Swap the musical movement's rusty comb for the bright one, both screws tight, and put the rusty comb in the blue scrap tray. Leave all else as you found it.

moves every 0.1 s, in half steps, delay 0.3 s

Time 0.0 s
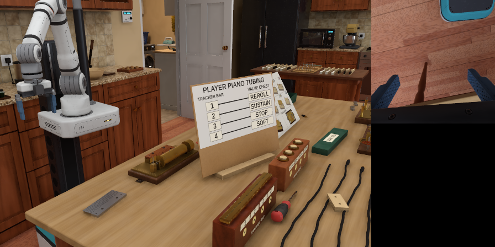C518 R355585549500600500568500573110e353478629

hold
R500496500
R500484500e500486500
R500470500e500468500
R500456500e500458500
R500448500e500456504
R500448500e500456504
R500454500e500456500
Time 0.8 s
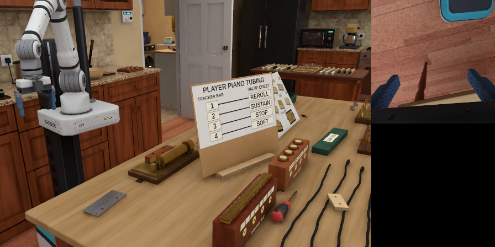C518 R355581549500600500568500573110e353475630

R500456500e500456500
R500458500e500458500
R500460500e500460500
R500462500e501460498
R500460500e500458500
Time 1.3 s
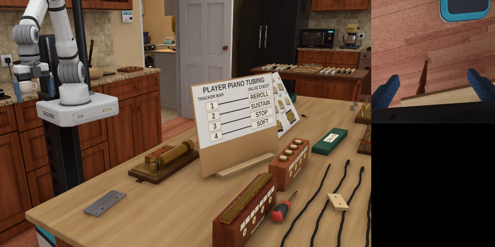C518 R355568549500600500568500573110e353463630

R500460500e500458500
R500462500e501458498
R500470500e501460494
R500482500e500472496
hold
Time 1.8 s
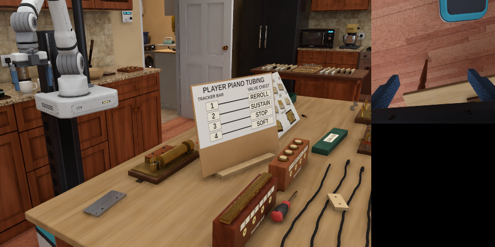C518 R355557549500600500568500573110e353452630

hold
hold
hold
hold
B503500497
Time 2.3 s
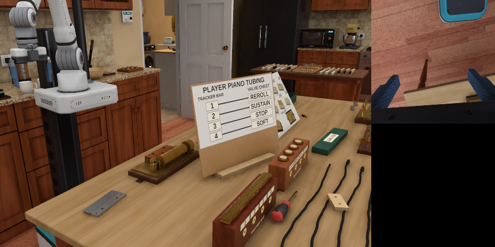C518 R355554549500600500568500573110e353447629

B509500490
B518500478
R501502498 B526499464
R499502497 B535499452
B541498442
B546497433
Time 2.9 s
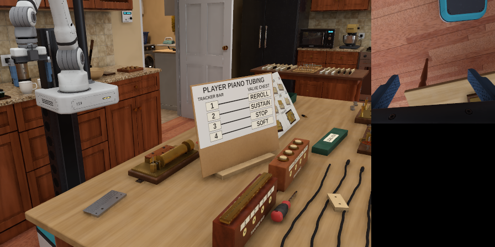C518 R356554547500600500569500572110e355447626

R499500497 B549497426
B550496422
B549494421
B545494425
B541492435
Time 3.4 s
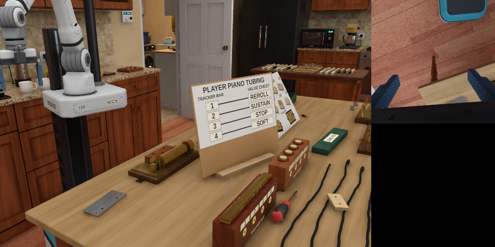C518 R352554530500600500579500562110e363447609

B534491449
R499500502 B526490466
B516489484
R503498504 B508487501
B506486508
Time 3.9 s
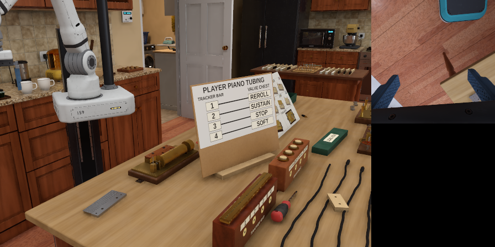C518 R340554515500600500590500543110e368447591

B510487513
B516487520
B523487530
R501500498 B529488542
B534489556
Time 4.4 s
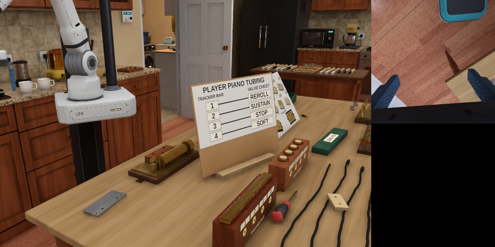C518 R338554513500600500592500539110e369447586

R504500497 B539491567
B545492576
B549494583
B551496588
R500500500 B554498593
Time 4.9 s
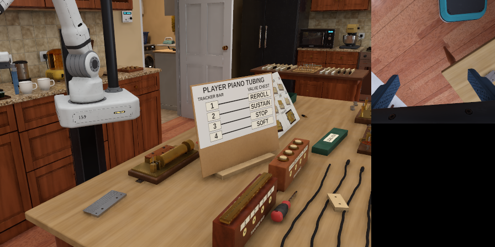C518 R349554498500600500590500543110e377447572

B557501596
R505500498 B557502597
B556503597
B555506593
B554509583
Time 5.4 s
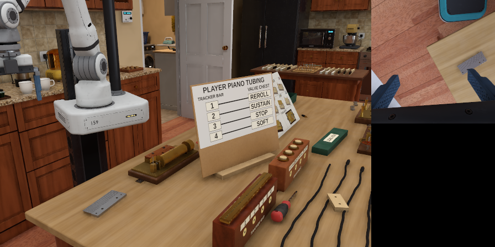C518 R385554469500600500582500558110e401447546

B549508575
B545509567
B542512548
R505500503 B535512533
R499500502 B528511523
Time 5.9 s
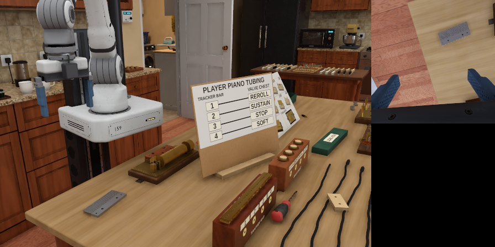C518 R426554450500600500567500574110e423447530

B523513509
R497500501 B516514500
B509514497
R493498501
hold
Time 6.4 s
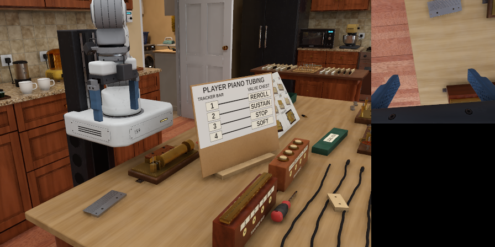C518 R458554441500600500555500583110e444447519

hold
hold
hold
hold
hold
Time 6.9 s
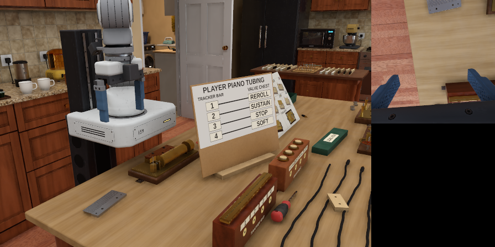C518 R459554440500600500556500583110e444447519

hold
R506502501500498500495 B500500500
R542518505502482501500
R582536509503466504488
R609546509504456504500
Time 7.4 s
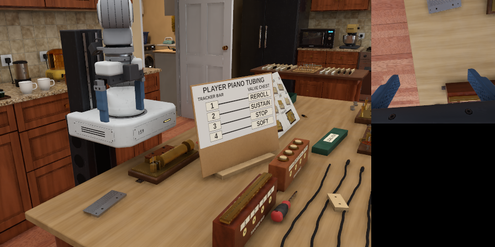C518 R459554440500600500555500583110e444447519

R617550511504454504494
R619550512504452504500
R619550512505452503493
R621550513508452502500
R619550512508452502494
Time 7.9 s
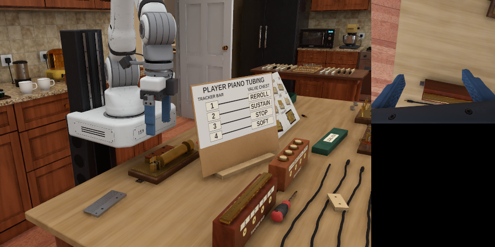C518 R483565443496600502525499597092e454450512

R619550512506450501500
R619550512506450501494
R621552513508452502500
R622552511509452500493
R620550510509452500500
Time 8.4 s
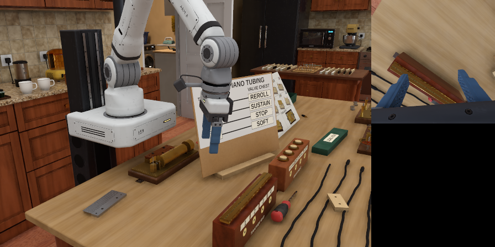C518 R518579446490599506476492597073e477463500

R619550512509452500494
R619550512512452499500
R619550512512454499494
R613548511510456498500
R598542510510462498500
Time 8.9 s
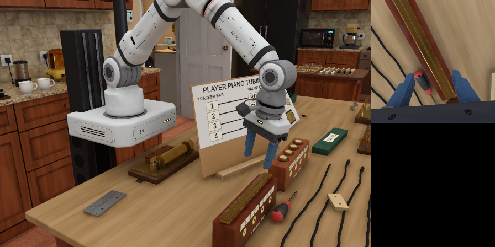C518 R550593449485598510437483576060e500484495

R559524507505476498500
R520508501
hold
hold
R501500498
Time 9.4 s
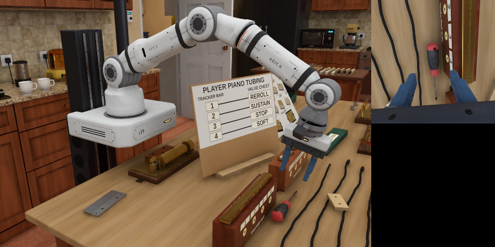C518 R570602451482598512419479555054e513502494

hold
R498512504500500500495
R496534509
R494554513500502500489
R494562513
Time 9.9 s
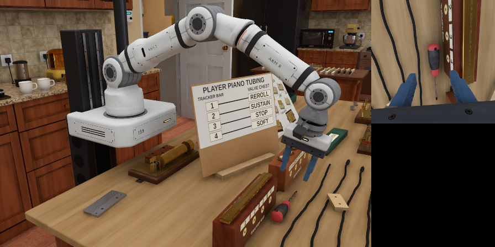C518 R569602451483598512419479556054e513502494

R492562512
R492560512
R491554509
R492550507
R494536504
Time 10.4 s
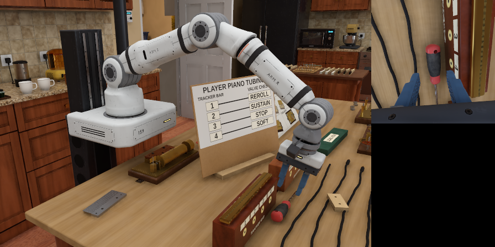C518 R568616454483598512420479556043e515507493

hold
R500502500500500500500
hold
hold
R496514503
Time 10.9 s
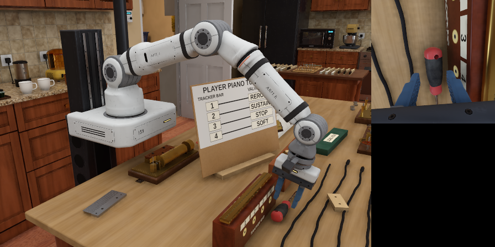C518 R566625455483598512420479556043e516512493

R493528505
R490534506
R493532505
R494530504
R496526504
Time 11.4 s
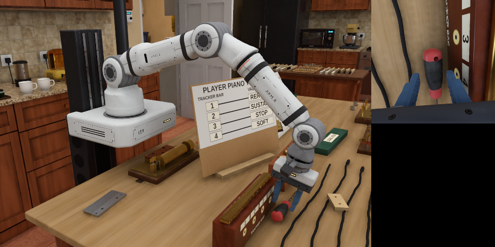C518 R565629456483598512420479556043e516513492

R496516503
R499506502
hold
R500500500500500500460
R500498500500500500460
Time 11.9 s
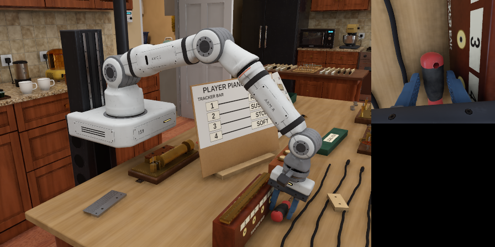C518 R564636457483598512420479556043e517517492

R500498500500500500460
R500498500500500500466
hold
hold
R504478497
R507454495
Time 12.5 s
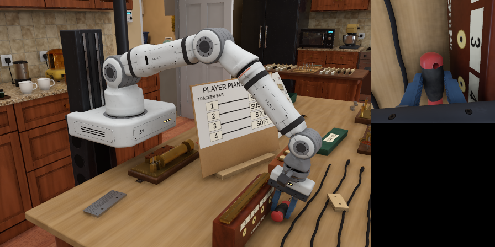C518 R564636457483598512420479556033e517517492

R511432492
R511422492
R514408489
R517398488500502500500
R513392487500506500500
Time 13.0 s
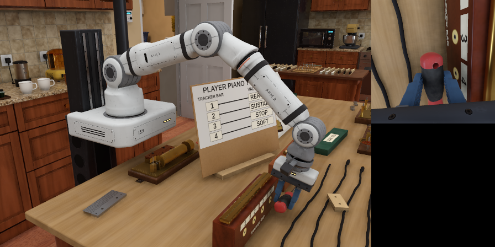C518 R566625455483598512420479556033e516513492

R500398487498516499500
R470428488492538498500
R440462491487560498500
R424478491486570497500
R422480491487572498500
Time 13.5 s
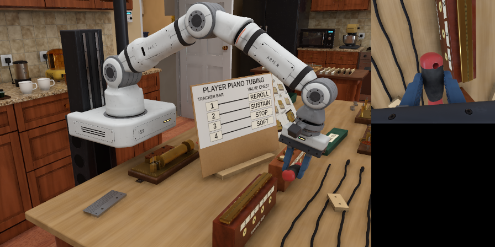C518 R567599452485598511429482568033e510496495

R424480491487572498500
R425482490488572496500
R424482491489572495500
R424480491491572496500
R428482491491568496500
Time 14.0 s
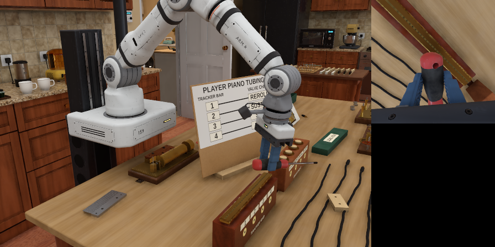C518 R549594450493600506479492597033e498481496

R437484491493560496500
R462490495496536498500
R487496498498512499500
R500500500500502500500
hold
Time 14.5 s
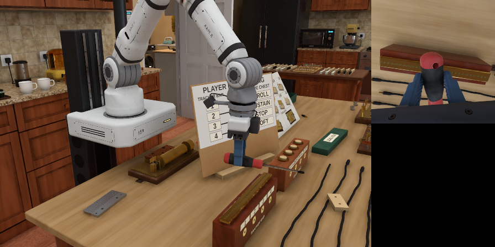C518 R530589447500600500539500592033e484468499

hold
B494500496
B483500488
B472501477
B462501467
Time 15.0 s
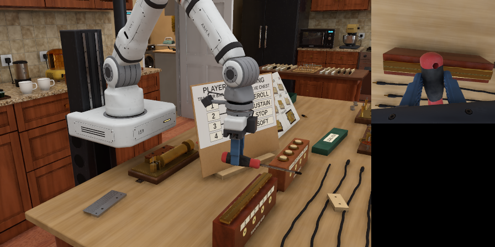C518 R530589447500600500540500592033e484468499

R496498500 B453500460
B447500453
B445500448
R499498502498500499500 B446500444
B451500441
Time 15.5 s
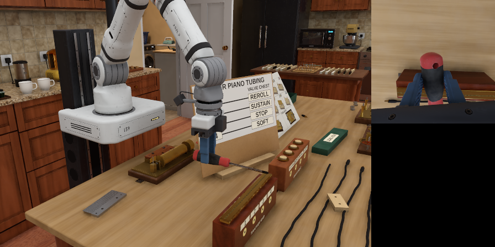C518 R504590453500600501547500588033e462468508

B458500443
R501500498 B467500448
B477500456
B489500467
R503500499 B493500477
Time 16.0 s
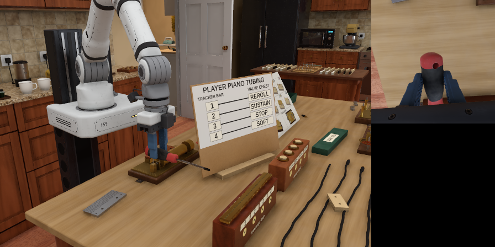C518 R472589460500600500556500583033e437468519

R505502498 B488501487
R502498505 B478501492
B469501495
B461501498
B454501500
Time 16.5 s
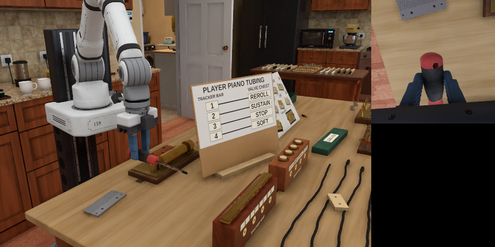C518 R464590460500600500559500581033e431468520

B449501502
B444501505
R500498500 B441500508
B440500511
B442500511
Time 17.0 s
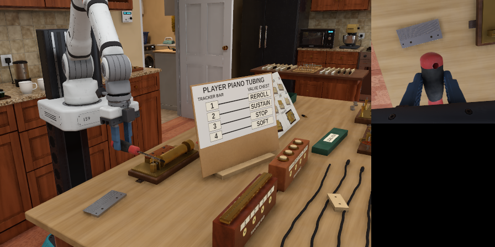C518 R445589480500600500559500581033e412468541

B444500511
B448500511
B454500510
B461500508
B469500507
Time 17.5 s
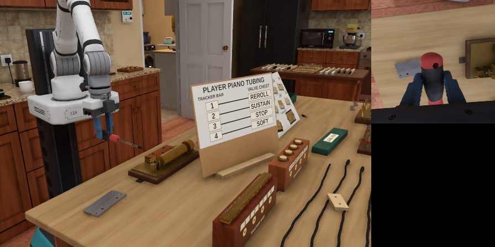C518 R429589501500600500558500582033e396468559

B478500506
B488500504
hold
hold
hold
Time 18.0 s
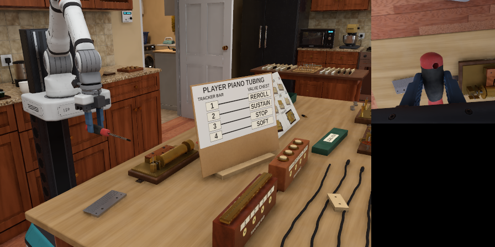C518 R418589514500600500556500583033e383468574

hold
hold
hold
R487524509 B500500500
R475552519
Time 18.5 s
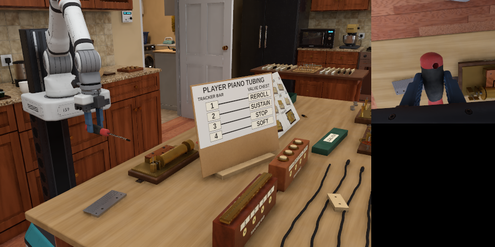C518 R418589514500600500556500583033e383468574

R463574524
R460582527500498500500
R463576526
R470558521
R483532512
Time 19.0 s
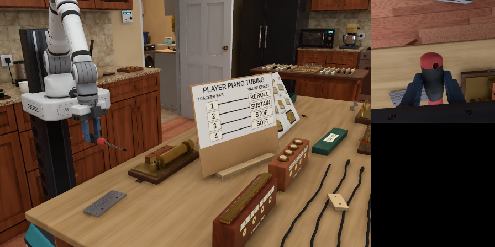C518 R413601518500600500556500583033e383470571

hold
hold
hold
hold
R516526490
R530554479
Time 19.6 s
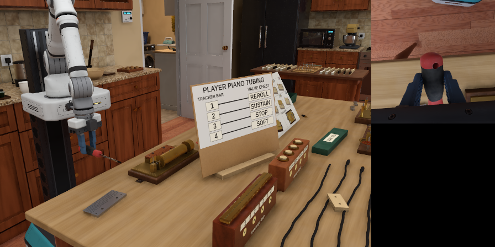C518 R408612522500600500556500583033e384474566

R539574475500502500500
R539576475
R523568485
R510558494
R504540497
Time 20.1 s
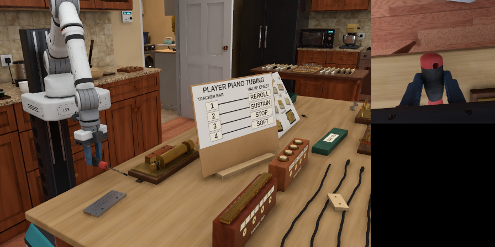C518 R415626517500600500556500583033e391487559

R500524500500500500519
R500510500
hold
hold
R499500502
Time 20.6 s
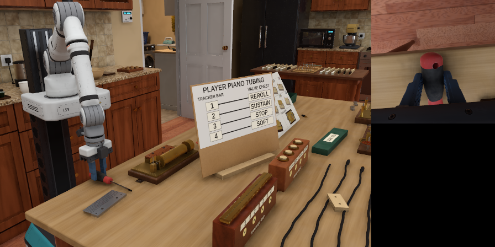C518 R416635516500600500556500583036e393495555

hold
hold
hold
R500464500
R499430502500502500500
R497422505508516497500
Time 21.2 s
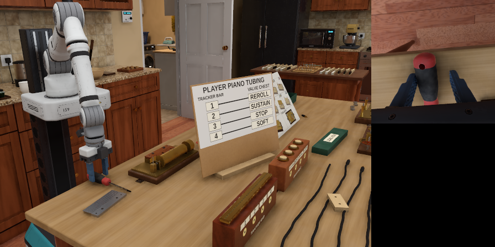C518 R416636516500600500556500583052e393495555

R495440511520530496500
R492466512529548494500
R490486515536560491500
R490496520540566491500
R492496516540568491500
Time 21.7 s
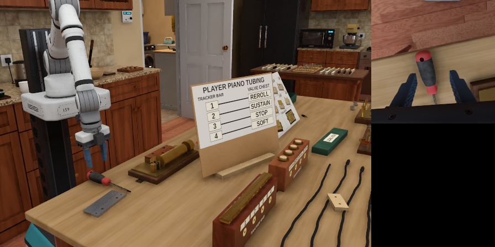C518 R416621517503600509568492573052e389486559

R492496516540568491500
R493494514538566490500
R494492513537566489500
R494494513537568489500
R495494511537568489500
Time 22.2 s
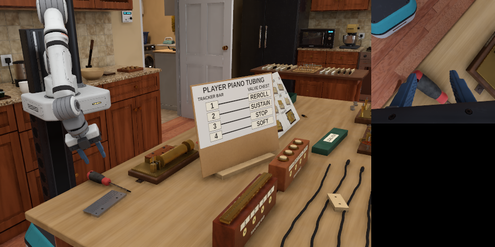C518 R413619522528589536594468507052e378490551

R494492508535568488500
R493492505533568487500
R493492505531570486503
R492494503530572488500
R491494500528572489500
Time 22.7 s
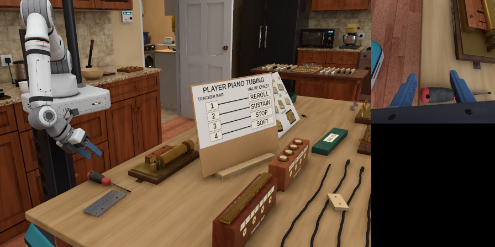C518 R412617525560572535573467440052e367492546

R489494499526572488500
R487494498524572487500
R486496497521574488500
R486496497518574491500
R482498496517576493500
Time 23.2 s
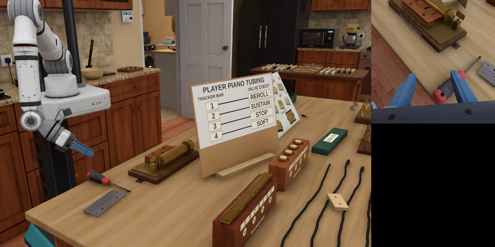C518 R409616525581559503516483403055e359491546

R481502497514574489500
R480522499505560480500
R483544498494542472500
R486560497485524468500
R490560502480510468500
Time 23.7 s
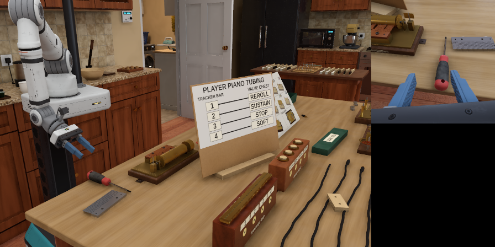C518 R405616525576554462457498410055e361490546

R494538504486502480500
R496514503
hold
hold
R512514486489496481500
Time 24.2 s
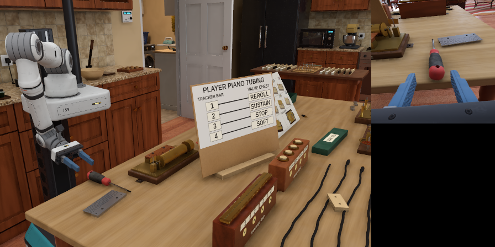C518 R402628525578531446444500417055e359519534

R522528473479494465500
R531530469480496468500
R539518470487498480500
R545508471494500490500
R548506470
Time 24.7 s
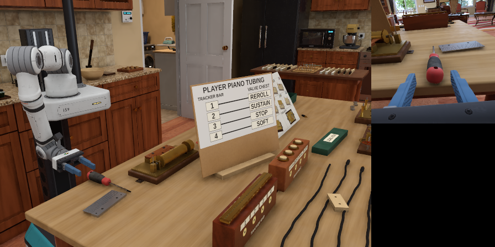C518 R405632522583513446446500416055e359530532

R548506470
R544504475500500500460
R526500484500500500460
R508500493500500500460
R498500499500500500460
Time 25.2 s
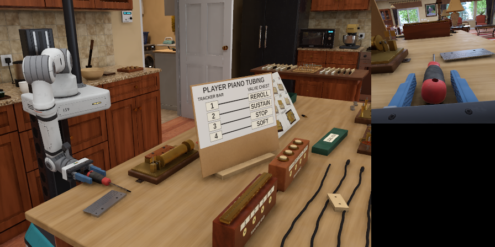C518 R418635514584506446446500416055e370538533

R499500502500500500460
hold
hold
R500500500
hold
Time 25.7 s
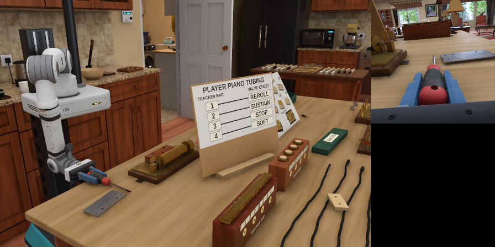C518 R420635512584505446446500416033e373538534

hold
R500466500
R500428500
R503404504498492504500
R507402508496480504500
R515416514489458508500
R518436522481438511500
R519450525475430514500
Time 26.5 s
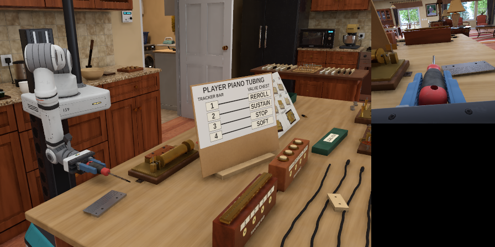C518 R420620513586507450449499414033e371520536

R516454526471428514500
R514456525467430517500
R512458526464432518500
R511458523462434519500
R510460521460436518500
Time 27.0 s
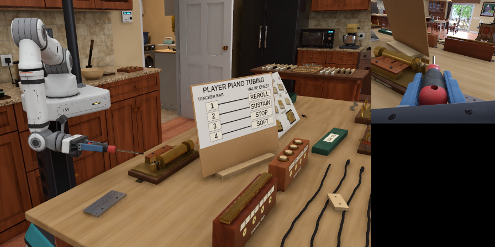C518 R424605518599512495497480402033e364507539

R506462519455438518500
R505464516454440517500
R505462516452442516500
R505464513450444515500
R504464511448446515500
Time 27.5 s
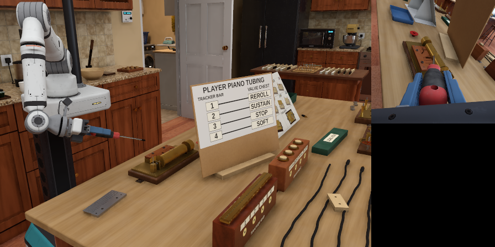C518 R427594524580539545560452436033e369491548

R504464506448446515500
R504464504446448514500
R505464503446448511500
R505464503444448510500
R506462501442450509500
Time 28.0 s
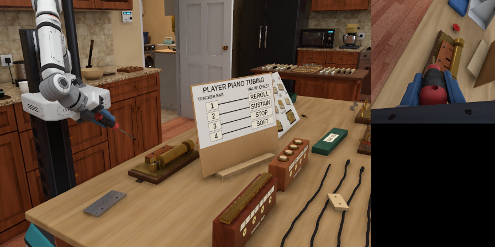C518 R428584526546573552585447499033e377476561

R507460499442452509500
R508460497442454509500
R516458499442466509500
R523458503446486509500
R531472513471536508500
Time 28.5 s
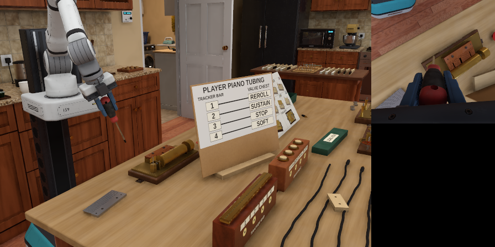C518 R430576526522594525577468555033e380464577

R537492520499586502500
R540504522514610498500
R541504525517614497500
R539502526515614496500
R539502526514614498500
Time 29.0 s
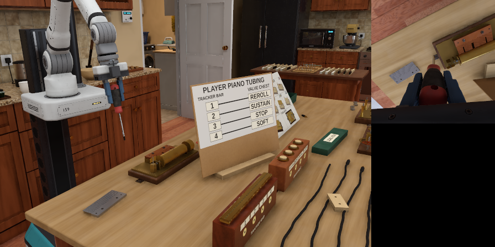C518 R437568528512599492586494550033e381456592

R539502524513614500500
R539502524511614501500
R539504526509614500500
R539502526508614502500
R539506526508614502500
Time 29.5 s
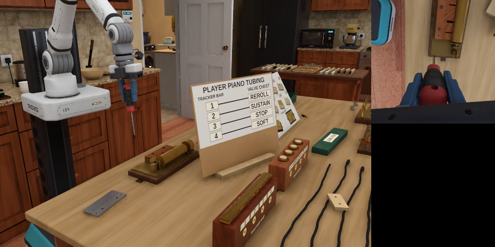C518 R447569535506600496586492450033e388459592

R539510524505614503500
R538526523504608504500
R531544522504594504500
R521556512502560501500
R508554506500526500500
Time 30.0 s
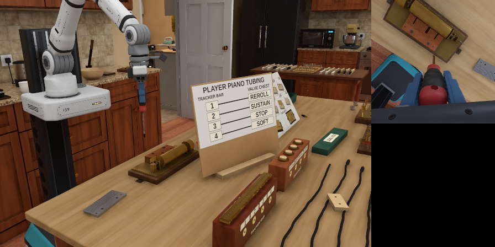C518 R458571541502600499500499400033e395463593

R499534502500508500500
hold
hold
hold
hold
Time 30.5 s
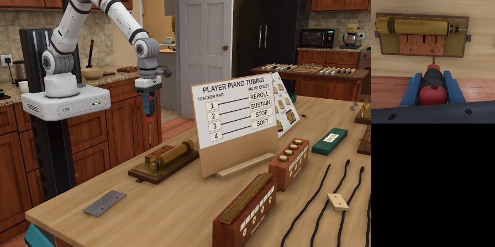C518 R463583544499600500455500411033e403469590

R506512501
R513526502
R513530502
R506524501
R501518498
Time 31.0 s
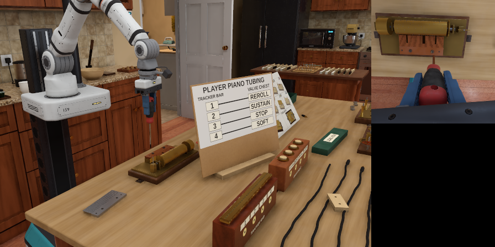C518 R463584544500600500454500411033e403469590

R500516500
R500512500
hold
hold
R499510502499486497500
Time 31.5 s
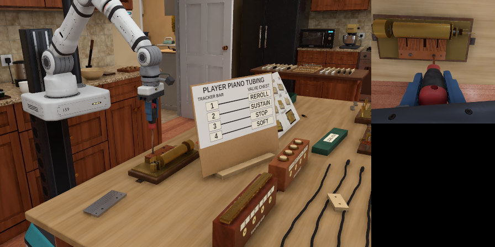C518 R465589544500600500455500411033e406473588

R499510502499466497500
R499508502500434500500
R500508504500404500500
R498508504500390500500
R496508504501386498500
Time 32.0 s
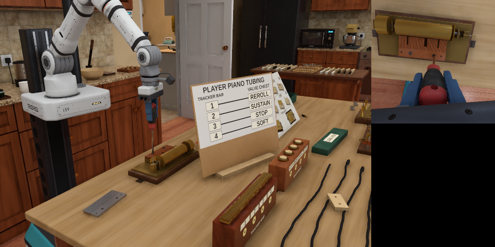C518 R464589545500600500465500406033e406472588

R496508503501386498500
R496508503500386500500
R496508503500384500500
R496508500500384500500
R494508499500386500500
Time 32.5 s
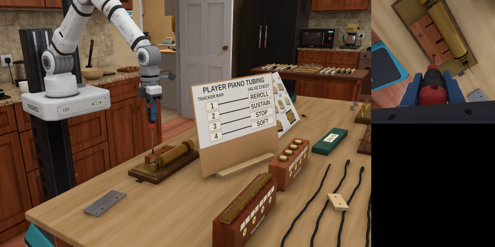C518 R464589546500600500564500423033e405472589

R495508497500386500500
R495508497500386500500
R497508496500386500500
R497508496500384500500
R498508495500384500500
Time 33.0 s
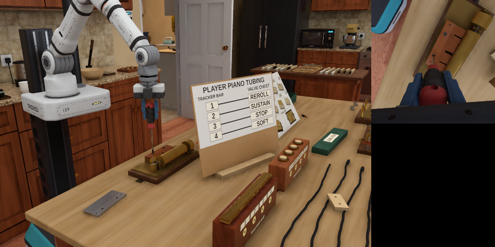C518 R463589546500600500600500506033e405471589

R498508495500386500500
R500508496500386500500
R502508496498386499500
R502508496498384499500
R504508497500384500500
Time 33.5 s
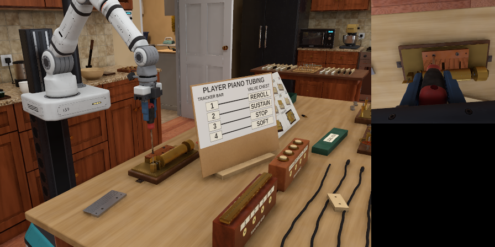C518 R462589544500600501546499589033e404471588

R504508497500386500500
R505508498500386500500
R504508500498384499500
R504508502498384499500
R504510502500386500500
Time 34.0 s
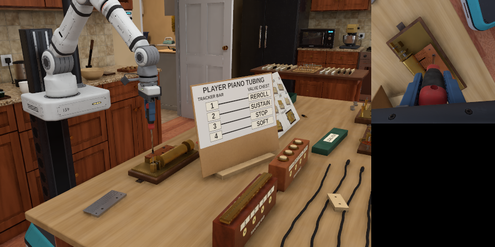C518 R463589543500600500447500585033e405472588

R504510502500386500500
R504510502500386500500
R503510504501386498500
R501508503500392500500
R501500503500434500500
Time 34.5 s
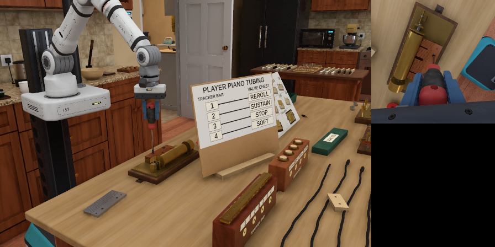C518 R464589543500600500400500497033e406472588

R499490502500488500500
R498490499500550500500
R496492498500596500500
R497498496500616500500
R496498496500620500500
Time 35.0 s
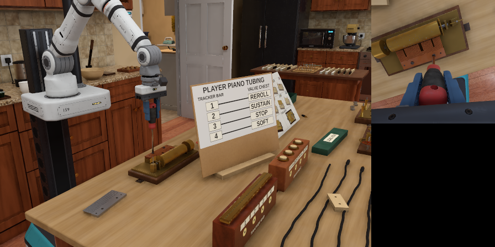C518 R464588544500600500424500436033e405472589

R495498497500622500500
R496498500500622500500
R495500502499622502500
R495500502499620502500
R496500503500620500500
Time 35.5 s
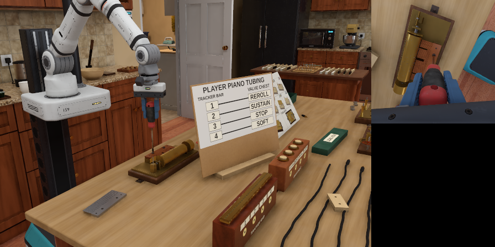C518 R463587543500600500408500540033e404471588

R496498503500622500500
R497498505500622500500
R497500505500622500500
R499500506500622500500
R500500504500622500500
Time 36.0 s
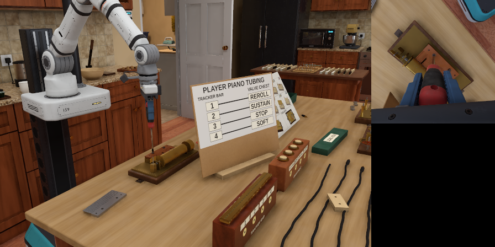C518 R462587544500600500495500600033e404471589

R502498505500622500500
R502500505500622500500
R503500504500622500500
R503500504500622500500
R504498502500622500500
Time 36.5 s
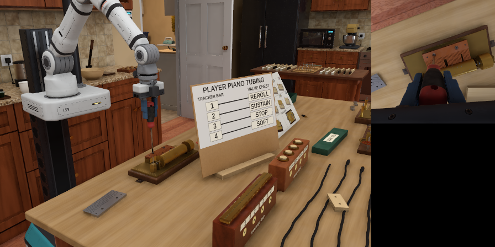C518 R462587545500600500588500548033e404470589

R504498500500622500500
R505500498500622500500
R505500498500612500500
R503498499500572500500
R500498500498528499500
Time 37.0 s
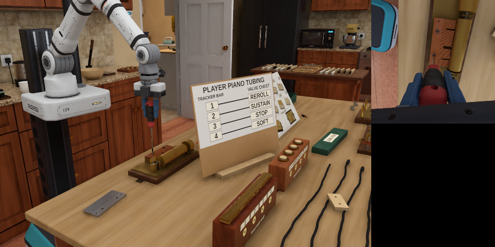C518 R463587546500600500588500452033e405471589

hold
R499498502500500500500
hold
R500500500
R500510500
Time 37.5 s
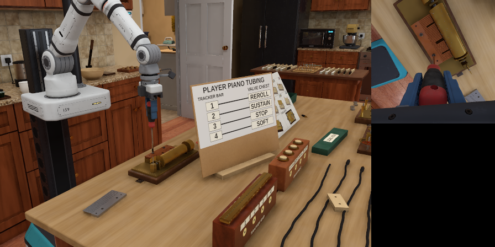C518 R464588545500600500550500413033e405471589

R500518500500498500500
R500514500500486500500
R499512502500468500500
R497512501500432500500
R495510502500400500500
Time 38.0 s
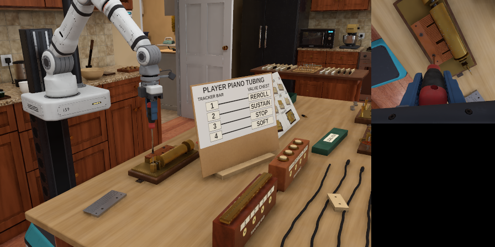C518 R464589545500600500553500415033e405472589

R495510502500382500500
R496510500502380501500
R495510497502380501500
R495510497500380500500
R495510497500378500500
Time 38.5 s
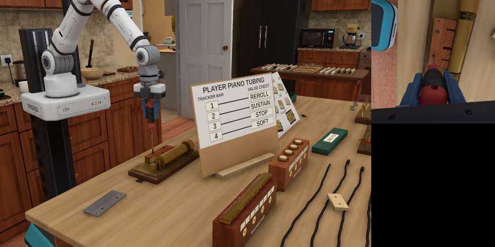C518 R463589546500600499597500475033e405471589

R497510496500378500500
R498510495500380500500
R498510495500380500500
R500510496500378500500
R502510496499378502500
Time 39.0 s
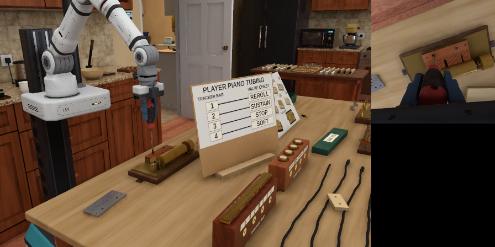C518 R462589545500600500567500574033e404471589

R502508496497380501500
R504508497500380500500
R504510496500378500500
R505510498500378500500
R504510500498380499500
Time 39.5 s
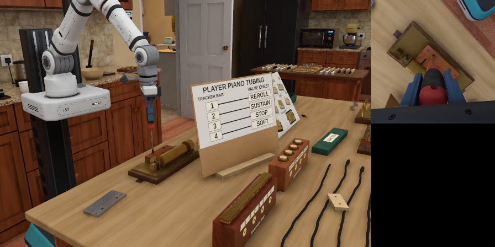C518 R462589544500600500455500589033e405472588

R504508502498380499500
R504508502500378500500
R504508502500378500500
R503508504501380498500
R503508504501388498500
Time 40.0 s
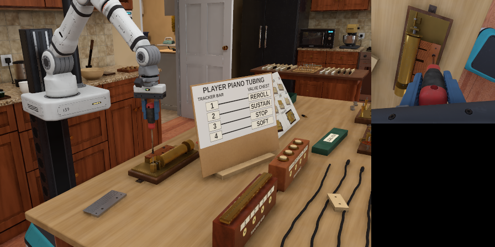C518 R464589543500600500401500512033e405472588

R501500503500432500500
R499490502500486500500
R498488499500548500500
R496492498500596500500
R497498496500618500500
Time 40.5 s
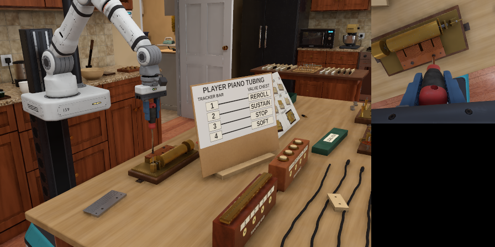C518 R464589544500600500425500434033e406472588

R497500496500620500500
R496498498500620500500
R496498500499622502500
R495500502499622502500
R495500502500622500500
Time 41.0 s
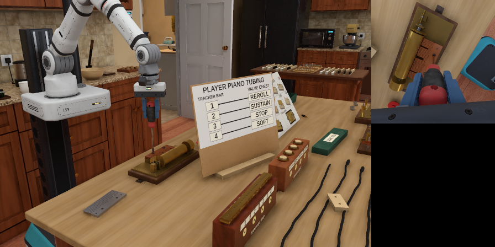C518 R464587543500600500402500518033e405471588

R495500502500622500500
R496498504500622500500
R497500505500620500500
R497498505500620500500
R498500504500622500500
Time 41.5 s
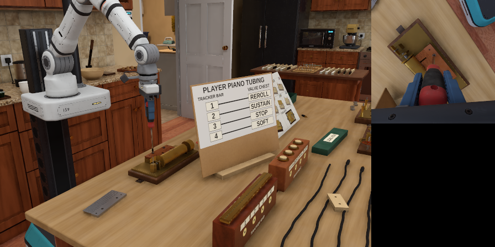C518 R462587544500600500484500599033e404471589

R500500504500622500500
R502500505500622500500
R502498505500622500500
R502498505500622500500
R504500504500622500500
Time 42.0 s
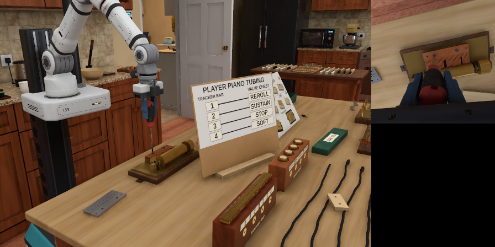C518 R462587545500600500581500558033e404470589

R505500503500622500500
R504500500500622500500
R505498498500622500500
R505498498500614500500
R503498499500572500500
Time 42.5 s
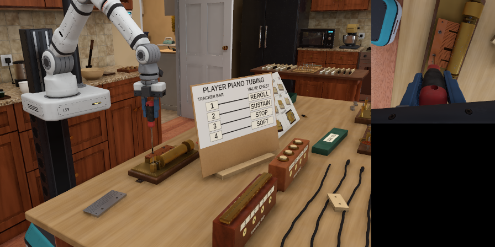C518 R463587546500600500593500462033e404470590

hold
R500498500498504499500
hold
R500500500500500500500
R500502500
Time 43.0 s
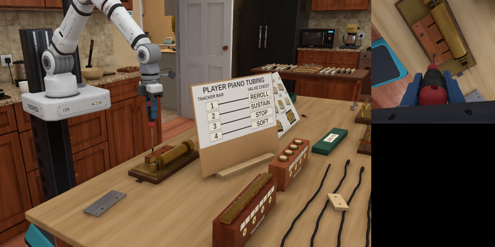C518 R464587545500600500551500414033e405471589

R500510500
R500516500500498500500
R498512499500486500500
R497510501500468500500
R497510501500432500500
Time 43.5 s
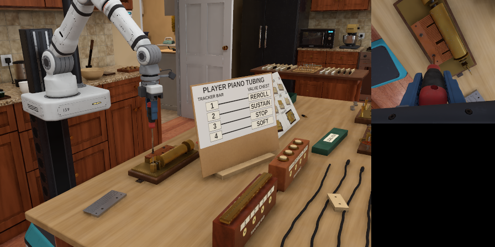C518 R464588545500600500550500414033e405471589

R495508502500400500500
R496508500500384500500
R496508500500380500500
R495508497500378500500
R495508497500378500500
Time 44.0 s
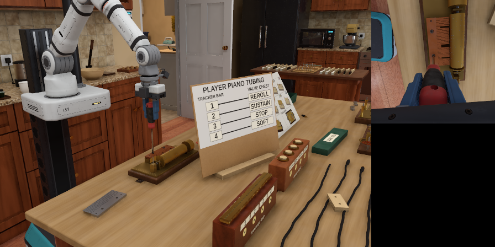C518 R463589546501600500589499454033e405471589

R496508496500380500500
R497508496499380502500
R498508495499380502500
R498508495500378500500
R500508496500378500500
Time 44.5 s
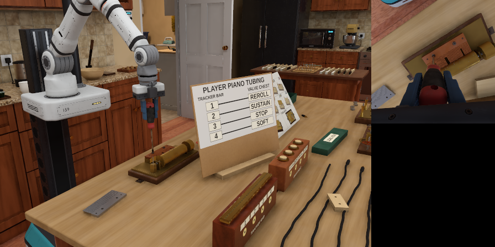C518 R462589545500600500582499558033e404471589

R502508496498380499500
R504508497498380499500
R504508496500378500500
R504508496500378500500
R505508498501380498500
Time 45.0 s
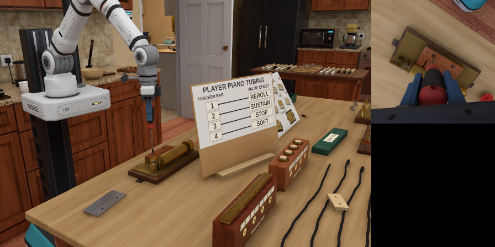C518 R462589544500600500486500599033e405471588

R504508500499380497500
R504508502499380497500
R505508503501378498500
R505508503500378500500
R503508504500380500500
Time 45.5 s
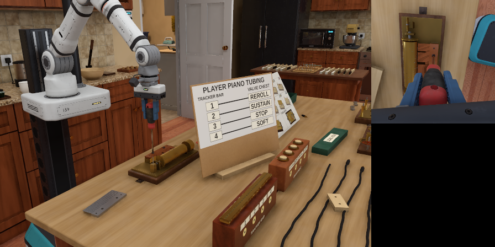C518 R463589543500600500406500533033e405472588

R503508504501388498500
R501498503501432498500
R499490502500486500500
R498488499500548500500
R496492498500596500500
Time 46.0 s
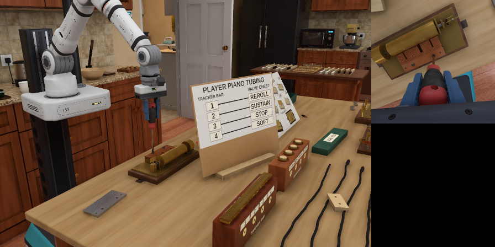C518 R464588544500600500424500435033e405472588

R497498496500618500500
R497500496500620500500
R496500498500620500500
R496498500500622500500
R495498502500622500500
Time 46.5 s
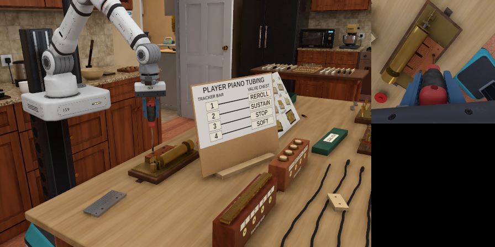C518 R464587543500600500400500508033e405471588

R495500502500622500500
R496500503500620500500
R496498503502620501500
R497498505502622501500
R497500505499622502500
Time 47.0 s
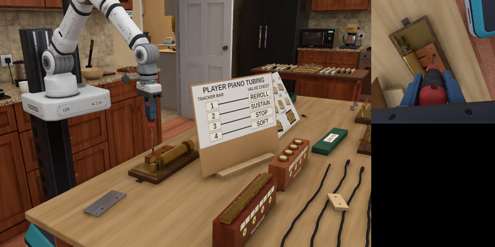C518 R463587544500600500463500593033e404471589

R499500506499622502500
R500500504500622500500
R500498504500622500500
R503498504500622500500
R504500504500622500500
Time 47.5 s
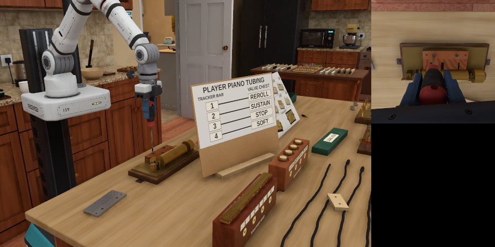C518 R462587545500600500567500574033e404470589

R503500504500622500500
R504500502500622500500
R504498500500622500500
R505498498500622500500
R505498498500614500500
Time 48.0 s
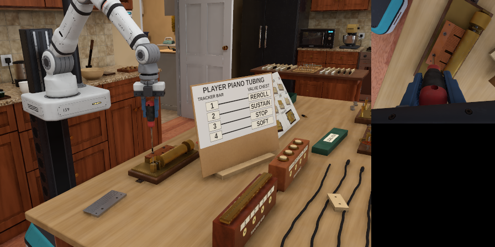C518 R463587546500600500599500484033e404470589

R503500499498572499500
hold
R499498502500504500500
hold
hold
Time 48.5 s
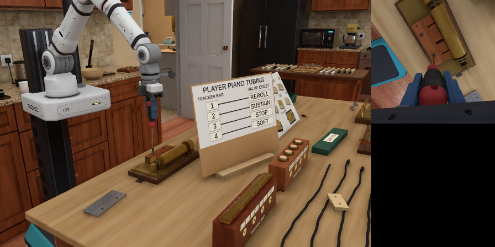C518 R464587545500600500551500414033e405471589

R498510499
R496518498500498500500
R498514499500486500500
R498510499499468502500
R498510499499432502500
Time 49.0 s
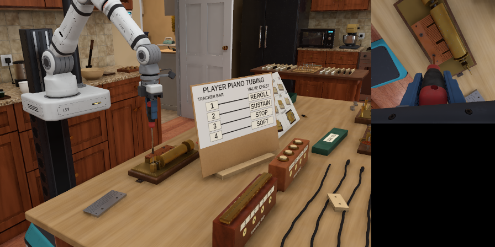C518 R464588545501600500551500414033e405471589

R496508500500400500500
R494508499500384500500
R496508498499380502500
R496508498499378502500
R496508498498378499500
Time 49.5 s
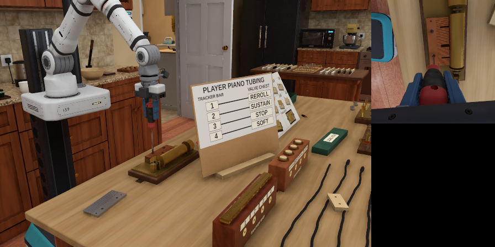C518 R463588545501600500593499464033e405471589

R496508496498380499500
R498508495500380500500
R500508496500378500500
R500508496498378499500
R502508496498378499500
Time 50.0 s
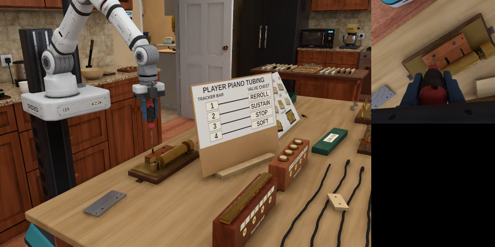C518 R462588545500600501582499558033e404471589

R502508496498380499500
R504508497498380499500
R504508497499378497500
R505508498501378498500
R505508498501380498500
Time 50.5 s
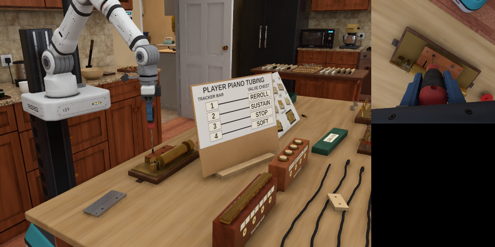C518 R462588544500600500476500597033e405471588

R504508502501380498500
R504508502501378498500
R503508504501378498500
R503508504500380500500
R502508505500380500500
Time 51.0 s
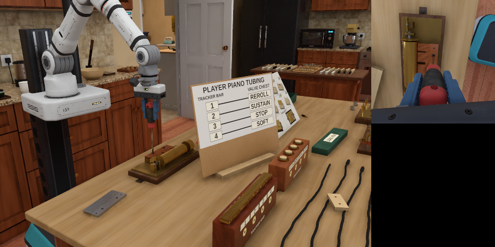C518 R463588543500600500406500533033e405472588

R501506503502388501500
R499498502502430501500
R499490502502486501500
R497488501500548500500
R497492501500596500500
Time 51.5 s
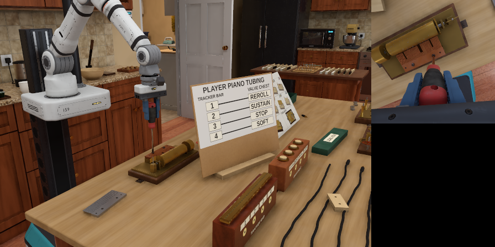C518 R464588544500600500423500436033e405472588

R496498498500618500500
R499500497500620500500
R498500499500620500500
R497498501500622500500
R496498500500622500500
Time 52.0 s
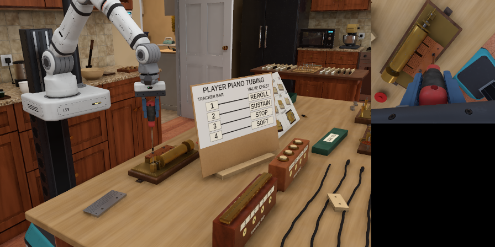C518 R464587544500600500400500497033e404471589

R496498500500622500500
R497500501502622501500
R498500504502622501500
R498500504499622502500
R498498504499620502500
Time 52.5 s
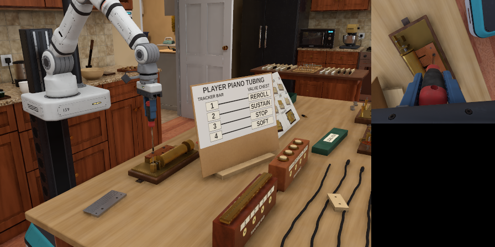C518 R463587544500600500463500593033e404471589

R498498504500620500500
R501500503500622500500
R501500503500622500500
R502500505500622500500
R501498503500622500500
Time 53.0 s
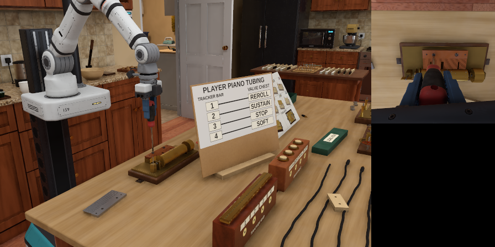C518 R462587545500600500558500582033e404470589

R502498501500622500500
R504500502500622500500
R504500502500622500500
R504498500500622500500
R503498499500614500500
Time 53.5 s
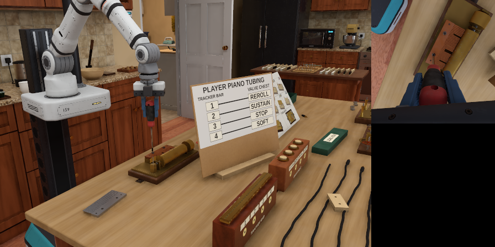C518 R463587545500600500599500484033e404470589

R501500498500572500500
R500500500498528499500
hold
hold
R502508501
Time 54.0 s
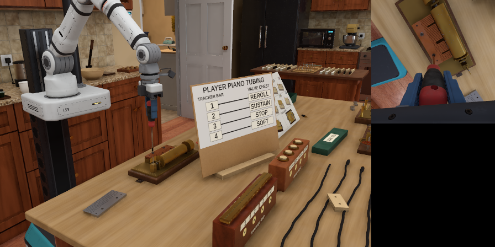C518 R464587545500600500551500414033e405471589

R502518501502498501500
R502514501500486500500
R499508502500466500500
R496508503500432500500
R496508503500400500500
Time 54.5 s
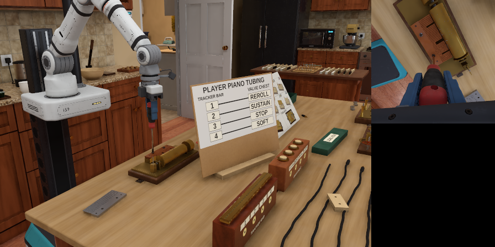C518 R464588545500600500551500414033e405472589

R495508502500382500500
R496508500500378500500
R494508499502380501500
R495508497500380500500
R495508497500378500500
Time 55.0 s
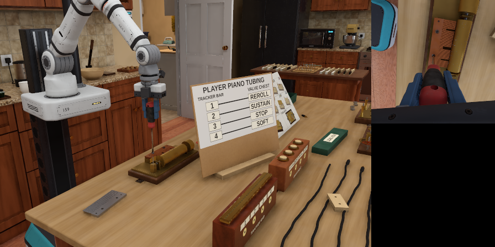C518 R463588546500600500597500475033e405471589

R496508496500378500500
R498508495500380500500
R498508495500380500500
R500508496498378499500
R500508496498378499500
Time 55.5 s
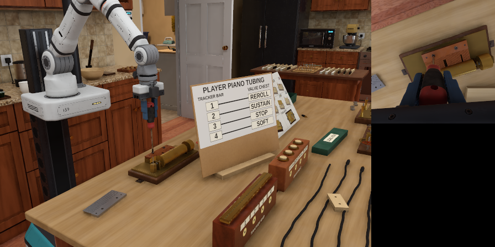C518 R462588545500600500567499574033e404471589

R503508495498380499500
R504508496500380500500
R504508496498378499500
R505508498498378499500
R504508500498378499500
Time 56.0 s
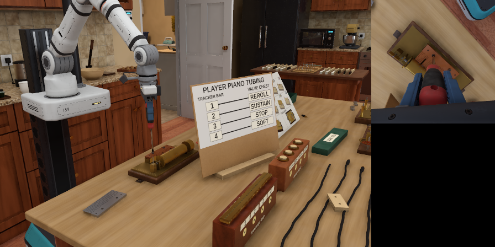C518 R462588544500600501465500594033e404471588

R504508500498380499500
R504508500500380500500
R504508502500378500500
R504508502500378500500
R503506504501388498500
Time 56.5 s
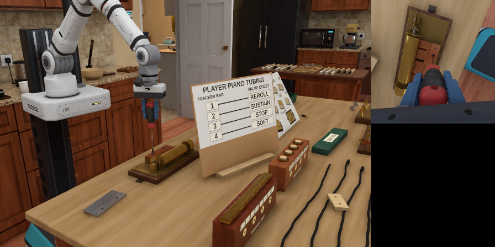C518 R463588543500600500401500512033e405472588

R501498503500432500500
R500490500500486500500
R498488499500548500500
R496492498500596500500
R496498498500616500500
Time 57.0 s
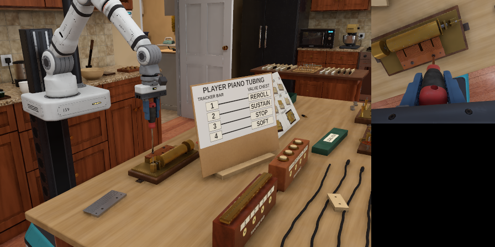C518 R464588544500600500424500436033e405472589

R496500498500620500500
R496498500500622500500
R496498500499622502500
R495500502499622502500
R496500503500622500500
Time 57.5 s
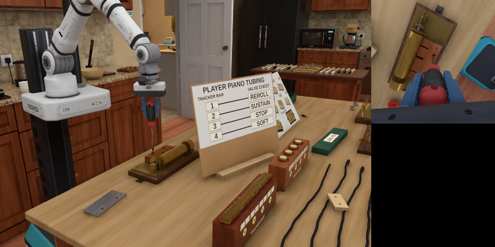C518 R463587543500600500402500518033e404471588

R496498504500620500500
R496498504500620500500
R497500505500622500500
R498500504500622500500
R500500504502622501500
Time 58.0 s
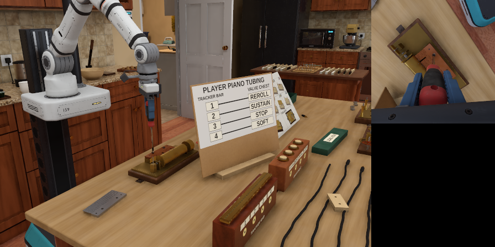C518 R462587544500600500473500596033e404470589

R502500505502622501500
R502500505500622500500
R502498505500622500500
R503498504500622500500
R504498502500622500500
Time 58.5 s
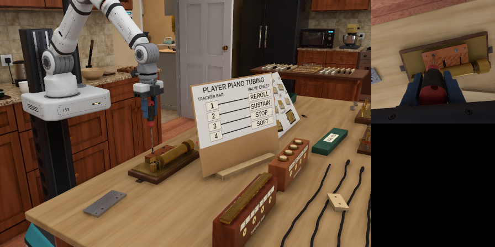C518 R462587545500600500575500567033e404470589

R504500500500622500500
R504500500500622500500
R505500498500622500500
R505498498500614500500
R503498499500572500500
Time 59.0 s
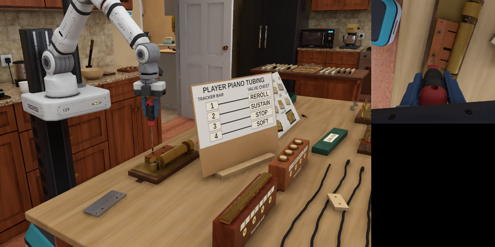C518 R464587546500600500588500452033e404470590

hold
R500500500500504500500
hold
hold
R500508500
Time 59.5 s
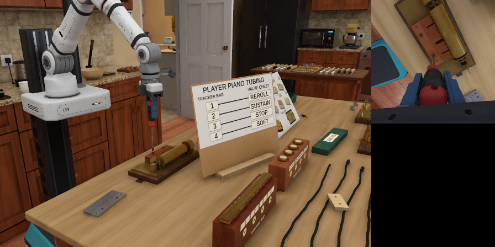C518 R464587545500600500550500414033e405471589

R500516500500498500500
R499514502500486500500
R499510502500468500500
R497510501500432500500
R495508502500400500500
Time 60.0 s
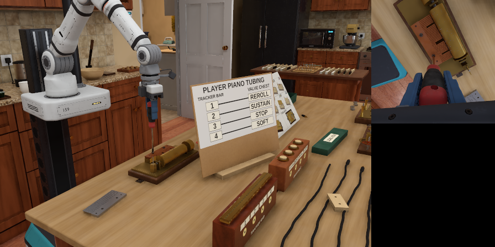C518 R464588545500600500552500414033e405471589

R495508502500384500500
R495508502500380500500
R494508499500378500500
R495508497500378500500
R496508496500380500500
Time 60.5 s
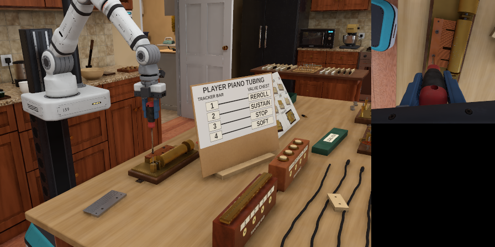C518 R463588546500600500599500485033e405471589

R496508496499380502500
R497508496500378500500
R498508495500378500500
R500508496500380500500
R501508494500380500500
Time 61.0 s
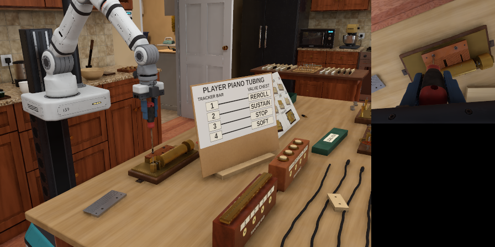C518 R462588545500600500567500574033e404471589

R503508495498378499500
R502508496498378499500
R504508497498380499500
R505508498500380500500
R505508498500378500500
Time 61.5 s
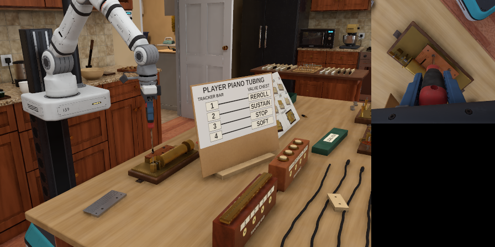C518 R462588544500600500455500589033e404471588

R504508500500378500500
R504508500500380500500
R504508502500380500500
R504508502500378500500
R503506504500386500500
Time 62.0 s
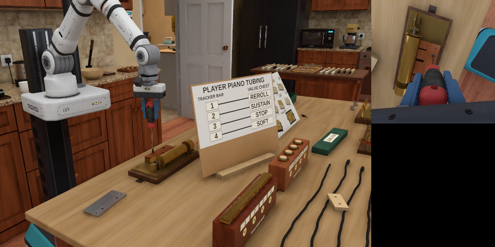C518 R464588543500600500400500501033e405472588

R501498503500432500500
R500490500500486500500
R498488499500548500500
R496492498500596500500
R496498498500618500500
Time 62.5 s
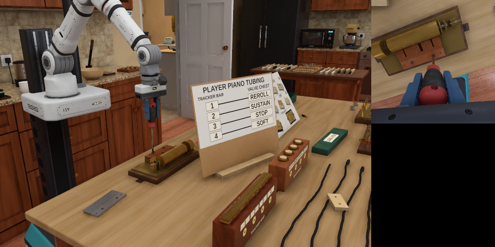C518 R464588544500600500425500434033e405472588

R496500498500620500500
R496498500500620500500
R495498502500622500500
R495498502499622502500
R495500502499622502500
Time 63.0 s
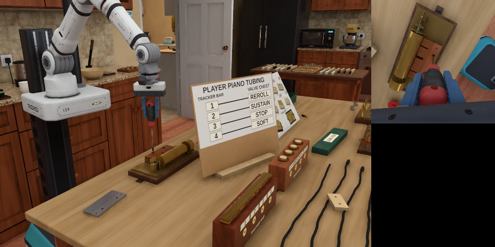C518 R463587543500600500402500518033e404471588

R496500503500622500500
R497500505500622500500
R497498505500622500500
R499500506500622500500
R500500504500622500500
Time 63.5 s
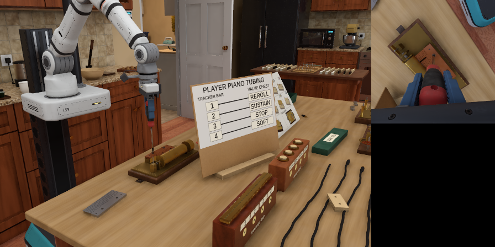C518 R462587544500600500473500596033e404470589

R500500504500620500500
R502498505500620500500
R502498505500622500500
R504498504500622500500
R505500503500622500500
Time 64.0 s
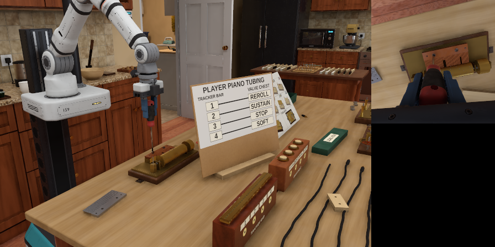C518 R462587545500600500574500567033e404470589

R504500500500622500500
R505500498500622500500
R505498498500622500500
R505498498500614500500
R503498499498572499500
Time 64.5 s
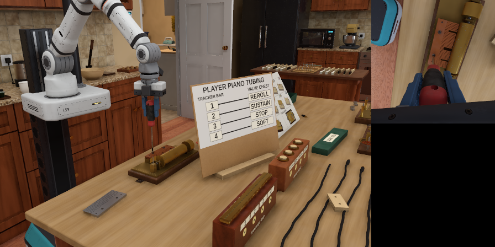C518 R464587546500600500588500452033e404470590

R500500500498528499500
hold
hold
R498508499
R498516499500498500500
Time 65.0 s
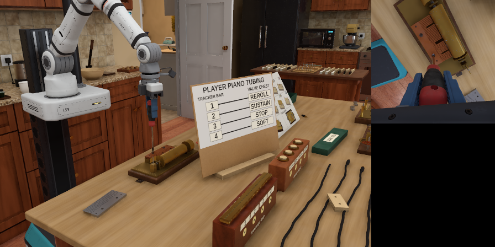C518 R464587545500600500550500413033e405471590

R500514500500486500500
R499510502500468500500
R497510501500432500500
R495508502500398500500
R495508502500382500500
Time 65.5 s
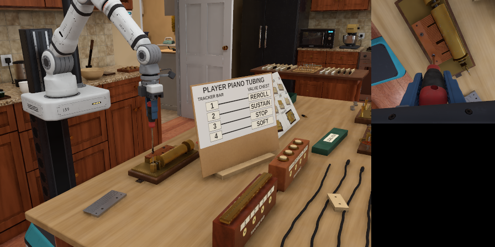C518 R464588545500600500556500417033e405471589

R496508500502380501500
R496508498502380501500
R495508497500380500500
R495508497500380500500
R496508496500380500500
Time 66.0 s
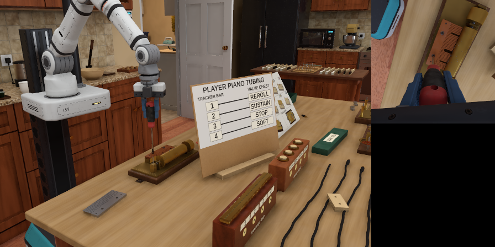C518 R463588546500600500600500507033e405471589

R497508496500378500500
R498508495500378500500
R500508496498380499500
R500508496500380500500
R503508495500378500500
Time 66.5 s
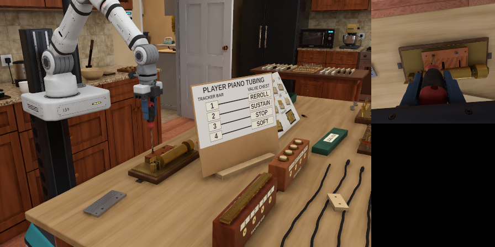C518 R462588545500600500549499587033e404471589

R503508495498378499500
R504508497498380499500
R504508497498380499500
R505508498500378500500
R504508500500378500500
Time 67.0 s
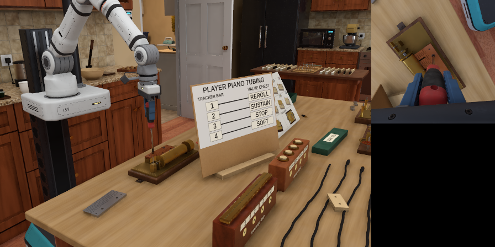C518 R462588544500600500445500584033e404471588

R504508502500380500500
R504508502500380500500
R505508503500378500500
R503508504501386498500
R501508503501428498500
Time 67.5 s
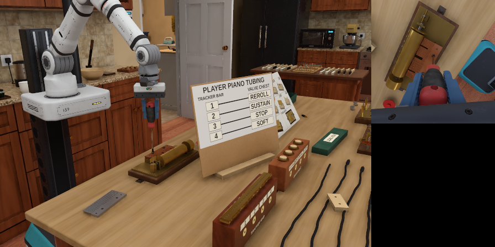C518 R464588543500600500400500490033e405472588

R499508502500472500500
hold
R500508500
R500506500502502501500
R500492500502510501500
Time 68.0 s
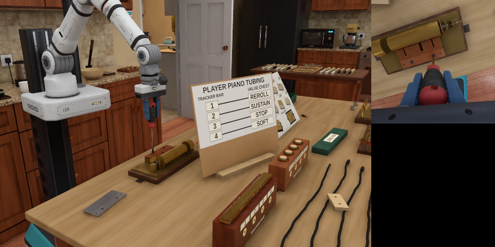C518 R464588544500600499427500432033e405472588

R500480500500524500500
R501478503500560500500
R502488505500596500500
R503498508500612500500
R503500508500616500500
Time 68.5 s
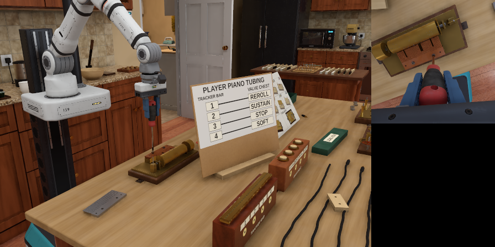C518 R464586544500600500418500442033e405471589

R502498510500616500500
R501498512499616502500
R503500513499616502500
R502500514500616500500
R502498514500616500500
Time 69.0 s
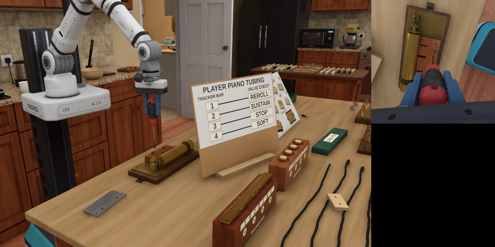C518 R465585546500600500413500549033e404470590

R504498515500616500500
R506500514500616500500
R506500514500618500500
R506498514500618500500
R508498515500616500500
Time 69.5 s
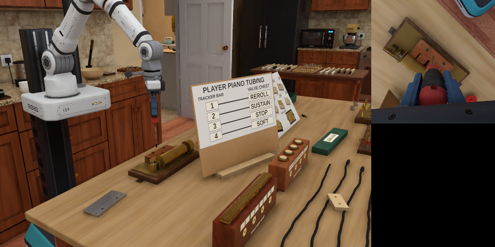C518 R466585550500600500490500600033e405469592

R510500516500616500500
R508500515500616500500
R509498513500616500500
R512498512500616500500
R513500511500616500500
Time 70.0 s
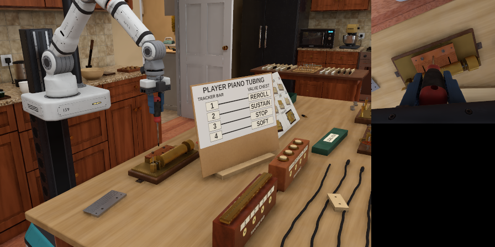C518 R468585553500600500583500556033e406469594

R513500511500616500500
R511498510500618500500
R510498507500618500500
R510500507500616500500
R510500507500616500500
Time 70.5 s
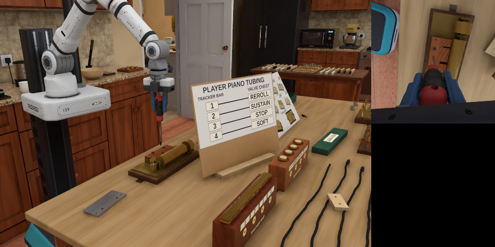C518 R471585556500600500589500455033e407470595

R508500506498616499500
R508500506498612499500
R506510505500590500500
R504518502500562500500
R502514501500532500500
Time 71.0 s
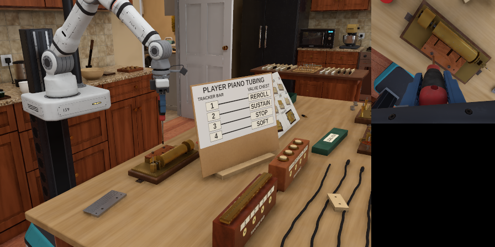C518 R474585558500600500504500400033e409470596

hold
hold
hold
R498510499
R497518501500498500500
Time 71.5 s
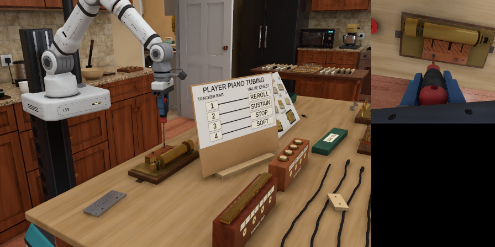C518 R475588559500600500466500406033e410472596

R497514501500486500500
R499508502500468500500
R501508503500432500500
R500508504500398500500
R497508505500380500500
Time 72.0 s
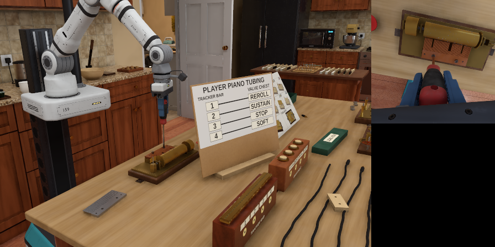C518 R474589559500600500473500404033e411472596

R496508504500376500500
R496508503500376500500
R495508502502376501500
R495508502500376500500
R495508502500376500500
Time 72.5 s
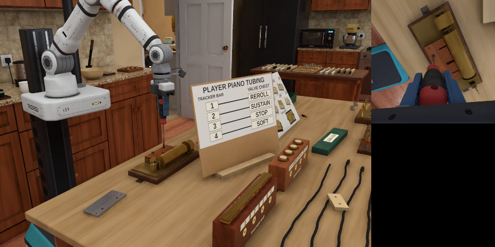C518 R474589560501600500563499422033e410472596

R496508500499376502500
R495508497499378502500
R496508496500378500500
R496508496500376500500
R498508495500376500500
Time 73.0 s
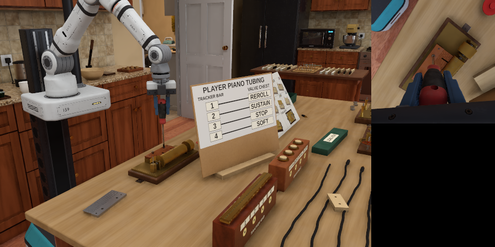C518 R473589560500600500594500533033e410471596

R498508495500376500500
R500508496500376500500
R502508496498376499500
R502508496498376499500
R504508497500376500500
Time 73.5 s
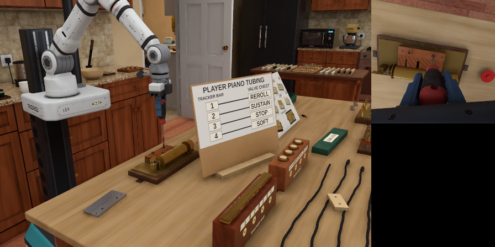C518 R472589559500600501512499599033e409471595

R504508497500378500500
R505508498500378500500
R504508500500376500500
R504508500501376498500
R504508502501376498500
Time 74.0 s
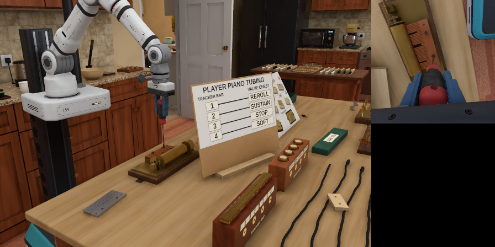C518 R473589558500600500416500555033e410472595

R503508504500376500500
R504508504500376500500
R503506504500386500500
R501498503502430501500
R499490502502486501500
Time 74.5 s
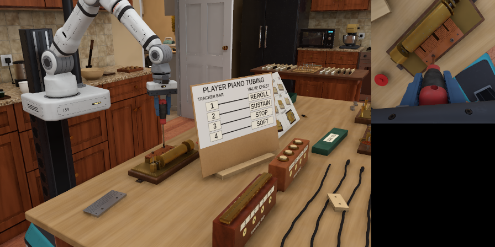C518 R474589558500600499414500448033e410472595

R498488499500548500500
R496492498500594500500
R495498497500616500500
R496500498500622500500
R496498500500622500500
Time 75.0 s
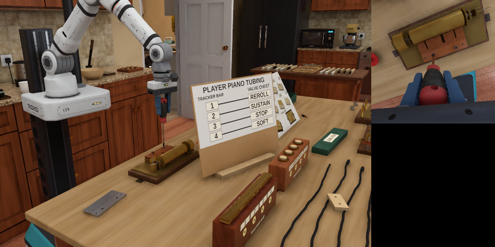C518 R474587558500600500417500444033e410472596

R495498502500622500500
R495498502499620502500
R496500503499620502500
R498500504500622500500
R496500503500622500500
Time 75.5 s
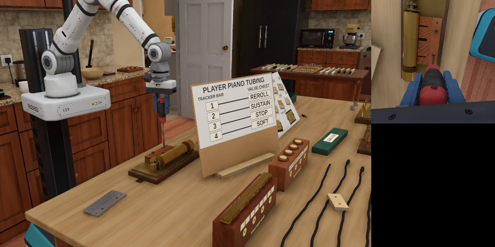C518 R473587558500600500413500549033e409471596

R496498503500622500500
R498498504500622500500
R500500504500622500500
R502500505500622500500
R502500505500622500500
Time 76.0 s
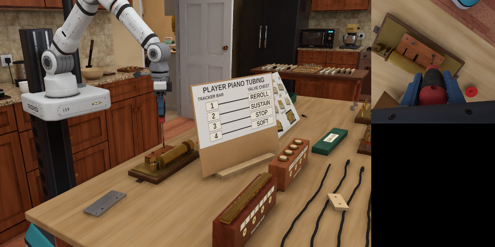C518 R472587559500600500505500600033e409471596

R502498505500622500500
R503498504500622500500
R504500502500622500500
R504500500500622500500
R504500500500622500500
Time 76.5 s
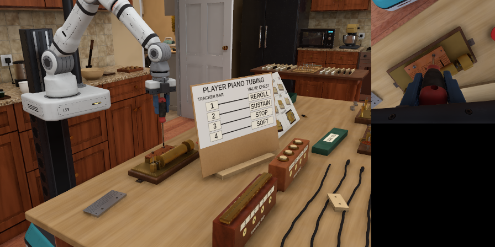C518 R473587560500600500596500529033e409470597

R504498500500620500500
R505498498500612500500
R503498499500572500500
R500500500500528500500
hold
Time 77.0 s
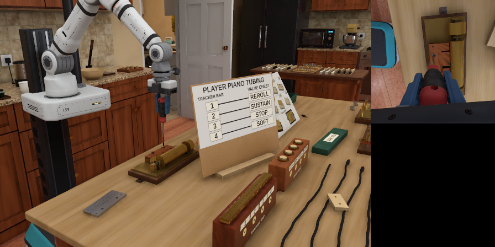C518 R474587560500600500576500436033e410471596

hold
R500508500
R501516498
R500514500500486500500
R499508502500468500500
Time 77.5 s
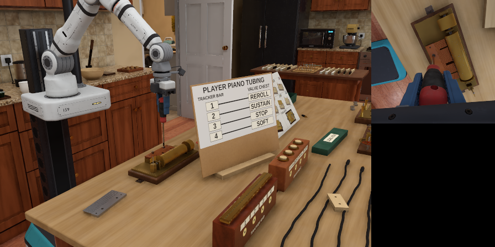C518 R474588560500600500561500420033e410471596

R497508501500432500500
R496508503500400500500
R495508502500382500500
R495508502500378500500
R494508499500378500500
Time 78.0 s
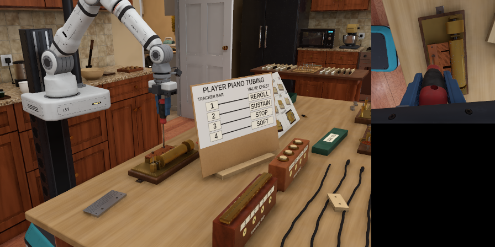C518 R474589560500600500584500446033e410472596

R495508497500380500500
R496508496500380500500
R496508496500380500500
R498508495500378500500
R498508495500378500500
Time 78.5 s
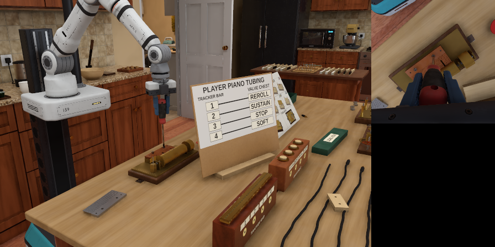C518 R472589560500600500587500550033e410471596

R500508496500380500500
R500508496500380500500
R502508496500378500500
R502508496500378500500
R504508497500378500500
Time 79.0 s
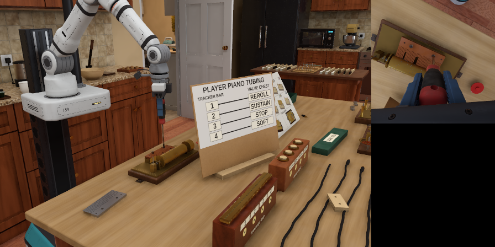C518 R472589559500600500496500600033e409471595

R505508498500380500500
R505508498500380500500
R504508500500378500500
R504508502500378500500
R504508502500378500500
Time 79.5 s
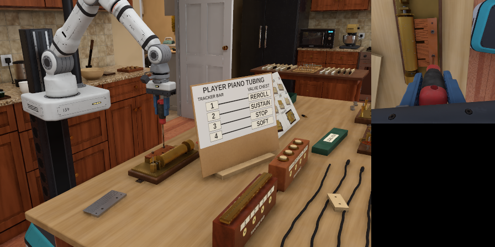C518 R473589558500600500405500532033e410472595

R504508502500378500500
R503506504500388500500
R501498503500432500500
R500490500500486500500
R498488499500548500500
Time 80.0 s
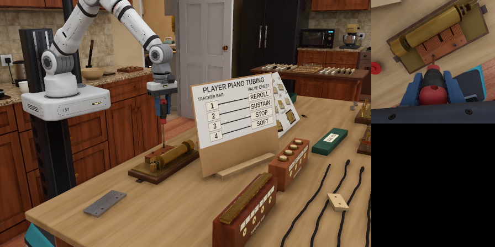C518 R474589558500600500421500439033e410472595

R496492498500596500500
R496498498500618500500
R496500498499620502500
R496498500499620502500
R495498502500622500500
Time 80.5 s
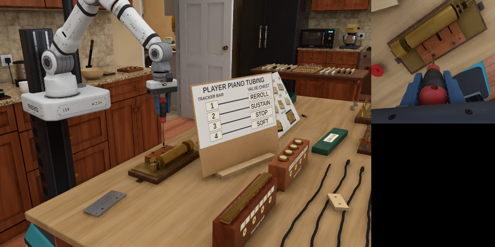C518 R474587558500600500407500463033e410472595

R495498502500622500500
R494500504500622500500
R496500504499622502500
R497500505500622500500
R498498504500620500500
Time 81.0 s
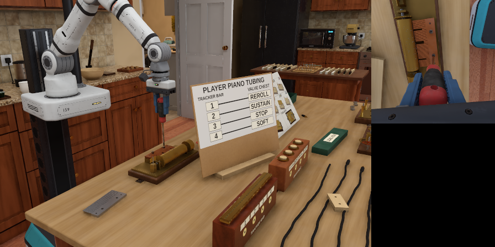C518 R472587558500600500434500575033e409471596

R498498504500620500500
R499500506500622500500
R501500507500622500500
R504500506500622500500
R504498504500622500500
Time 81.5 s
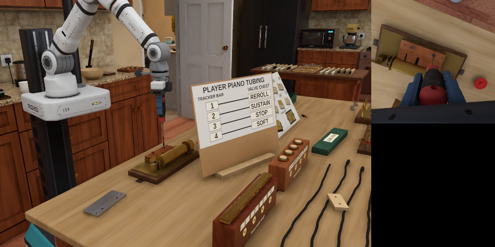C518 R472587559500600500527500596033e409470596

R504500502500622500500
R504500502500622500500
R504500500500622500500
R507498499500622500500
R505498498500622500500
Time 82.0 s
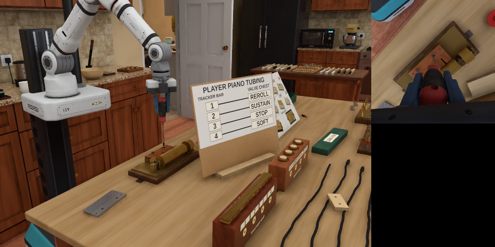C518 R473587560500600500598500518033e409470597

R504498497500614500500
R501498498498572499500
R500498500498528499500
hold
R500500500
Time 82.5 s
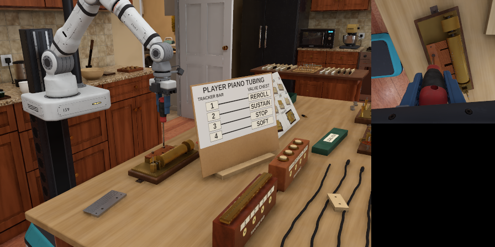C518 R474587560500600500564500423033e410471596

R500502500
R500510500
R499516502500498500500
R499512502500486500500
R499510502500466500500
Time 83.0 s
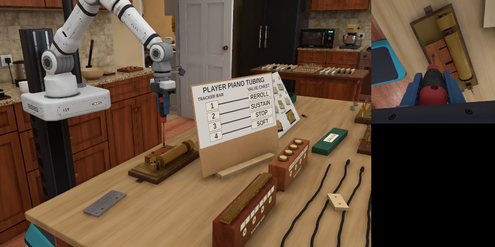C518 R474588560500600500560500420033e410472596

R497510501500432500500
R495508502500400500500
R495508502501384498500
R494508499502380501500
R494508499502378501500
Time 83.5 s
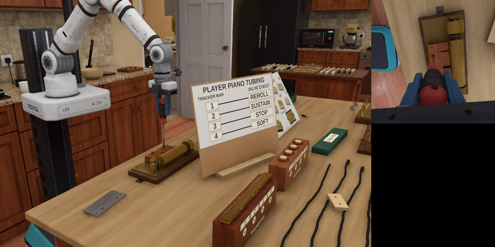C518 R474589560500600500584500446033e410472596

R494508499500378500500
R495508497500380500500
R496508496500380500500
R496508494500380500500
R498508495500378500500
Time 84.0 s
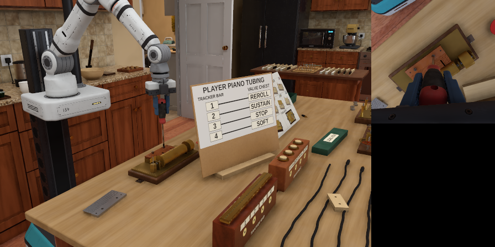C518 R472589560501600500587500550033e409471596

R500508496499378502500
R503508495497380501500
R503508495498380499500
R503508495500378500500
R504508496500378500500
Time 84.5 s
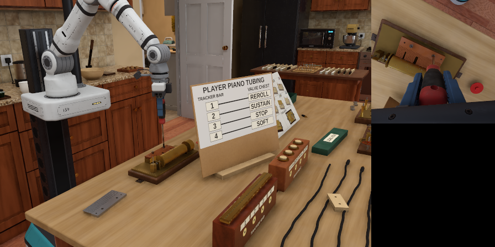C518 R472589559500600500485500599033e409471595

R505508498498380499500
R505508498498380499500
R505508498500378500500
R506508501500378500500
R505508503499380497500
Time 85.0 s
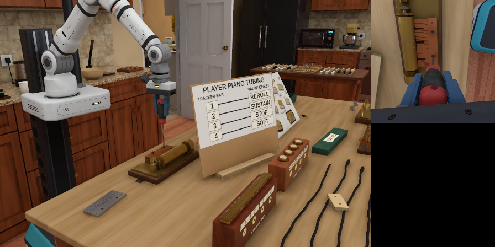C518 R473589558500600500409500542033e410472595

R504508504499380497500
R505506503500388500500
R504498502500432500500
R500490500500486500500
R498488499500548500500
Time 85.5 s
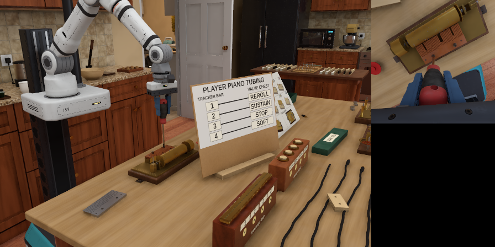C518 R474589558500600500420500439033e410472595

R496492498500596500500
R496498498500618500500
R495498497500620500500
R494498499500620500500
R494498499499622502500
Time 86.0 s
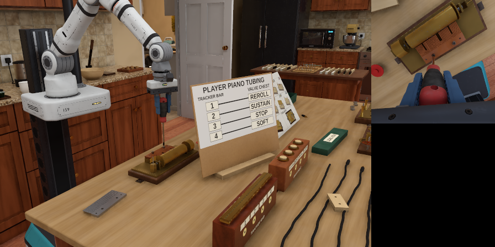C518 R474587558500600500407500463033e410472595

R495500502499622502500
R496500504500620500500
R496500504500620500500
R496498504500622500500
R497500505499622502500
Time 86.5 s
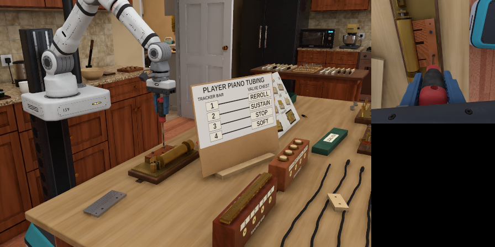C518 R473587558500600500426500567033e409471595

R499500506500622500500
R499500506500622500500
R499498506500622500500
R502498505500622500500
R504500504500622500500
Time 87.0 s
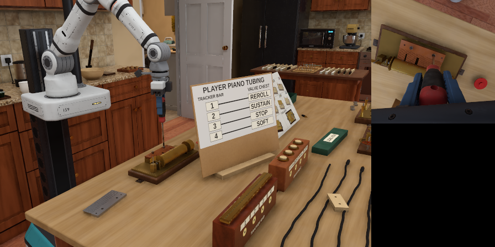C518 R472587559500600500527500596033e409470596

R505500503500622500500
R505500503500622500500
R505498503500622500500
R506498501500622500500
R505498498500622500500
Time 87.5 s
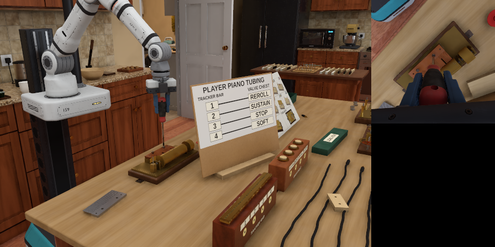C518 R473587560500600500600500507033e409470597

R504500496500614500500
R504500497500572500500
hold
R499498502498504499500
hold
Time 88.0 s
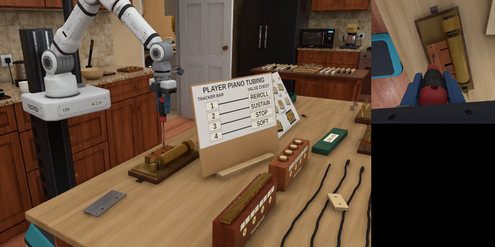C518 R474587560500600500564501423033e410471596

hold
R500508500
R502518501500498500500
R500514500500486500500
R499510502500468500500
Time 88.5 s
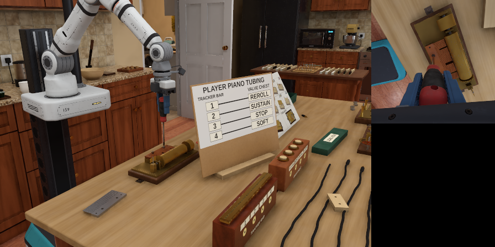C518 R474587560500600500560500420033e410471597

R497510501503432499500
R496508503503400499500
R494508504501384498500
R494508504500380500500
R493508501500378500500
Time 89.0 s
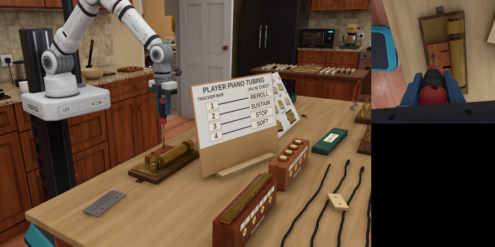C518 R474589560500600500584500446033e410472596

R493508496502378501500
R493508496502380501500
R496508496500380500500
R496508496500378500500
R496508494500378500500
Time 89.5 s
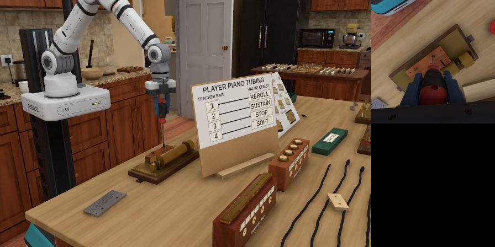C518 R472588560500600500587500550033e409471596

R499508493500380500500
R501508494499380502500
R503508495497378501500
R503508495498378499500
R503508495500380500500
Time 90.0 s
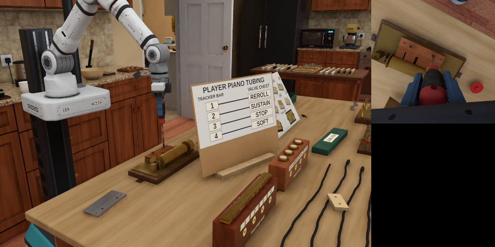C518 R472588559500600501485499599033e409471595

R504508496500380500500
R506508496498378499500
R507508499498378499500
R506508501498380499500
R506508501498380499500
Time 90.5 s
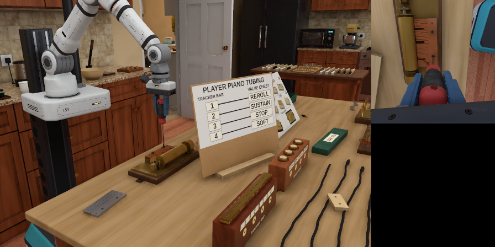C518 R473588557500600501409500542033e409472595

R505508503500378500500
R505506503500388500500
R504498502500432500500
R500490500500486500500
R498488499500548500500
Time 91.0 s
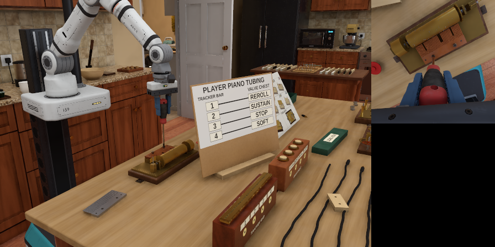C518 R474588558500600500421500439033e410472595

R495492497498596499500
R495498497500618500500
R495498497500620500500
R494498499500620500500
R493498501499622502500
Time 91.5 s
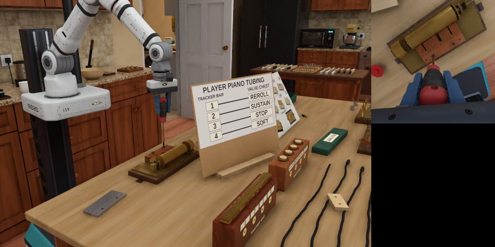C518 R474587558500600500407500463033e410472595

R494500504499622502500
R496500504500622500500
R495500506500622500500
R495498506500622500500
R497498505500620500500
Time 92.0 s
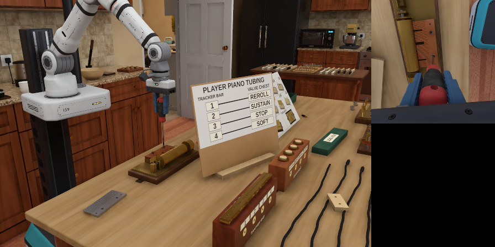C518 R472587558500600500426500567033e409471595

R499500506500620500500
R501500507502622501500
R501500507502622501500
R504500506500622500500
R504500506500622500500
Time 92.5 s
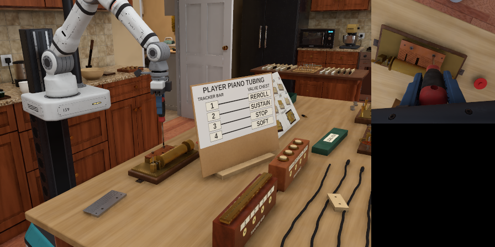C518 R472587559500600500527500596033e408470596

R504498504500622500500
R506498501500622500500
R507498499500622500500
R507500499500622500500
R505500498500622500500
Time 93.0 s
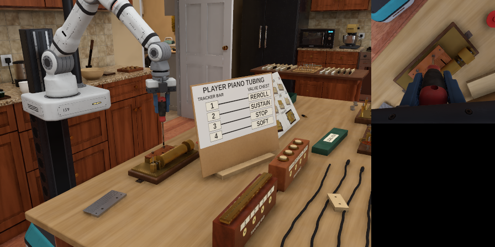C518 R473587561500600500598500518033e409470597

R505498498500614500500
R504498497500572500500
R501498498500528500500
hold
hold
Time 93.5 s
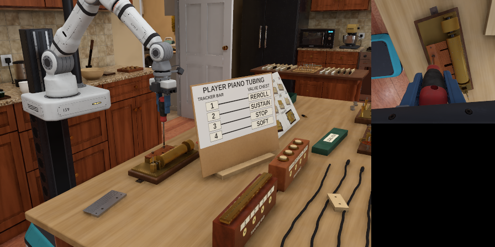C518 R475587560500600500564500423033e410471597

R498510499
R498518499500498500500
R497514501500486500500
R499510502500466500500
R496510503500432500500
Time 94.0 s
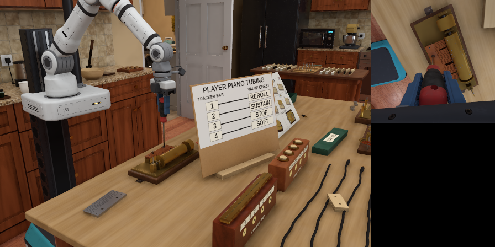C518 R474588560500600500560500420033e410471596

R496508503500400500500
R495508502500382500500
R494508499500380500500
R494508499500380500500
R495508497500378500500
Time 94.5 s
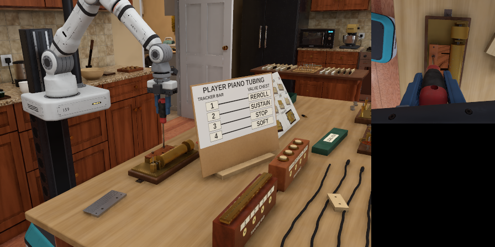C518 R474588560500600500594500465033e410472596

R496508496498378499500
R496508496500380500500
R498508495498380499500
R498508495498378499500
R501508494498378499500
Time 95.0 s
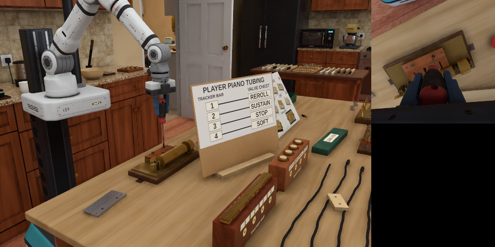C518 R472588560500600501574500567033e409471596

R501508494500380500500
R503508495500380500500
R504508496498378499500
R506508496498378499500
R506508496500380500500
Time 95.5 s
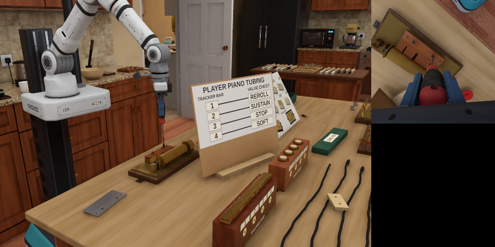C518 R472588558500600501474499597033e409471595

R505508498501380498500
R504508500501378498500
R505508503499378497500
R505508503500380500500
R505508503500380500500
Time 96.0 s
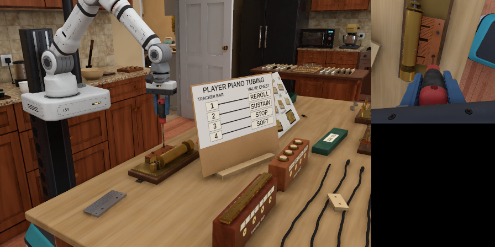C518 R473588557500600500402500522033e410472595

R504506504500388500500
R501498503500430500500
R499490502500486500500
R498488499500548500500
R496492498500596500500
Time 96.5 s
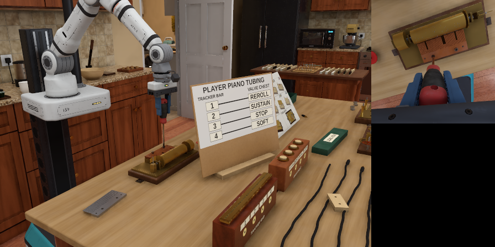C518 R474588558500600500433500426033e410472595

R496496498500618500500
R496498498500620500500
R494498499500620500500
R493500501500622500500
R495500502499622502500
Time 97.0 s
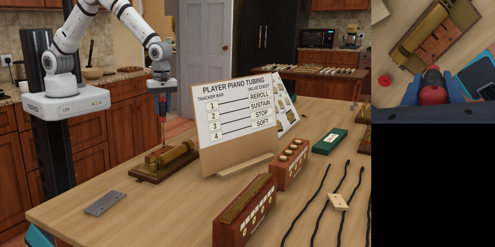C518 R474587558500600500401500485033e409471596

R496500503501622503500
R497500505500622500500
R496500504500622500500
R497498505500620500500
R499498506500620500500
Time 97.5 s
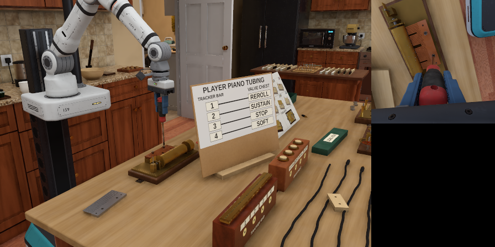C518 R472587558500600500442500582033e409471596

R501500507500622500500
R501500507500622500500
R502498505500622500500
R503498504500622500500
R504498502500622500500
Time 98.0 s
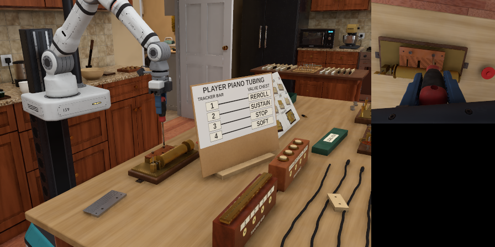C518 R472587560500600500548500588033e408470596

R505500503500622500500
R506500501500622500500
R505500498500622500500
R505498498500622500500
R504498497500614500500
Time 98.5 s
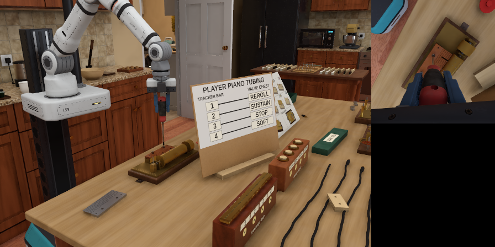C518 R473587560500600500599500485033e409471597

R503498499500572500500
hold
R500500500498504499500
hold
R500498500500500500500
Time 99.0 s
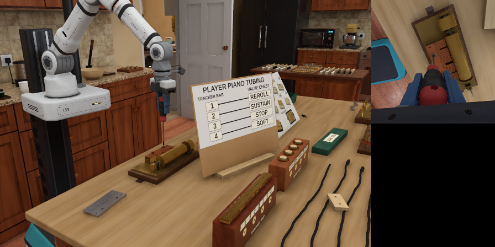C518 R474587560500600500561500421033e410471596

hold
hold
R500510500
R501518503500498500500
R501514503500486500500
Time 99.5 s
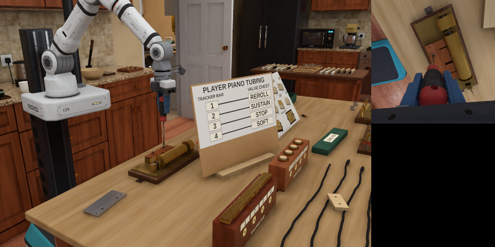C518 R474587560500600500560500420033e410471597

R499510502500468500500
R496510503501432498500
R495508502501400498500
R494508504501384498500
R495508502500380500500
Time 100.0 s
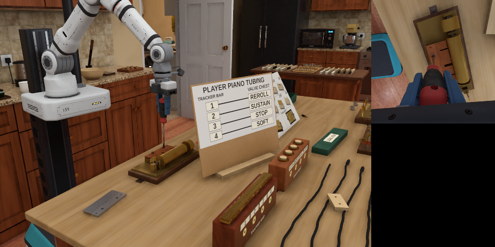C518 R474588560500600500573500432033e411472596

R494508499500378500500
R495508497502378501500
R495508497500380500500
R496508496500380500500
R496508496500380500500
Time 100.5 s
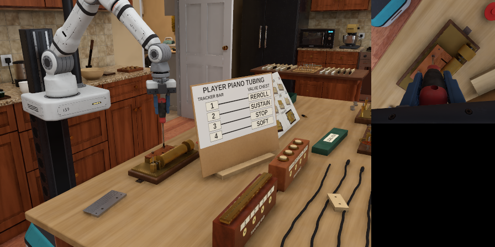C518 R473588560500600500592500540033e409471596

R496508494500378500500
R499508493500378500500
R501508494497380501500
R503508495498380499500
R503508495498378499500
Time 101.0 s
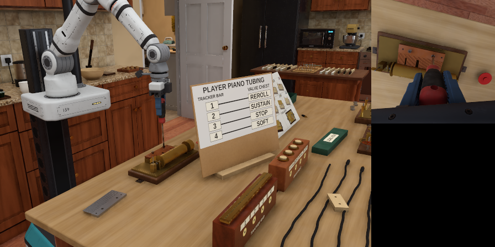C518 R472588559501600501517499598033e409471596

R505508494500378500500
R506508496498380499500
R505508498498380499500
R505508498498378499500
R507508499500378500500
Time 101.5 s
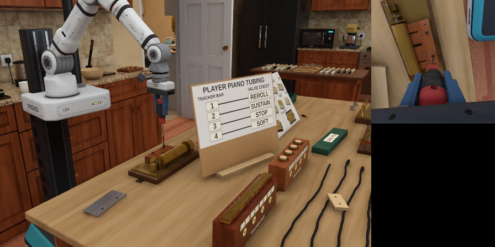C518 R472588558500600501421499561033e409472595

R506508501500380500500
R505508503499380497500
R504506504499388497500
R504498502500430500500
R502490501500486500500
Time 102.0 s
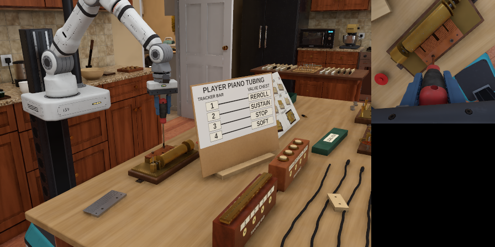C518 R474588558500600500409500458033e410472595

R498488499500548500500
R495490497498596499500
R495496497500618500500
R496500498500620500500
R494500499500620500500
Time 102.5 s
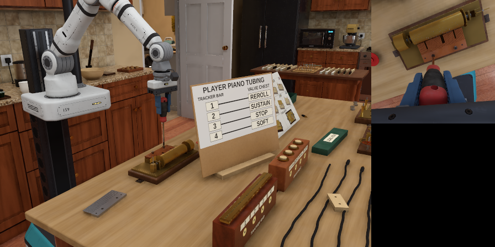C518 R474587558500600500417500444033e410472596

R493498501499622502500
R494498504499622502500
R496500504500620500500
R496500504500622500500
R495500506500622500500
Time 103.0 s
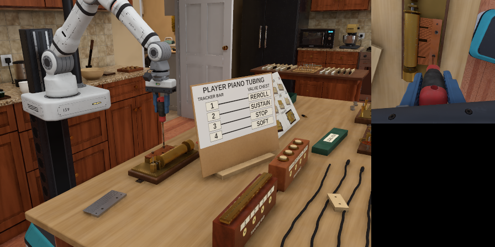C518 R473586557500600500413500549033e409471595

R496500507500622500500
R499498506500622500500
R501498507500622500500
R501500507500622500500
R504500506500622500500
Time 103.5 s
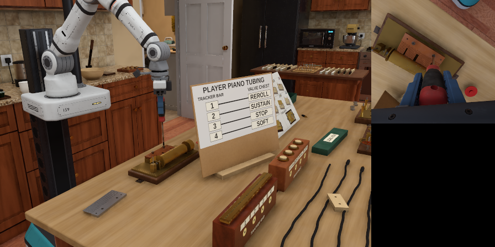C518 R472586559500600500516500599033e408470596

R504498504500622500500
R505498503500620500500
R505500503500620500500
R506500501500622500500
R507500499500622500500
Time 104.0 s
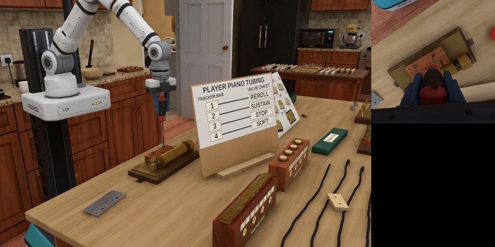C518 R473586560500600500592500539033e409470597

R506498496500622500500
R506498496500614500500
R504498497498572499500
R500500500498528499500
hold
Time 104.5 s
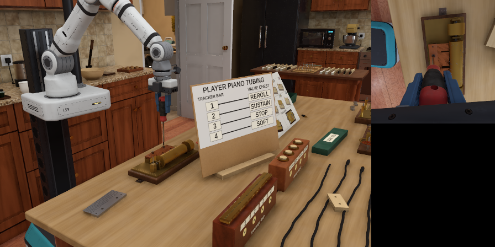C518 R474586560499600500576501435033e410471597

hold
R500508500
R498516499500498500500
R498514499500486500500
R498510499500468500500
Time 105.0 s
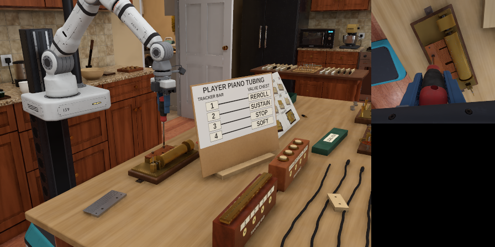C518 R475587560500600500560500420033e410471597

R497510501500432500500
R496508503500400500500
R495508502500382500500
R493508501500380500500
R494508499500380500500
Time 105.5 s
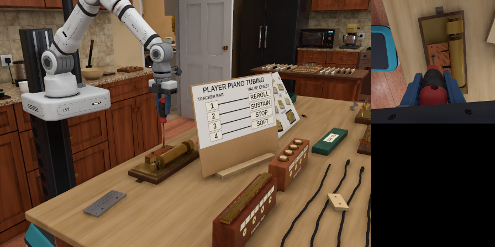C518 R474588560500600500584500446033e410472596

R494508499500378500500
R495508497500378500500
R496508496500380500500
R496508494500380500500
R496508494500378500500
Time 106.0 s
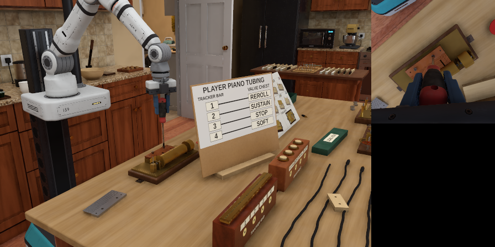C518 R472588560500600500581500559033e409471597

R499508493500378500500
R501508494500380500500
R503508495500380500500
R503508495498378499500
R504508496498378499500
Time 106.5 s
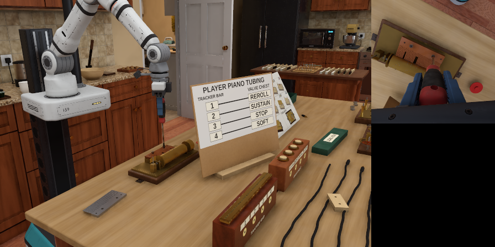C518 R472588559500600501485499599033e409471596

R504508496500380500500
R505506498500380500500
R504506500501380498500
R506506501501378498500
R506506501500378500500
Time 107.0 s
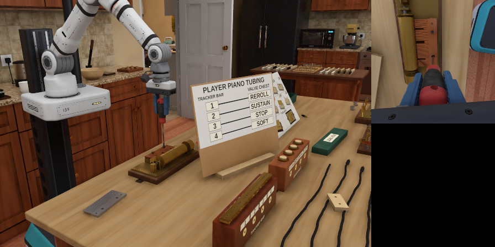C518 R473588558499600500409499542033e409472595

R505506503500378500500
R504506504501388498500
R503506504501428498500
R501506503500472500500
R500506500500494500500
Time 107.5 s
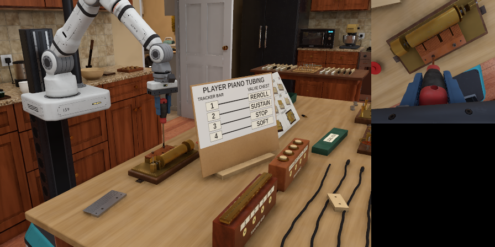C518 R474588558500600500421500439033e410472595

hold
hold
R500486500
R500462500500502500500
R495432497499512497500
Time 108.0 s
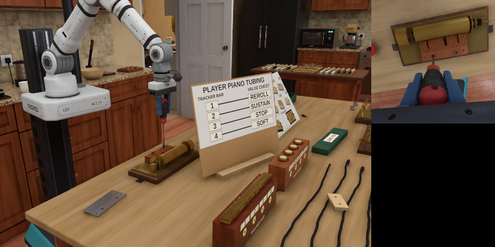C518 R474588558500600500436500423033e410472595

R486422493500530496500
R471448481502564492500
R460482469505596489500
R451502463506612487500
R449504464507616486500
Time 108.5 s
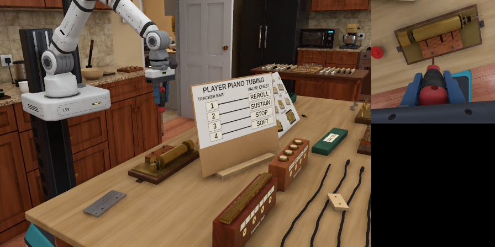C518 R472575557503600500424502435033e405467598

R450502466509616487500
R451502465512616486500
R452502461512616486500
R451502463512616484500
R451500463515614483500
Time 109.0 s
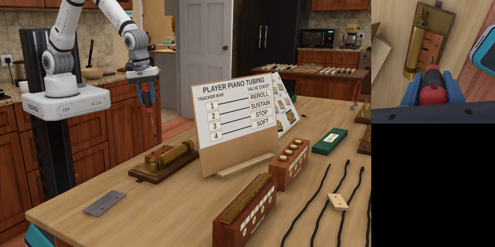C518 R460575547515599498406515531033e394460596

R451502463516614481500
R451502463516614481500
R451504465519614480500
R452506465525612481500
R455514469535606484500
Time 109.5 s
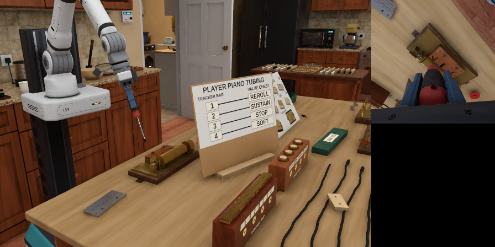C518 R445576536525596488495514599033e383456594

R465528481549586491500
R476540495562566497500
R484546501570556499500
R487544500572554495500
R487540498569556492500
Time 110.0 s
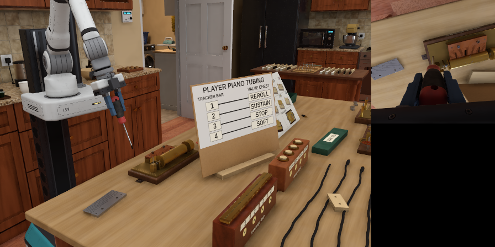C518 R435581531528596501573478565033e381460585

R488538496566556488500
R489538495564556487500
R490538493565558485500
R492538489563560482500
R491538487559562480500
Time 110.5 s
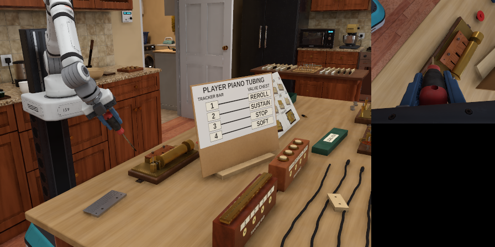C518 R432591530543582538587451506033e380472567

R490538484558564477500
R489538481554566476500
R487540476551568474500
R486542473547568472500
R485544472543572472500
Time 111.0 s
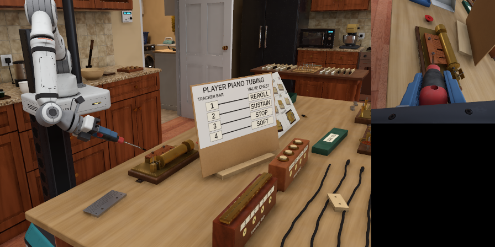C518 R430603526583543537554457428033e371494546

R484544470538574472500
R479546470532576471500
R476550468526578470500
R475558470519574476500
R478562476513564482500
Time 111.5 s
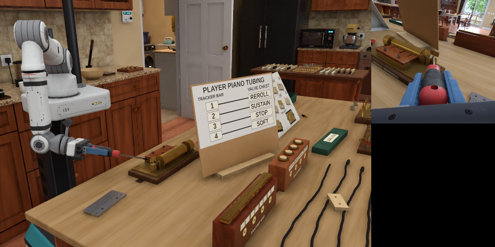C518 R426613519598515491494482402033e366510538

R487562487507538490500
R495558497502514496500
R500544500
R502528501500500500517
R504512502
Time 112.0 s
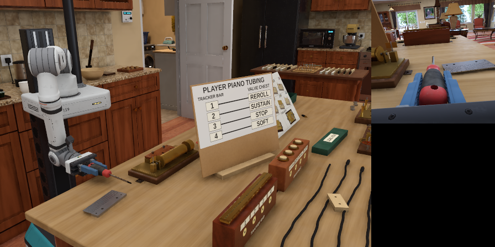C518 R420629513583504444444500417033e375532535

hold
hold
hold
hold
R493468505
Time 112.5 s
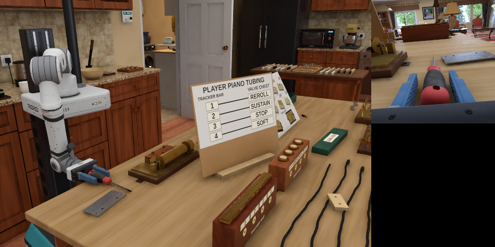C518 R420634513583503444444500417050e376539535

R486432511
R485402513
R494392513500498500500
R514400518499482502500
R531424524498464504497
R540458528497446505500
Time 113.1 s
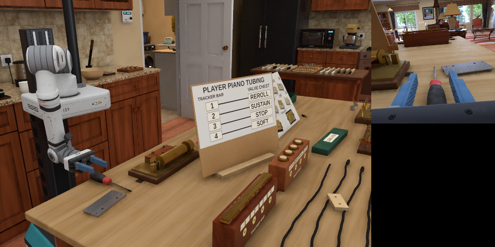C518 R418619515583504444444500417050e373521536

R544486533496434509500
R542502536492430512497
R540506537487428513495
R537506538484428514500
R534506535480430517500
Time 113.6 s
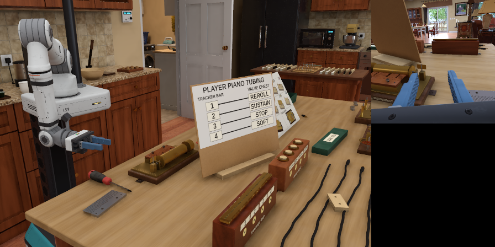C518 R427605522598508482482496402044e368507539

R532506534478432518500
R531506533474434516496
R529508532471436517500
R528508529470438516497
R527508527466440515500
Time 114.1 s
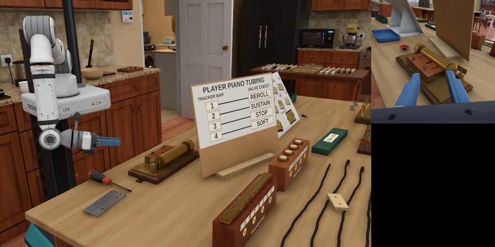C518 R435607531591521535539483410042e374506541

R526508524463440513500
R525508521459440511500
R526508520457442510496
R525508517455444509500
R526506515454446507500
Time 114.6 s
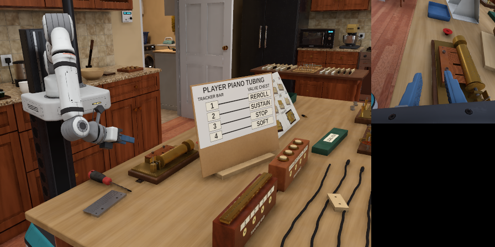C518 R444609539551551569586470459035e391503549

R527506513454446504500
R528506511452446503496
R529506510451448500500
R530506508450448498497
R530504506449448495500
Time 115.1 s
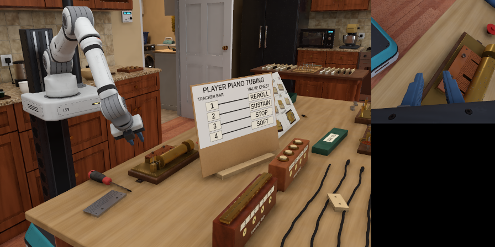C518 R450611542516578560595470513031e402497559

R533502505450448493500
R535502506451448491500
R533502505454452489500
R522500504470470492500
hold
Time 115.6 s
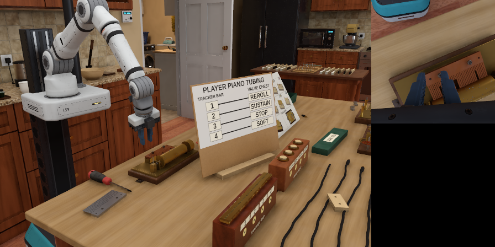C518 R459612544498598517571489570024e412486578

hold
hold
hold
hold
R500526500
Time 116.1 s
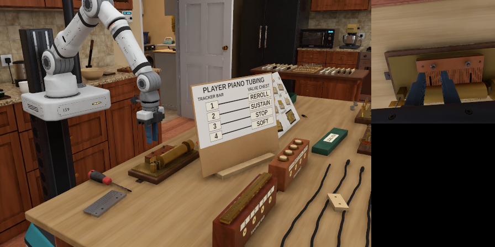C518 R463612545501600500557500582024e413484582

R499552502502498501500
R499558502
R500544500
R500524500
hold
R500500500
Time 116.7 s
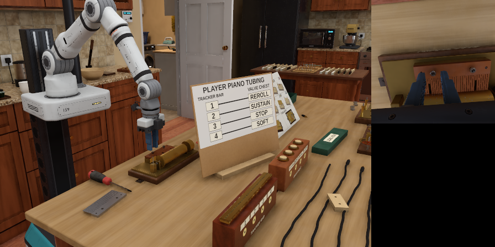C518 R463621545500600501556500583024e416489580

R497498501500500500495
hold
R500500500
R500500500500500500495
hold
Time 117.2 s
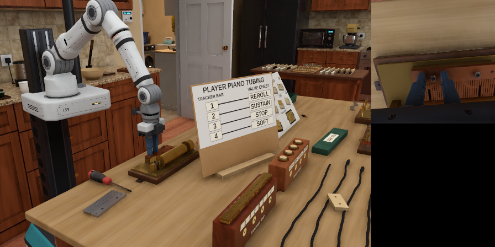C518 R463624545500600500556500583024e417491579

R500498500500500500495
hold
R500500500500500500497
hold
hold
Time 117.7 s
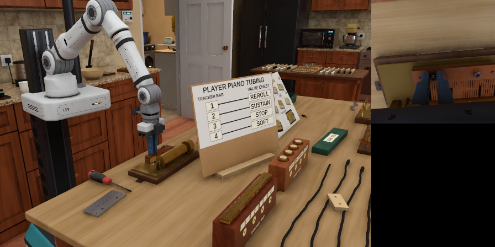C518 R463624545500600501556500583011e417491579

R500500500500500500497
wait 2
R500486500
R500468500
R498446499
R495436491500502500500
R483444454499508502500
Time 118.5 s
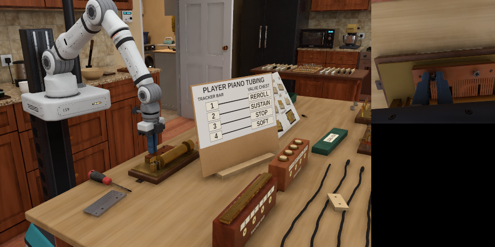C518 R463621545500600500556500583010e416489580

R469464413499512502500
R459486388500516500500
R456496380500518500500
R455500380500518500500
R455500378498518499500
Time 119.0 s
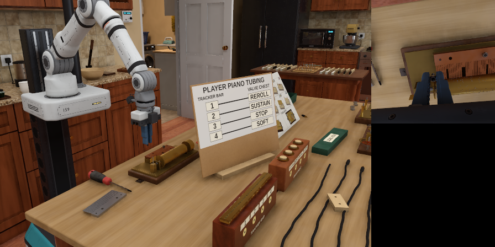C518 R459610532500600500561500579010e410484578

R455500378498518499500
R455502380499518502500
R457518388499516502500
R463536399498514499500
R477554433498508499500
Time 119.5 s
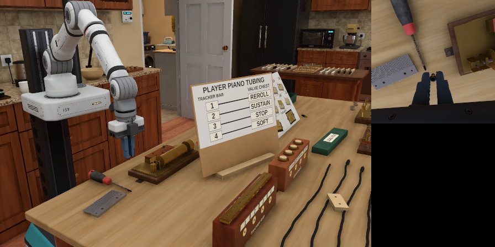C518 R446610500500600500574500568010e402494562

R489558468
R497538492
hold
R500500500
hold
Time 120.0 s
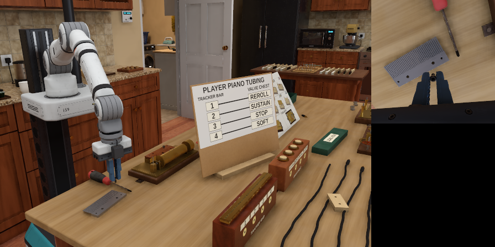C518 R439621482499600500579500562010e398511550

hold
hold
R499526502
R498552504
R498560504
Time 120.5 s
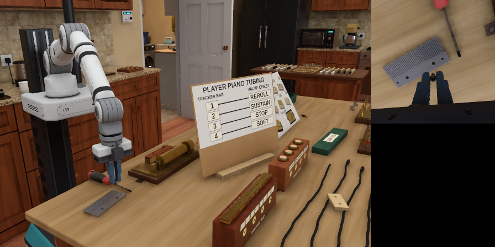C518 R439621482500600500579500562010e398513549

R499548502
R499534502
R500522500
R501510498
hold
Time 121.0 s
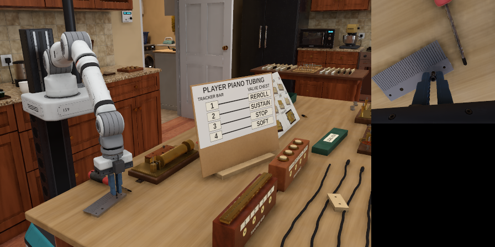C518 R439633483500600500579500562010e399520548

hold
hold
R500500500501500498512
hold
hold
hold
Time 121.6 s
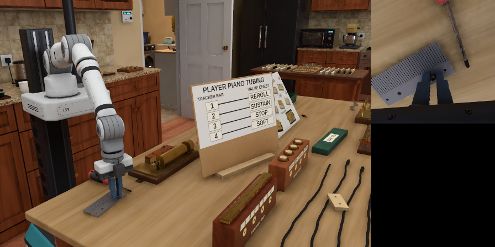C518 R439635482500600500579500562010e400522547

hold
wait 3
R499466502
R500430504
R505398513
R512396530
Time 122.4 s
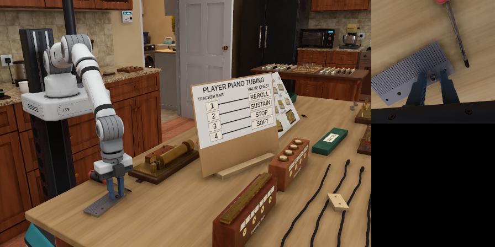C518 R439635482500600500579500562022e400522547

R528424565500494500500
R544462600501488503500
R553488620501486503500
R553496622500486500500
R551500623501486498500
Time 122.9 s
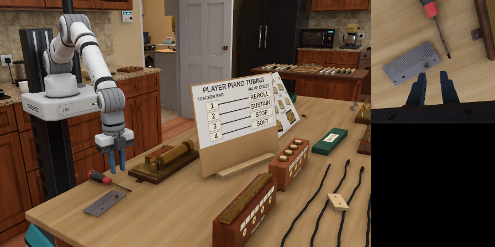C518 R442614489501600499578500563022e399503554

R552498621502486501500
R552500621502486501500
R552500621500486500500
R552498621500486500500
R553498620502486501500
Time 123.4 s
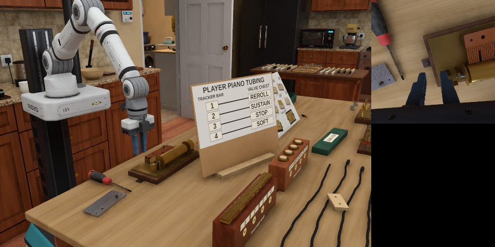C518 R456612521500600500569500572022e408490570

R547500608503486499500
R537500592501488498500
R522498555
hold
R501500498502500501500
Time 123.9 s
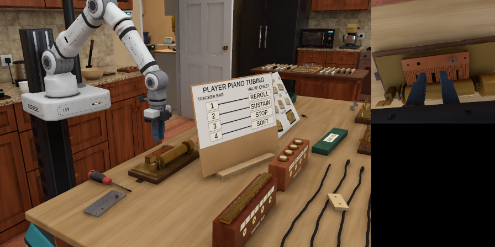C518 R470612552500600500559500581022e417485587

R499500497
hold
hold
hold
R501528498
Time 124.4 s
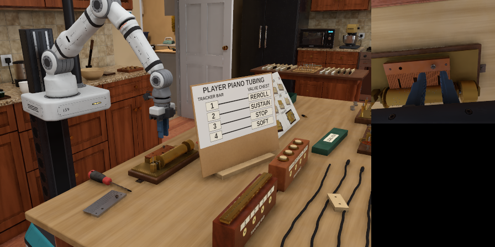C518 R473612559500600500557500582022e419484591

R500554500
R498560499
R498546499
R497524501
hold
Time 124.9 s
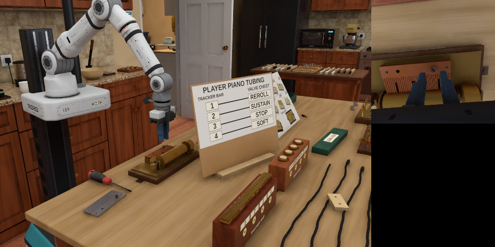C518 R473618559500600500557500582022e421488589

hold
R500498500501500498495
hold
R500500500500500500495
R500500500500498500495
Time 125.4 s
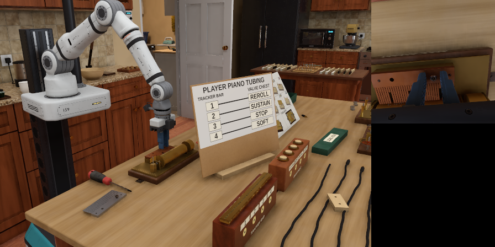C518 R473624559500600500557500582022e423492588

hold
R500500500500500500497
hold
R500500500500500500497
hold
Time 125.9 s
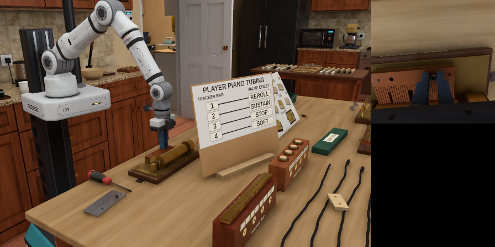C518 R473624559501600500556499583010e423492588

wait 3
R499484502
R500466500
R497442496
R491432487499502502500
R476444448499506502500
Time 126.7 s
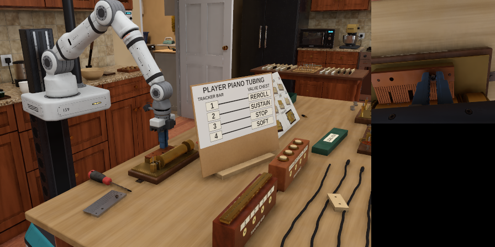C518 R473622559501600500556499583010e422489589

R459468406500510500500
R447488380500512500500
R445496377500512500500
R447500378500512500500
R445500377500512500500
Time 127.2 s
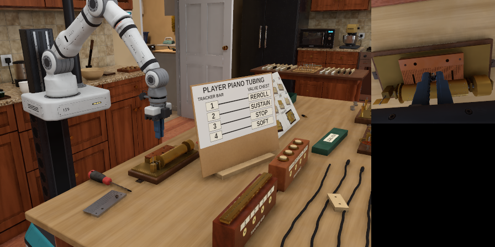C518 R467610545500600500560500580010e413484582

R443500376497512501500
R445500377497512501500
R447498378500512500500
R445500377500514500500
R445500377497512501500
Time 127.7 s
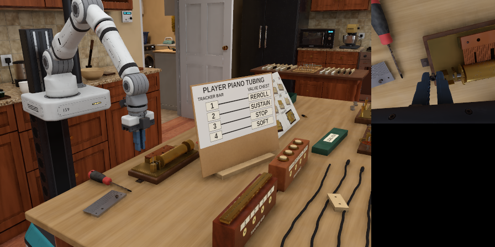C518 R453610516500600500568500573010e406489568

R447502378497512501500
R448516383498512499500
R452534394500510500500
R467552426
R485560462
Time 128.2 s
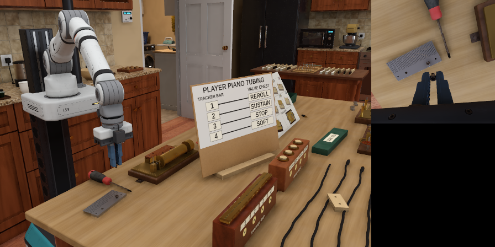C518 R437610480500600500577500564010e395508549

R497540487
R499514497
hold
R499500502498502499500
hold
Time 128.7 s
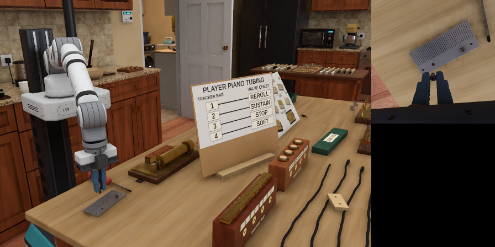C518 R431621467500600500579500562010e393525543

hold
hold
hold
R503526499500498500500
R503552499502498501500
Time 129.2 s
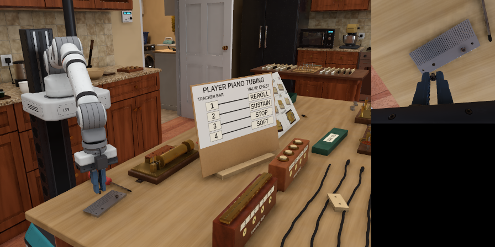C518 R431621467500600499579500561010e393524543

R503562499
R501548498
R499534502
R500522500
R500512500
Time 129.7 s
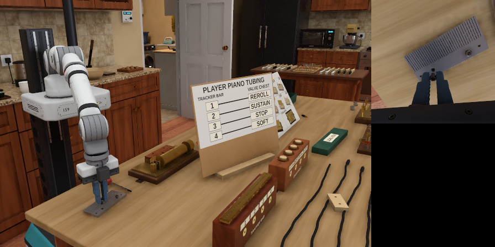C518 R431632467499600500579500562010e394534542

R500504500
hold
hold
R500498500500500500512
hold
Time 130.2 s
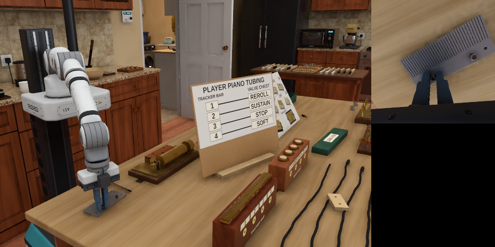C518 R431635467500600500579500562010e394537542

hold
hold
R500500500
hold
hold
hold
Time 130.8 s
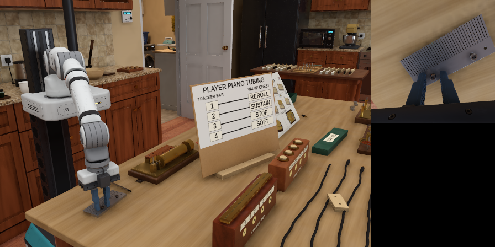C518 R431635467500600500579500562022e394536542

R499466502
R501430503
R502394505
R505386516504500497511
R521400548522494491500
R534430584541490485522
R546462605554486476500
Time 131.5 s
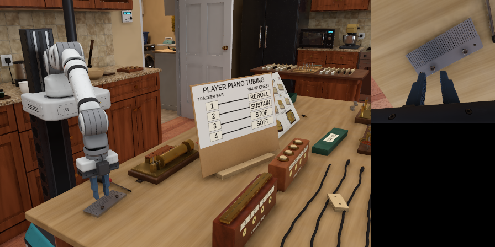C518 R432623467500600500579500562022e393526543

R553480615561484467519
R554488620561484461500
R555486619560486456518
R554484616557490452500
R552484612552492448518
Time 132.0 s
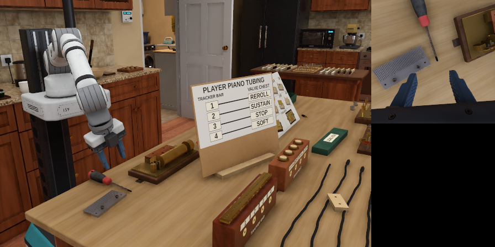C518 R441606488515593535570465562056e393517545

R553482611548496443500
R551486605543500443509
R541514585534502454500
R531544560522502469500
R522562537
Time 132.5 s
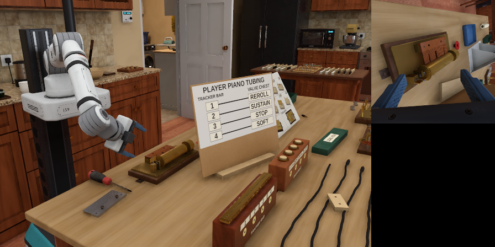C518 R457601521546548575533412535091e395520545

R514560522
R505538512501502498500
hold
R498502499500500500500
hold
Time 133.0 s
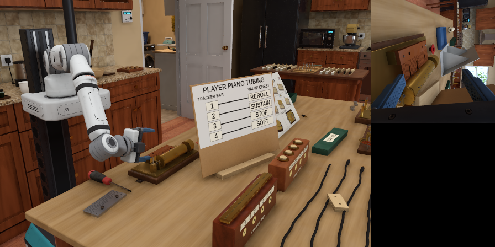C518 R464611533553528580516404523092e398531545

hold
R502508505
R505516512
R508518515
R508514515
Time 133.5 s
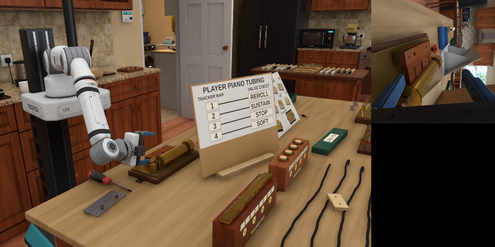C518 R464613533554528580516404523092e399533545

R510508516
R512504517
R512502517
R508502515
R505500509
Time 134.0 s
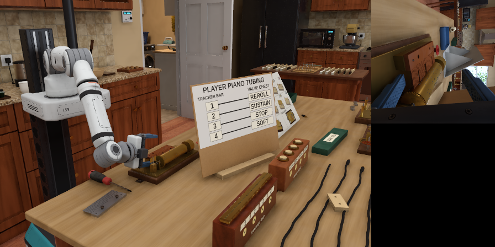C518 R466617536554527580516404523092e400534546

R503498504
hold
hold
R499500502500502500460
R499500502500502500460
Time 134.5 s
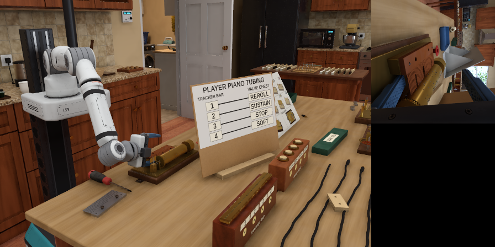C518 R468617539554528580516404523092e402533547

R500500500500500500460
R501500498500500500460
R500498500500500500460
R499498502500500500460
R499498502500500500460
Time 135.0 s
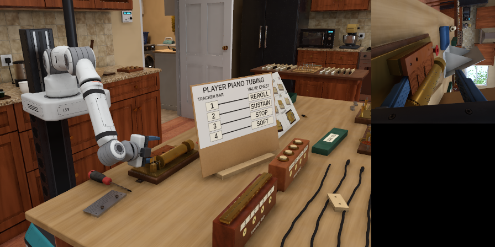C518 R468618539554528579516404523062e402533547

R499500502500500500460
R499498502500500500465
hold
R501496503
hold
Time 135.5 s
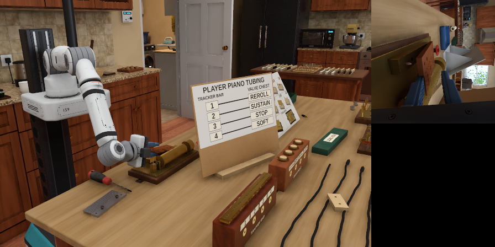C518 R468618539554528579516404523017e402533547

hold
hold
R502486505
R504472506
R505448507
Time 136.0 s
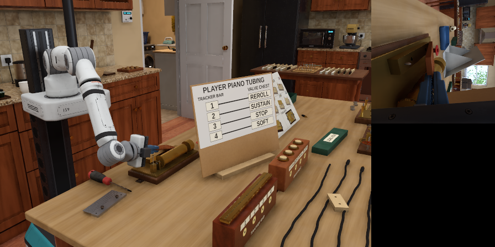C518 R468618539554527579516404522002e402533547

R504424506
R501404503
R501392503
R518418536504500497500
R550438571499498502500
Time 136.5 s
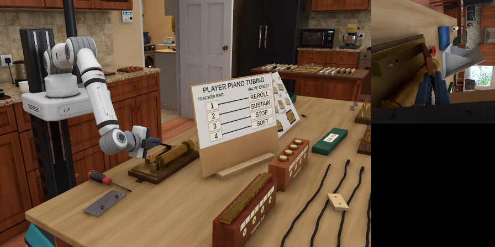C518 R469609541554531578518405525003e402524549

R568462598496498503500
R573484610496500504500
R576500613493500505500
R578502614493500505500
R576500613493500505500
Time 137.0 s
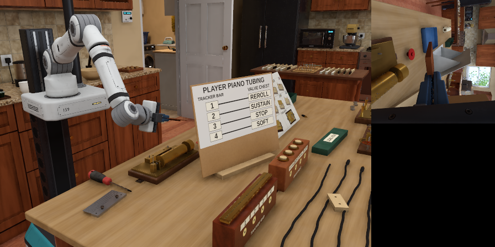C518 R480591556553532578518405527002e406505558

R576500613493500505500
R577500611493500505500
R576502613493500505500
R576500613493500505500
R578500614493500505500
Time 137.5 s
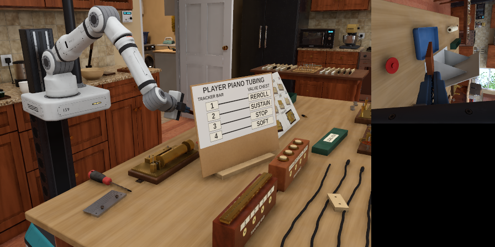C518 R500592586551541575523409534002e419497577

R578500612491500505500
R578500612491502505500
R577500611493502505500
R576500613493500505500
R577502611494500504500
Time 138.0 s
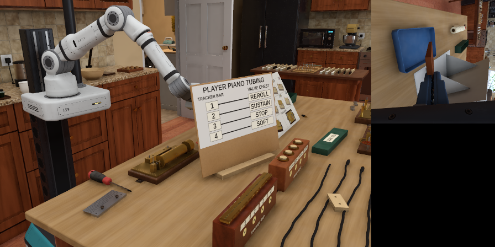C518 R523593619549551571529414542002e432497601

R575508606494500504500
R558526582
R537538552
R518530522500502500500
hold
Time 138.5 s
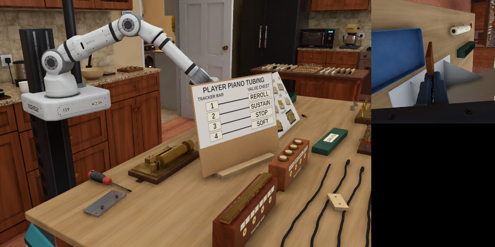C518 R542596646546558567533418548002e441506618

hold
hold
hold
hold
R500522504503500499500
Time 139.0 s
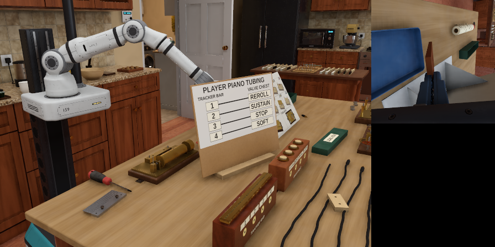C518 R544600649547558567533419548002e442510620

R503544508
R505558512503500499500
R505554509
R500548504
R499540502
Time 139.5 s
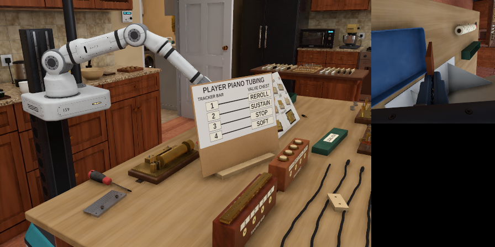C518 R545606650547557567533418547002e444514620

R500530500
R500520500500500500512
R501504503
R503494504503500499521
R500496500
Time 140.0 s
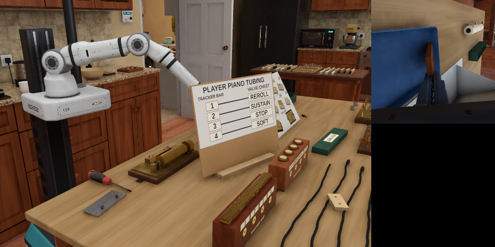C518 R545618651547557567533418547002e446525620

R496504496500500500512
R495508493
R495508493500500500508
R496510494
R496510496500500500508
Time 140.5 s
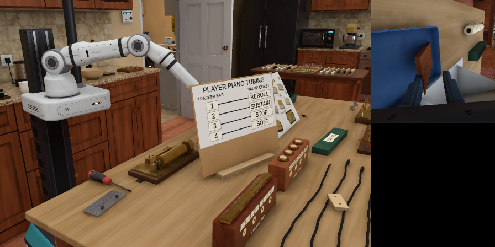C518 R545618651547557567533418547031e446525620

R496510496
R497508496500500500508
R497510496
R497510496500500500508
R496510498
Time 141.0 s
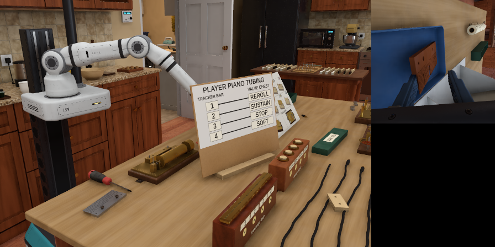C518 R544621650547557567533418547052e446526619

R498510499500500500508
R498512499
R500512500500500500508
R500510500
R500510500
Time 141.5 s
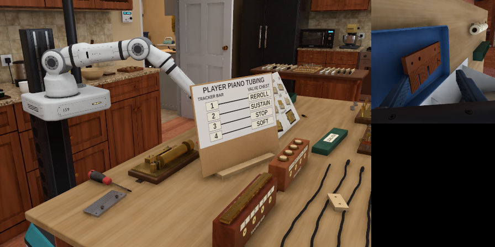C518 R544625649547557567533418547072e447529619

hold
hold
hold
hold
hold
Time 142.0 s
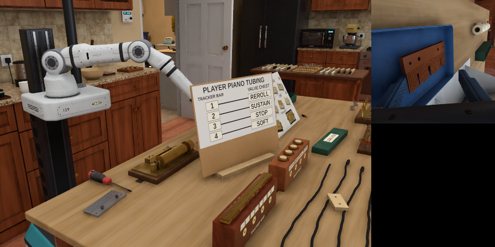C518 R544627649547557567533418547081e447531619

R493500492
R487496485
R486478480
R486456480
R483436476
R477428469499502502500
R460440440498506508500
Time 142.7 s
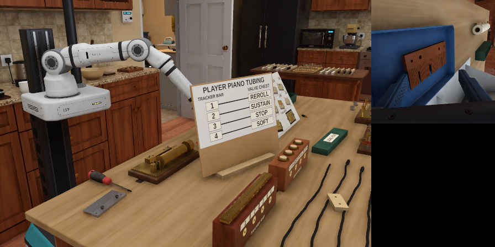C518 R542624646547557567533418546080e446525616

R443460412498510517500
R431482392498514521500
R424498382495516524500
R421506379495518524500
R422504377495520524500
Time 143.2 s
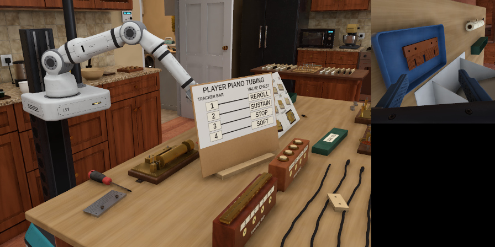C518 R533610633547560565539420546080e441510610

R421506376494522526500
R421506376494522526500
R422506377494524526500
R422506377494524526500
R421506376494526526500
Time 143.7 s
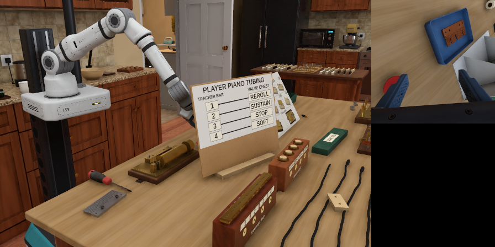C518 R513610602543572554563433539080e431498595

R421504374492526525500
R421504374492528525500
R421504374492528525500
R420504373490530524500
R420504373490530524500
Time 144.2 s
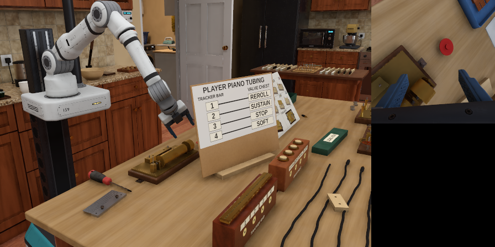C518 R492611570537583541583451526080e419492581

R421504376490532524500
R421504376490532524500
R419504375489532523500
R420504373489534523497
R420504373489534523500
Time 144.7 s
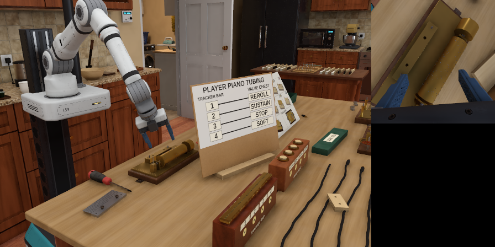C518 R471612537527593526596471504080e409491569

R420504373487536522500
R420502373485536522500
R420502378487534522500
R430502394488530519500
R445502417488524514500
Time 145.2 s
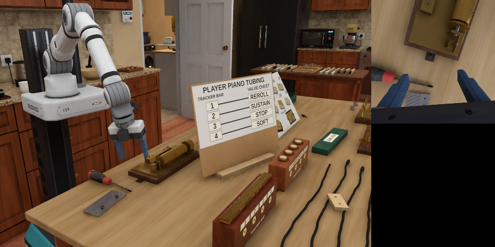C518 R447613502512599510596491473077e398498556

R468502453491514509500
R489500481496506504500
hold
hold
R499526493
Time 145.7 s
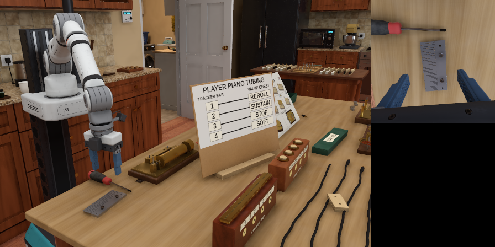C518 R433613481501600501589500455077e394504550

R495550487
R494572481
R495574479
R495568487
R497558492
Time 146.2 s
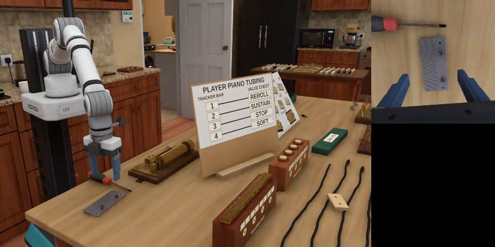C518 R433618479500600500589500454077e394509548

R499546497
R501536498
R500520500
hold
hold
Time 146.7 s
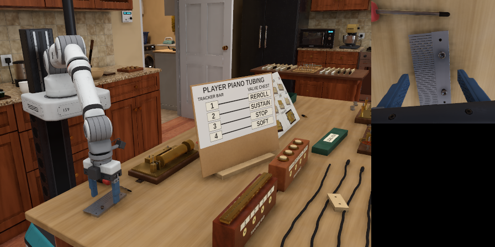C518 R432635476500600500589500454077e395524544

R500498500500498500494
hold
R500500500500500500500
R499500502500500500494
hold
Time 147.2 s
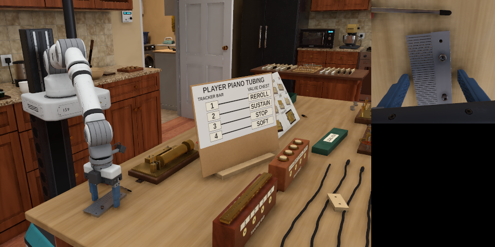C518 R432637476500600500589500455077e395526544

R500498500500500500494
hold
R500498500500500500494
hold
hold
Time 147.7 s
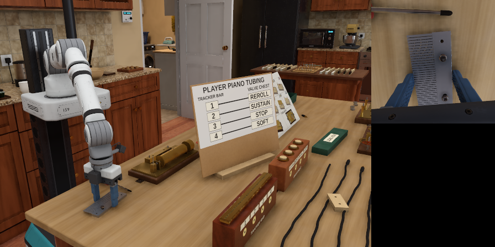C518 R432637476500600500589500455061e395526544

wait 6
R500478500
R499458502
R499428502
R499408502
R505388509500498500500
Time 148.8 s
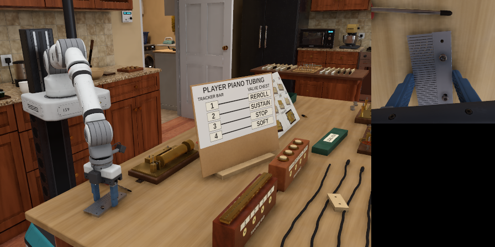C518 R432635476500600500589500455061e395522545

R512388521500490500500
R523424536496466498500
R531468546495442497500
R534494553495432497500
R535496551495430497500
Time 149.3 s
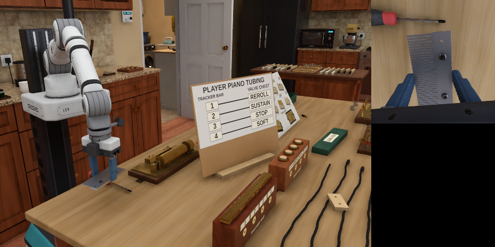C518 R433612478500600500590500457061e394506549

R532496552494430499500
R532498552494430499500
R533498550494430499500
R533496550494428499500
R532496552491428500500
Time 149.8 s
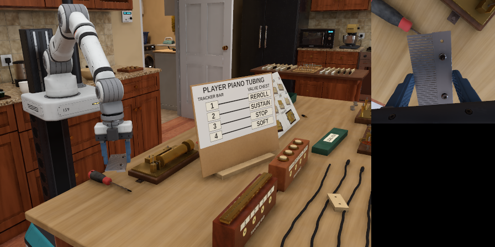C518 R442609491503600495599498516061e398496557

R532498552491430500500
R532498552491430500500
R532498552490430502500
R534496553490430502500
R535496551490430502500
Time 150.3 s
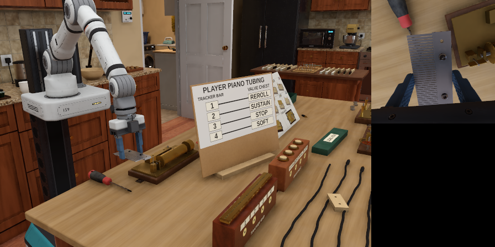C518 R452609506508599491564502577061e403488566

R533498550490432502500
R532498552488432501500
R532496552487430503500
R534496553487430503500
R535498551487430503500
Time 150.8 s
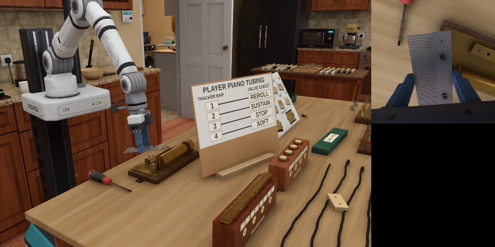C518 R461609519513598488505511599061e407484574

R533498550486430502500
R532496552486432502500
R532498552485434504500
R530514548489448504500
R525528539493466501500
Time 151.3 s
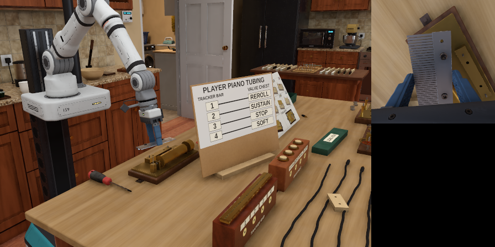C518 R469609531518597486449521584061e410482580

R514522522497484501500
hold
R500496500
hold
hold
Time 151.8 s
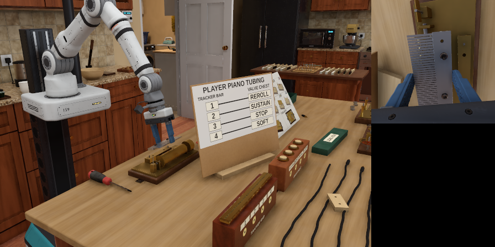C518 R477613542521597486420526555061e415484585

hold
R496498503498500499500
R487506518
R477514533497500496500
R474520539
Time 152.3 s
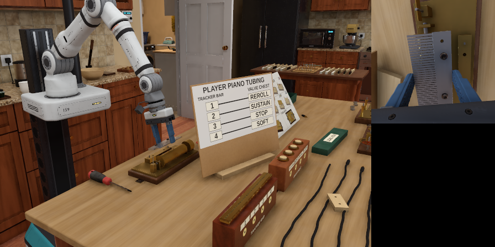C518 R477613542521597486420526555061e415484585

R480526532
R488530519
R495528506498500499500
R497520501
R498514499
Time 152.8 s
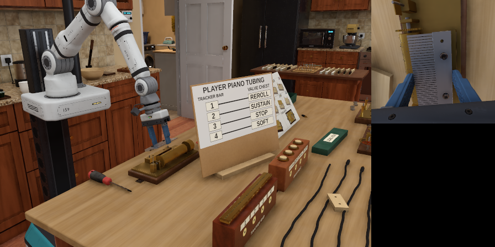C518 R472618549523596484421528554061e416484587

R500510500
R500508500501500503500
R500504500503500504500
R500504500504500504500
R500502500503500504500
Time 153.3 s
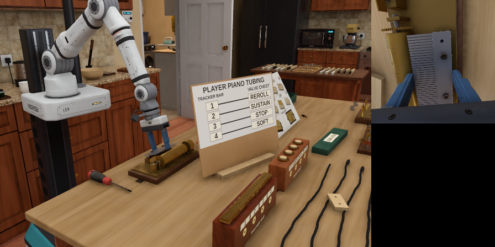C518 R471623550523596483421529554061e418486586

hold
hold
R499504502500500500510
R497504501500500500504
hold
hold
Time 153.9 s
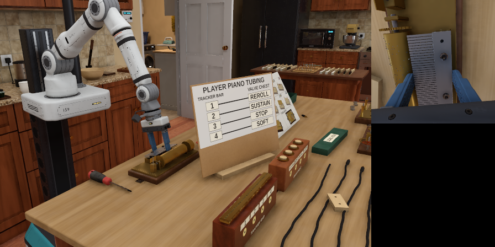C518 R471623550520597485420525555061e418487585

hold
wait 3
R500492500
R500480500
R497466501
R494456504
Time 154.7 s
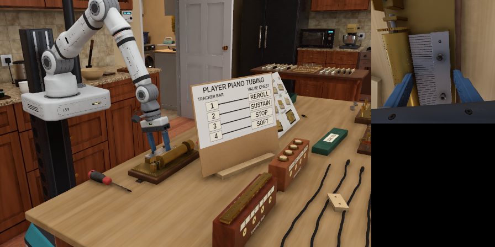C518 R471624550521597485420525554065e418487585

R488434505502504501500
R484418505508512502500
R470440501519536503500
R462478497529558505500
R459504493537570507500
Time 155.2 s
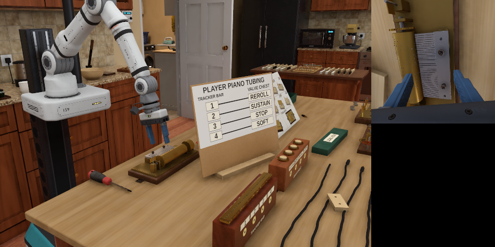C518 R470611551520597486421524556065e411477589

R460508491537572507500
R457508492535570506500
R459506493535570506497
R461506492536570509497
R464506491536570509500
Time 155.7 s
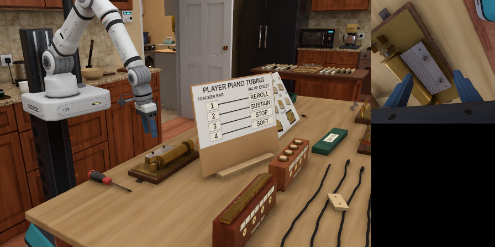C518 R460607549513599503458503591065e407476585

R463506493537570507500
R461506492535572506500
R462506490535572506500
R465506489535570506500
R466504488536570504500
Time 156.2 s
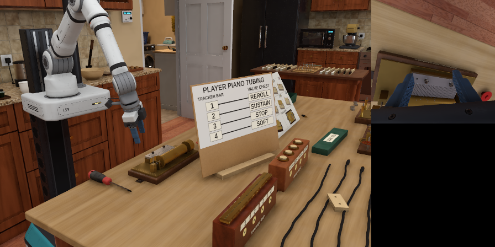C518 R449609547518594528528468591062e400479573

R466504488536570504500
R466504488536570504500
R466504488537570502500
R467504486537570502500
R466504483535570502497
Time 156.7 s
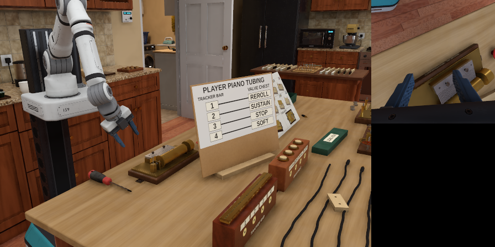C518 R441610545534586539572450547062e392482565

R467504481536572500500
R465504481536572500500
R464504478535570497500
R464504478533570496500
R464506478534572494500
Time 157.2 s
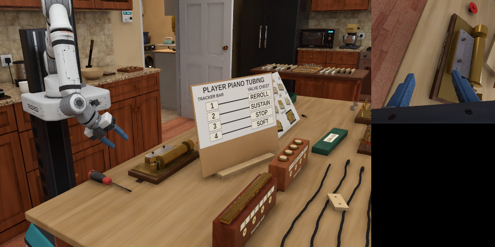C518 R432612541558573535581447476059e381484557

R462506477535572493500
R461506476533572492500
R460506473530572493500
R460506473529572490500
R455506473529574490497
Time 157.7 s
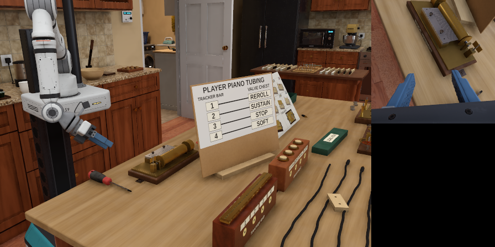C518 R421613534578561508537465414059e369486550

R453508473528574489500
R455512473524572487500
R459528480513562478500
R463548484501548467500
R473564491489528463500
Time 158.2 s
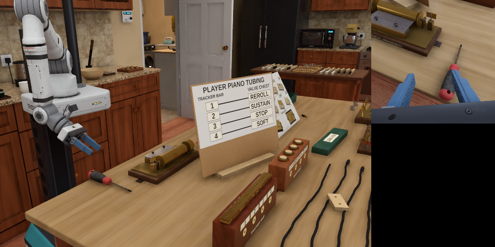C518 R411615528578557474477487403059e364488548

R486562497482510464500
R496540504485502477500
R498514504
hold
hold
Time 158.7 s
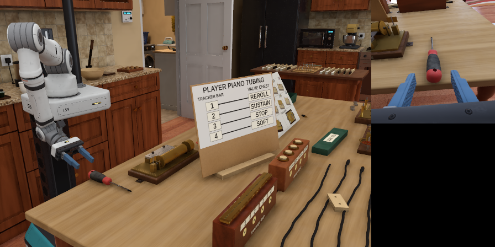C518 R403627525577535447443500417056e360515535

R514514489488498483500
R528526480477496466500
R537528474479496470500
R543516472487498480500
R546508474
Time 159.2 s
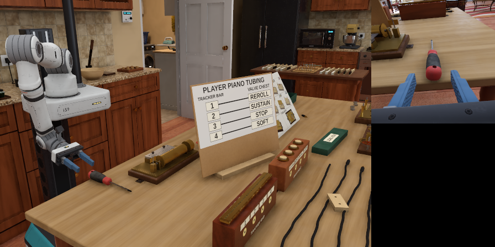C518 R404629525580525446444500417056e360524533

R545506471
R545504468500500500500
R542504474500500500460
R528504485500500500460
R509500495500500500460
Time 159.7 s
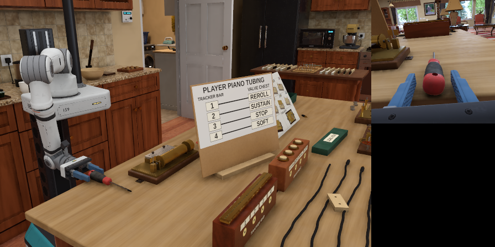C518 R415634517584506445445500416056e369538533

R498498499500500500460
R497500501500500500460
R500500500500500500465
hold
hold
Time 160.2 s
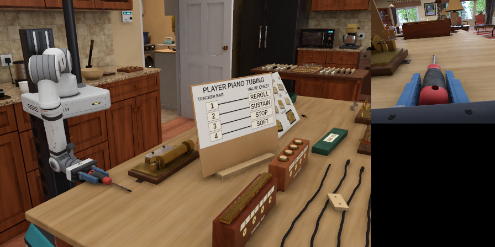C518 R420635513584506446446500416034e374538534

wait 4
R500502500
hold
R500504500
hold
hold
R502468501
R502432501
R504404502498492504500
R505402507496480504500
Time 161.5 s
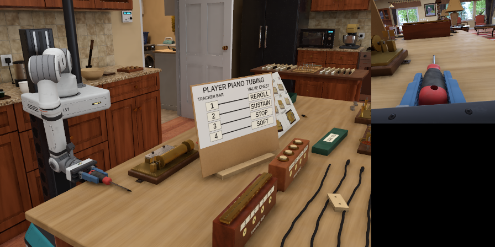C518 R420635513584506446446500416033e374539534

R513416513488458505500
R520436523482438509500
R519448525476430513500
R516452526472428515500
R514456525468430515500
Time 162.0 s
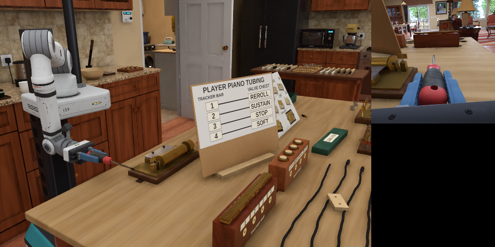C518 R422614515591508459459495409033e370516537

R513456524465432516500
R511458523462434519500
R509460522459436520500
R508462520458438517500
R505462516454440515500
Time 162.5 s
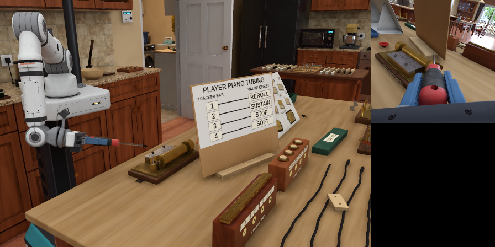C518 R427601521597518517522469407033e365502541

R505462513452442516500
R505462513450444515500
R504464511448444515500
R504464506446446514500
R504464504446448514500
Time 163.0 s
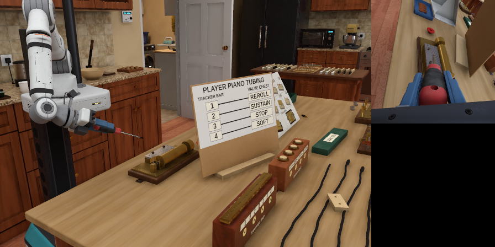C518 R428591526571548552571448452033e371488550

R504462504445450513500
R505462503443450512500
R507462499442450509500
R508462497442450509500
R508460497441450507500
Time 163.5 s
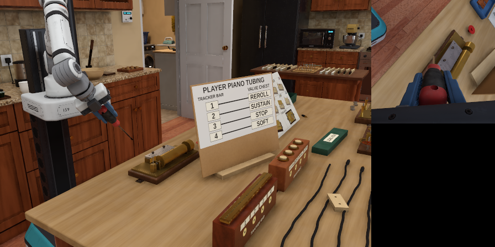C518 R430581527534584543585453524033e379470569

R511458496439446506500
R514460498439438506500
R525472508454420507500
R536488518473400509500
R540500522485390513500
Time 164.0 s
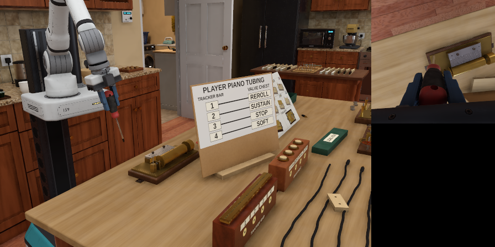C518 R432571527516598508565484574033e380459585

R541504525491388513500
R543502526492388512500
R541502525494388513500
R541504525495388511500
R540504527496388509500
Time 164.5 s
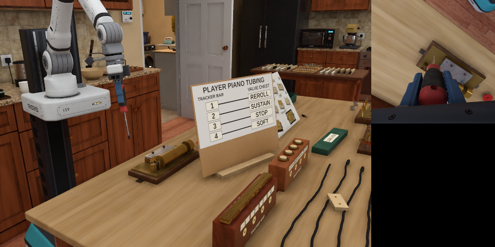C518 R442568532510599494472509595033e385457592

R540504527497386510500
R541502525498386508500
R541504525499386506500
R541510525501388507500
R539526524502394505500
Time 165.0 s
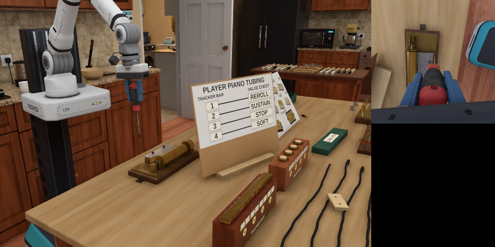C518 R453569538504600497403505523033e392461593

R534546521503408504500
R521556512501442503500
R508554506500474500500
R501532503
R498510499
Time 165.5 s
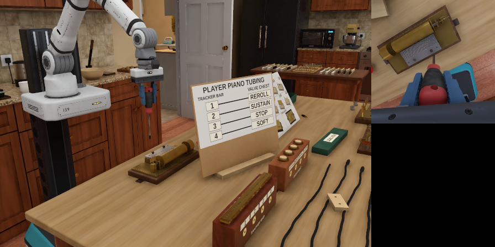C518 R463577544500600500423500437033e402467591

R498498499
hold
R500502500
R504512497
R506522496499498502500
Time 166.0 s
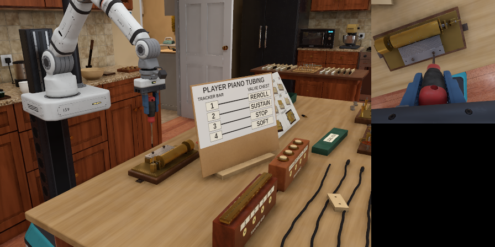C518 R464583544500600500427500432033e403469590

R504524496
R503520499
R500514500
R500514500
R500516500
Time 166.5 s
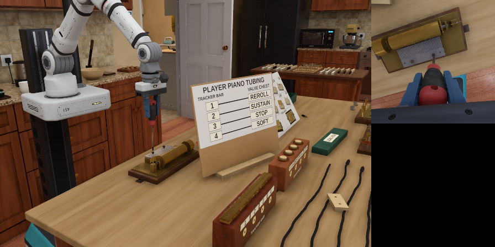C518 R465587544499600500427499431033e405471589

hold
hold
R500506500
R500498500
R496496503
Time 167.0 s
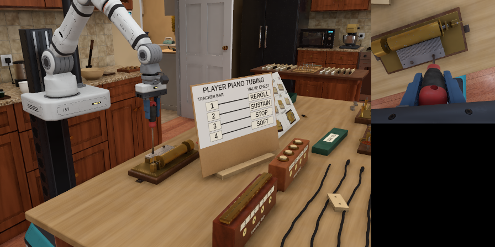C518 R465587544499600500427499432033e406472588

R495494506
R495494506
hold
hold
hold
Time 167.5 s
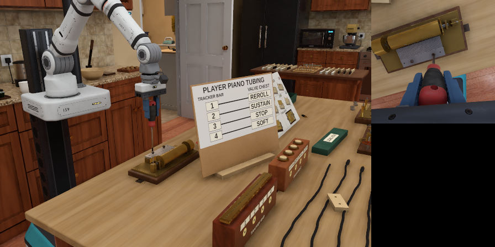C518 R464586545499600500427499432033e405471589

R500510500
R500518500500502500500
R500514500500514500500
R498510499500534500500
R499510497500570500500
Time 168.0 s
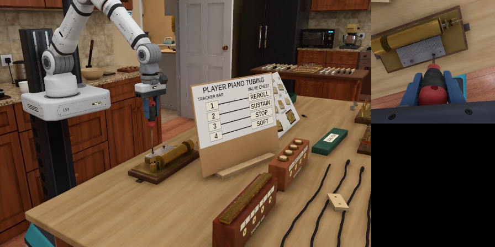C518 R464588545499600500427500432033e405472589

R499510497500602500500
R497508496499618502500
R497508496499622502500
R496508498499624502500
R496508498499624502500
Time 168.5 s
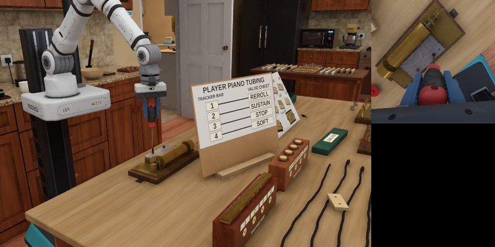C518 R464588544500600500402500483033e405472588

R494508499499624502500
R494508499499622502500
R496508500499622502500
R495508502499624502500
R496508503498624504500
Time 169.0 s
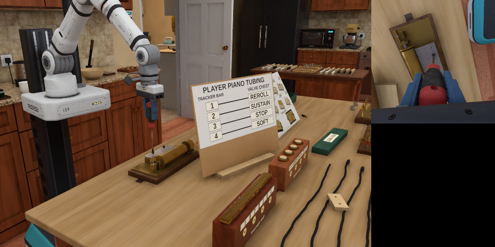C518 R463588544500600501451500587033e405472588

R496508503498622504500
R496508503499622502500
R496508503499624502500
R498508504501624503500
R499508502501622503500
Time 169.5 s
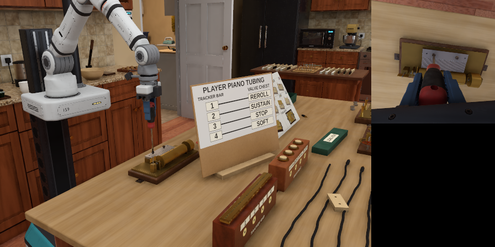C518 R463588544500600500547500588033e404471588

R498508504499622502500
R498508504499624502500
R501508503499624502500
R502508501501624503500
R502508501501622503500
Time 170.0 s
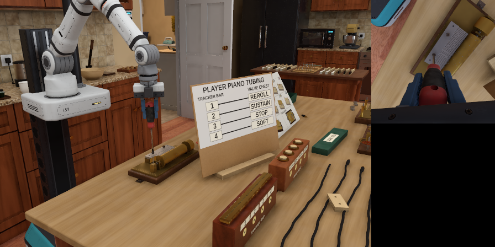C518 R463588545500600500600500497033e404471589

R502508501499622502500
R500508500499624502500
R500508500500624500500
R501508498500624500500
R501506498499614502500
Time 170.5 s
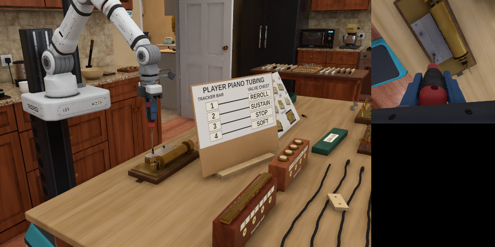C518 R464588545500600500541500409033e405471589

R500498500501570503500
R500490500500514500500
R497488501500450500500
R496492503500404500500
R496498503502384501500
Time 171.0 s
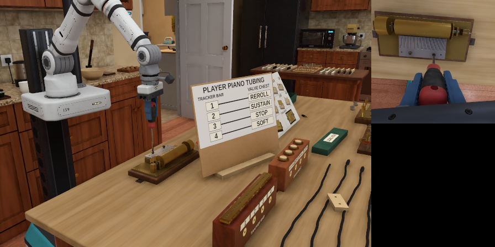C518 R464588545500600500458500409033e405471589

R497500501502380501500
R497500501501378498500
R497498501501378498500
R496498498500378500500
R496500498502378501500
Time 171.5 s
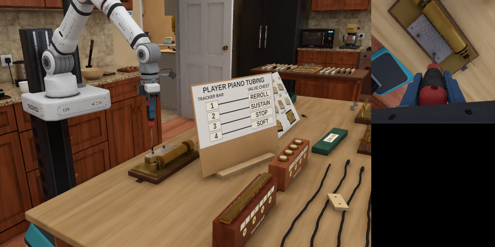C518 R463587545499600500545500411033e404471589

R496500498502380501500
R498498499500380500500
R499498497501378498500
R499500497500378500500
R499500497500378500500
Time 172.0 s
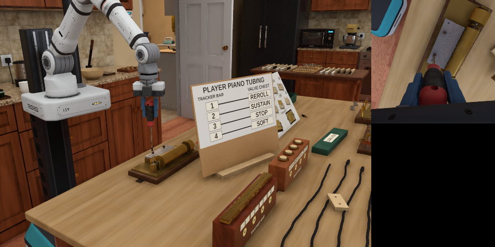C518 R462587545499600500600501501033e404470589

R501500498500378500500
R501498498502378501500
R500498496502378501500
R502500496500378500500
R503500499501378498500
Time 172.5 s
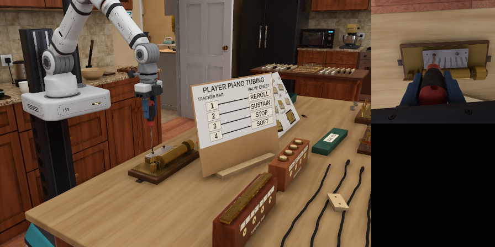C518 R462587544499600500533500594033e404471589

R504500502501378498500
R503498499500378500500
R502498501500378500500
R504498502500386500500
R502500501500428500500
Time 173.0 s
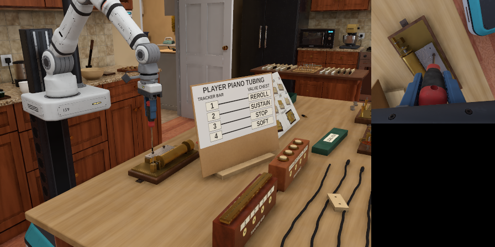C518 R463587544500600500438500578033e404471589

hold
R500498500501496498500
hold
R498498499500500500500
R499502502
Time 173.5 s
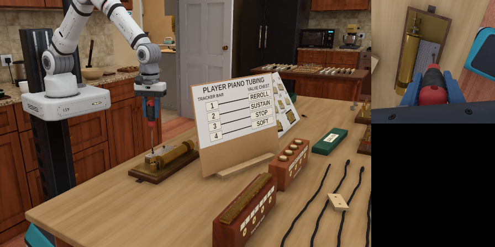C518 R464587544499600500403499524033e405471589

R499510502
R499516502500502500500
R500512500500514500500
R498510499499532502500
R498510499499568502500
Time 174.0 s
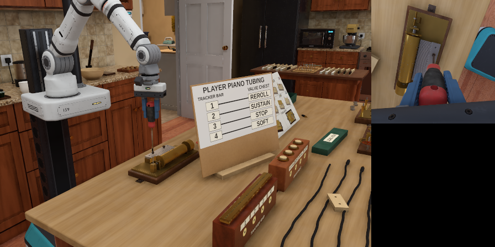C518 R464588544500600500403500525033e405471588

R496508500500600500500
R496508500500616500500
R496508500499620502500
R497508501501622503500
R496508503499622502500
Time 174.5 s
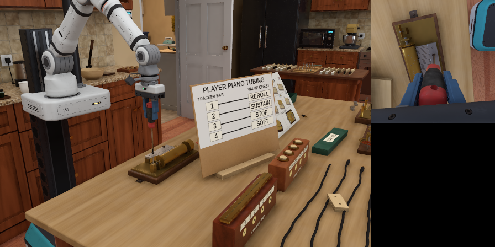C518 R463588544500600500439500579033e405471588

R496508503499620502500
R496508503499620502500
R499508502500622500500
R499508502500622500500
R499508502499620502500
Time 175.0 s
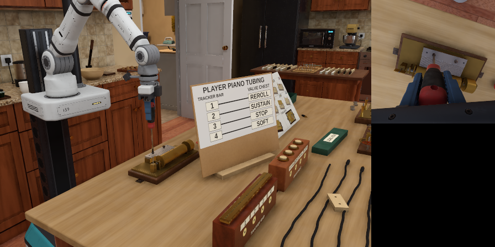C518 R463588544500600500533500595033e405471589

R499508502499620502500
R499508502500622500500
R499508502500622500500
R502508501499620502500
R502508501499620502500
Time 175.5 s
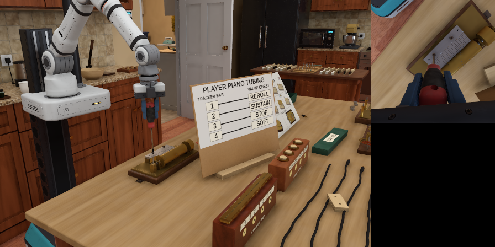C518 R463588545500600500599500514033e405471589

R500508500499622502500
R500508500499622502500
R500508500499620502500
R500508500499620502500
R501508498499622502500
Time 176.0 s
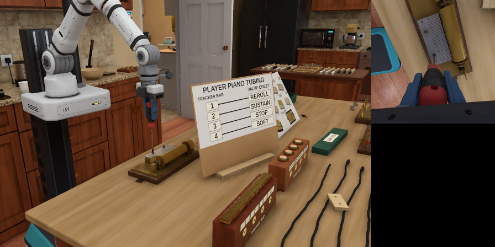C518 R463588545500600500549500413033e405471589

R501506498501614503500
R498498499501568503500
R497490501500512500500
R496488503500452500500
R497492501501406503500
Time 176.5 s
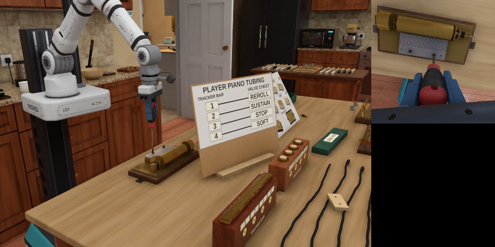C518 R464588545500600500460500408033e405472589

R499498502502382501500
R499500502503378499500
R497498501501380498500
R496498500500380500500
R496500498500378500500
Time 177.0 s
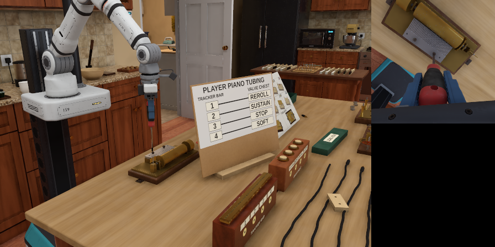C518 R464587545499600500525500403033e405471589

R498500499502378501500
R498500499502378501500
R498500499501378498500
R499500497501378498500
R497498496500378500500
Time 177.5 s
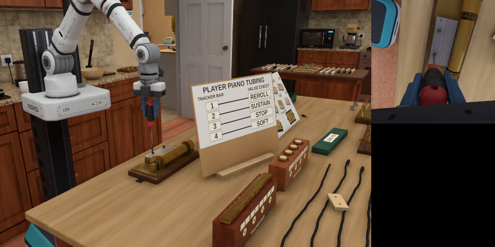C518 R463587545499600500598501479033e404470589

R499498497500378500500
R501498498502378501500
R501498498502380501500
R501500498500380500500
R501500498501378498500
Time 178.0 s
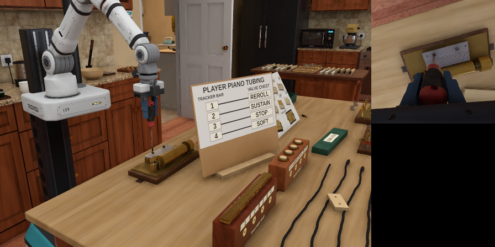C518 R463587544500600500562500579033e404470589

R503500499501378498500
R503498499500378500500
R502498501500378500500
R502498501500378500500
R502500501501386498500
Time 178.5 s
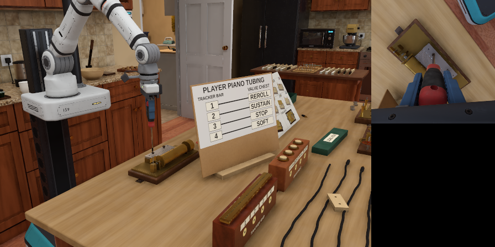C518 R463587544500600500457500590033e404471589

R502500501501428498500
R500500500500472500500
hold
hold
R500508500
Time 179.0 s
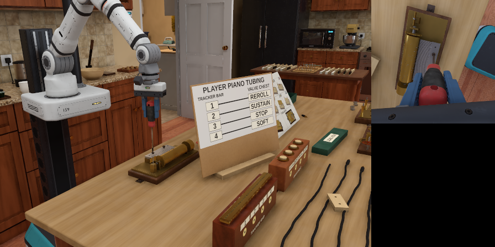C518 R464587544500600500403500525033e405471589

R500516500500502500500
R500514500500514500500
R498510499500534500500
R497510501500568500500
R496508500499600502500
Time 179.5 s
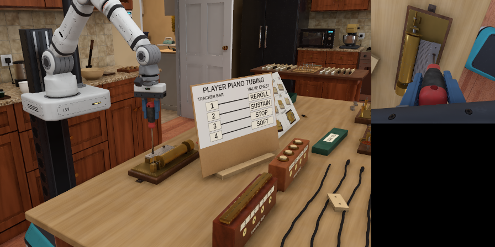C518 R464588544500600500404500528033e405472588

R496508500499616502500
R496508500499620502500
R496508500499622502500
R496508503499622502500
R496508503499622502500
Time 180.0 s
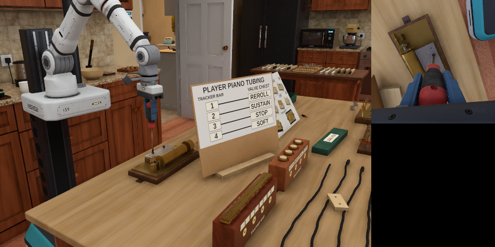C518 R463588544500600500448500586033e405472588

R496508503499620502500
R496508503502620501500
R499508502502622501500
R499508502499622502500
R500508504499620502500
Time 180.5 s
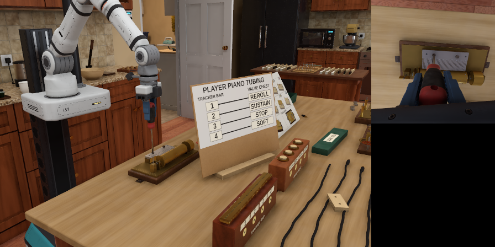C518 R463588544500600500552500585033e405471589

R501508503499620502500
R499508502500622500500
R499508502500622500500
R502508501499622502500
R502508501501620503500
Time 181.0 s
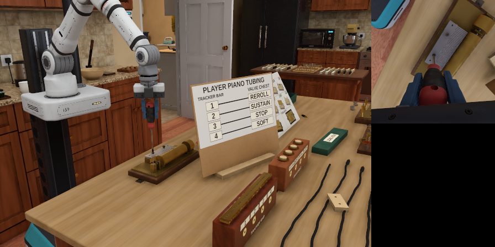C518 R463588545500600500600500493033e405471589

R502508501501620503500
R500508500500622500500
R500508500500622500500
R501508498499622502500
R501506498501612503500
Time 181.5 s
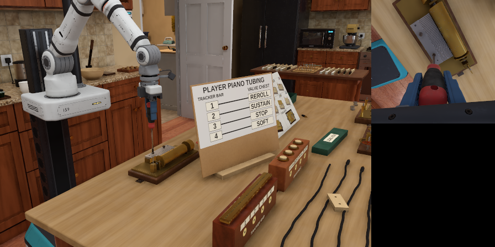C518 R464589545500600500529500404033e405471589

R500498500501568503500
R497490501500514500500
R496488503500452500500
R496492503502404501500
R499498502502382501500
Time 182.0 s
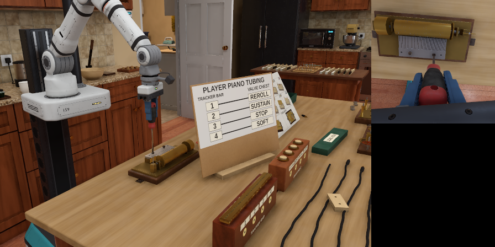C518 R464588545500600500458500409033e405472589

R500500500502380501500
R497498501501380498500
R496498500501378498500
R496500500501378498500
R496500498500378500500
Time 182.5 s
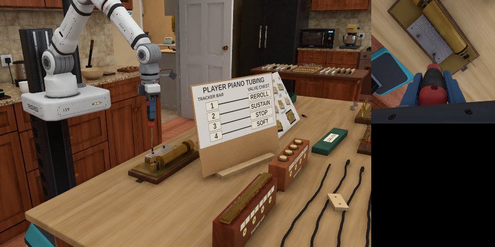C518 R463587545499600500545501411033e405471589

R498500499500378500500
R498498499502378501500
R499500497502378501500
R499500497500378500500
R499500497500380500500
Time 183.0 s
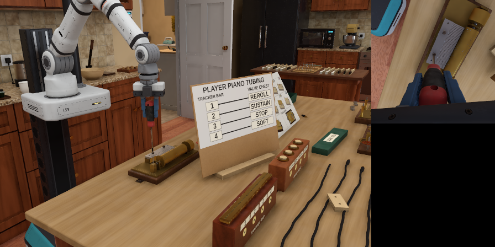C518 R463587545499600500599501512033e404470589

R499498497500380500500
R499498497500378500500
R501498498501378498500
R503498499502378501500
R503500499500378500500
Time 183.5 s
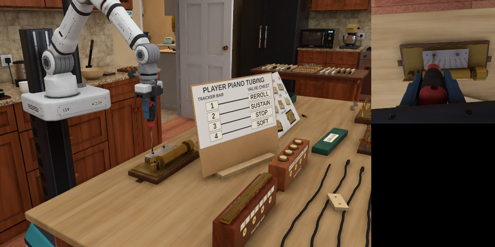C518 R463587544499600500544501590033e404471589

R503500499500378500500
R503498499501378498500
R502498501500378500500
R502500501500386500500
R502500501500428500500
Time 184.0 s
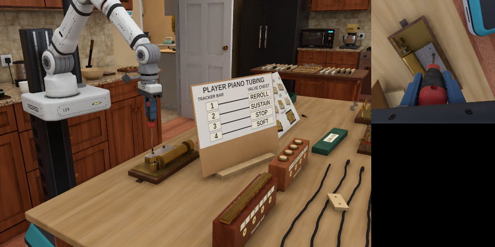C518 R463587544500600500430500571033e405471589

R500498500500472500500
hold
hold
R500510500
R500518500500502500500
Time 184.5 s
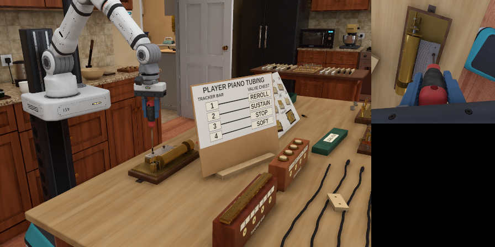C518 R464587544499600500403500524033e405471589

R500514500502514501500
R497510501500534500500
R496510500500568500500
R496508500500600500500
R496508500500618500500
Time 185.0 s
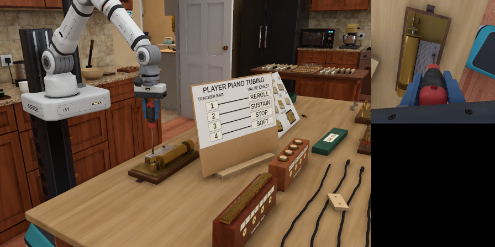C518 R464588544499600500405500531033e405472588

R497508501499622502500
R497508501501620503500
R496508503500620500500
R496508503500622500500
R498508504499622502500
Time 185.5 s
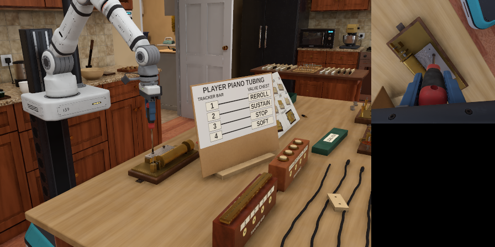C518 R463589544500600500469500595033e405472588

R499508502501620503500
R498508504500620500500
R498508504500622500500
R501508503499622502500
R501508503501620503500
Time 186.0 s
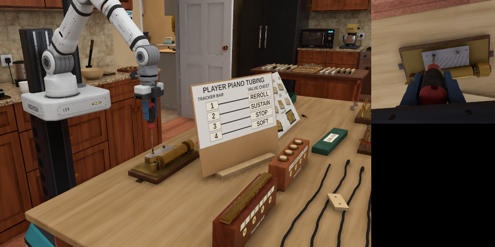C518 R463589545500600500570500572033e405471589

R499508502500620500500
R499508502500622500500
R502508501501622503500
R502508501501622503500
R500508500499620502500
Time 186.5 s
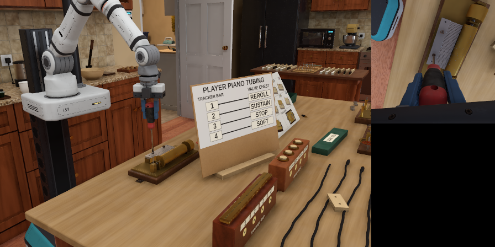C518 R463589545500600500596499471033e405471589

R500508500499620502500
R501508498501622503500
R501508498501622503500
R500506500499612502500
R499498502499568502500
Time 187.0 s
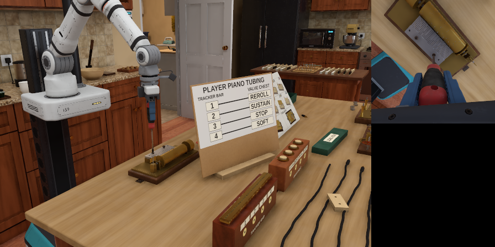C518 R464589545500600500518500402033e405471589

R497490501500514500500
R497488501502452501500
R496492503502404501500
R499498502502382501500
R499500502500380500500
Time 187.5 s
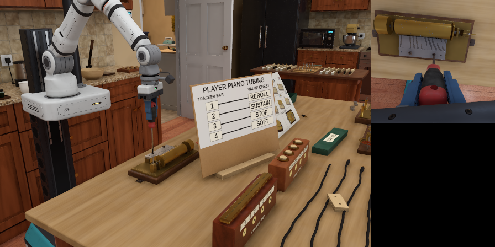C518 R464587545500600500471500404033e405471589

R497498501501380498500
R496498500503378499500
R496500500502378501500
R498500499500378500500
R498498499500378500500
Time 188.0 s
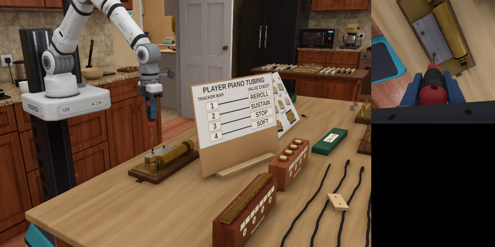C518 R463587545500600500564500423033e405471589

R496498498500380500500
R497500496503380499500
R499500497503378499500
R499500497500378500500
R501498498500378500500
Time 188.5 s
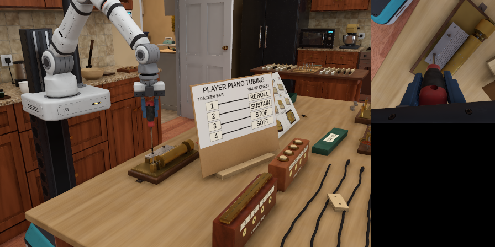C518 R463587545499600500594500533033e404471589

R501498498500378500500
R501500498500378500500
R501500498500378500500
R503498499500378500500
R503498499501378498500
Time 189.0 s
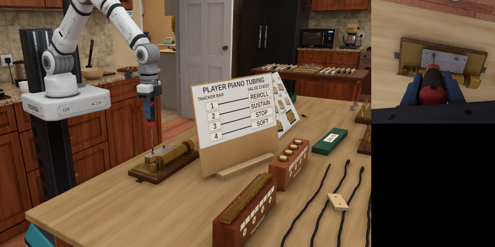C518 R463587544499600500511500599033e404471589

R503500499503378499500
R502500501500378500500
R502500501500386500500
R502498501500428500500
R500498500500474500500
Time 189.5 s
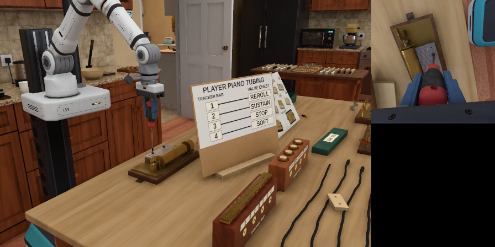C518 R463587544499600500416499554033e405471589

hold
R499498502500500500500
R500500500
R498510499
R498518499500502500500
R498514499500514500500
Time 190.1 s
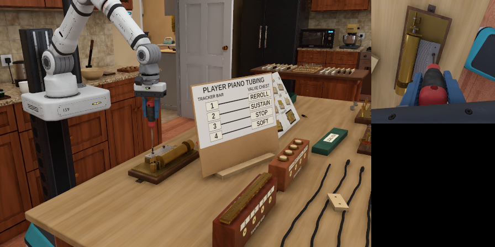C518 R464587544499600500403499524033e405471589

R498510499500532500500
R498510499499568502500
R497508501499600502500
R496508500499616502500
R495508502500620500500
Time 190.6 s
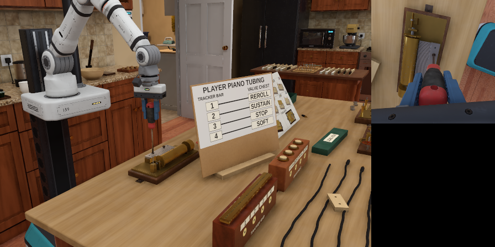C518 R463589544500600500406500535033e405472588

R495508502500622500500
R496508503499622502500
R498508504501620503500
R498508504501620503500
R498508504499620502500
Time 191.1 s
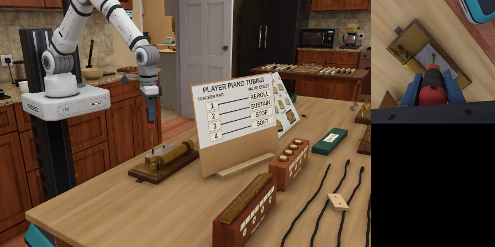C518 R463589544501600500479500598033e405471588

R498508504499622502500
R498508504502622501500
R499508502502620501500
R501508503501620503500
R501508503499622502500
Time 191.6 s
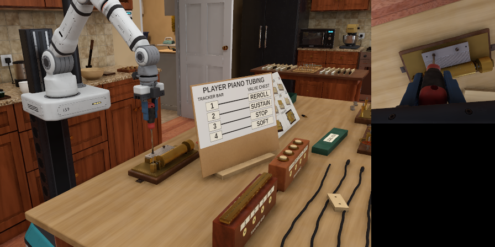C518 R463589545500600499577500564033e405471589

R501508503499622502500
R502508501500620500500
R502508501502620501500
R502508501499620502500
R502508501499622502500
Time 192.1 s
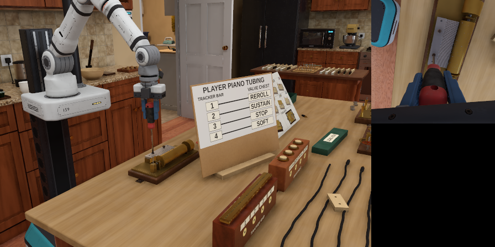C518 R463589545500600500592500460033e405471589

R501508498500622500500
R501508498502620501500
R501506498502612501500
R500498500499568502500
R499490502500514500500
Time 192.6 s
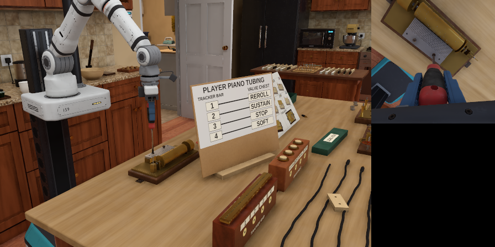C518 R464589545500600499507499400033e405472589

R496488503502452501500
R496492503502404501500
R499498502500382500500
R499500502501380498500
R497498501503380499500
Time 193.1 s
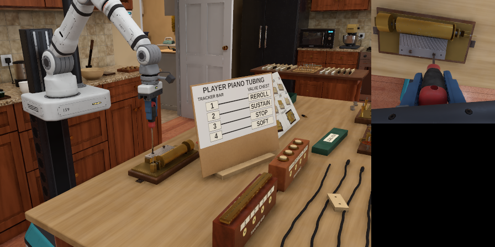C518 R464588545499600500481500402033e405471589

R496498500502378501500
R496500500500378500500
R497500501500378500500
R496498498501378498500
R497500496503378499500
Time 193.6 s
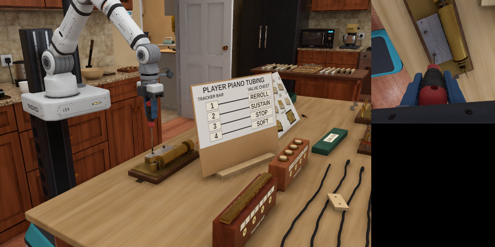C518 R463587545499600500572501430033e405471589

R497500496502380501500
R498500499500380500500
R500498500500378500500
R499498497500378500500
R500500496500378500500
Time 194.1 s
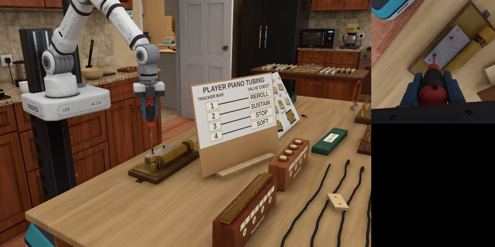C518 R462588545499600500590501544033e404471589

R502500496501378498500
R501498498501378498500
R501498498500378500500
R503498499500378500500
R504500500500378500500
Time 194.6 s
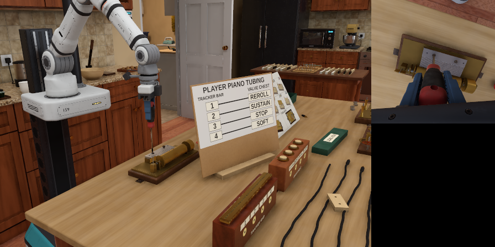C518 R463588544499600500511500599033e404471589

R504500500500378500500
R502500501500386500500
R500498500500428500500
R500498500
R500498500500496500500
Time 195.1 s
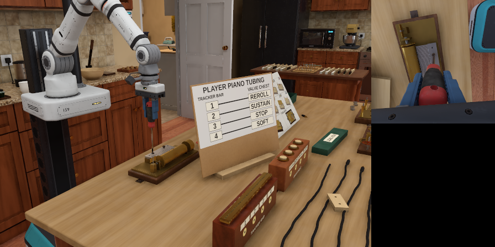C518 R463588544499600500416500554033e405471589

hold
hold
R500510500
R499518502500502500500
R499514502500514500500
R497510501500532500500
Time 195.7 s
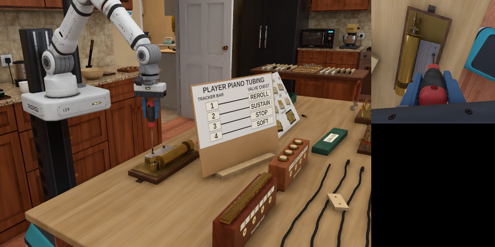C518 R464588544499600500403499524033e405472588

R496510498502568501500
R496508498502600501500
R495508502500616500500
R496508503499620502500
R496508503499622502500
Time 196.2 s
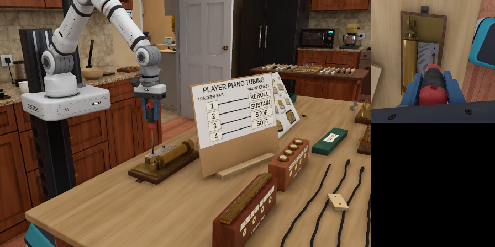C518 R463589544500600500418500557033e405472588

R496508503501622503500
R496508503500620500500
R498508504499620502500
R498508504499622502500
R499508502499622502500
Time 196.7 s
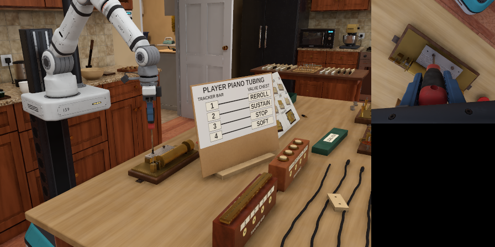C518 R463589544500600500501500600033e405472588

R499508502500620500500
R499508502500620500500
R501508503499620502500
R502508501499622502500
R502508501499622502500
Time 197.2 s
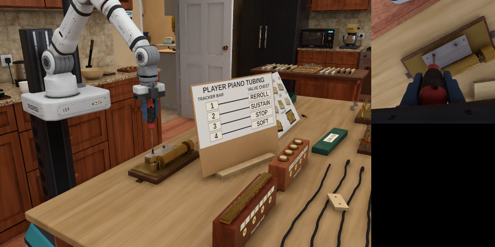C518 R463589545500600500589500545033e405471589

R500508500500620500500
R500508500500620500500
R500508500499622502500
R503508499501622503500
R501508498501620503500
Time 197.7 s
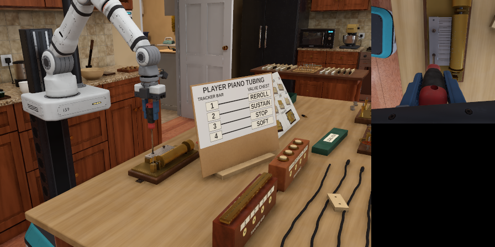C518 R463589545500600500581500442033e405471589

R500508500499620502500
R498506499499612502500
R498498499502570501500
R498490499502514501500
R498488504501452503500
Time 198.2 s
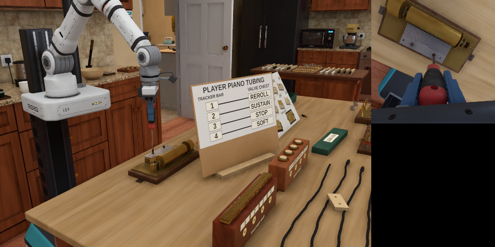C518 R464589545500600500486500401033e406472589

R498492504500404500500
R499498502500382500500
R497500501500380500500
R496498503502380501500
R497498501503378499500
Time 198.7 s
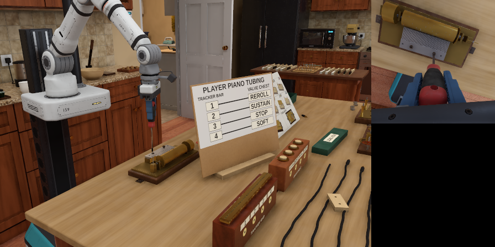C518 R464588545499600500491500400033e405471589

R496500498503378499500
R496500498500378500500
R496498500500378500500
R498498499500378500500
R497500496502380501500
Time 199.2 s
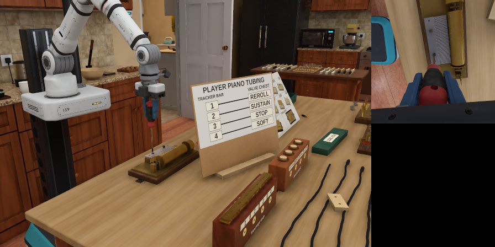C518 R463588545499600500591501458033e405471589

R499500497502378501500
R499500497501378498500
R499498497501378498500
R499498497500378500500
R501500498500378500500
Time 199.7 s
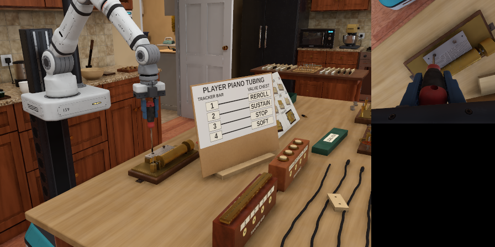C518 R463588545499600500584501554033e405471589

R503500499500378500500
R503498499500378500500
R503498499500378500500
R503500499502380501500
R503500499502380501500
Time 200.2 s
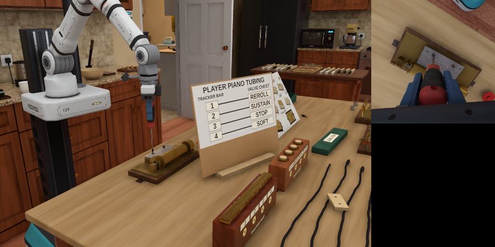C518 R463588544499600500489500599033e404471589

R502498501501386498500
R502498501501426498500
hold
R500500500500496500500
hold
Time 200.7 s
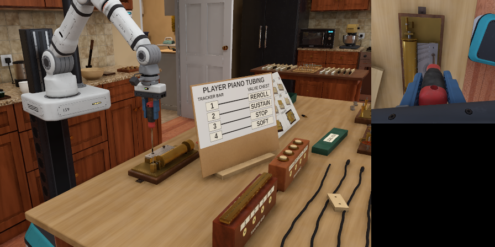C518 R464588544499600500407499536033e405472588

R497500501
R498508499
R500516500500502500500
R500514500500512500500
R497510501499530502500
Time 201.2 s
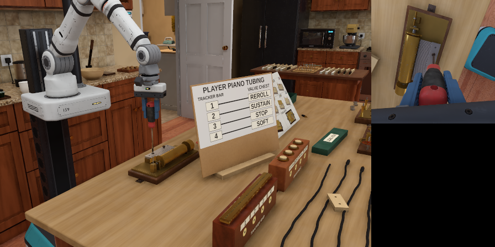C518 R463588544500600500403500524033e405472588

R497510501500562500500
R496510500500592500500
R496508500500606500500
R497508501501608503500
R497508501501608503500
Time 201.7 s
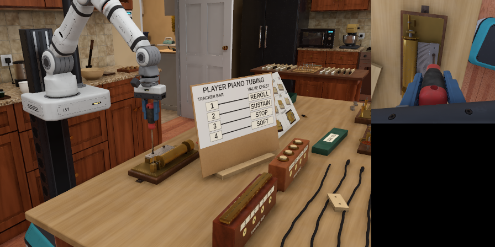C518 R463589544500600500416500554033e405472588

R496508503499610502500
R496508503499610502500
R498508504499608502500
R498508504499608502500
R498508504499610502500
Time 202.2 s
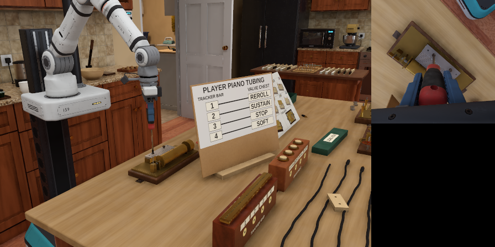C518 R463589544500600500488500599033e405472588

R498508504502610501500
R499508502502608501500
R501508503499608502500
R501508503499602502500
R499508502500566500500
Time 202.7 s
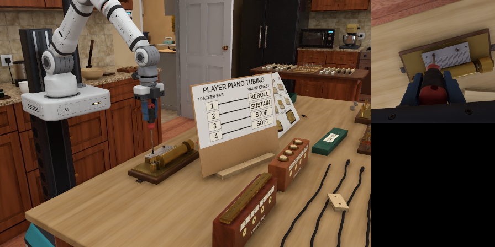C518 R463589545500600500576500565033e405471589

R497508501502526501500
hold
hold
R499508502501530503500
R499508502502558501500
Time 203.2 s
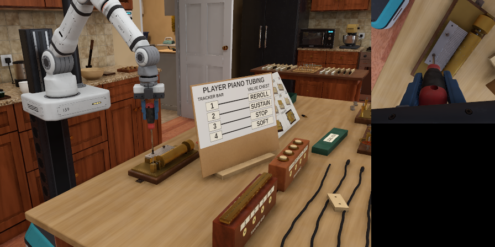C518 R463589545500600500600500503033e405471589

R501508503500570500500
R501508503499570502500
R502508501501572503500
R500508500502568501500
R500508500502546501500
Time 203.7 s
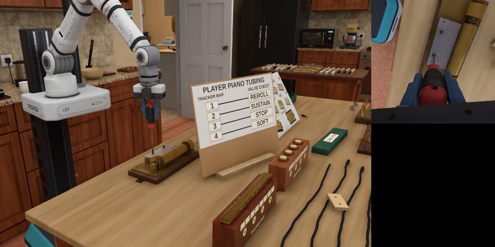C518 R463589545500600500596500472033e405471589

hold
hold
hold
R497494501500502500500
R497480501500490500500
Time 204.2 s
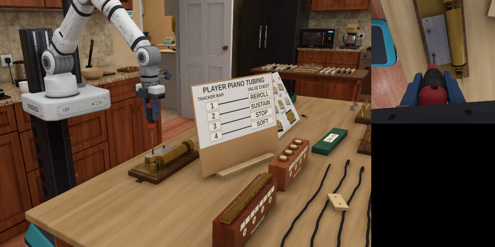C518 R464589545500600500576500435033e405472589

R500472504502458501500
R502474510502420501500
R505490512500396500500
R506498510500384500500
R505500512500380500500
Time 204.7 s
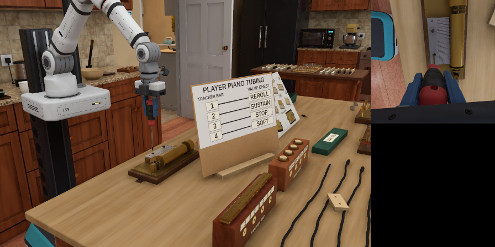C518 R463586546500600500588500452033e404470590

R505500512502378501500
R506500510502378501500
R507500508501378498500
R509498509501380498500
R508498511500380500500
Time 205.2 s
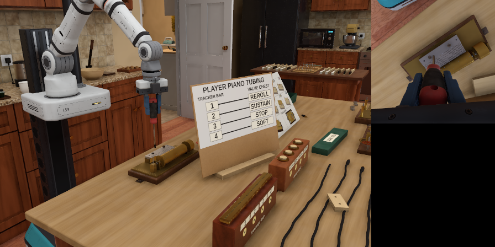C518 R465585549499600500584501554033e405469592

R511500510500378500500
R511500510500378500500
R511498510500378500500
R510498512500378500500
R512500512502378501500
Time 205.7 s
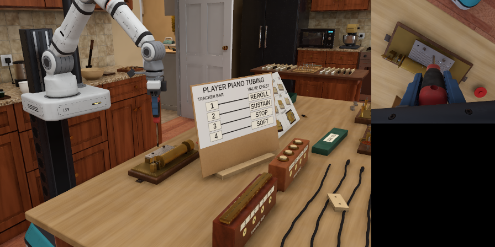C518 R468585551499600500488500599033e406470593

R512500512502378501500
R511500514501378498500
R510498516501380498500
R510498516500380500500
R513500515500380500500
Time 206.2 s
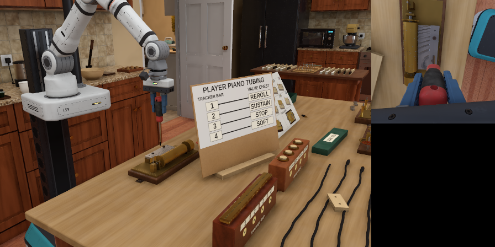C518 R471585555499600500403499522033e408470594

R511506514503390499500
R507510512503408499500
R503508508500446500500
R501502503500480500500
hold
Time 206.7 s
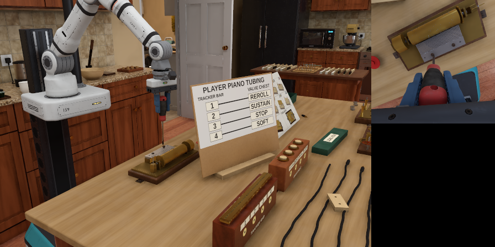C518 R474586558499600500429500430033e409471596

hold
R500508500
R499516502500502500500
R500514500500514500500
R498512499500532500500
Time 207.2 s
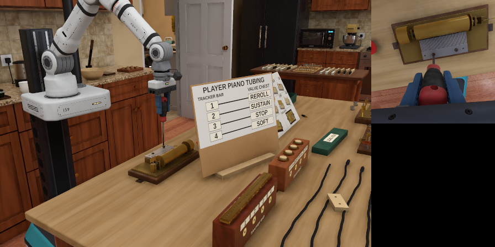C518 R474587559499600500436500424033e410472596

R498512499499568502500
R496510498499602502500
R496510498499620502500
R495510497500624500500
R495510497499624502500
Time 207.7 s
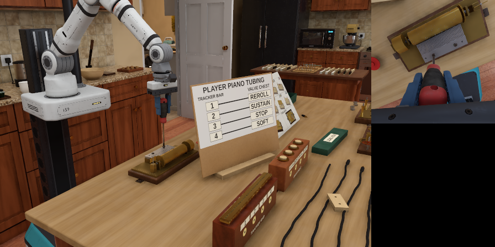C518 R474588559500600500408500460033e410472596

R496510500499624502500
R496510500499624502500
R496510500499622502500
R495510502499622502500
R495510502499624502500
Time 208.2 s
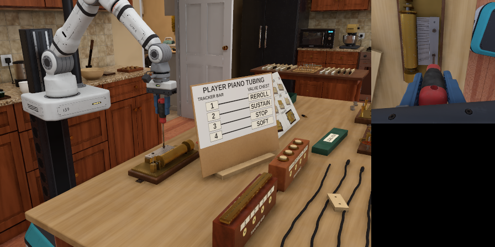C518 R473588558500600500418500557033e410472595

R496510503499624502500
R496510503501624503500
R498510504501624503500
R498510504499624502500
R498510504499622502500
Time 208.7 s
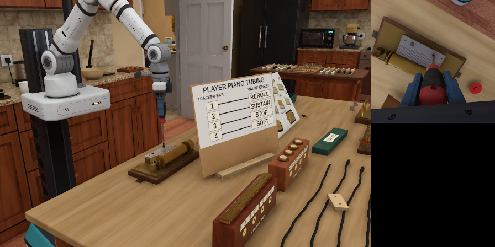C518 R472588559500600500514500599033e409471596

R498510504499622502500
R501510503501624503500
R501510503501624503500
R501510503499624502500
R499510502499624502500
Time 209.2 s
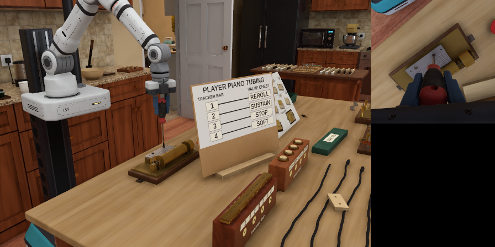C518 R472588560500600500595500531033e409471596

R500510500499624502500
R501510498501624503500
R501510498501624503500
R500510500499624502500
R498510499499622502500
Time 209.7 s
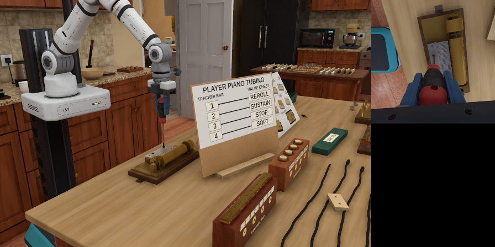C518 R473588560500600500561500420033e410471596

R498508499499614502500
R498500499502570501500
R497490501502514501500
R496490503499452502500
R498492504500406500500
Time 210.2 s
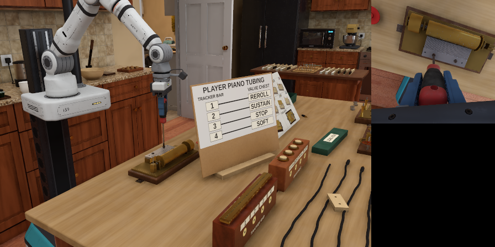C518 R474588559500600500470500405033e410472596

R499498502502384501500
R497500501502378501500
R496500500501378498500
R496498500501378498500
R496498500500380500500
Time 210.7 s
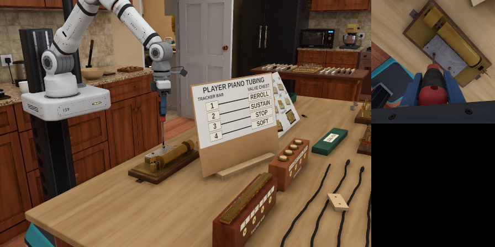C518 R473587560499600500536500407033e409471596

R497500501502378501500
R498500499502378501500
R496500498500378500500
R497498496500378500500
R499498497500378500500
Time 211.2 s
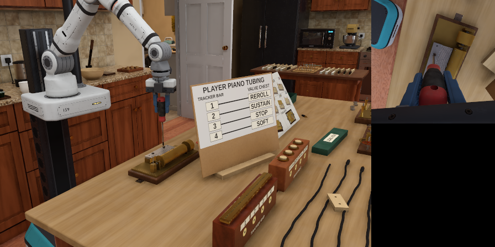C518 R473587560499600500600501491033e409470597

R499500497502378501500
R499500497502378501500
R499498497501380498500
R501498498501380498500
R502500496500378500500
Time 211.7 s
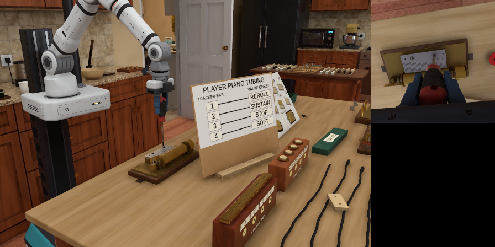C518 R472587559499600500552500586033e409471596

R504500497500378500500
R503500499500378500500
R503498499500378500500
R504498502500378500500
R504498502502386501500
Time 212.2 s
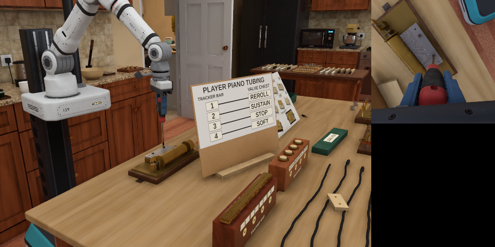C518 R473587558499600500447500585033e409471596

R502500501500428500500
R500500500501472498500
hold
hold
R500508500
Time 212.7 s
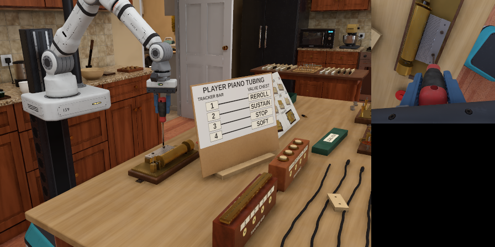C518 R473587558499600500401499513033e410471596

R500516500500502500500
R500514500500514500500
R497510501499532502500
R497512501499568502500
R496510500499602502500
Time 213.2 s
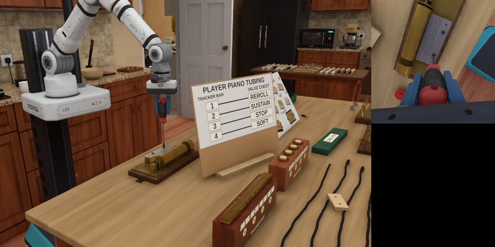C518 R473588558500600500401500514033e410472595

R496510500499618502500
R495510502499620502500
R495510502499620502500
R495510502499620502500
R496510503501622503500
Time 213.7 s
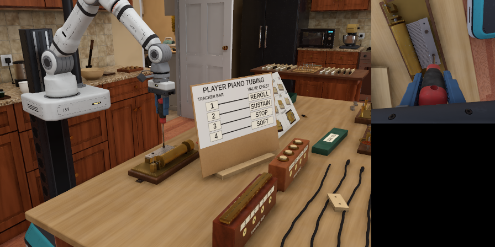C518 R473588558500600500448500585033e410472595

R496510503501622503500
R498510504499622502500
R498510504499620502500
R498510504501620503500
R499510502502622501500
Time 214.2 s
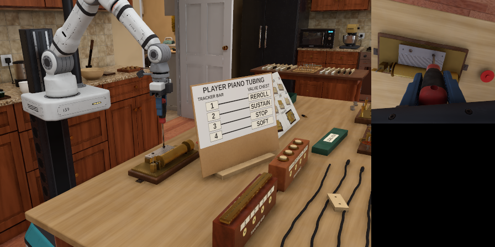C518 R472588559500600500552500586033e409471596

R501510503499622502500
R501510503499620502500
R501510503499620502500
R500510500502622501500
R500510500502622501500
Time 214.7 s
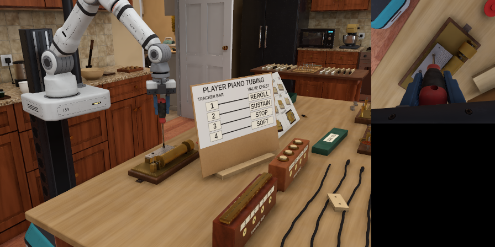C518 R473588560500600499600500504033e410471596

R500510500501622503500
R502510501499620502500
R500510500499620502500
R501510498502622501500
R499508497502614501500
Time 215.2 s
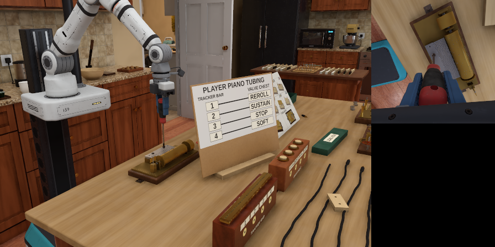C518 R473588560500600500550500413033e410471596

R500500500502568501500
R499490502499514502500
R498490504500452500500
R496492503502404501500
R496498500502382501500
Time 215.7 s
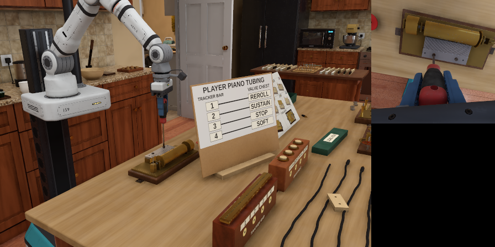C518 R474588559500600500471500404033e410472596

R497500501502380501500
R497500501501380498500
R497498501501378498500
R496498500500378500500
R498500499502378501500
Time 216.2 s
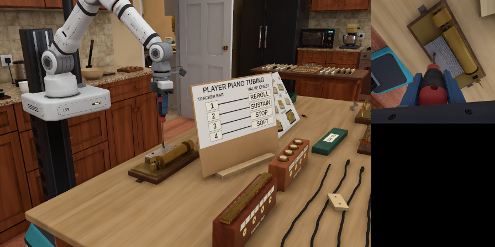C518 R473587560499600500555501417033e410471596

R498500499502378501500
R496500498500378500500
R496498498501378498500
R498498499503378499500
R499500497502378501500
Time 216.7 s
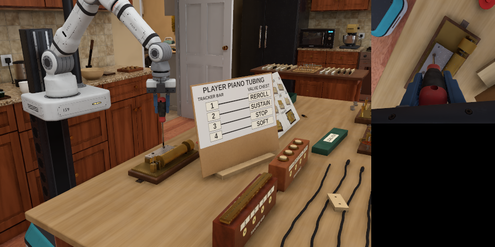C518 R473587560499600500599501513033e409471596

R500500496500378500500
R502498496500378500500
R501498498500380500500
R501500498500380500500
R501500498501378498500
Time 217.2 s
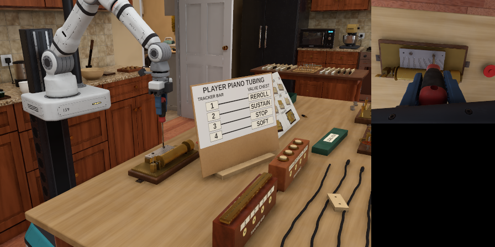C518 R472587559499600500532500595033e409471596

R503498499501378498500
R503498499500378500500
R504498500500378500500
R504500502502386501500
R502500501500428500500
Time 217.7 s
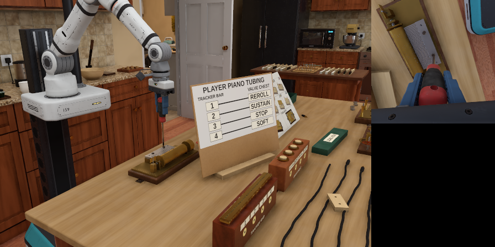C518 R473587558499600500422500562033e409471596

R500500500501472498500
hold
R498498499500500500500
hold
hold
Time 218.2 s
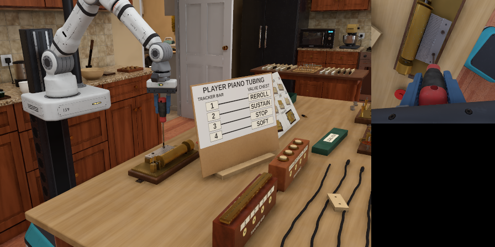C518 R473587558500600500401500512033e410471596

R499508502
R500518500500502500500
R500514500500514500500
R497510501500532500500
R497512501500568500500
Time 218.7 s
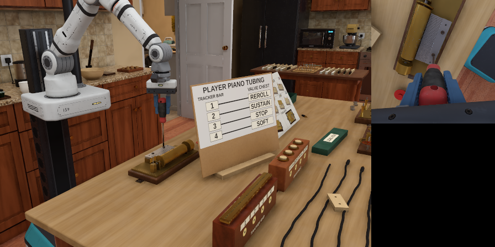C518 R473588558500600500401500512033e410472596

R496510500499600502500
R496510500499618502500
R496510500499620502500
R496510500502620501500
R495510502499622502500
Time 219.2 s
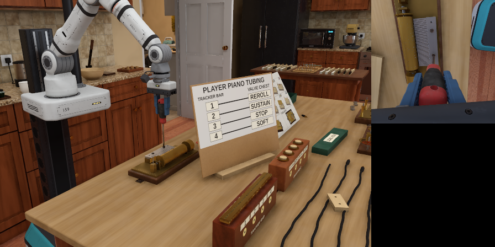C518 R473588558500600500423500564033e410472596

R496510503499622502500
R498510504499620502500
R498510504501620503500
R498510504501622503500
R498510504502622501500
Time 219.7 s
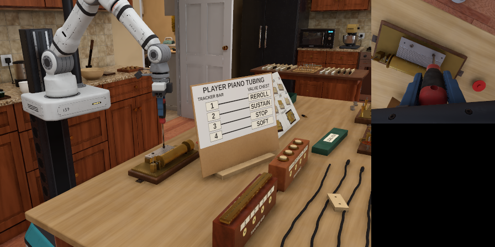C518 R472588559500600499521500598033e409471596

R498510504500620500500
R499510502501620503500
R502510501501622503500
R502510501501622503500
R499510502499620502500
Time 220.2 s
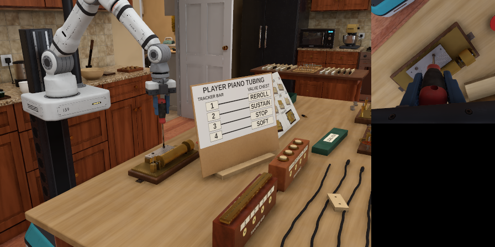C518 R473589560500600499596500526033e409471596

R499510502500620500500
R500510500500622500500
R501510498501622503500
R501510498501620503500
R500510500499620502500
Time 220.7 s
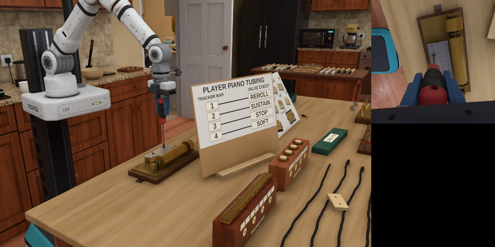C518 R473589560500600499568499426033e410471596

R498508499500614500500
R498500499502570501500
R498490499502514501500
R499490502501450503500
R498492504502404501500
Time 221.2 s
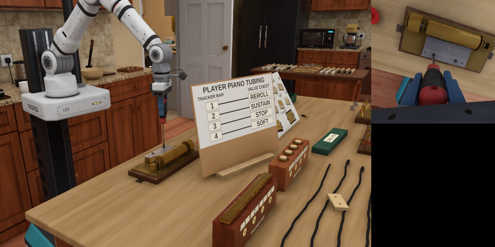C518 R474589559500600499471500404033e410472596

R496498503500384500500
R497500501501380498500
R497498501501378498500
R496498500502378501500
R496500500502378501500
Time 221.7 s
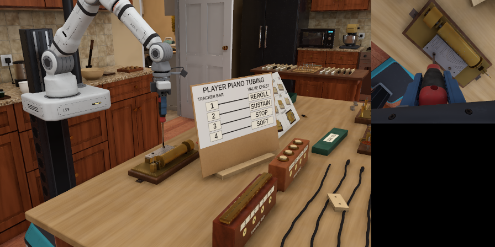C518 R473587560499600500536500407033e410471596

R498500499500378500500
R498500499501380498500
R498498499500380500500
R496498498500378500500
R499498497502378501500
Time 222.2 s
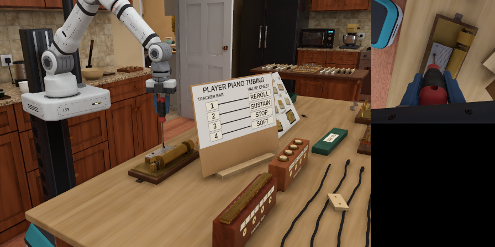C518 R473587560500600500600500491033e409471596

R499500497502378501500
R499500497500378500500
R499500497501378498500
R501498498500378500500
R502500496500378500500
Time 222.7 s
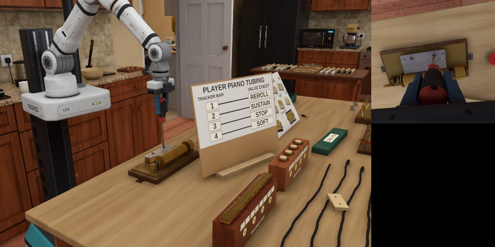C518 R472587559499600500542500591033e409471596

R503500499500378500500
R503498499502378501500
R503498499500378500500
R504500500501378498500
R504500502501386498500
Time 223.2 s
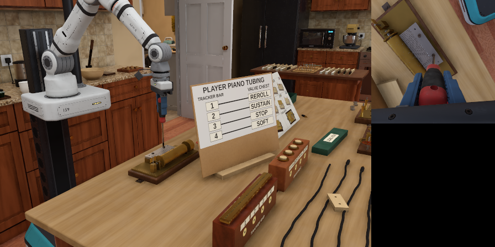C518 R473587558499600500446500584033e409471596

R502498501500428500500
R500498500500474500500
hold
R498498499500500500500
R499500502
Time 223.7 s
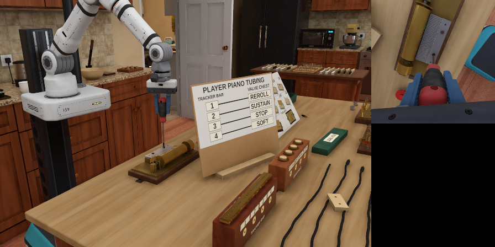C518 R474587558499600500401499512033e410471596

R499510502
R500518500500502500500
R498514499500514500500
R498512499500532500500
R496512500500568500500
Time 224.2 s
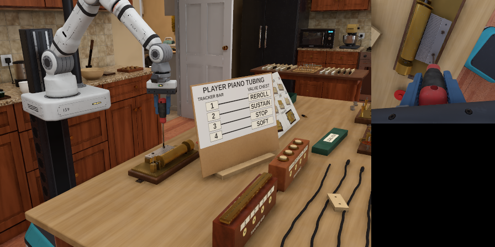C518 R474588559500600500401500513033e410472596

R496510500499600502500
R496510500499616502500
R496510500501620503500
R496510500501622503500
R496510503499622502500
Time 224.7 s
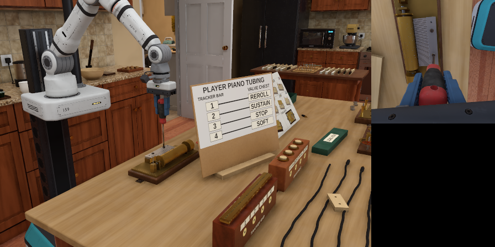C518 R473589558500600500423500564033e410472595

R496510504499622502500
R498510504499620502500
R498510504501620503500
R498510504501620503500
R498510504499622502500
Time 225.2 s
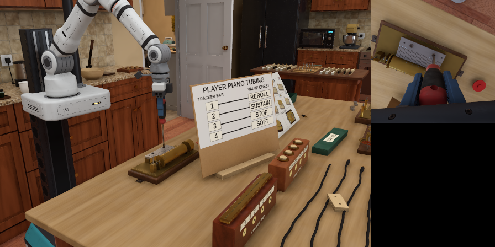C518 R472589559500600500521500598033e409471596

R499510502501622503500
R499510502502620501500
R499510502502620501500
R501510503499622502500
R502510501501622503500
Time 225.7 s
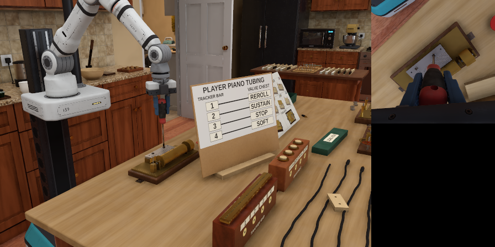C518 R473589560500600500599500516033e410471596

R502510501501620503500
R500510500500620500500
R500510500499622502500
R500510500501622503500
R501510498502622501500
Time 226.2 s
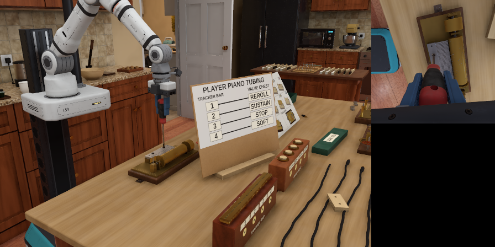C518 R473589560500600500559500420033e410472596

R498508499500612500500
R497500501500568500500
R499492502501514503500
R499490502501452503500
R496492503502404501500
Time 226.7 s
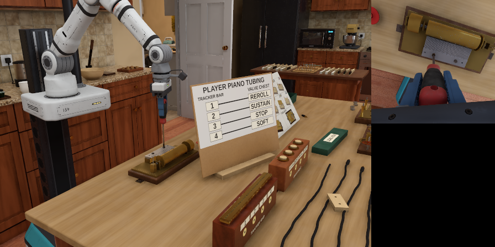C518 R474589559500600499472500404033e410472596

R497496501501382498500
R497498501501380498500
R497500501502380501500
R497500501502378501500
R498500499500378500500
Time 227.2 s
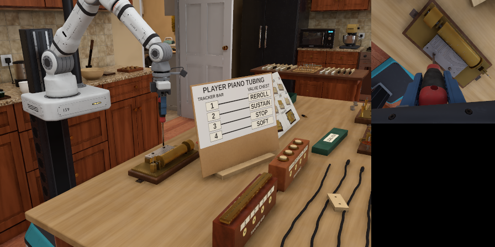C518 R473587560500600500546500411033e409471596

R496498498501378498500
R496498500500378500500
R498498499502378501500
R498500499502378501500
R499500497500380500500
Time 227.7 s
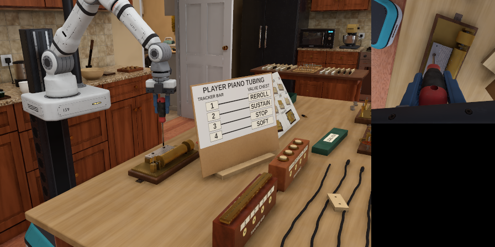C518 R473587560500600500600500491033e409471596

R499500497501380498500
R499498497500378500500
R499500497500378500500
R501498498500378500500
R501498498502378501500
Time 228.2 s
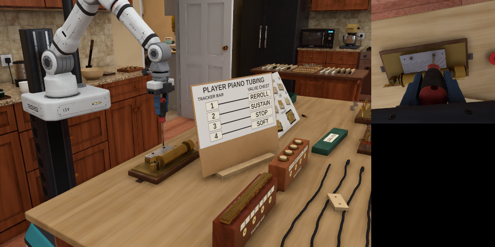C518 R472587559500600500552500585033e409471596

R503498499502378501500
R503500499501378498500
R503500499501378498500
R503500499500378500500
R503500499500386500500
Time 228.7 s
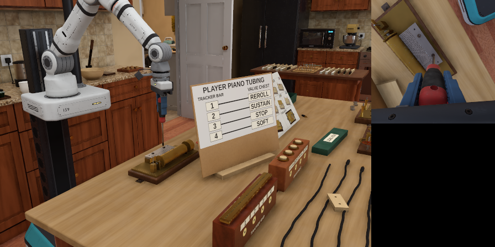C518 R473587559499600500437499578033e409471596

R502498501500428500500
R499498502500472500500
hold
R500500500
hold
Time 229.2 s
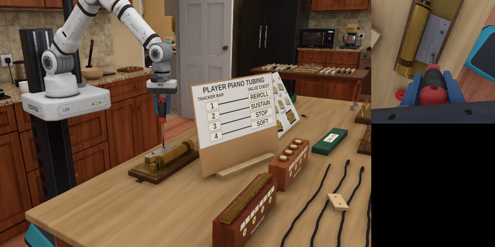C518 R473587558499600500401499513033e410472596

R500508500
R499516502501502498500
R499514502500514500500
R497512501500534500500
R498512499501568503500
R496510498502600501500
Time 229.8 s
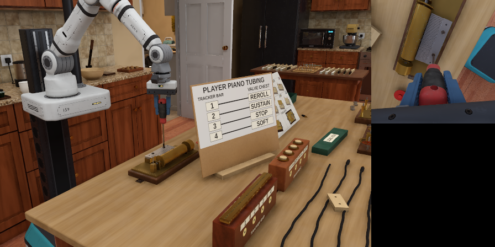C518 R473589559500600500401500514033e410472595

R496510500500616500500
R495510502499620502500
R496510503499622502500
R496510503499622502500
R496510503499620502500
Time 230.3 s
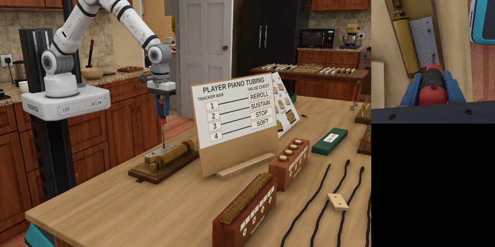C518 R473589558500600500430500572033e410472595

R498510504501620503500
R498510504501622503500
R498510504501622503500
R498510504499620502500
R499510502501620503500
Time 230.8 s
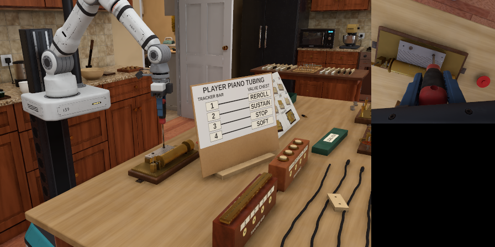C518 R473589559500600500531500595033e410471596

R499510502502622501500
R499510502502622501500
R501510503499620502500
R501510503501620503500
R500510500501622503500
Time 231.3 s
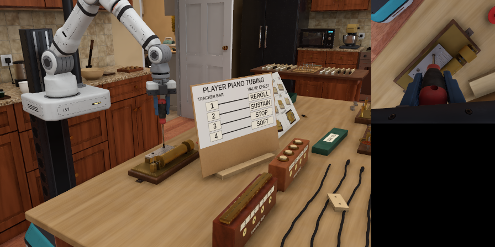C518 R473589560500600500600500504033e410471596

R500510500502622501500
R500510500499622502500
R500510500499620502500
R500510500501620503500
R499508497502612501500
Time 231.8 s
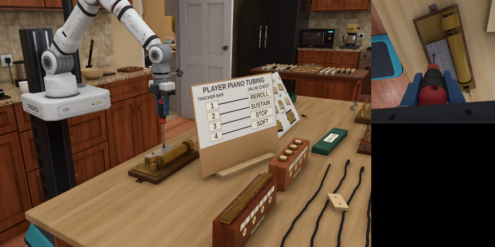C518 R473589560500600500559500419033e410472596

R498500499502570501500
R497492501500514500500
R498490504499452502500
R498492504502404501500
R499496502502382501500
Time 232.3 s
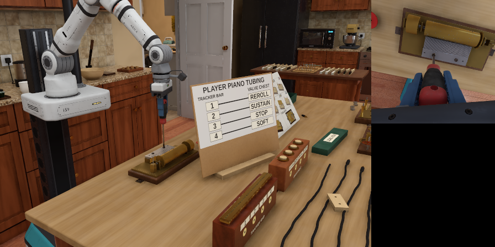C518 R474589559500600500469500405033e410472596

R498500499500380500500
R497498501501380498500
R495498502503378499500
R496498500502378501500
R498500499500378500500
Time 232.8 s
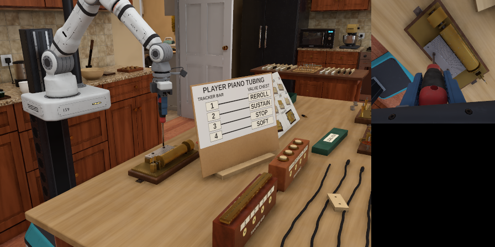C518 R473588560499600500546500411033e410471596

R498500499500378500500
R498500499500378500500
R499498497502380501500
R499498497502380501500
R499500497501378498500
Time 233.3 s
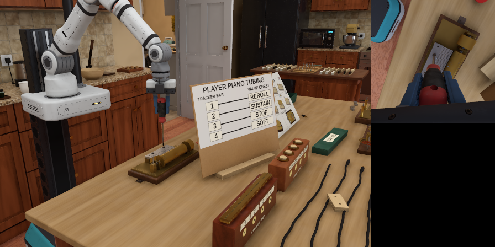C518 R473588560499600500599501513033e409471596

R498500499501378498500
R499498497500378500500
R501498498500378500500
R501500498500378500500
R501500498500378500500
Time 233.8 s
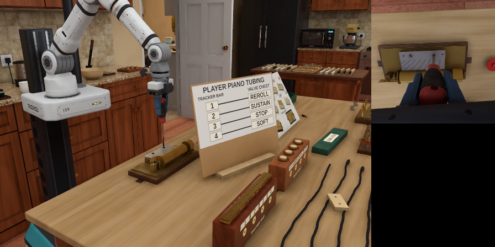C518 R472588559500600500542500591033e409471596

R503498499502378501500
R503498499502378501500
R502500501501378498500
R502500501501386498500
R502498501500428500500
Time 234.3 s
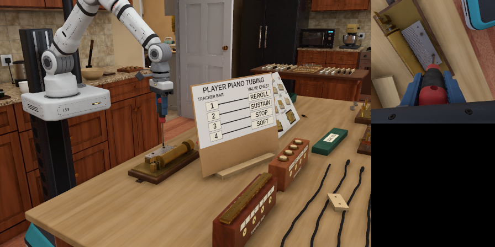C518 R473588558499600500429499570033e410471596

R502498501500472500500
hold
hold
hold
hold
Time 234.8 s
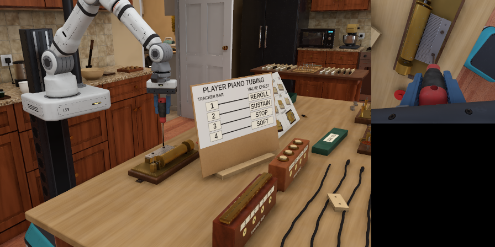C518 R473588559499600500401499512033e410472596

R498510499
R498518499500502500500
R500514500500514500500
R497512501499532502500
R497512501499568502500
R496510500499602502500
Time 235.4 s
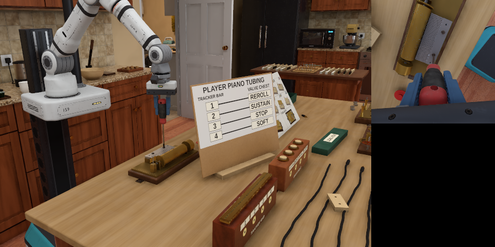C518 R473589558500600500401500514033e410472595

R496510500499618502500
R496510500499620502500
R497510501499620502500
R496510503499620502500
R496510503499620502500
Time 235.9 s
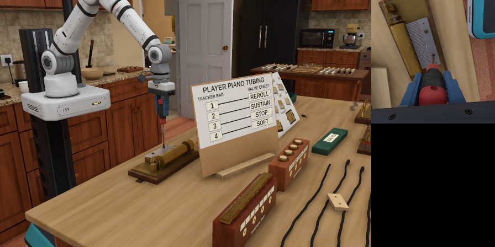C518 R473589559500600500448500585033e410472595

R496510503501622503500
R497510501501622503500
R498510504501620503500
R498510504499620502500
R498510504499622502500
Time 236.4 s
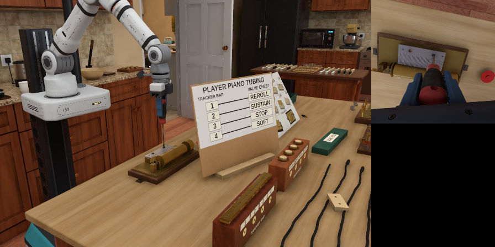C518 R473589559500600500542500591033e410472596

R499510502501622503500
R499510502502620501500
R499510502501620503500
R501510503501622503500
R502510501501622503500
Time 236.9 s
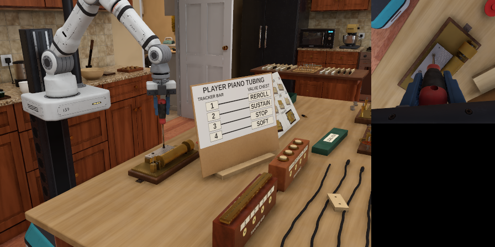C518 R473589560500600500600500504033e410471596

R500510500501620503500
R500510500500620500500
R500510500500622500500
R500510500501622503500
R501508498501612503500
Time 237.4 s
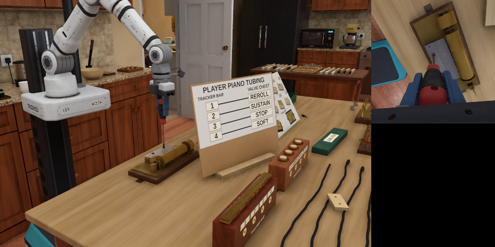C518 R473589560500600500550500414033e410472596

R498500499502568501500
R497492501500514500500
R496490503500452500500
R498492504501404503500
R499496502502382501500
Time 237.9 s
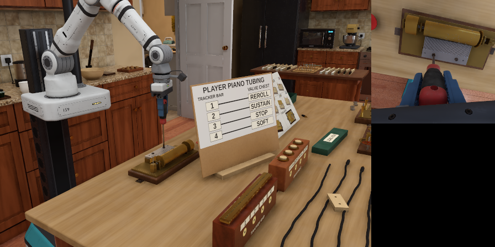C518 R474589559500600500471500404033e410472596

R499498502502380501500
R497498501501380498500
R497500501501378498500
R496500498501378498500
R496500498502378501500
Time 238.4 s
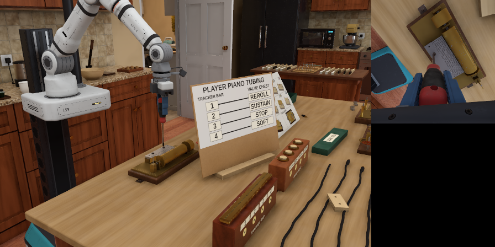C518 R473588560499600500555501417033e410471596

R498498499502378501500
R498498499500378500500
R498500499500380500500
R498500499500380500500
R499500497502378501500
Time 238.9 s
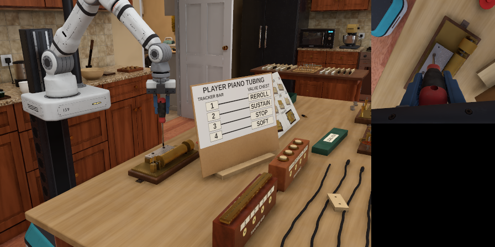C518 R473588560499600500597501524033e409471596

R499498497503378499500
R499498497501378498500
R501498498500378500500
R503498499500378500500
R503500499500378500500
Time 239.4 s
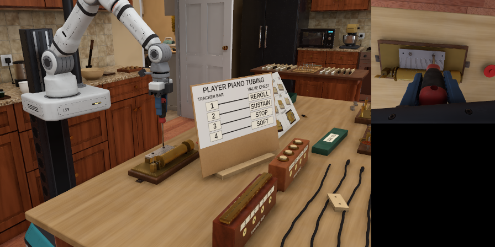C518 R472588559500600500522500598033e409471596

R501500498501378498500
R500500500501378498500
R503498499500378500500
R502498501500386500500
R502500501500428500500
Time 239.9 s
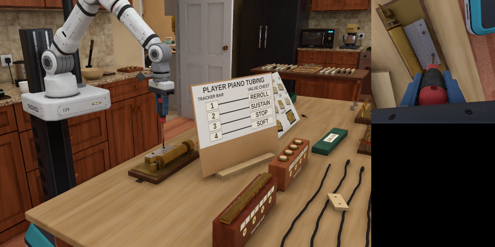C518 R473588559500600500429500570033e409471596

R500500500500474500500
R500498500500496500500
hold
R499500502
R500510500
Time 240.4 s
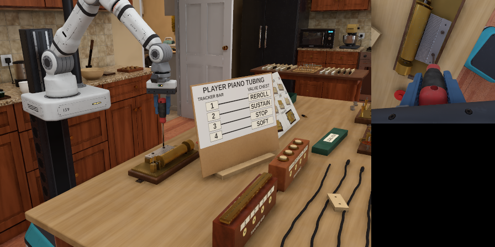C518 R473588558499600500401499512033e410472596

R500518500
R498514499500512500500
R497512501500530500500
R498512499499564502500
R498510499501592503500
R496510500499606502500
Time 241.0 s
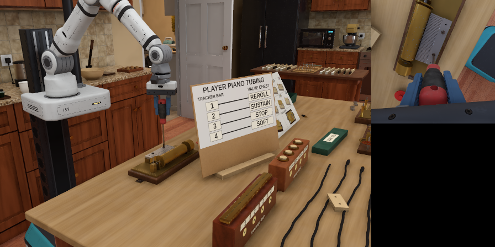C518 R473589559500600500402500518033e410472595

R495510502500608500500
R495510502499608502500
R497510501501608503500
R497510501501610503500
R496510503501610503500
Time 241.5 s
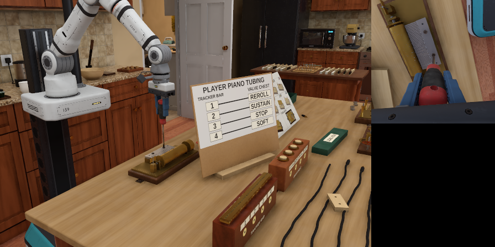C518 R473589559500600500441501581033e410472595

R498510504499608502500
R498510504499608502500
R498510504501610503500
R499510502502610501500
R499510502502608501500
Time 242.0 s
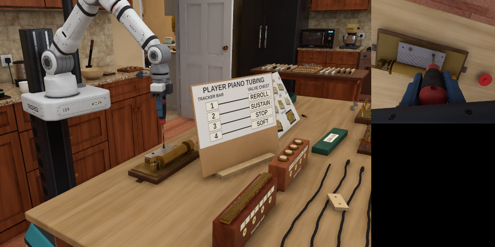C518 R473589559500600500534500594033e410472596

R499510502501602503500
R499510502501566503500
hold
hold
hold
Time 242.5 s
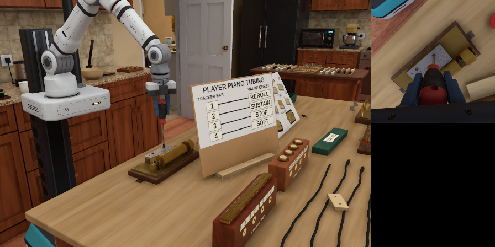C518 R473589559500600500597500525033e410472596

R499510502501536503500
R499510502499570502500
R499510502500584500500
R499510502502580501500
R500510500502554501500
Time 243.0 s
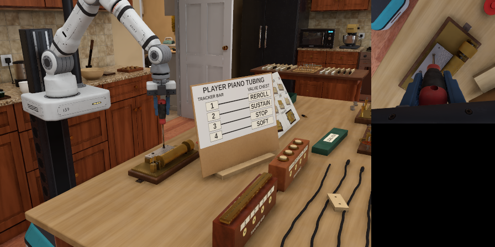C518 R473589560500600500600500499033e410472596

hold
hold
hold
R499488502
R498464499
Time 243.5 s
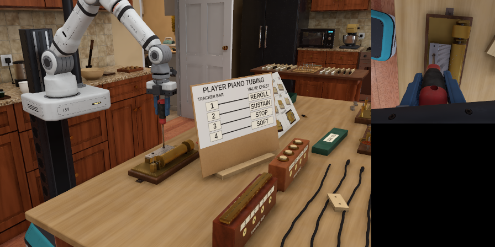C518 R473589560500600499590500457033e410472596

R491430496501496498500
R479400488500482496500
R452428472496452489500
R438488449494424481500
R429510436489412481500
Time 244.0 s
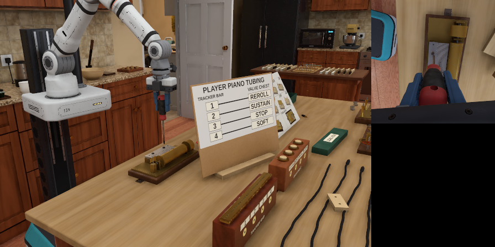C518 R473581559501600500591499460033e407469597

R421504439480410481500
R422502441474412485500
R425504441469416491500
R427508440470424494500
R426512441478438496500
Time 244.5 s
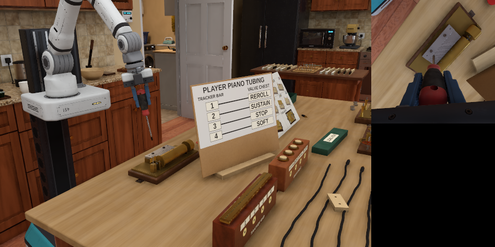C518 R455576545519598496594484529033e391459595

R432522453496464498500
R453536473530506499500
R476542490557540497500
R487544498567554495500
R487540500568556493500
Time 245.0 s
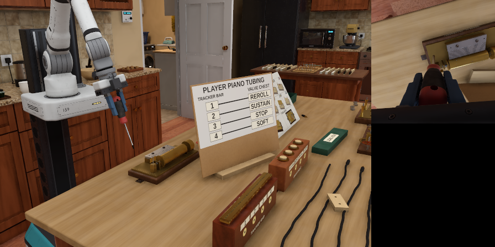C518 R436580531527596493567486573033e381457590

R487538498567556491500
R489538495564556487500
R490538493563558486500
R491536491562560484500
R490536488561560481500
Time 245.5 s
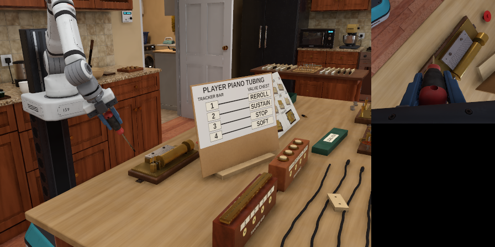C518 R432593530543582537587452506033e380474565

R490538484557562479500
R491538482555564478500
R490538479552566476500
R487538476548568475500
R486540473545570473500
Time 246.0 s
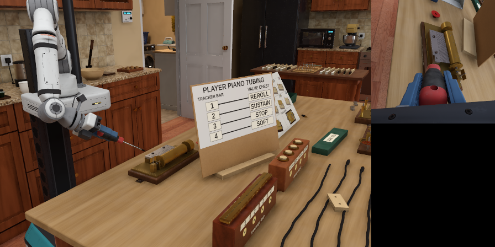C518 R429603527578549539561455435033e372492548

R486542471541572471500
R482544469535574470500
R478546467529576472500
R476550468524576474500
R477556471518570478500
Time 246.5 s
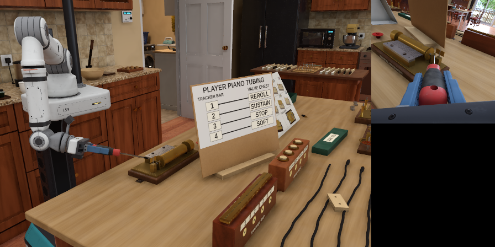C518 R426613521598520499503479402033e366507539

R481562480511556483500
R489562490504530491500
R498554499
R502536501
R501522503500498500517
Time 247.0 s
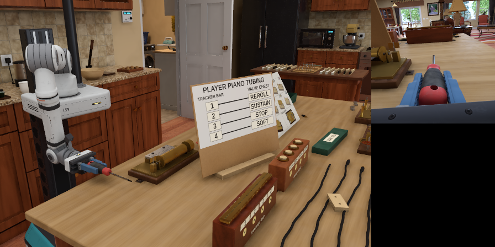C518 R420629513583506445444500417033e374533535

hold
R500502500
hold
hold
hold
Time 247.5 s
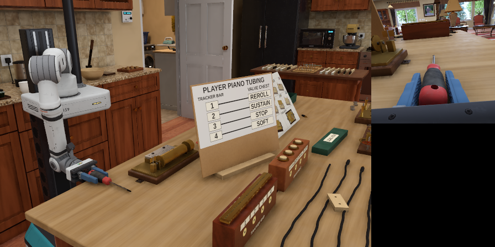C518 R420635513583506445445500417043e375539534

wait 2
R493464505
R486430511499498502500
R487422513498486504500
R495438515496470507500
R502462514495452511500
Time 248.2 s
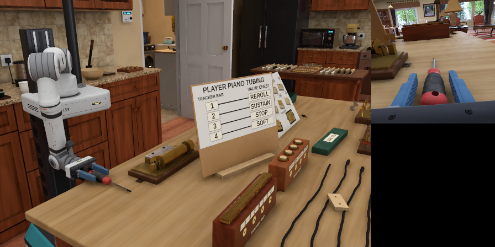C518 R419630514583506445445500417050e374536534

R505482516491438513500
R505494516486432515500
R504496515482432518500
R502498514480434519500
R500498513477436520500
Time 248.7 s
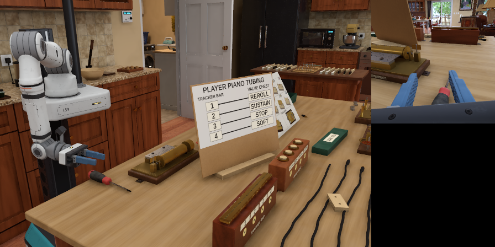C518 R419618518597511479479492402050e363519535

R498500513472436520500
R497498510471438519500
R496498509469440518500
R494500508464442518503
R495500506463442517500
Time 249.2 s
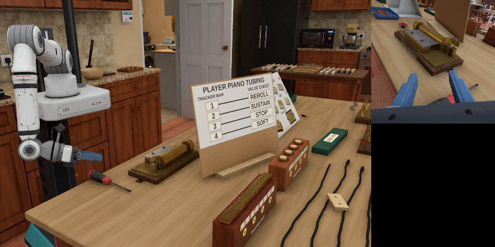C518 R419618522588532535545471415050e362512536

R493500505463442517500
R492500503462444515500
R493498501458444513500
R494500499456444512500
R493500496456446512500
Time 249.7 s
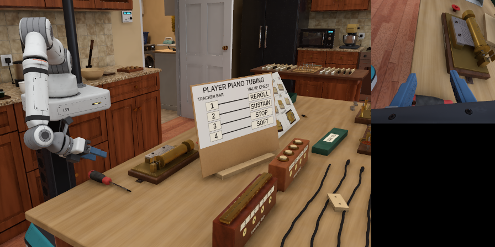C518 R417618523558557558581461457053e370507539

R494500495457448510500
R493498492455446509500
R495498493454446508500
R495496491453448506500
R496496489454448504500
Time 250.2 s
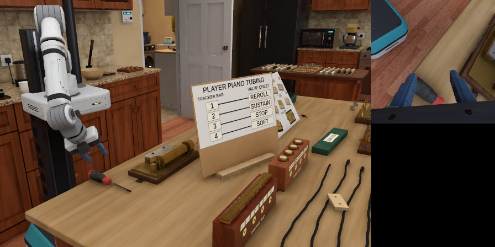C518 R415618522523584550592464517053e380497547

R497494487454446504500
R499494488454446504500
R501494489456450503500
R501494494473470500500
R501498498491490500500
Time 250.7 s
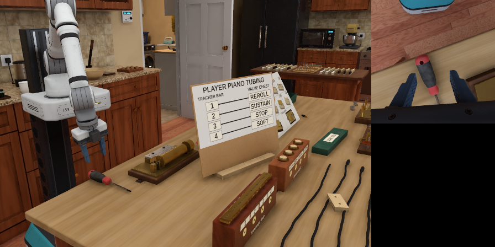C518 R415617519502599516571487570053e386485558

R499500497
hold
R499500502500500500500
R499500502
R501516498
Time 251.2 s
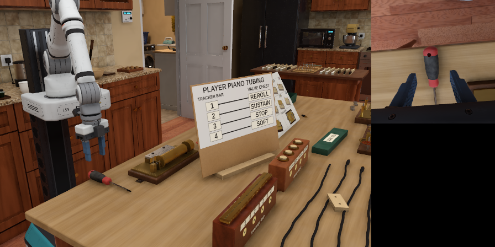C518 R415616517500600500556500583053e388480563

R504544491
R504564488
R502568492
R501562498
R500556500
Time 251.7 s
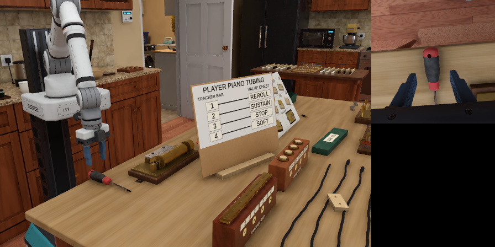C518 R415624516500600500556500583053e390486560

R500542500
R500520500
R500504500
hold
R500500500500500500460
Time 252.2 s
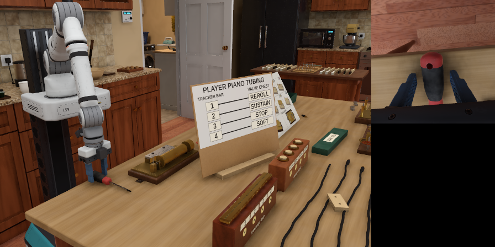C518 R415636516500600500556500583053e393495555

R500498500500500500460
R500498500500500500460
R500500500500500500460
R500500500500500500460
hold
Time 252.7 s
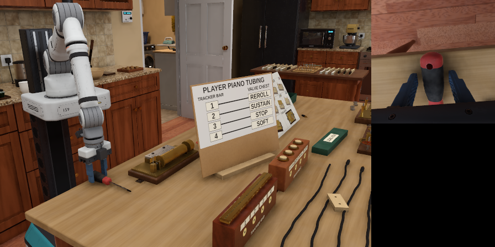C518 R416636516500600500556500583045e393495555

hold
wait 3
R500472500
R500444500
R499418502
R499406502
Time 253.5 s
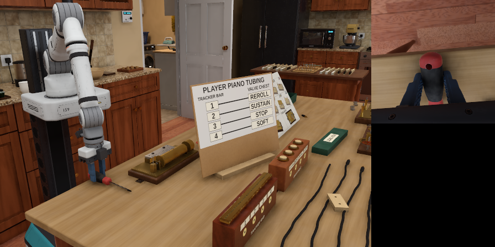C518 R415636516500600500556500583033e393495555

R500396500
R499392502
R500390500
R500392500
R500410500
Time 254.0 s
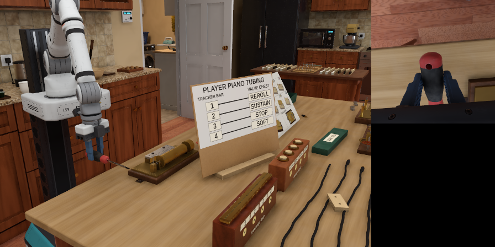C518 R415610516500600499556500583033e387477566

R500430500
R500462500
hold
R500500500
hold
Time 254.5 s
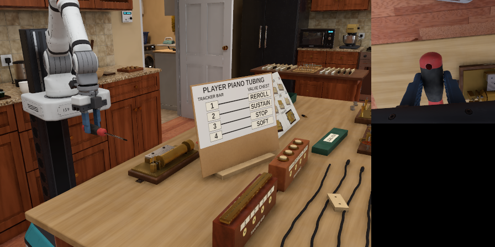C518 R416589516500600500556500583033e382467574

hold
B503500500
B508500500
B513500500
B519500500
B524500499
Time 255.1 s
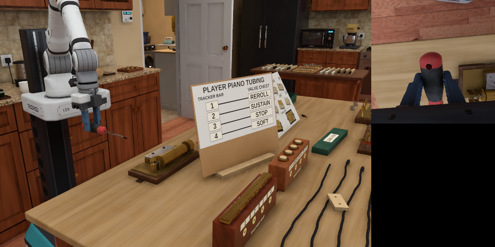C518 R416589516500600500556500583033e381466575

B529500499
B534500499
B539500499
B542500498
B545500498
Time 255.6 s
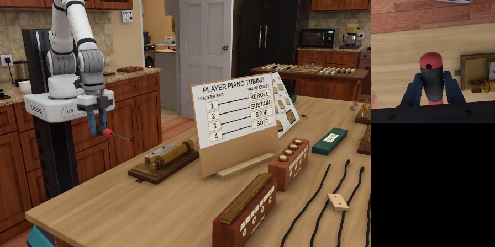C518 R424589508500600500556500583033e389466567

B547500498
B549500497
B550500497
B550499497
B549499497
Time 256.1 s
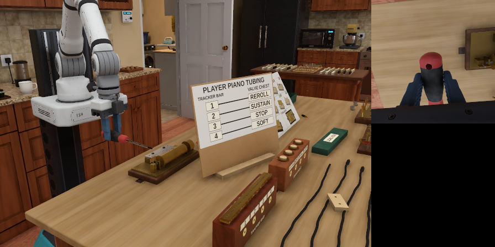C518 R441589490500600500556500583033e409466548

B548499498
B547499499
B544499499
B541499500
B537499501
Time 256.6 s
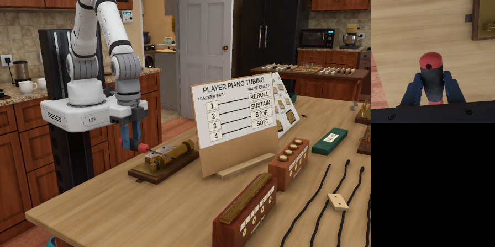C518 R458589473500600500557500582033e424466533

B533498502
B528498502
B523498504
B517498505
B512498505
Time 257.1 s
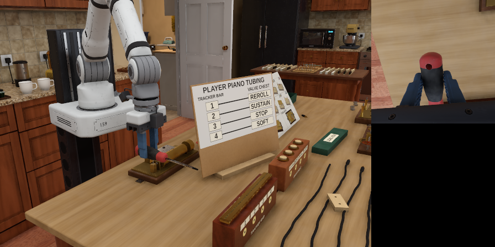C518 R472589457500600500558500582033e440466516

hold
B505498507
B511499512
B520499520
B529499530
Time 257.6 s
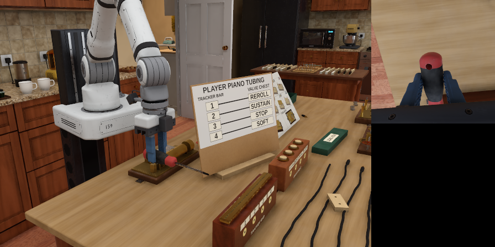C518 R477589452500600500558500582033e444466512

R505502498 B535500541
B540502550
B542503555
B542504553
B538505550
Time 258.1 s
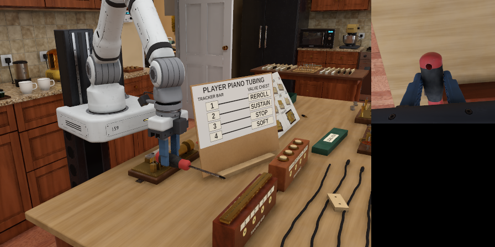C518 R488589446500600500556500583033e453466505

B533507541
R499498502 B524508528
B513509511
R493496501
hold
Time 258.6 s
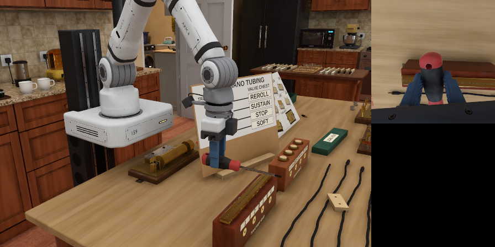C518 R520589443500600500544500590033e477466497

hold
hold
hold
hold
hold
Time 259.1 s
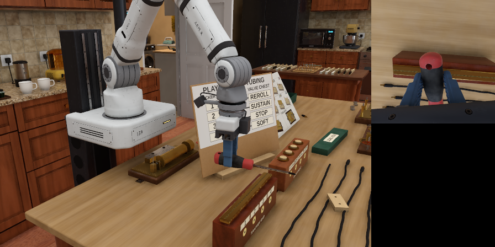C518 R525589444500600500541500591033e481466496

R501500498
hold
hold
R525508508504478502500 B500500500
R555518516505454503500
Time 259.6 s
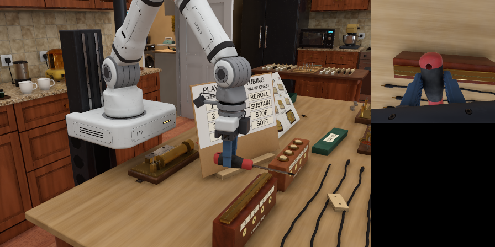C518 R525589443500600500542500591033e481466496

R575526519506438505500
R578526518508434506500
R577526520509434504500
R577526520510434503500
R579526521513434502500
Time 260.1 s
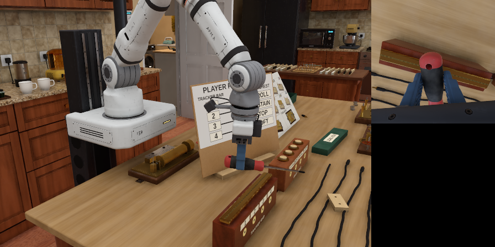C518 R534592446497600503515498599033e487471495

R579526521513434502500
R578528518513432502500
R575526519513434502500
R571524519513440502500
R559520516512450499500
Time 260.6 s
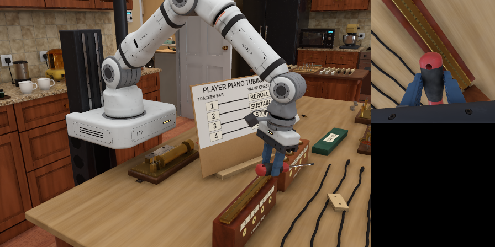C518 R555599451489599509455487589033e503486494

R536512509507470499500
hold
hold
hold
hold
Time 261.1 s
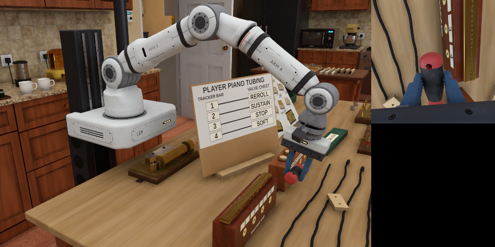C518 R572605455482598512419479555033e514502494

hold
R492528498
R487560496
R482578496
R483576498
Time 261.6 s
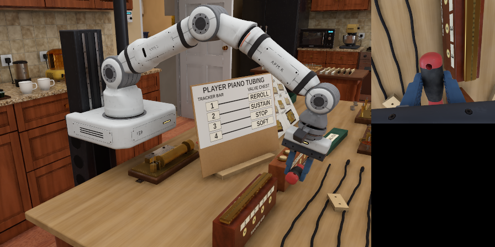C518 R571607455483598512420479556033e515503494

R485570504
R488564507
R490558506
R492552507
R493538505
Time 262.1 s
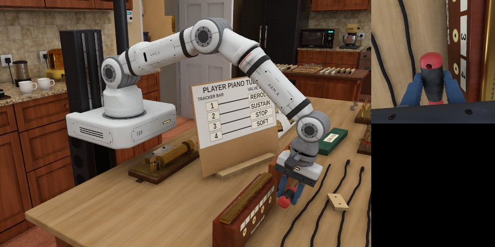C518 R567625455483598512420479556033e516510491

R496524504498502499510
R497510501
R497502501500500500500
hold
R500500500
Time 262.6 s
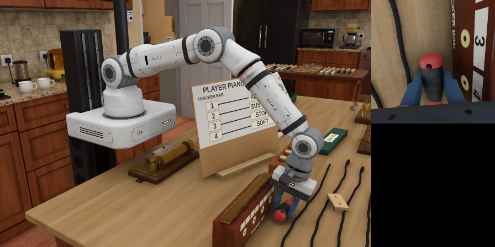C518 R565636456483598511420480557038e518517490

hold
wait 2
R503482499
R506462496
R507450495
R507446495
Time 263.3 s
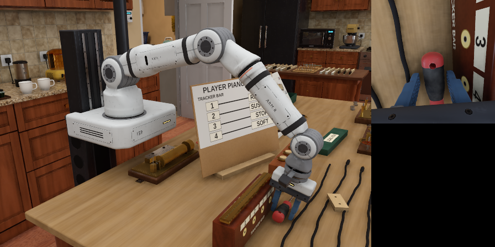C518 R565636456483598512420479556043e518516490

R511432492
R514416489
R514406489
R513404491
R510406494
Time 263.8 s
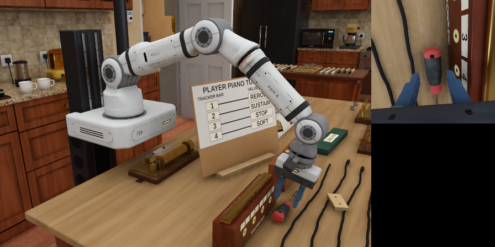C518 R568621454483598511420480556043e515507492

R506408496
R504418497
R501434498
R500462500
hold
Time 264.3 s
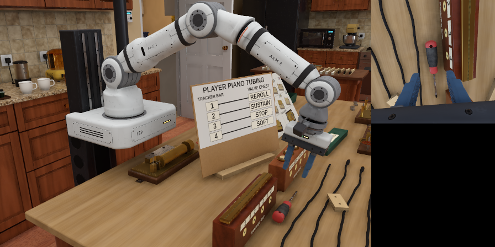C518 R570598452483598511420480556043e512498494

hold
hold
hold
hold
hold
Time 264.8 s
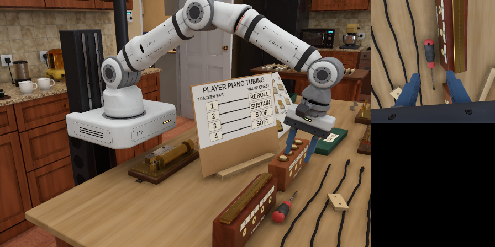C518 R571589452483598511420479556043e511495495

hold
hold
hold
hold
hold
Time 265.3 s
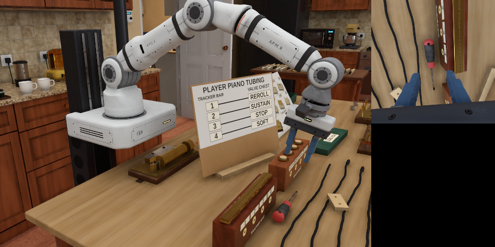C518 R571589452483598512420479556043e511495495

hold
hold
hold
hold
hold
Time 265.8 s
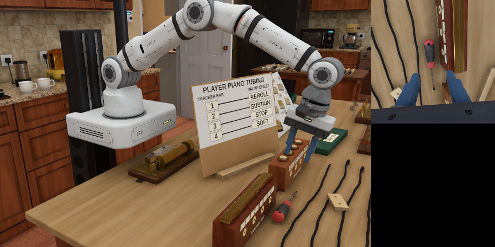C518 R571589452483598512420479556043e511495495

done
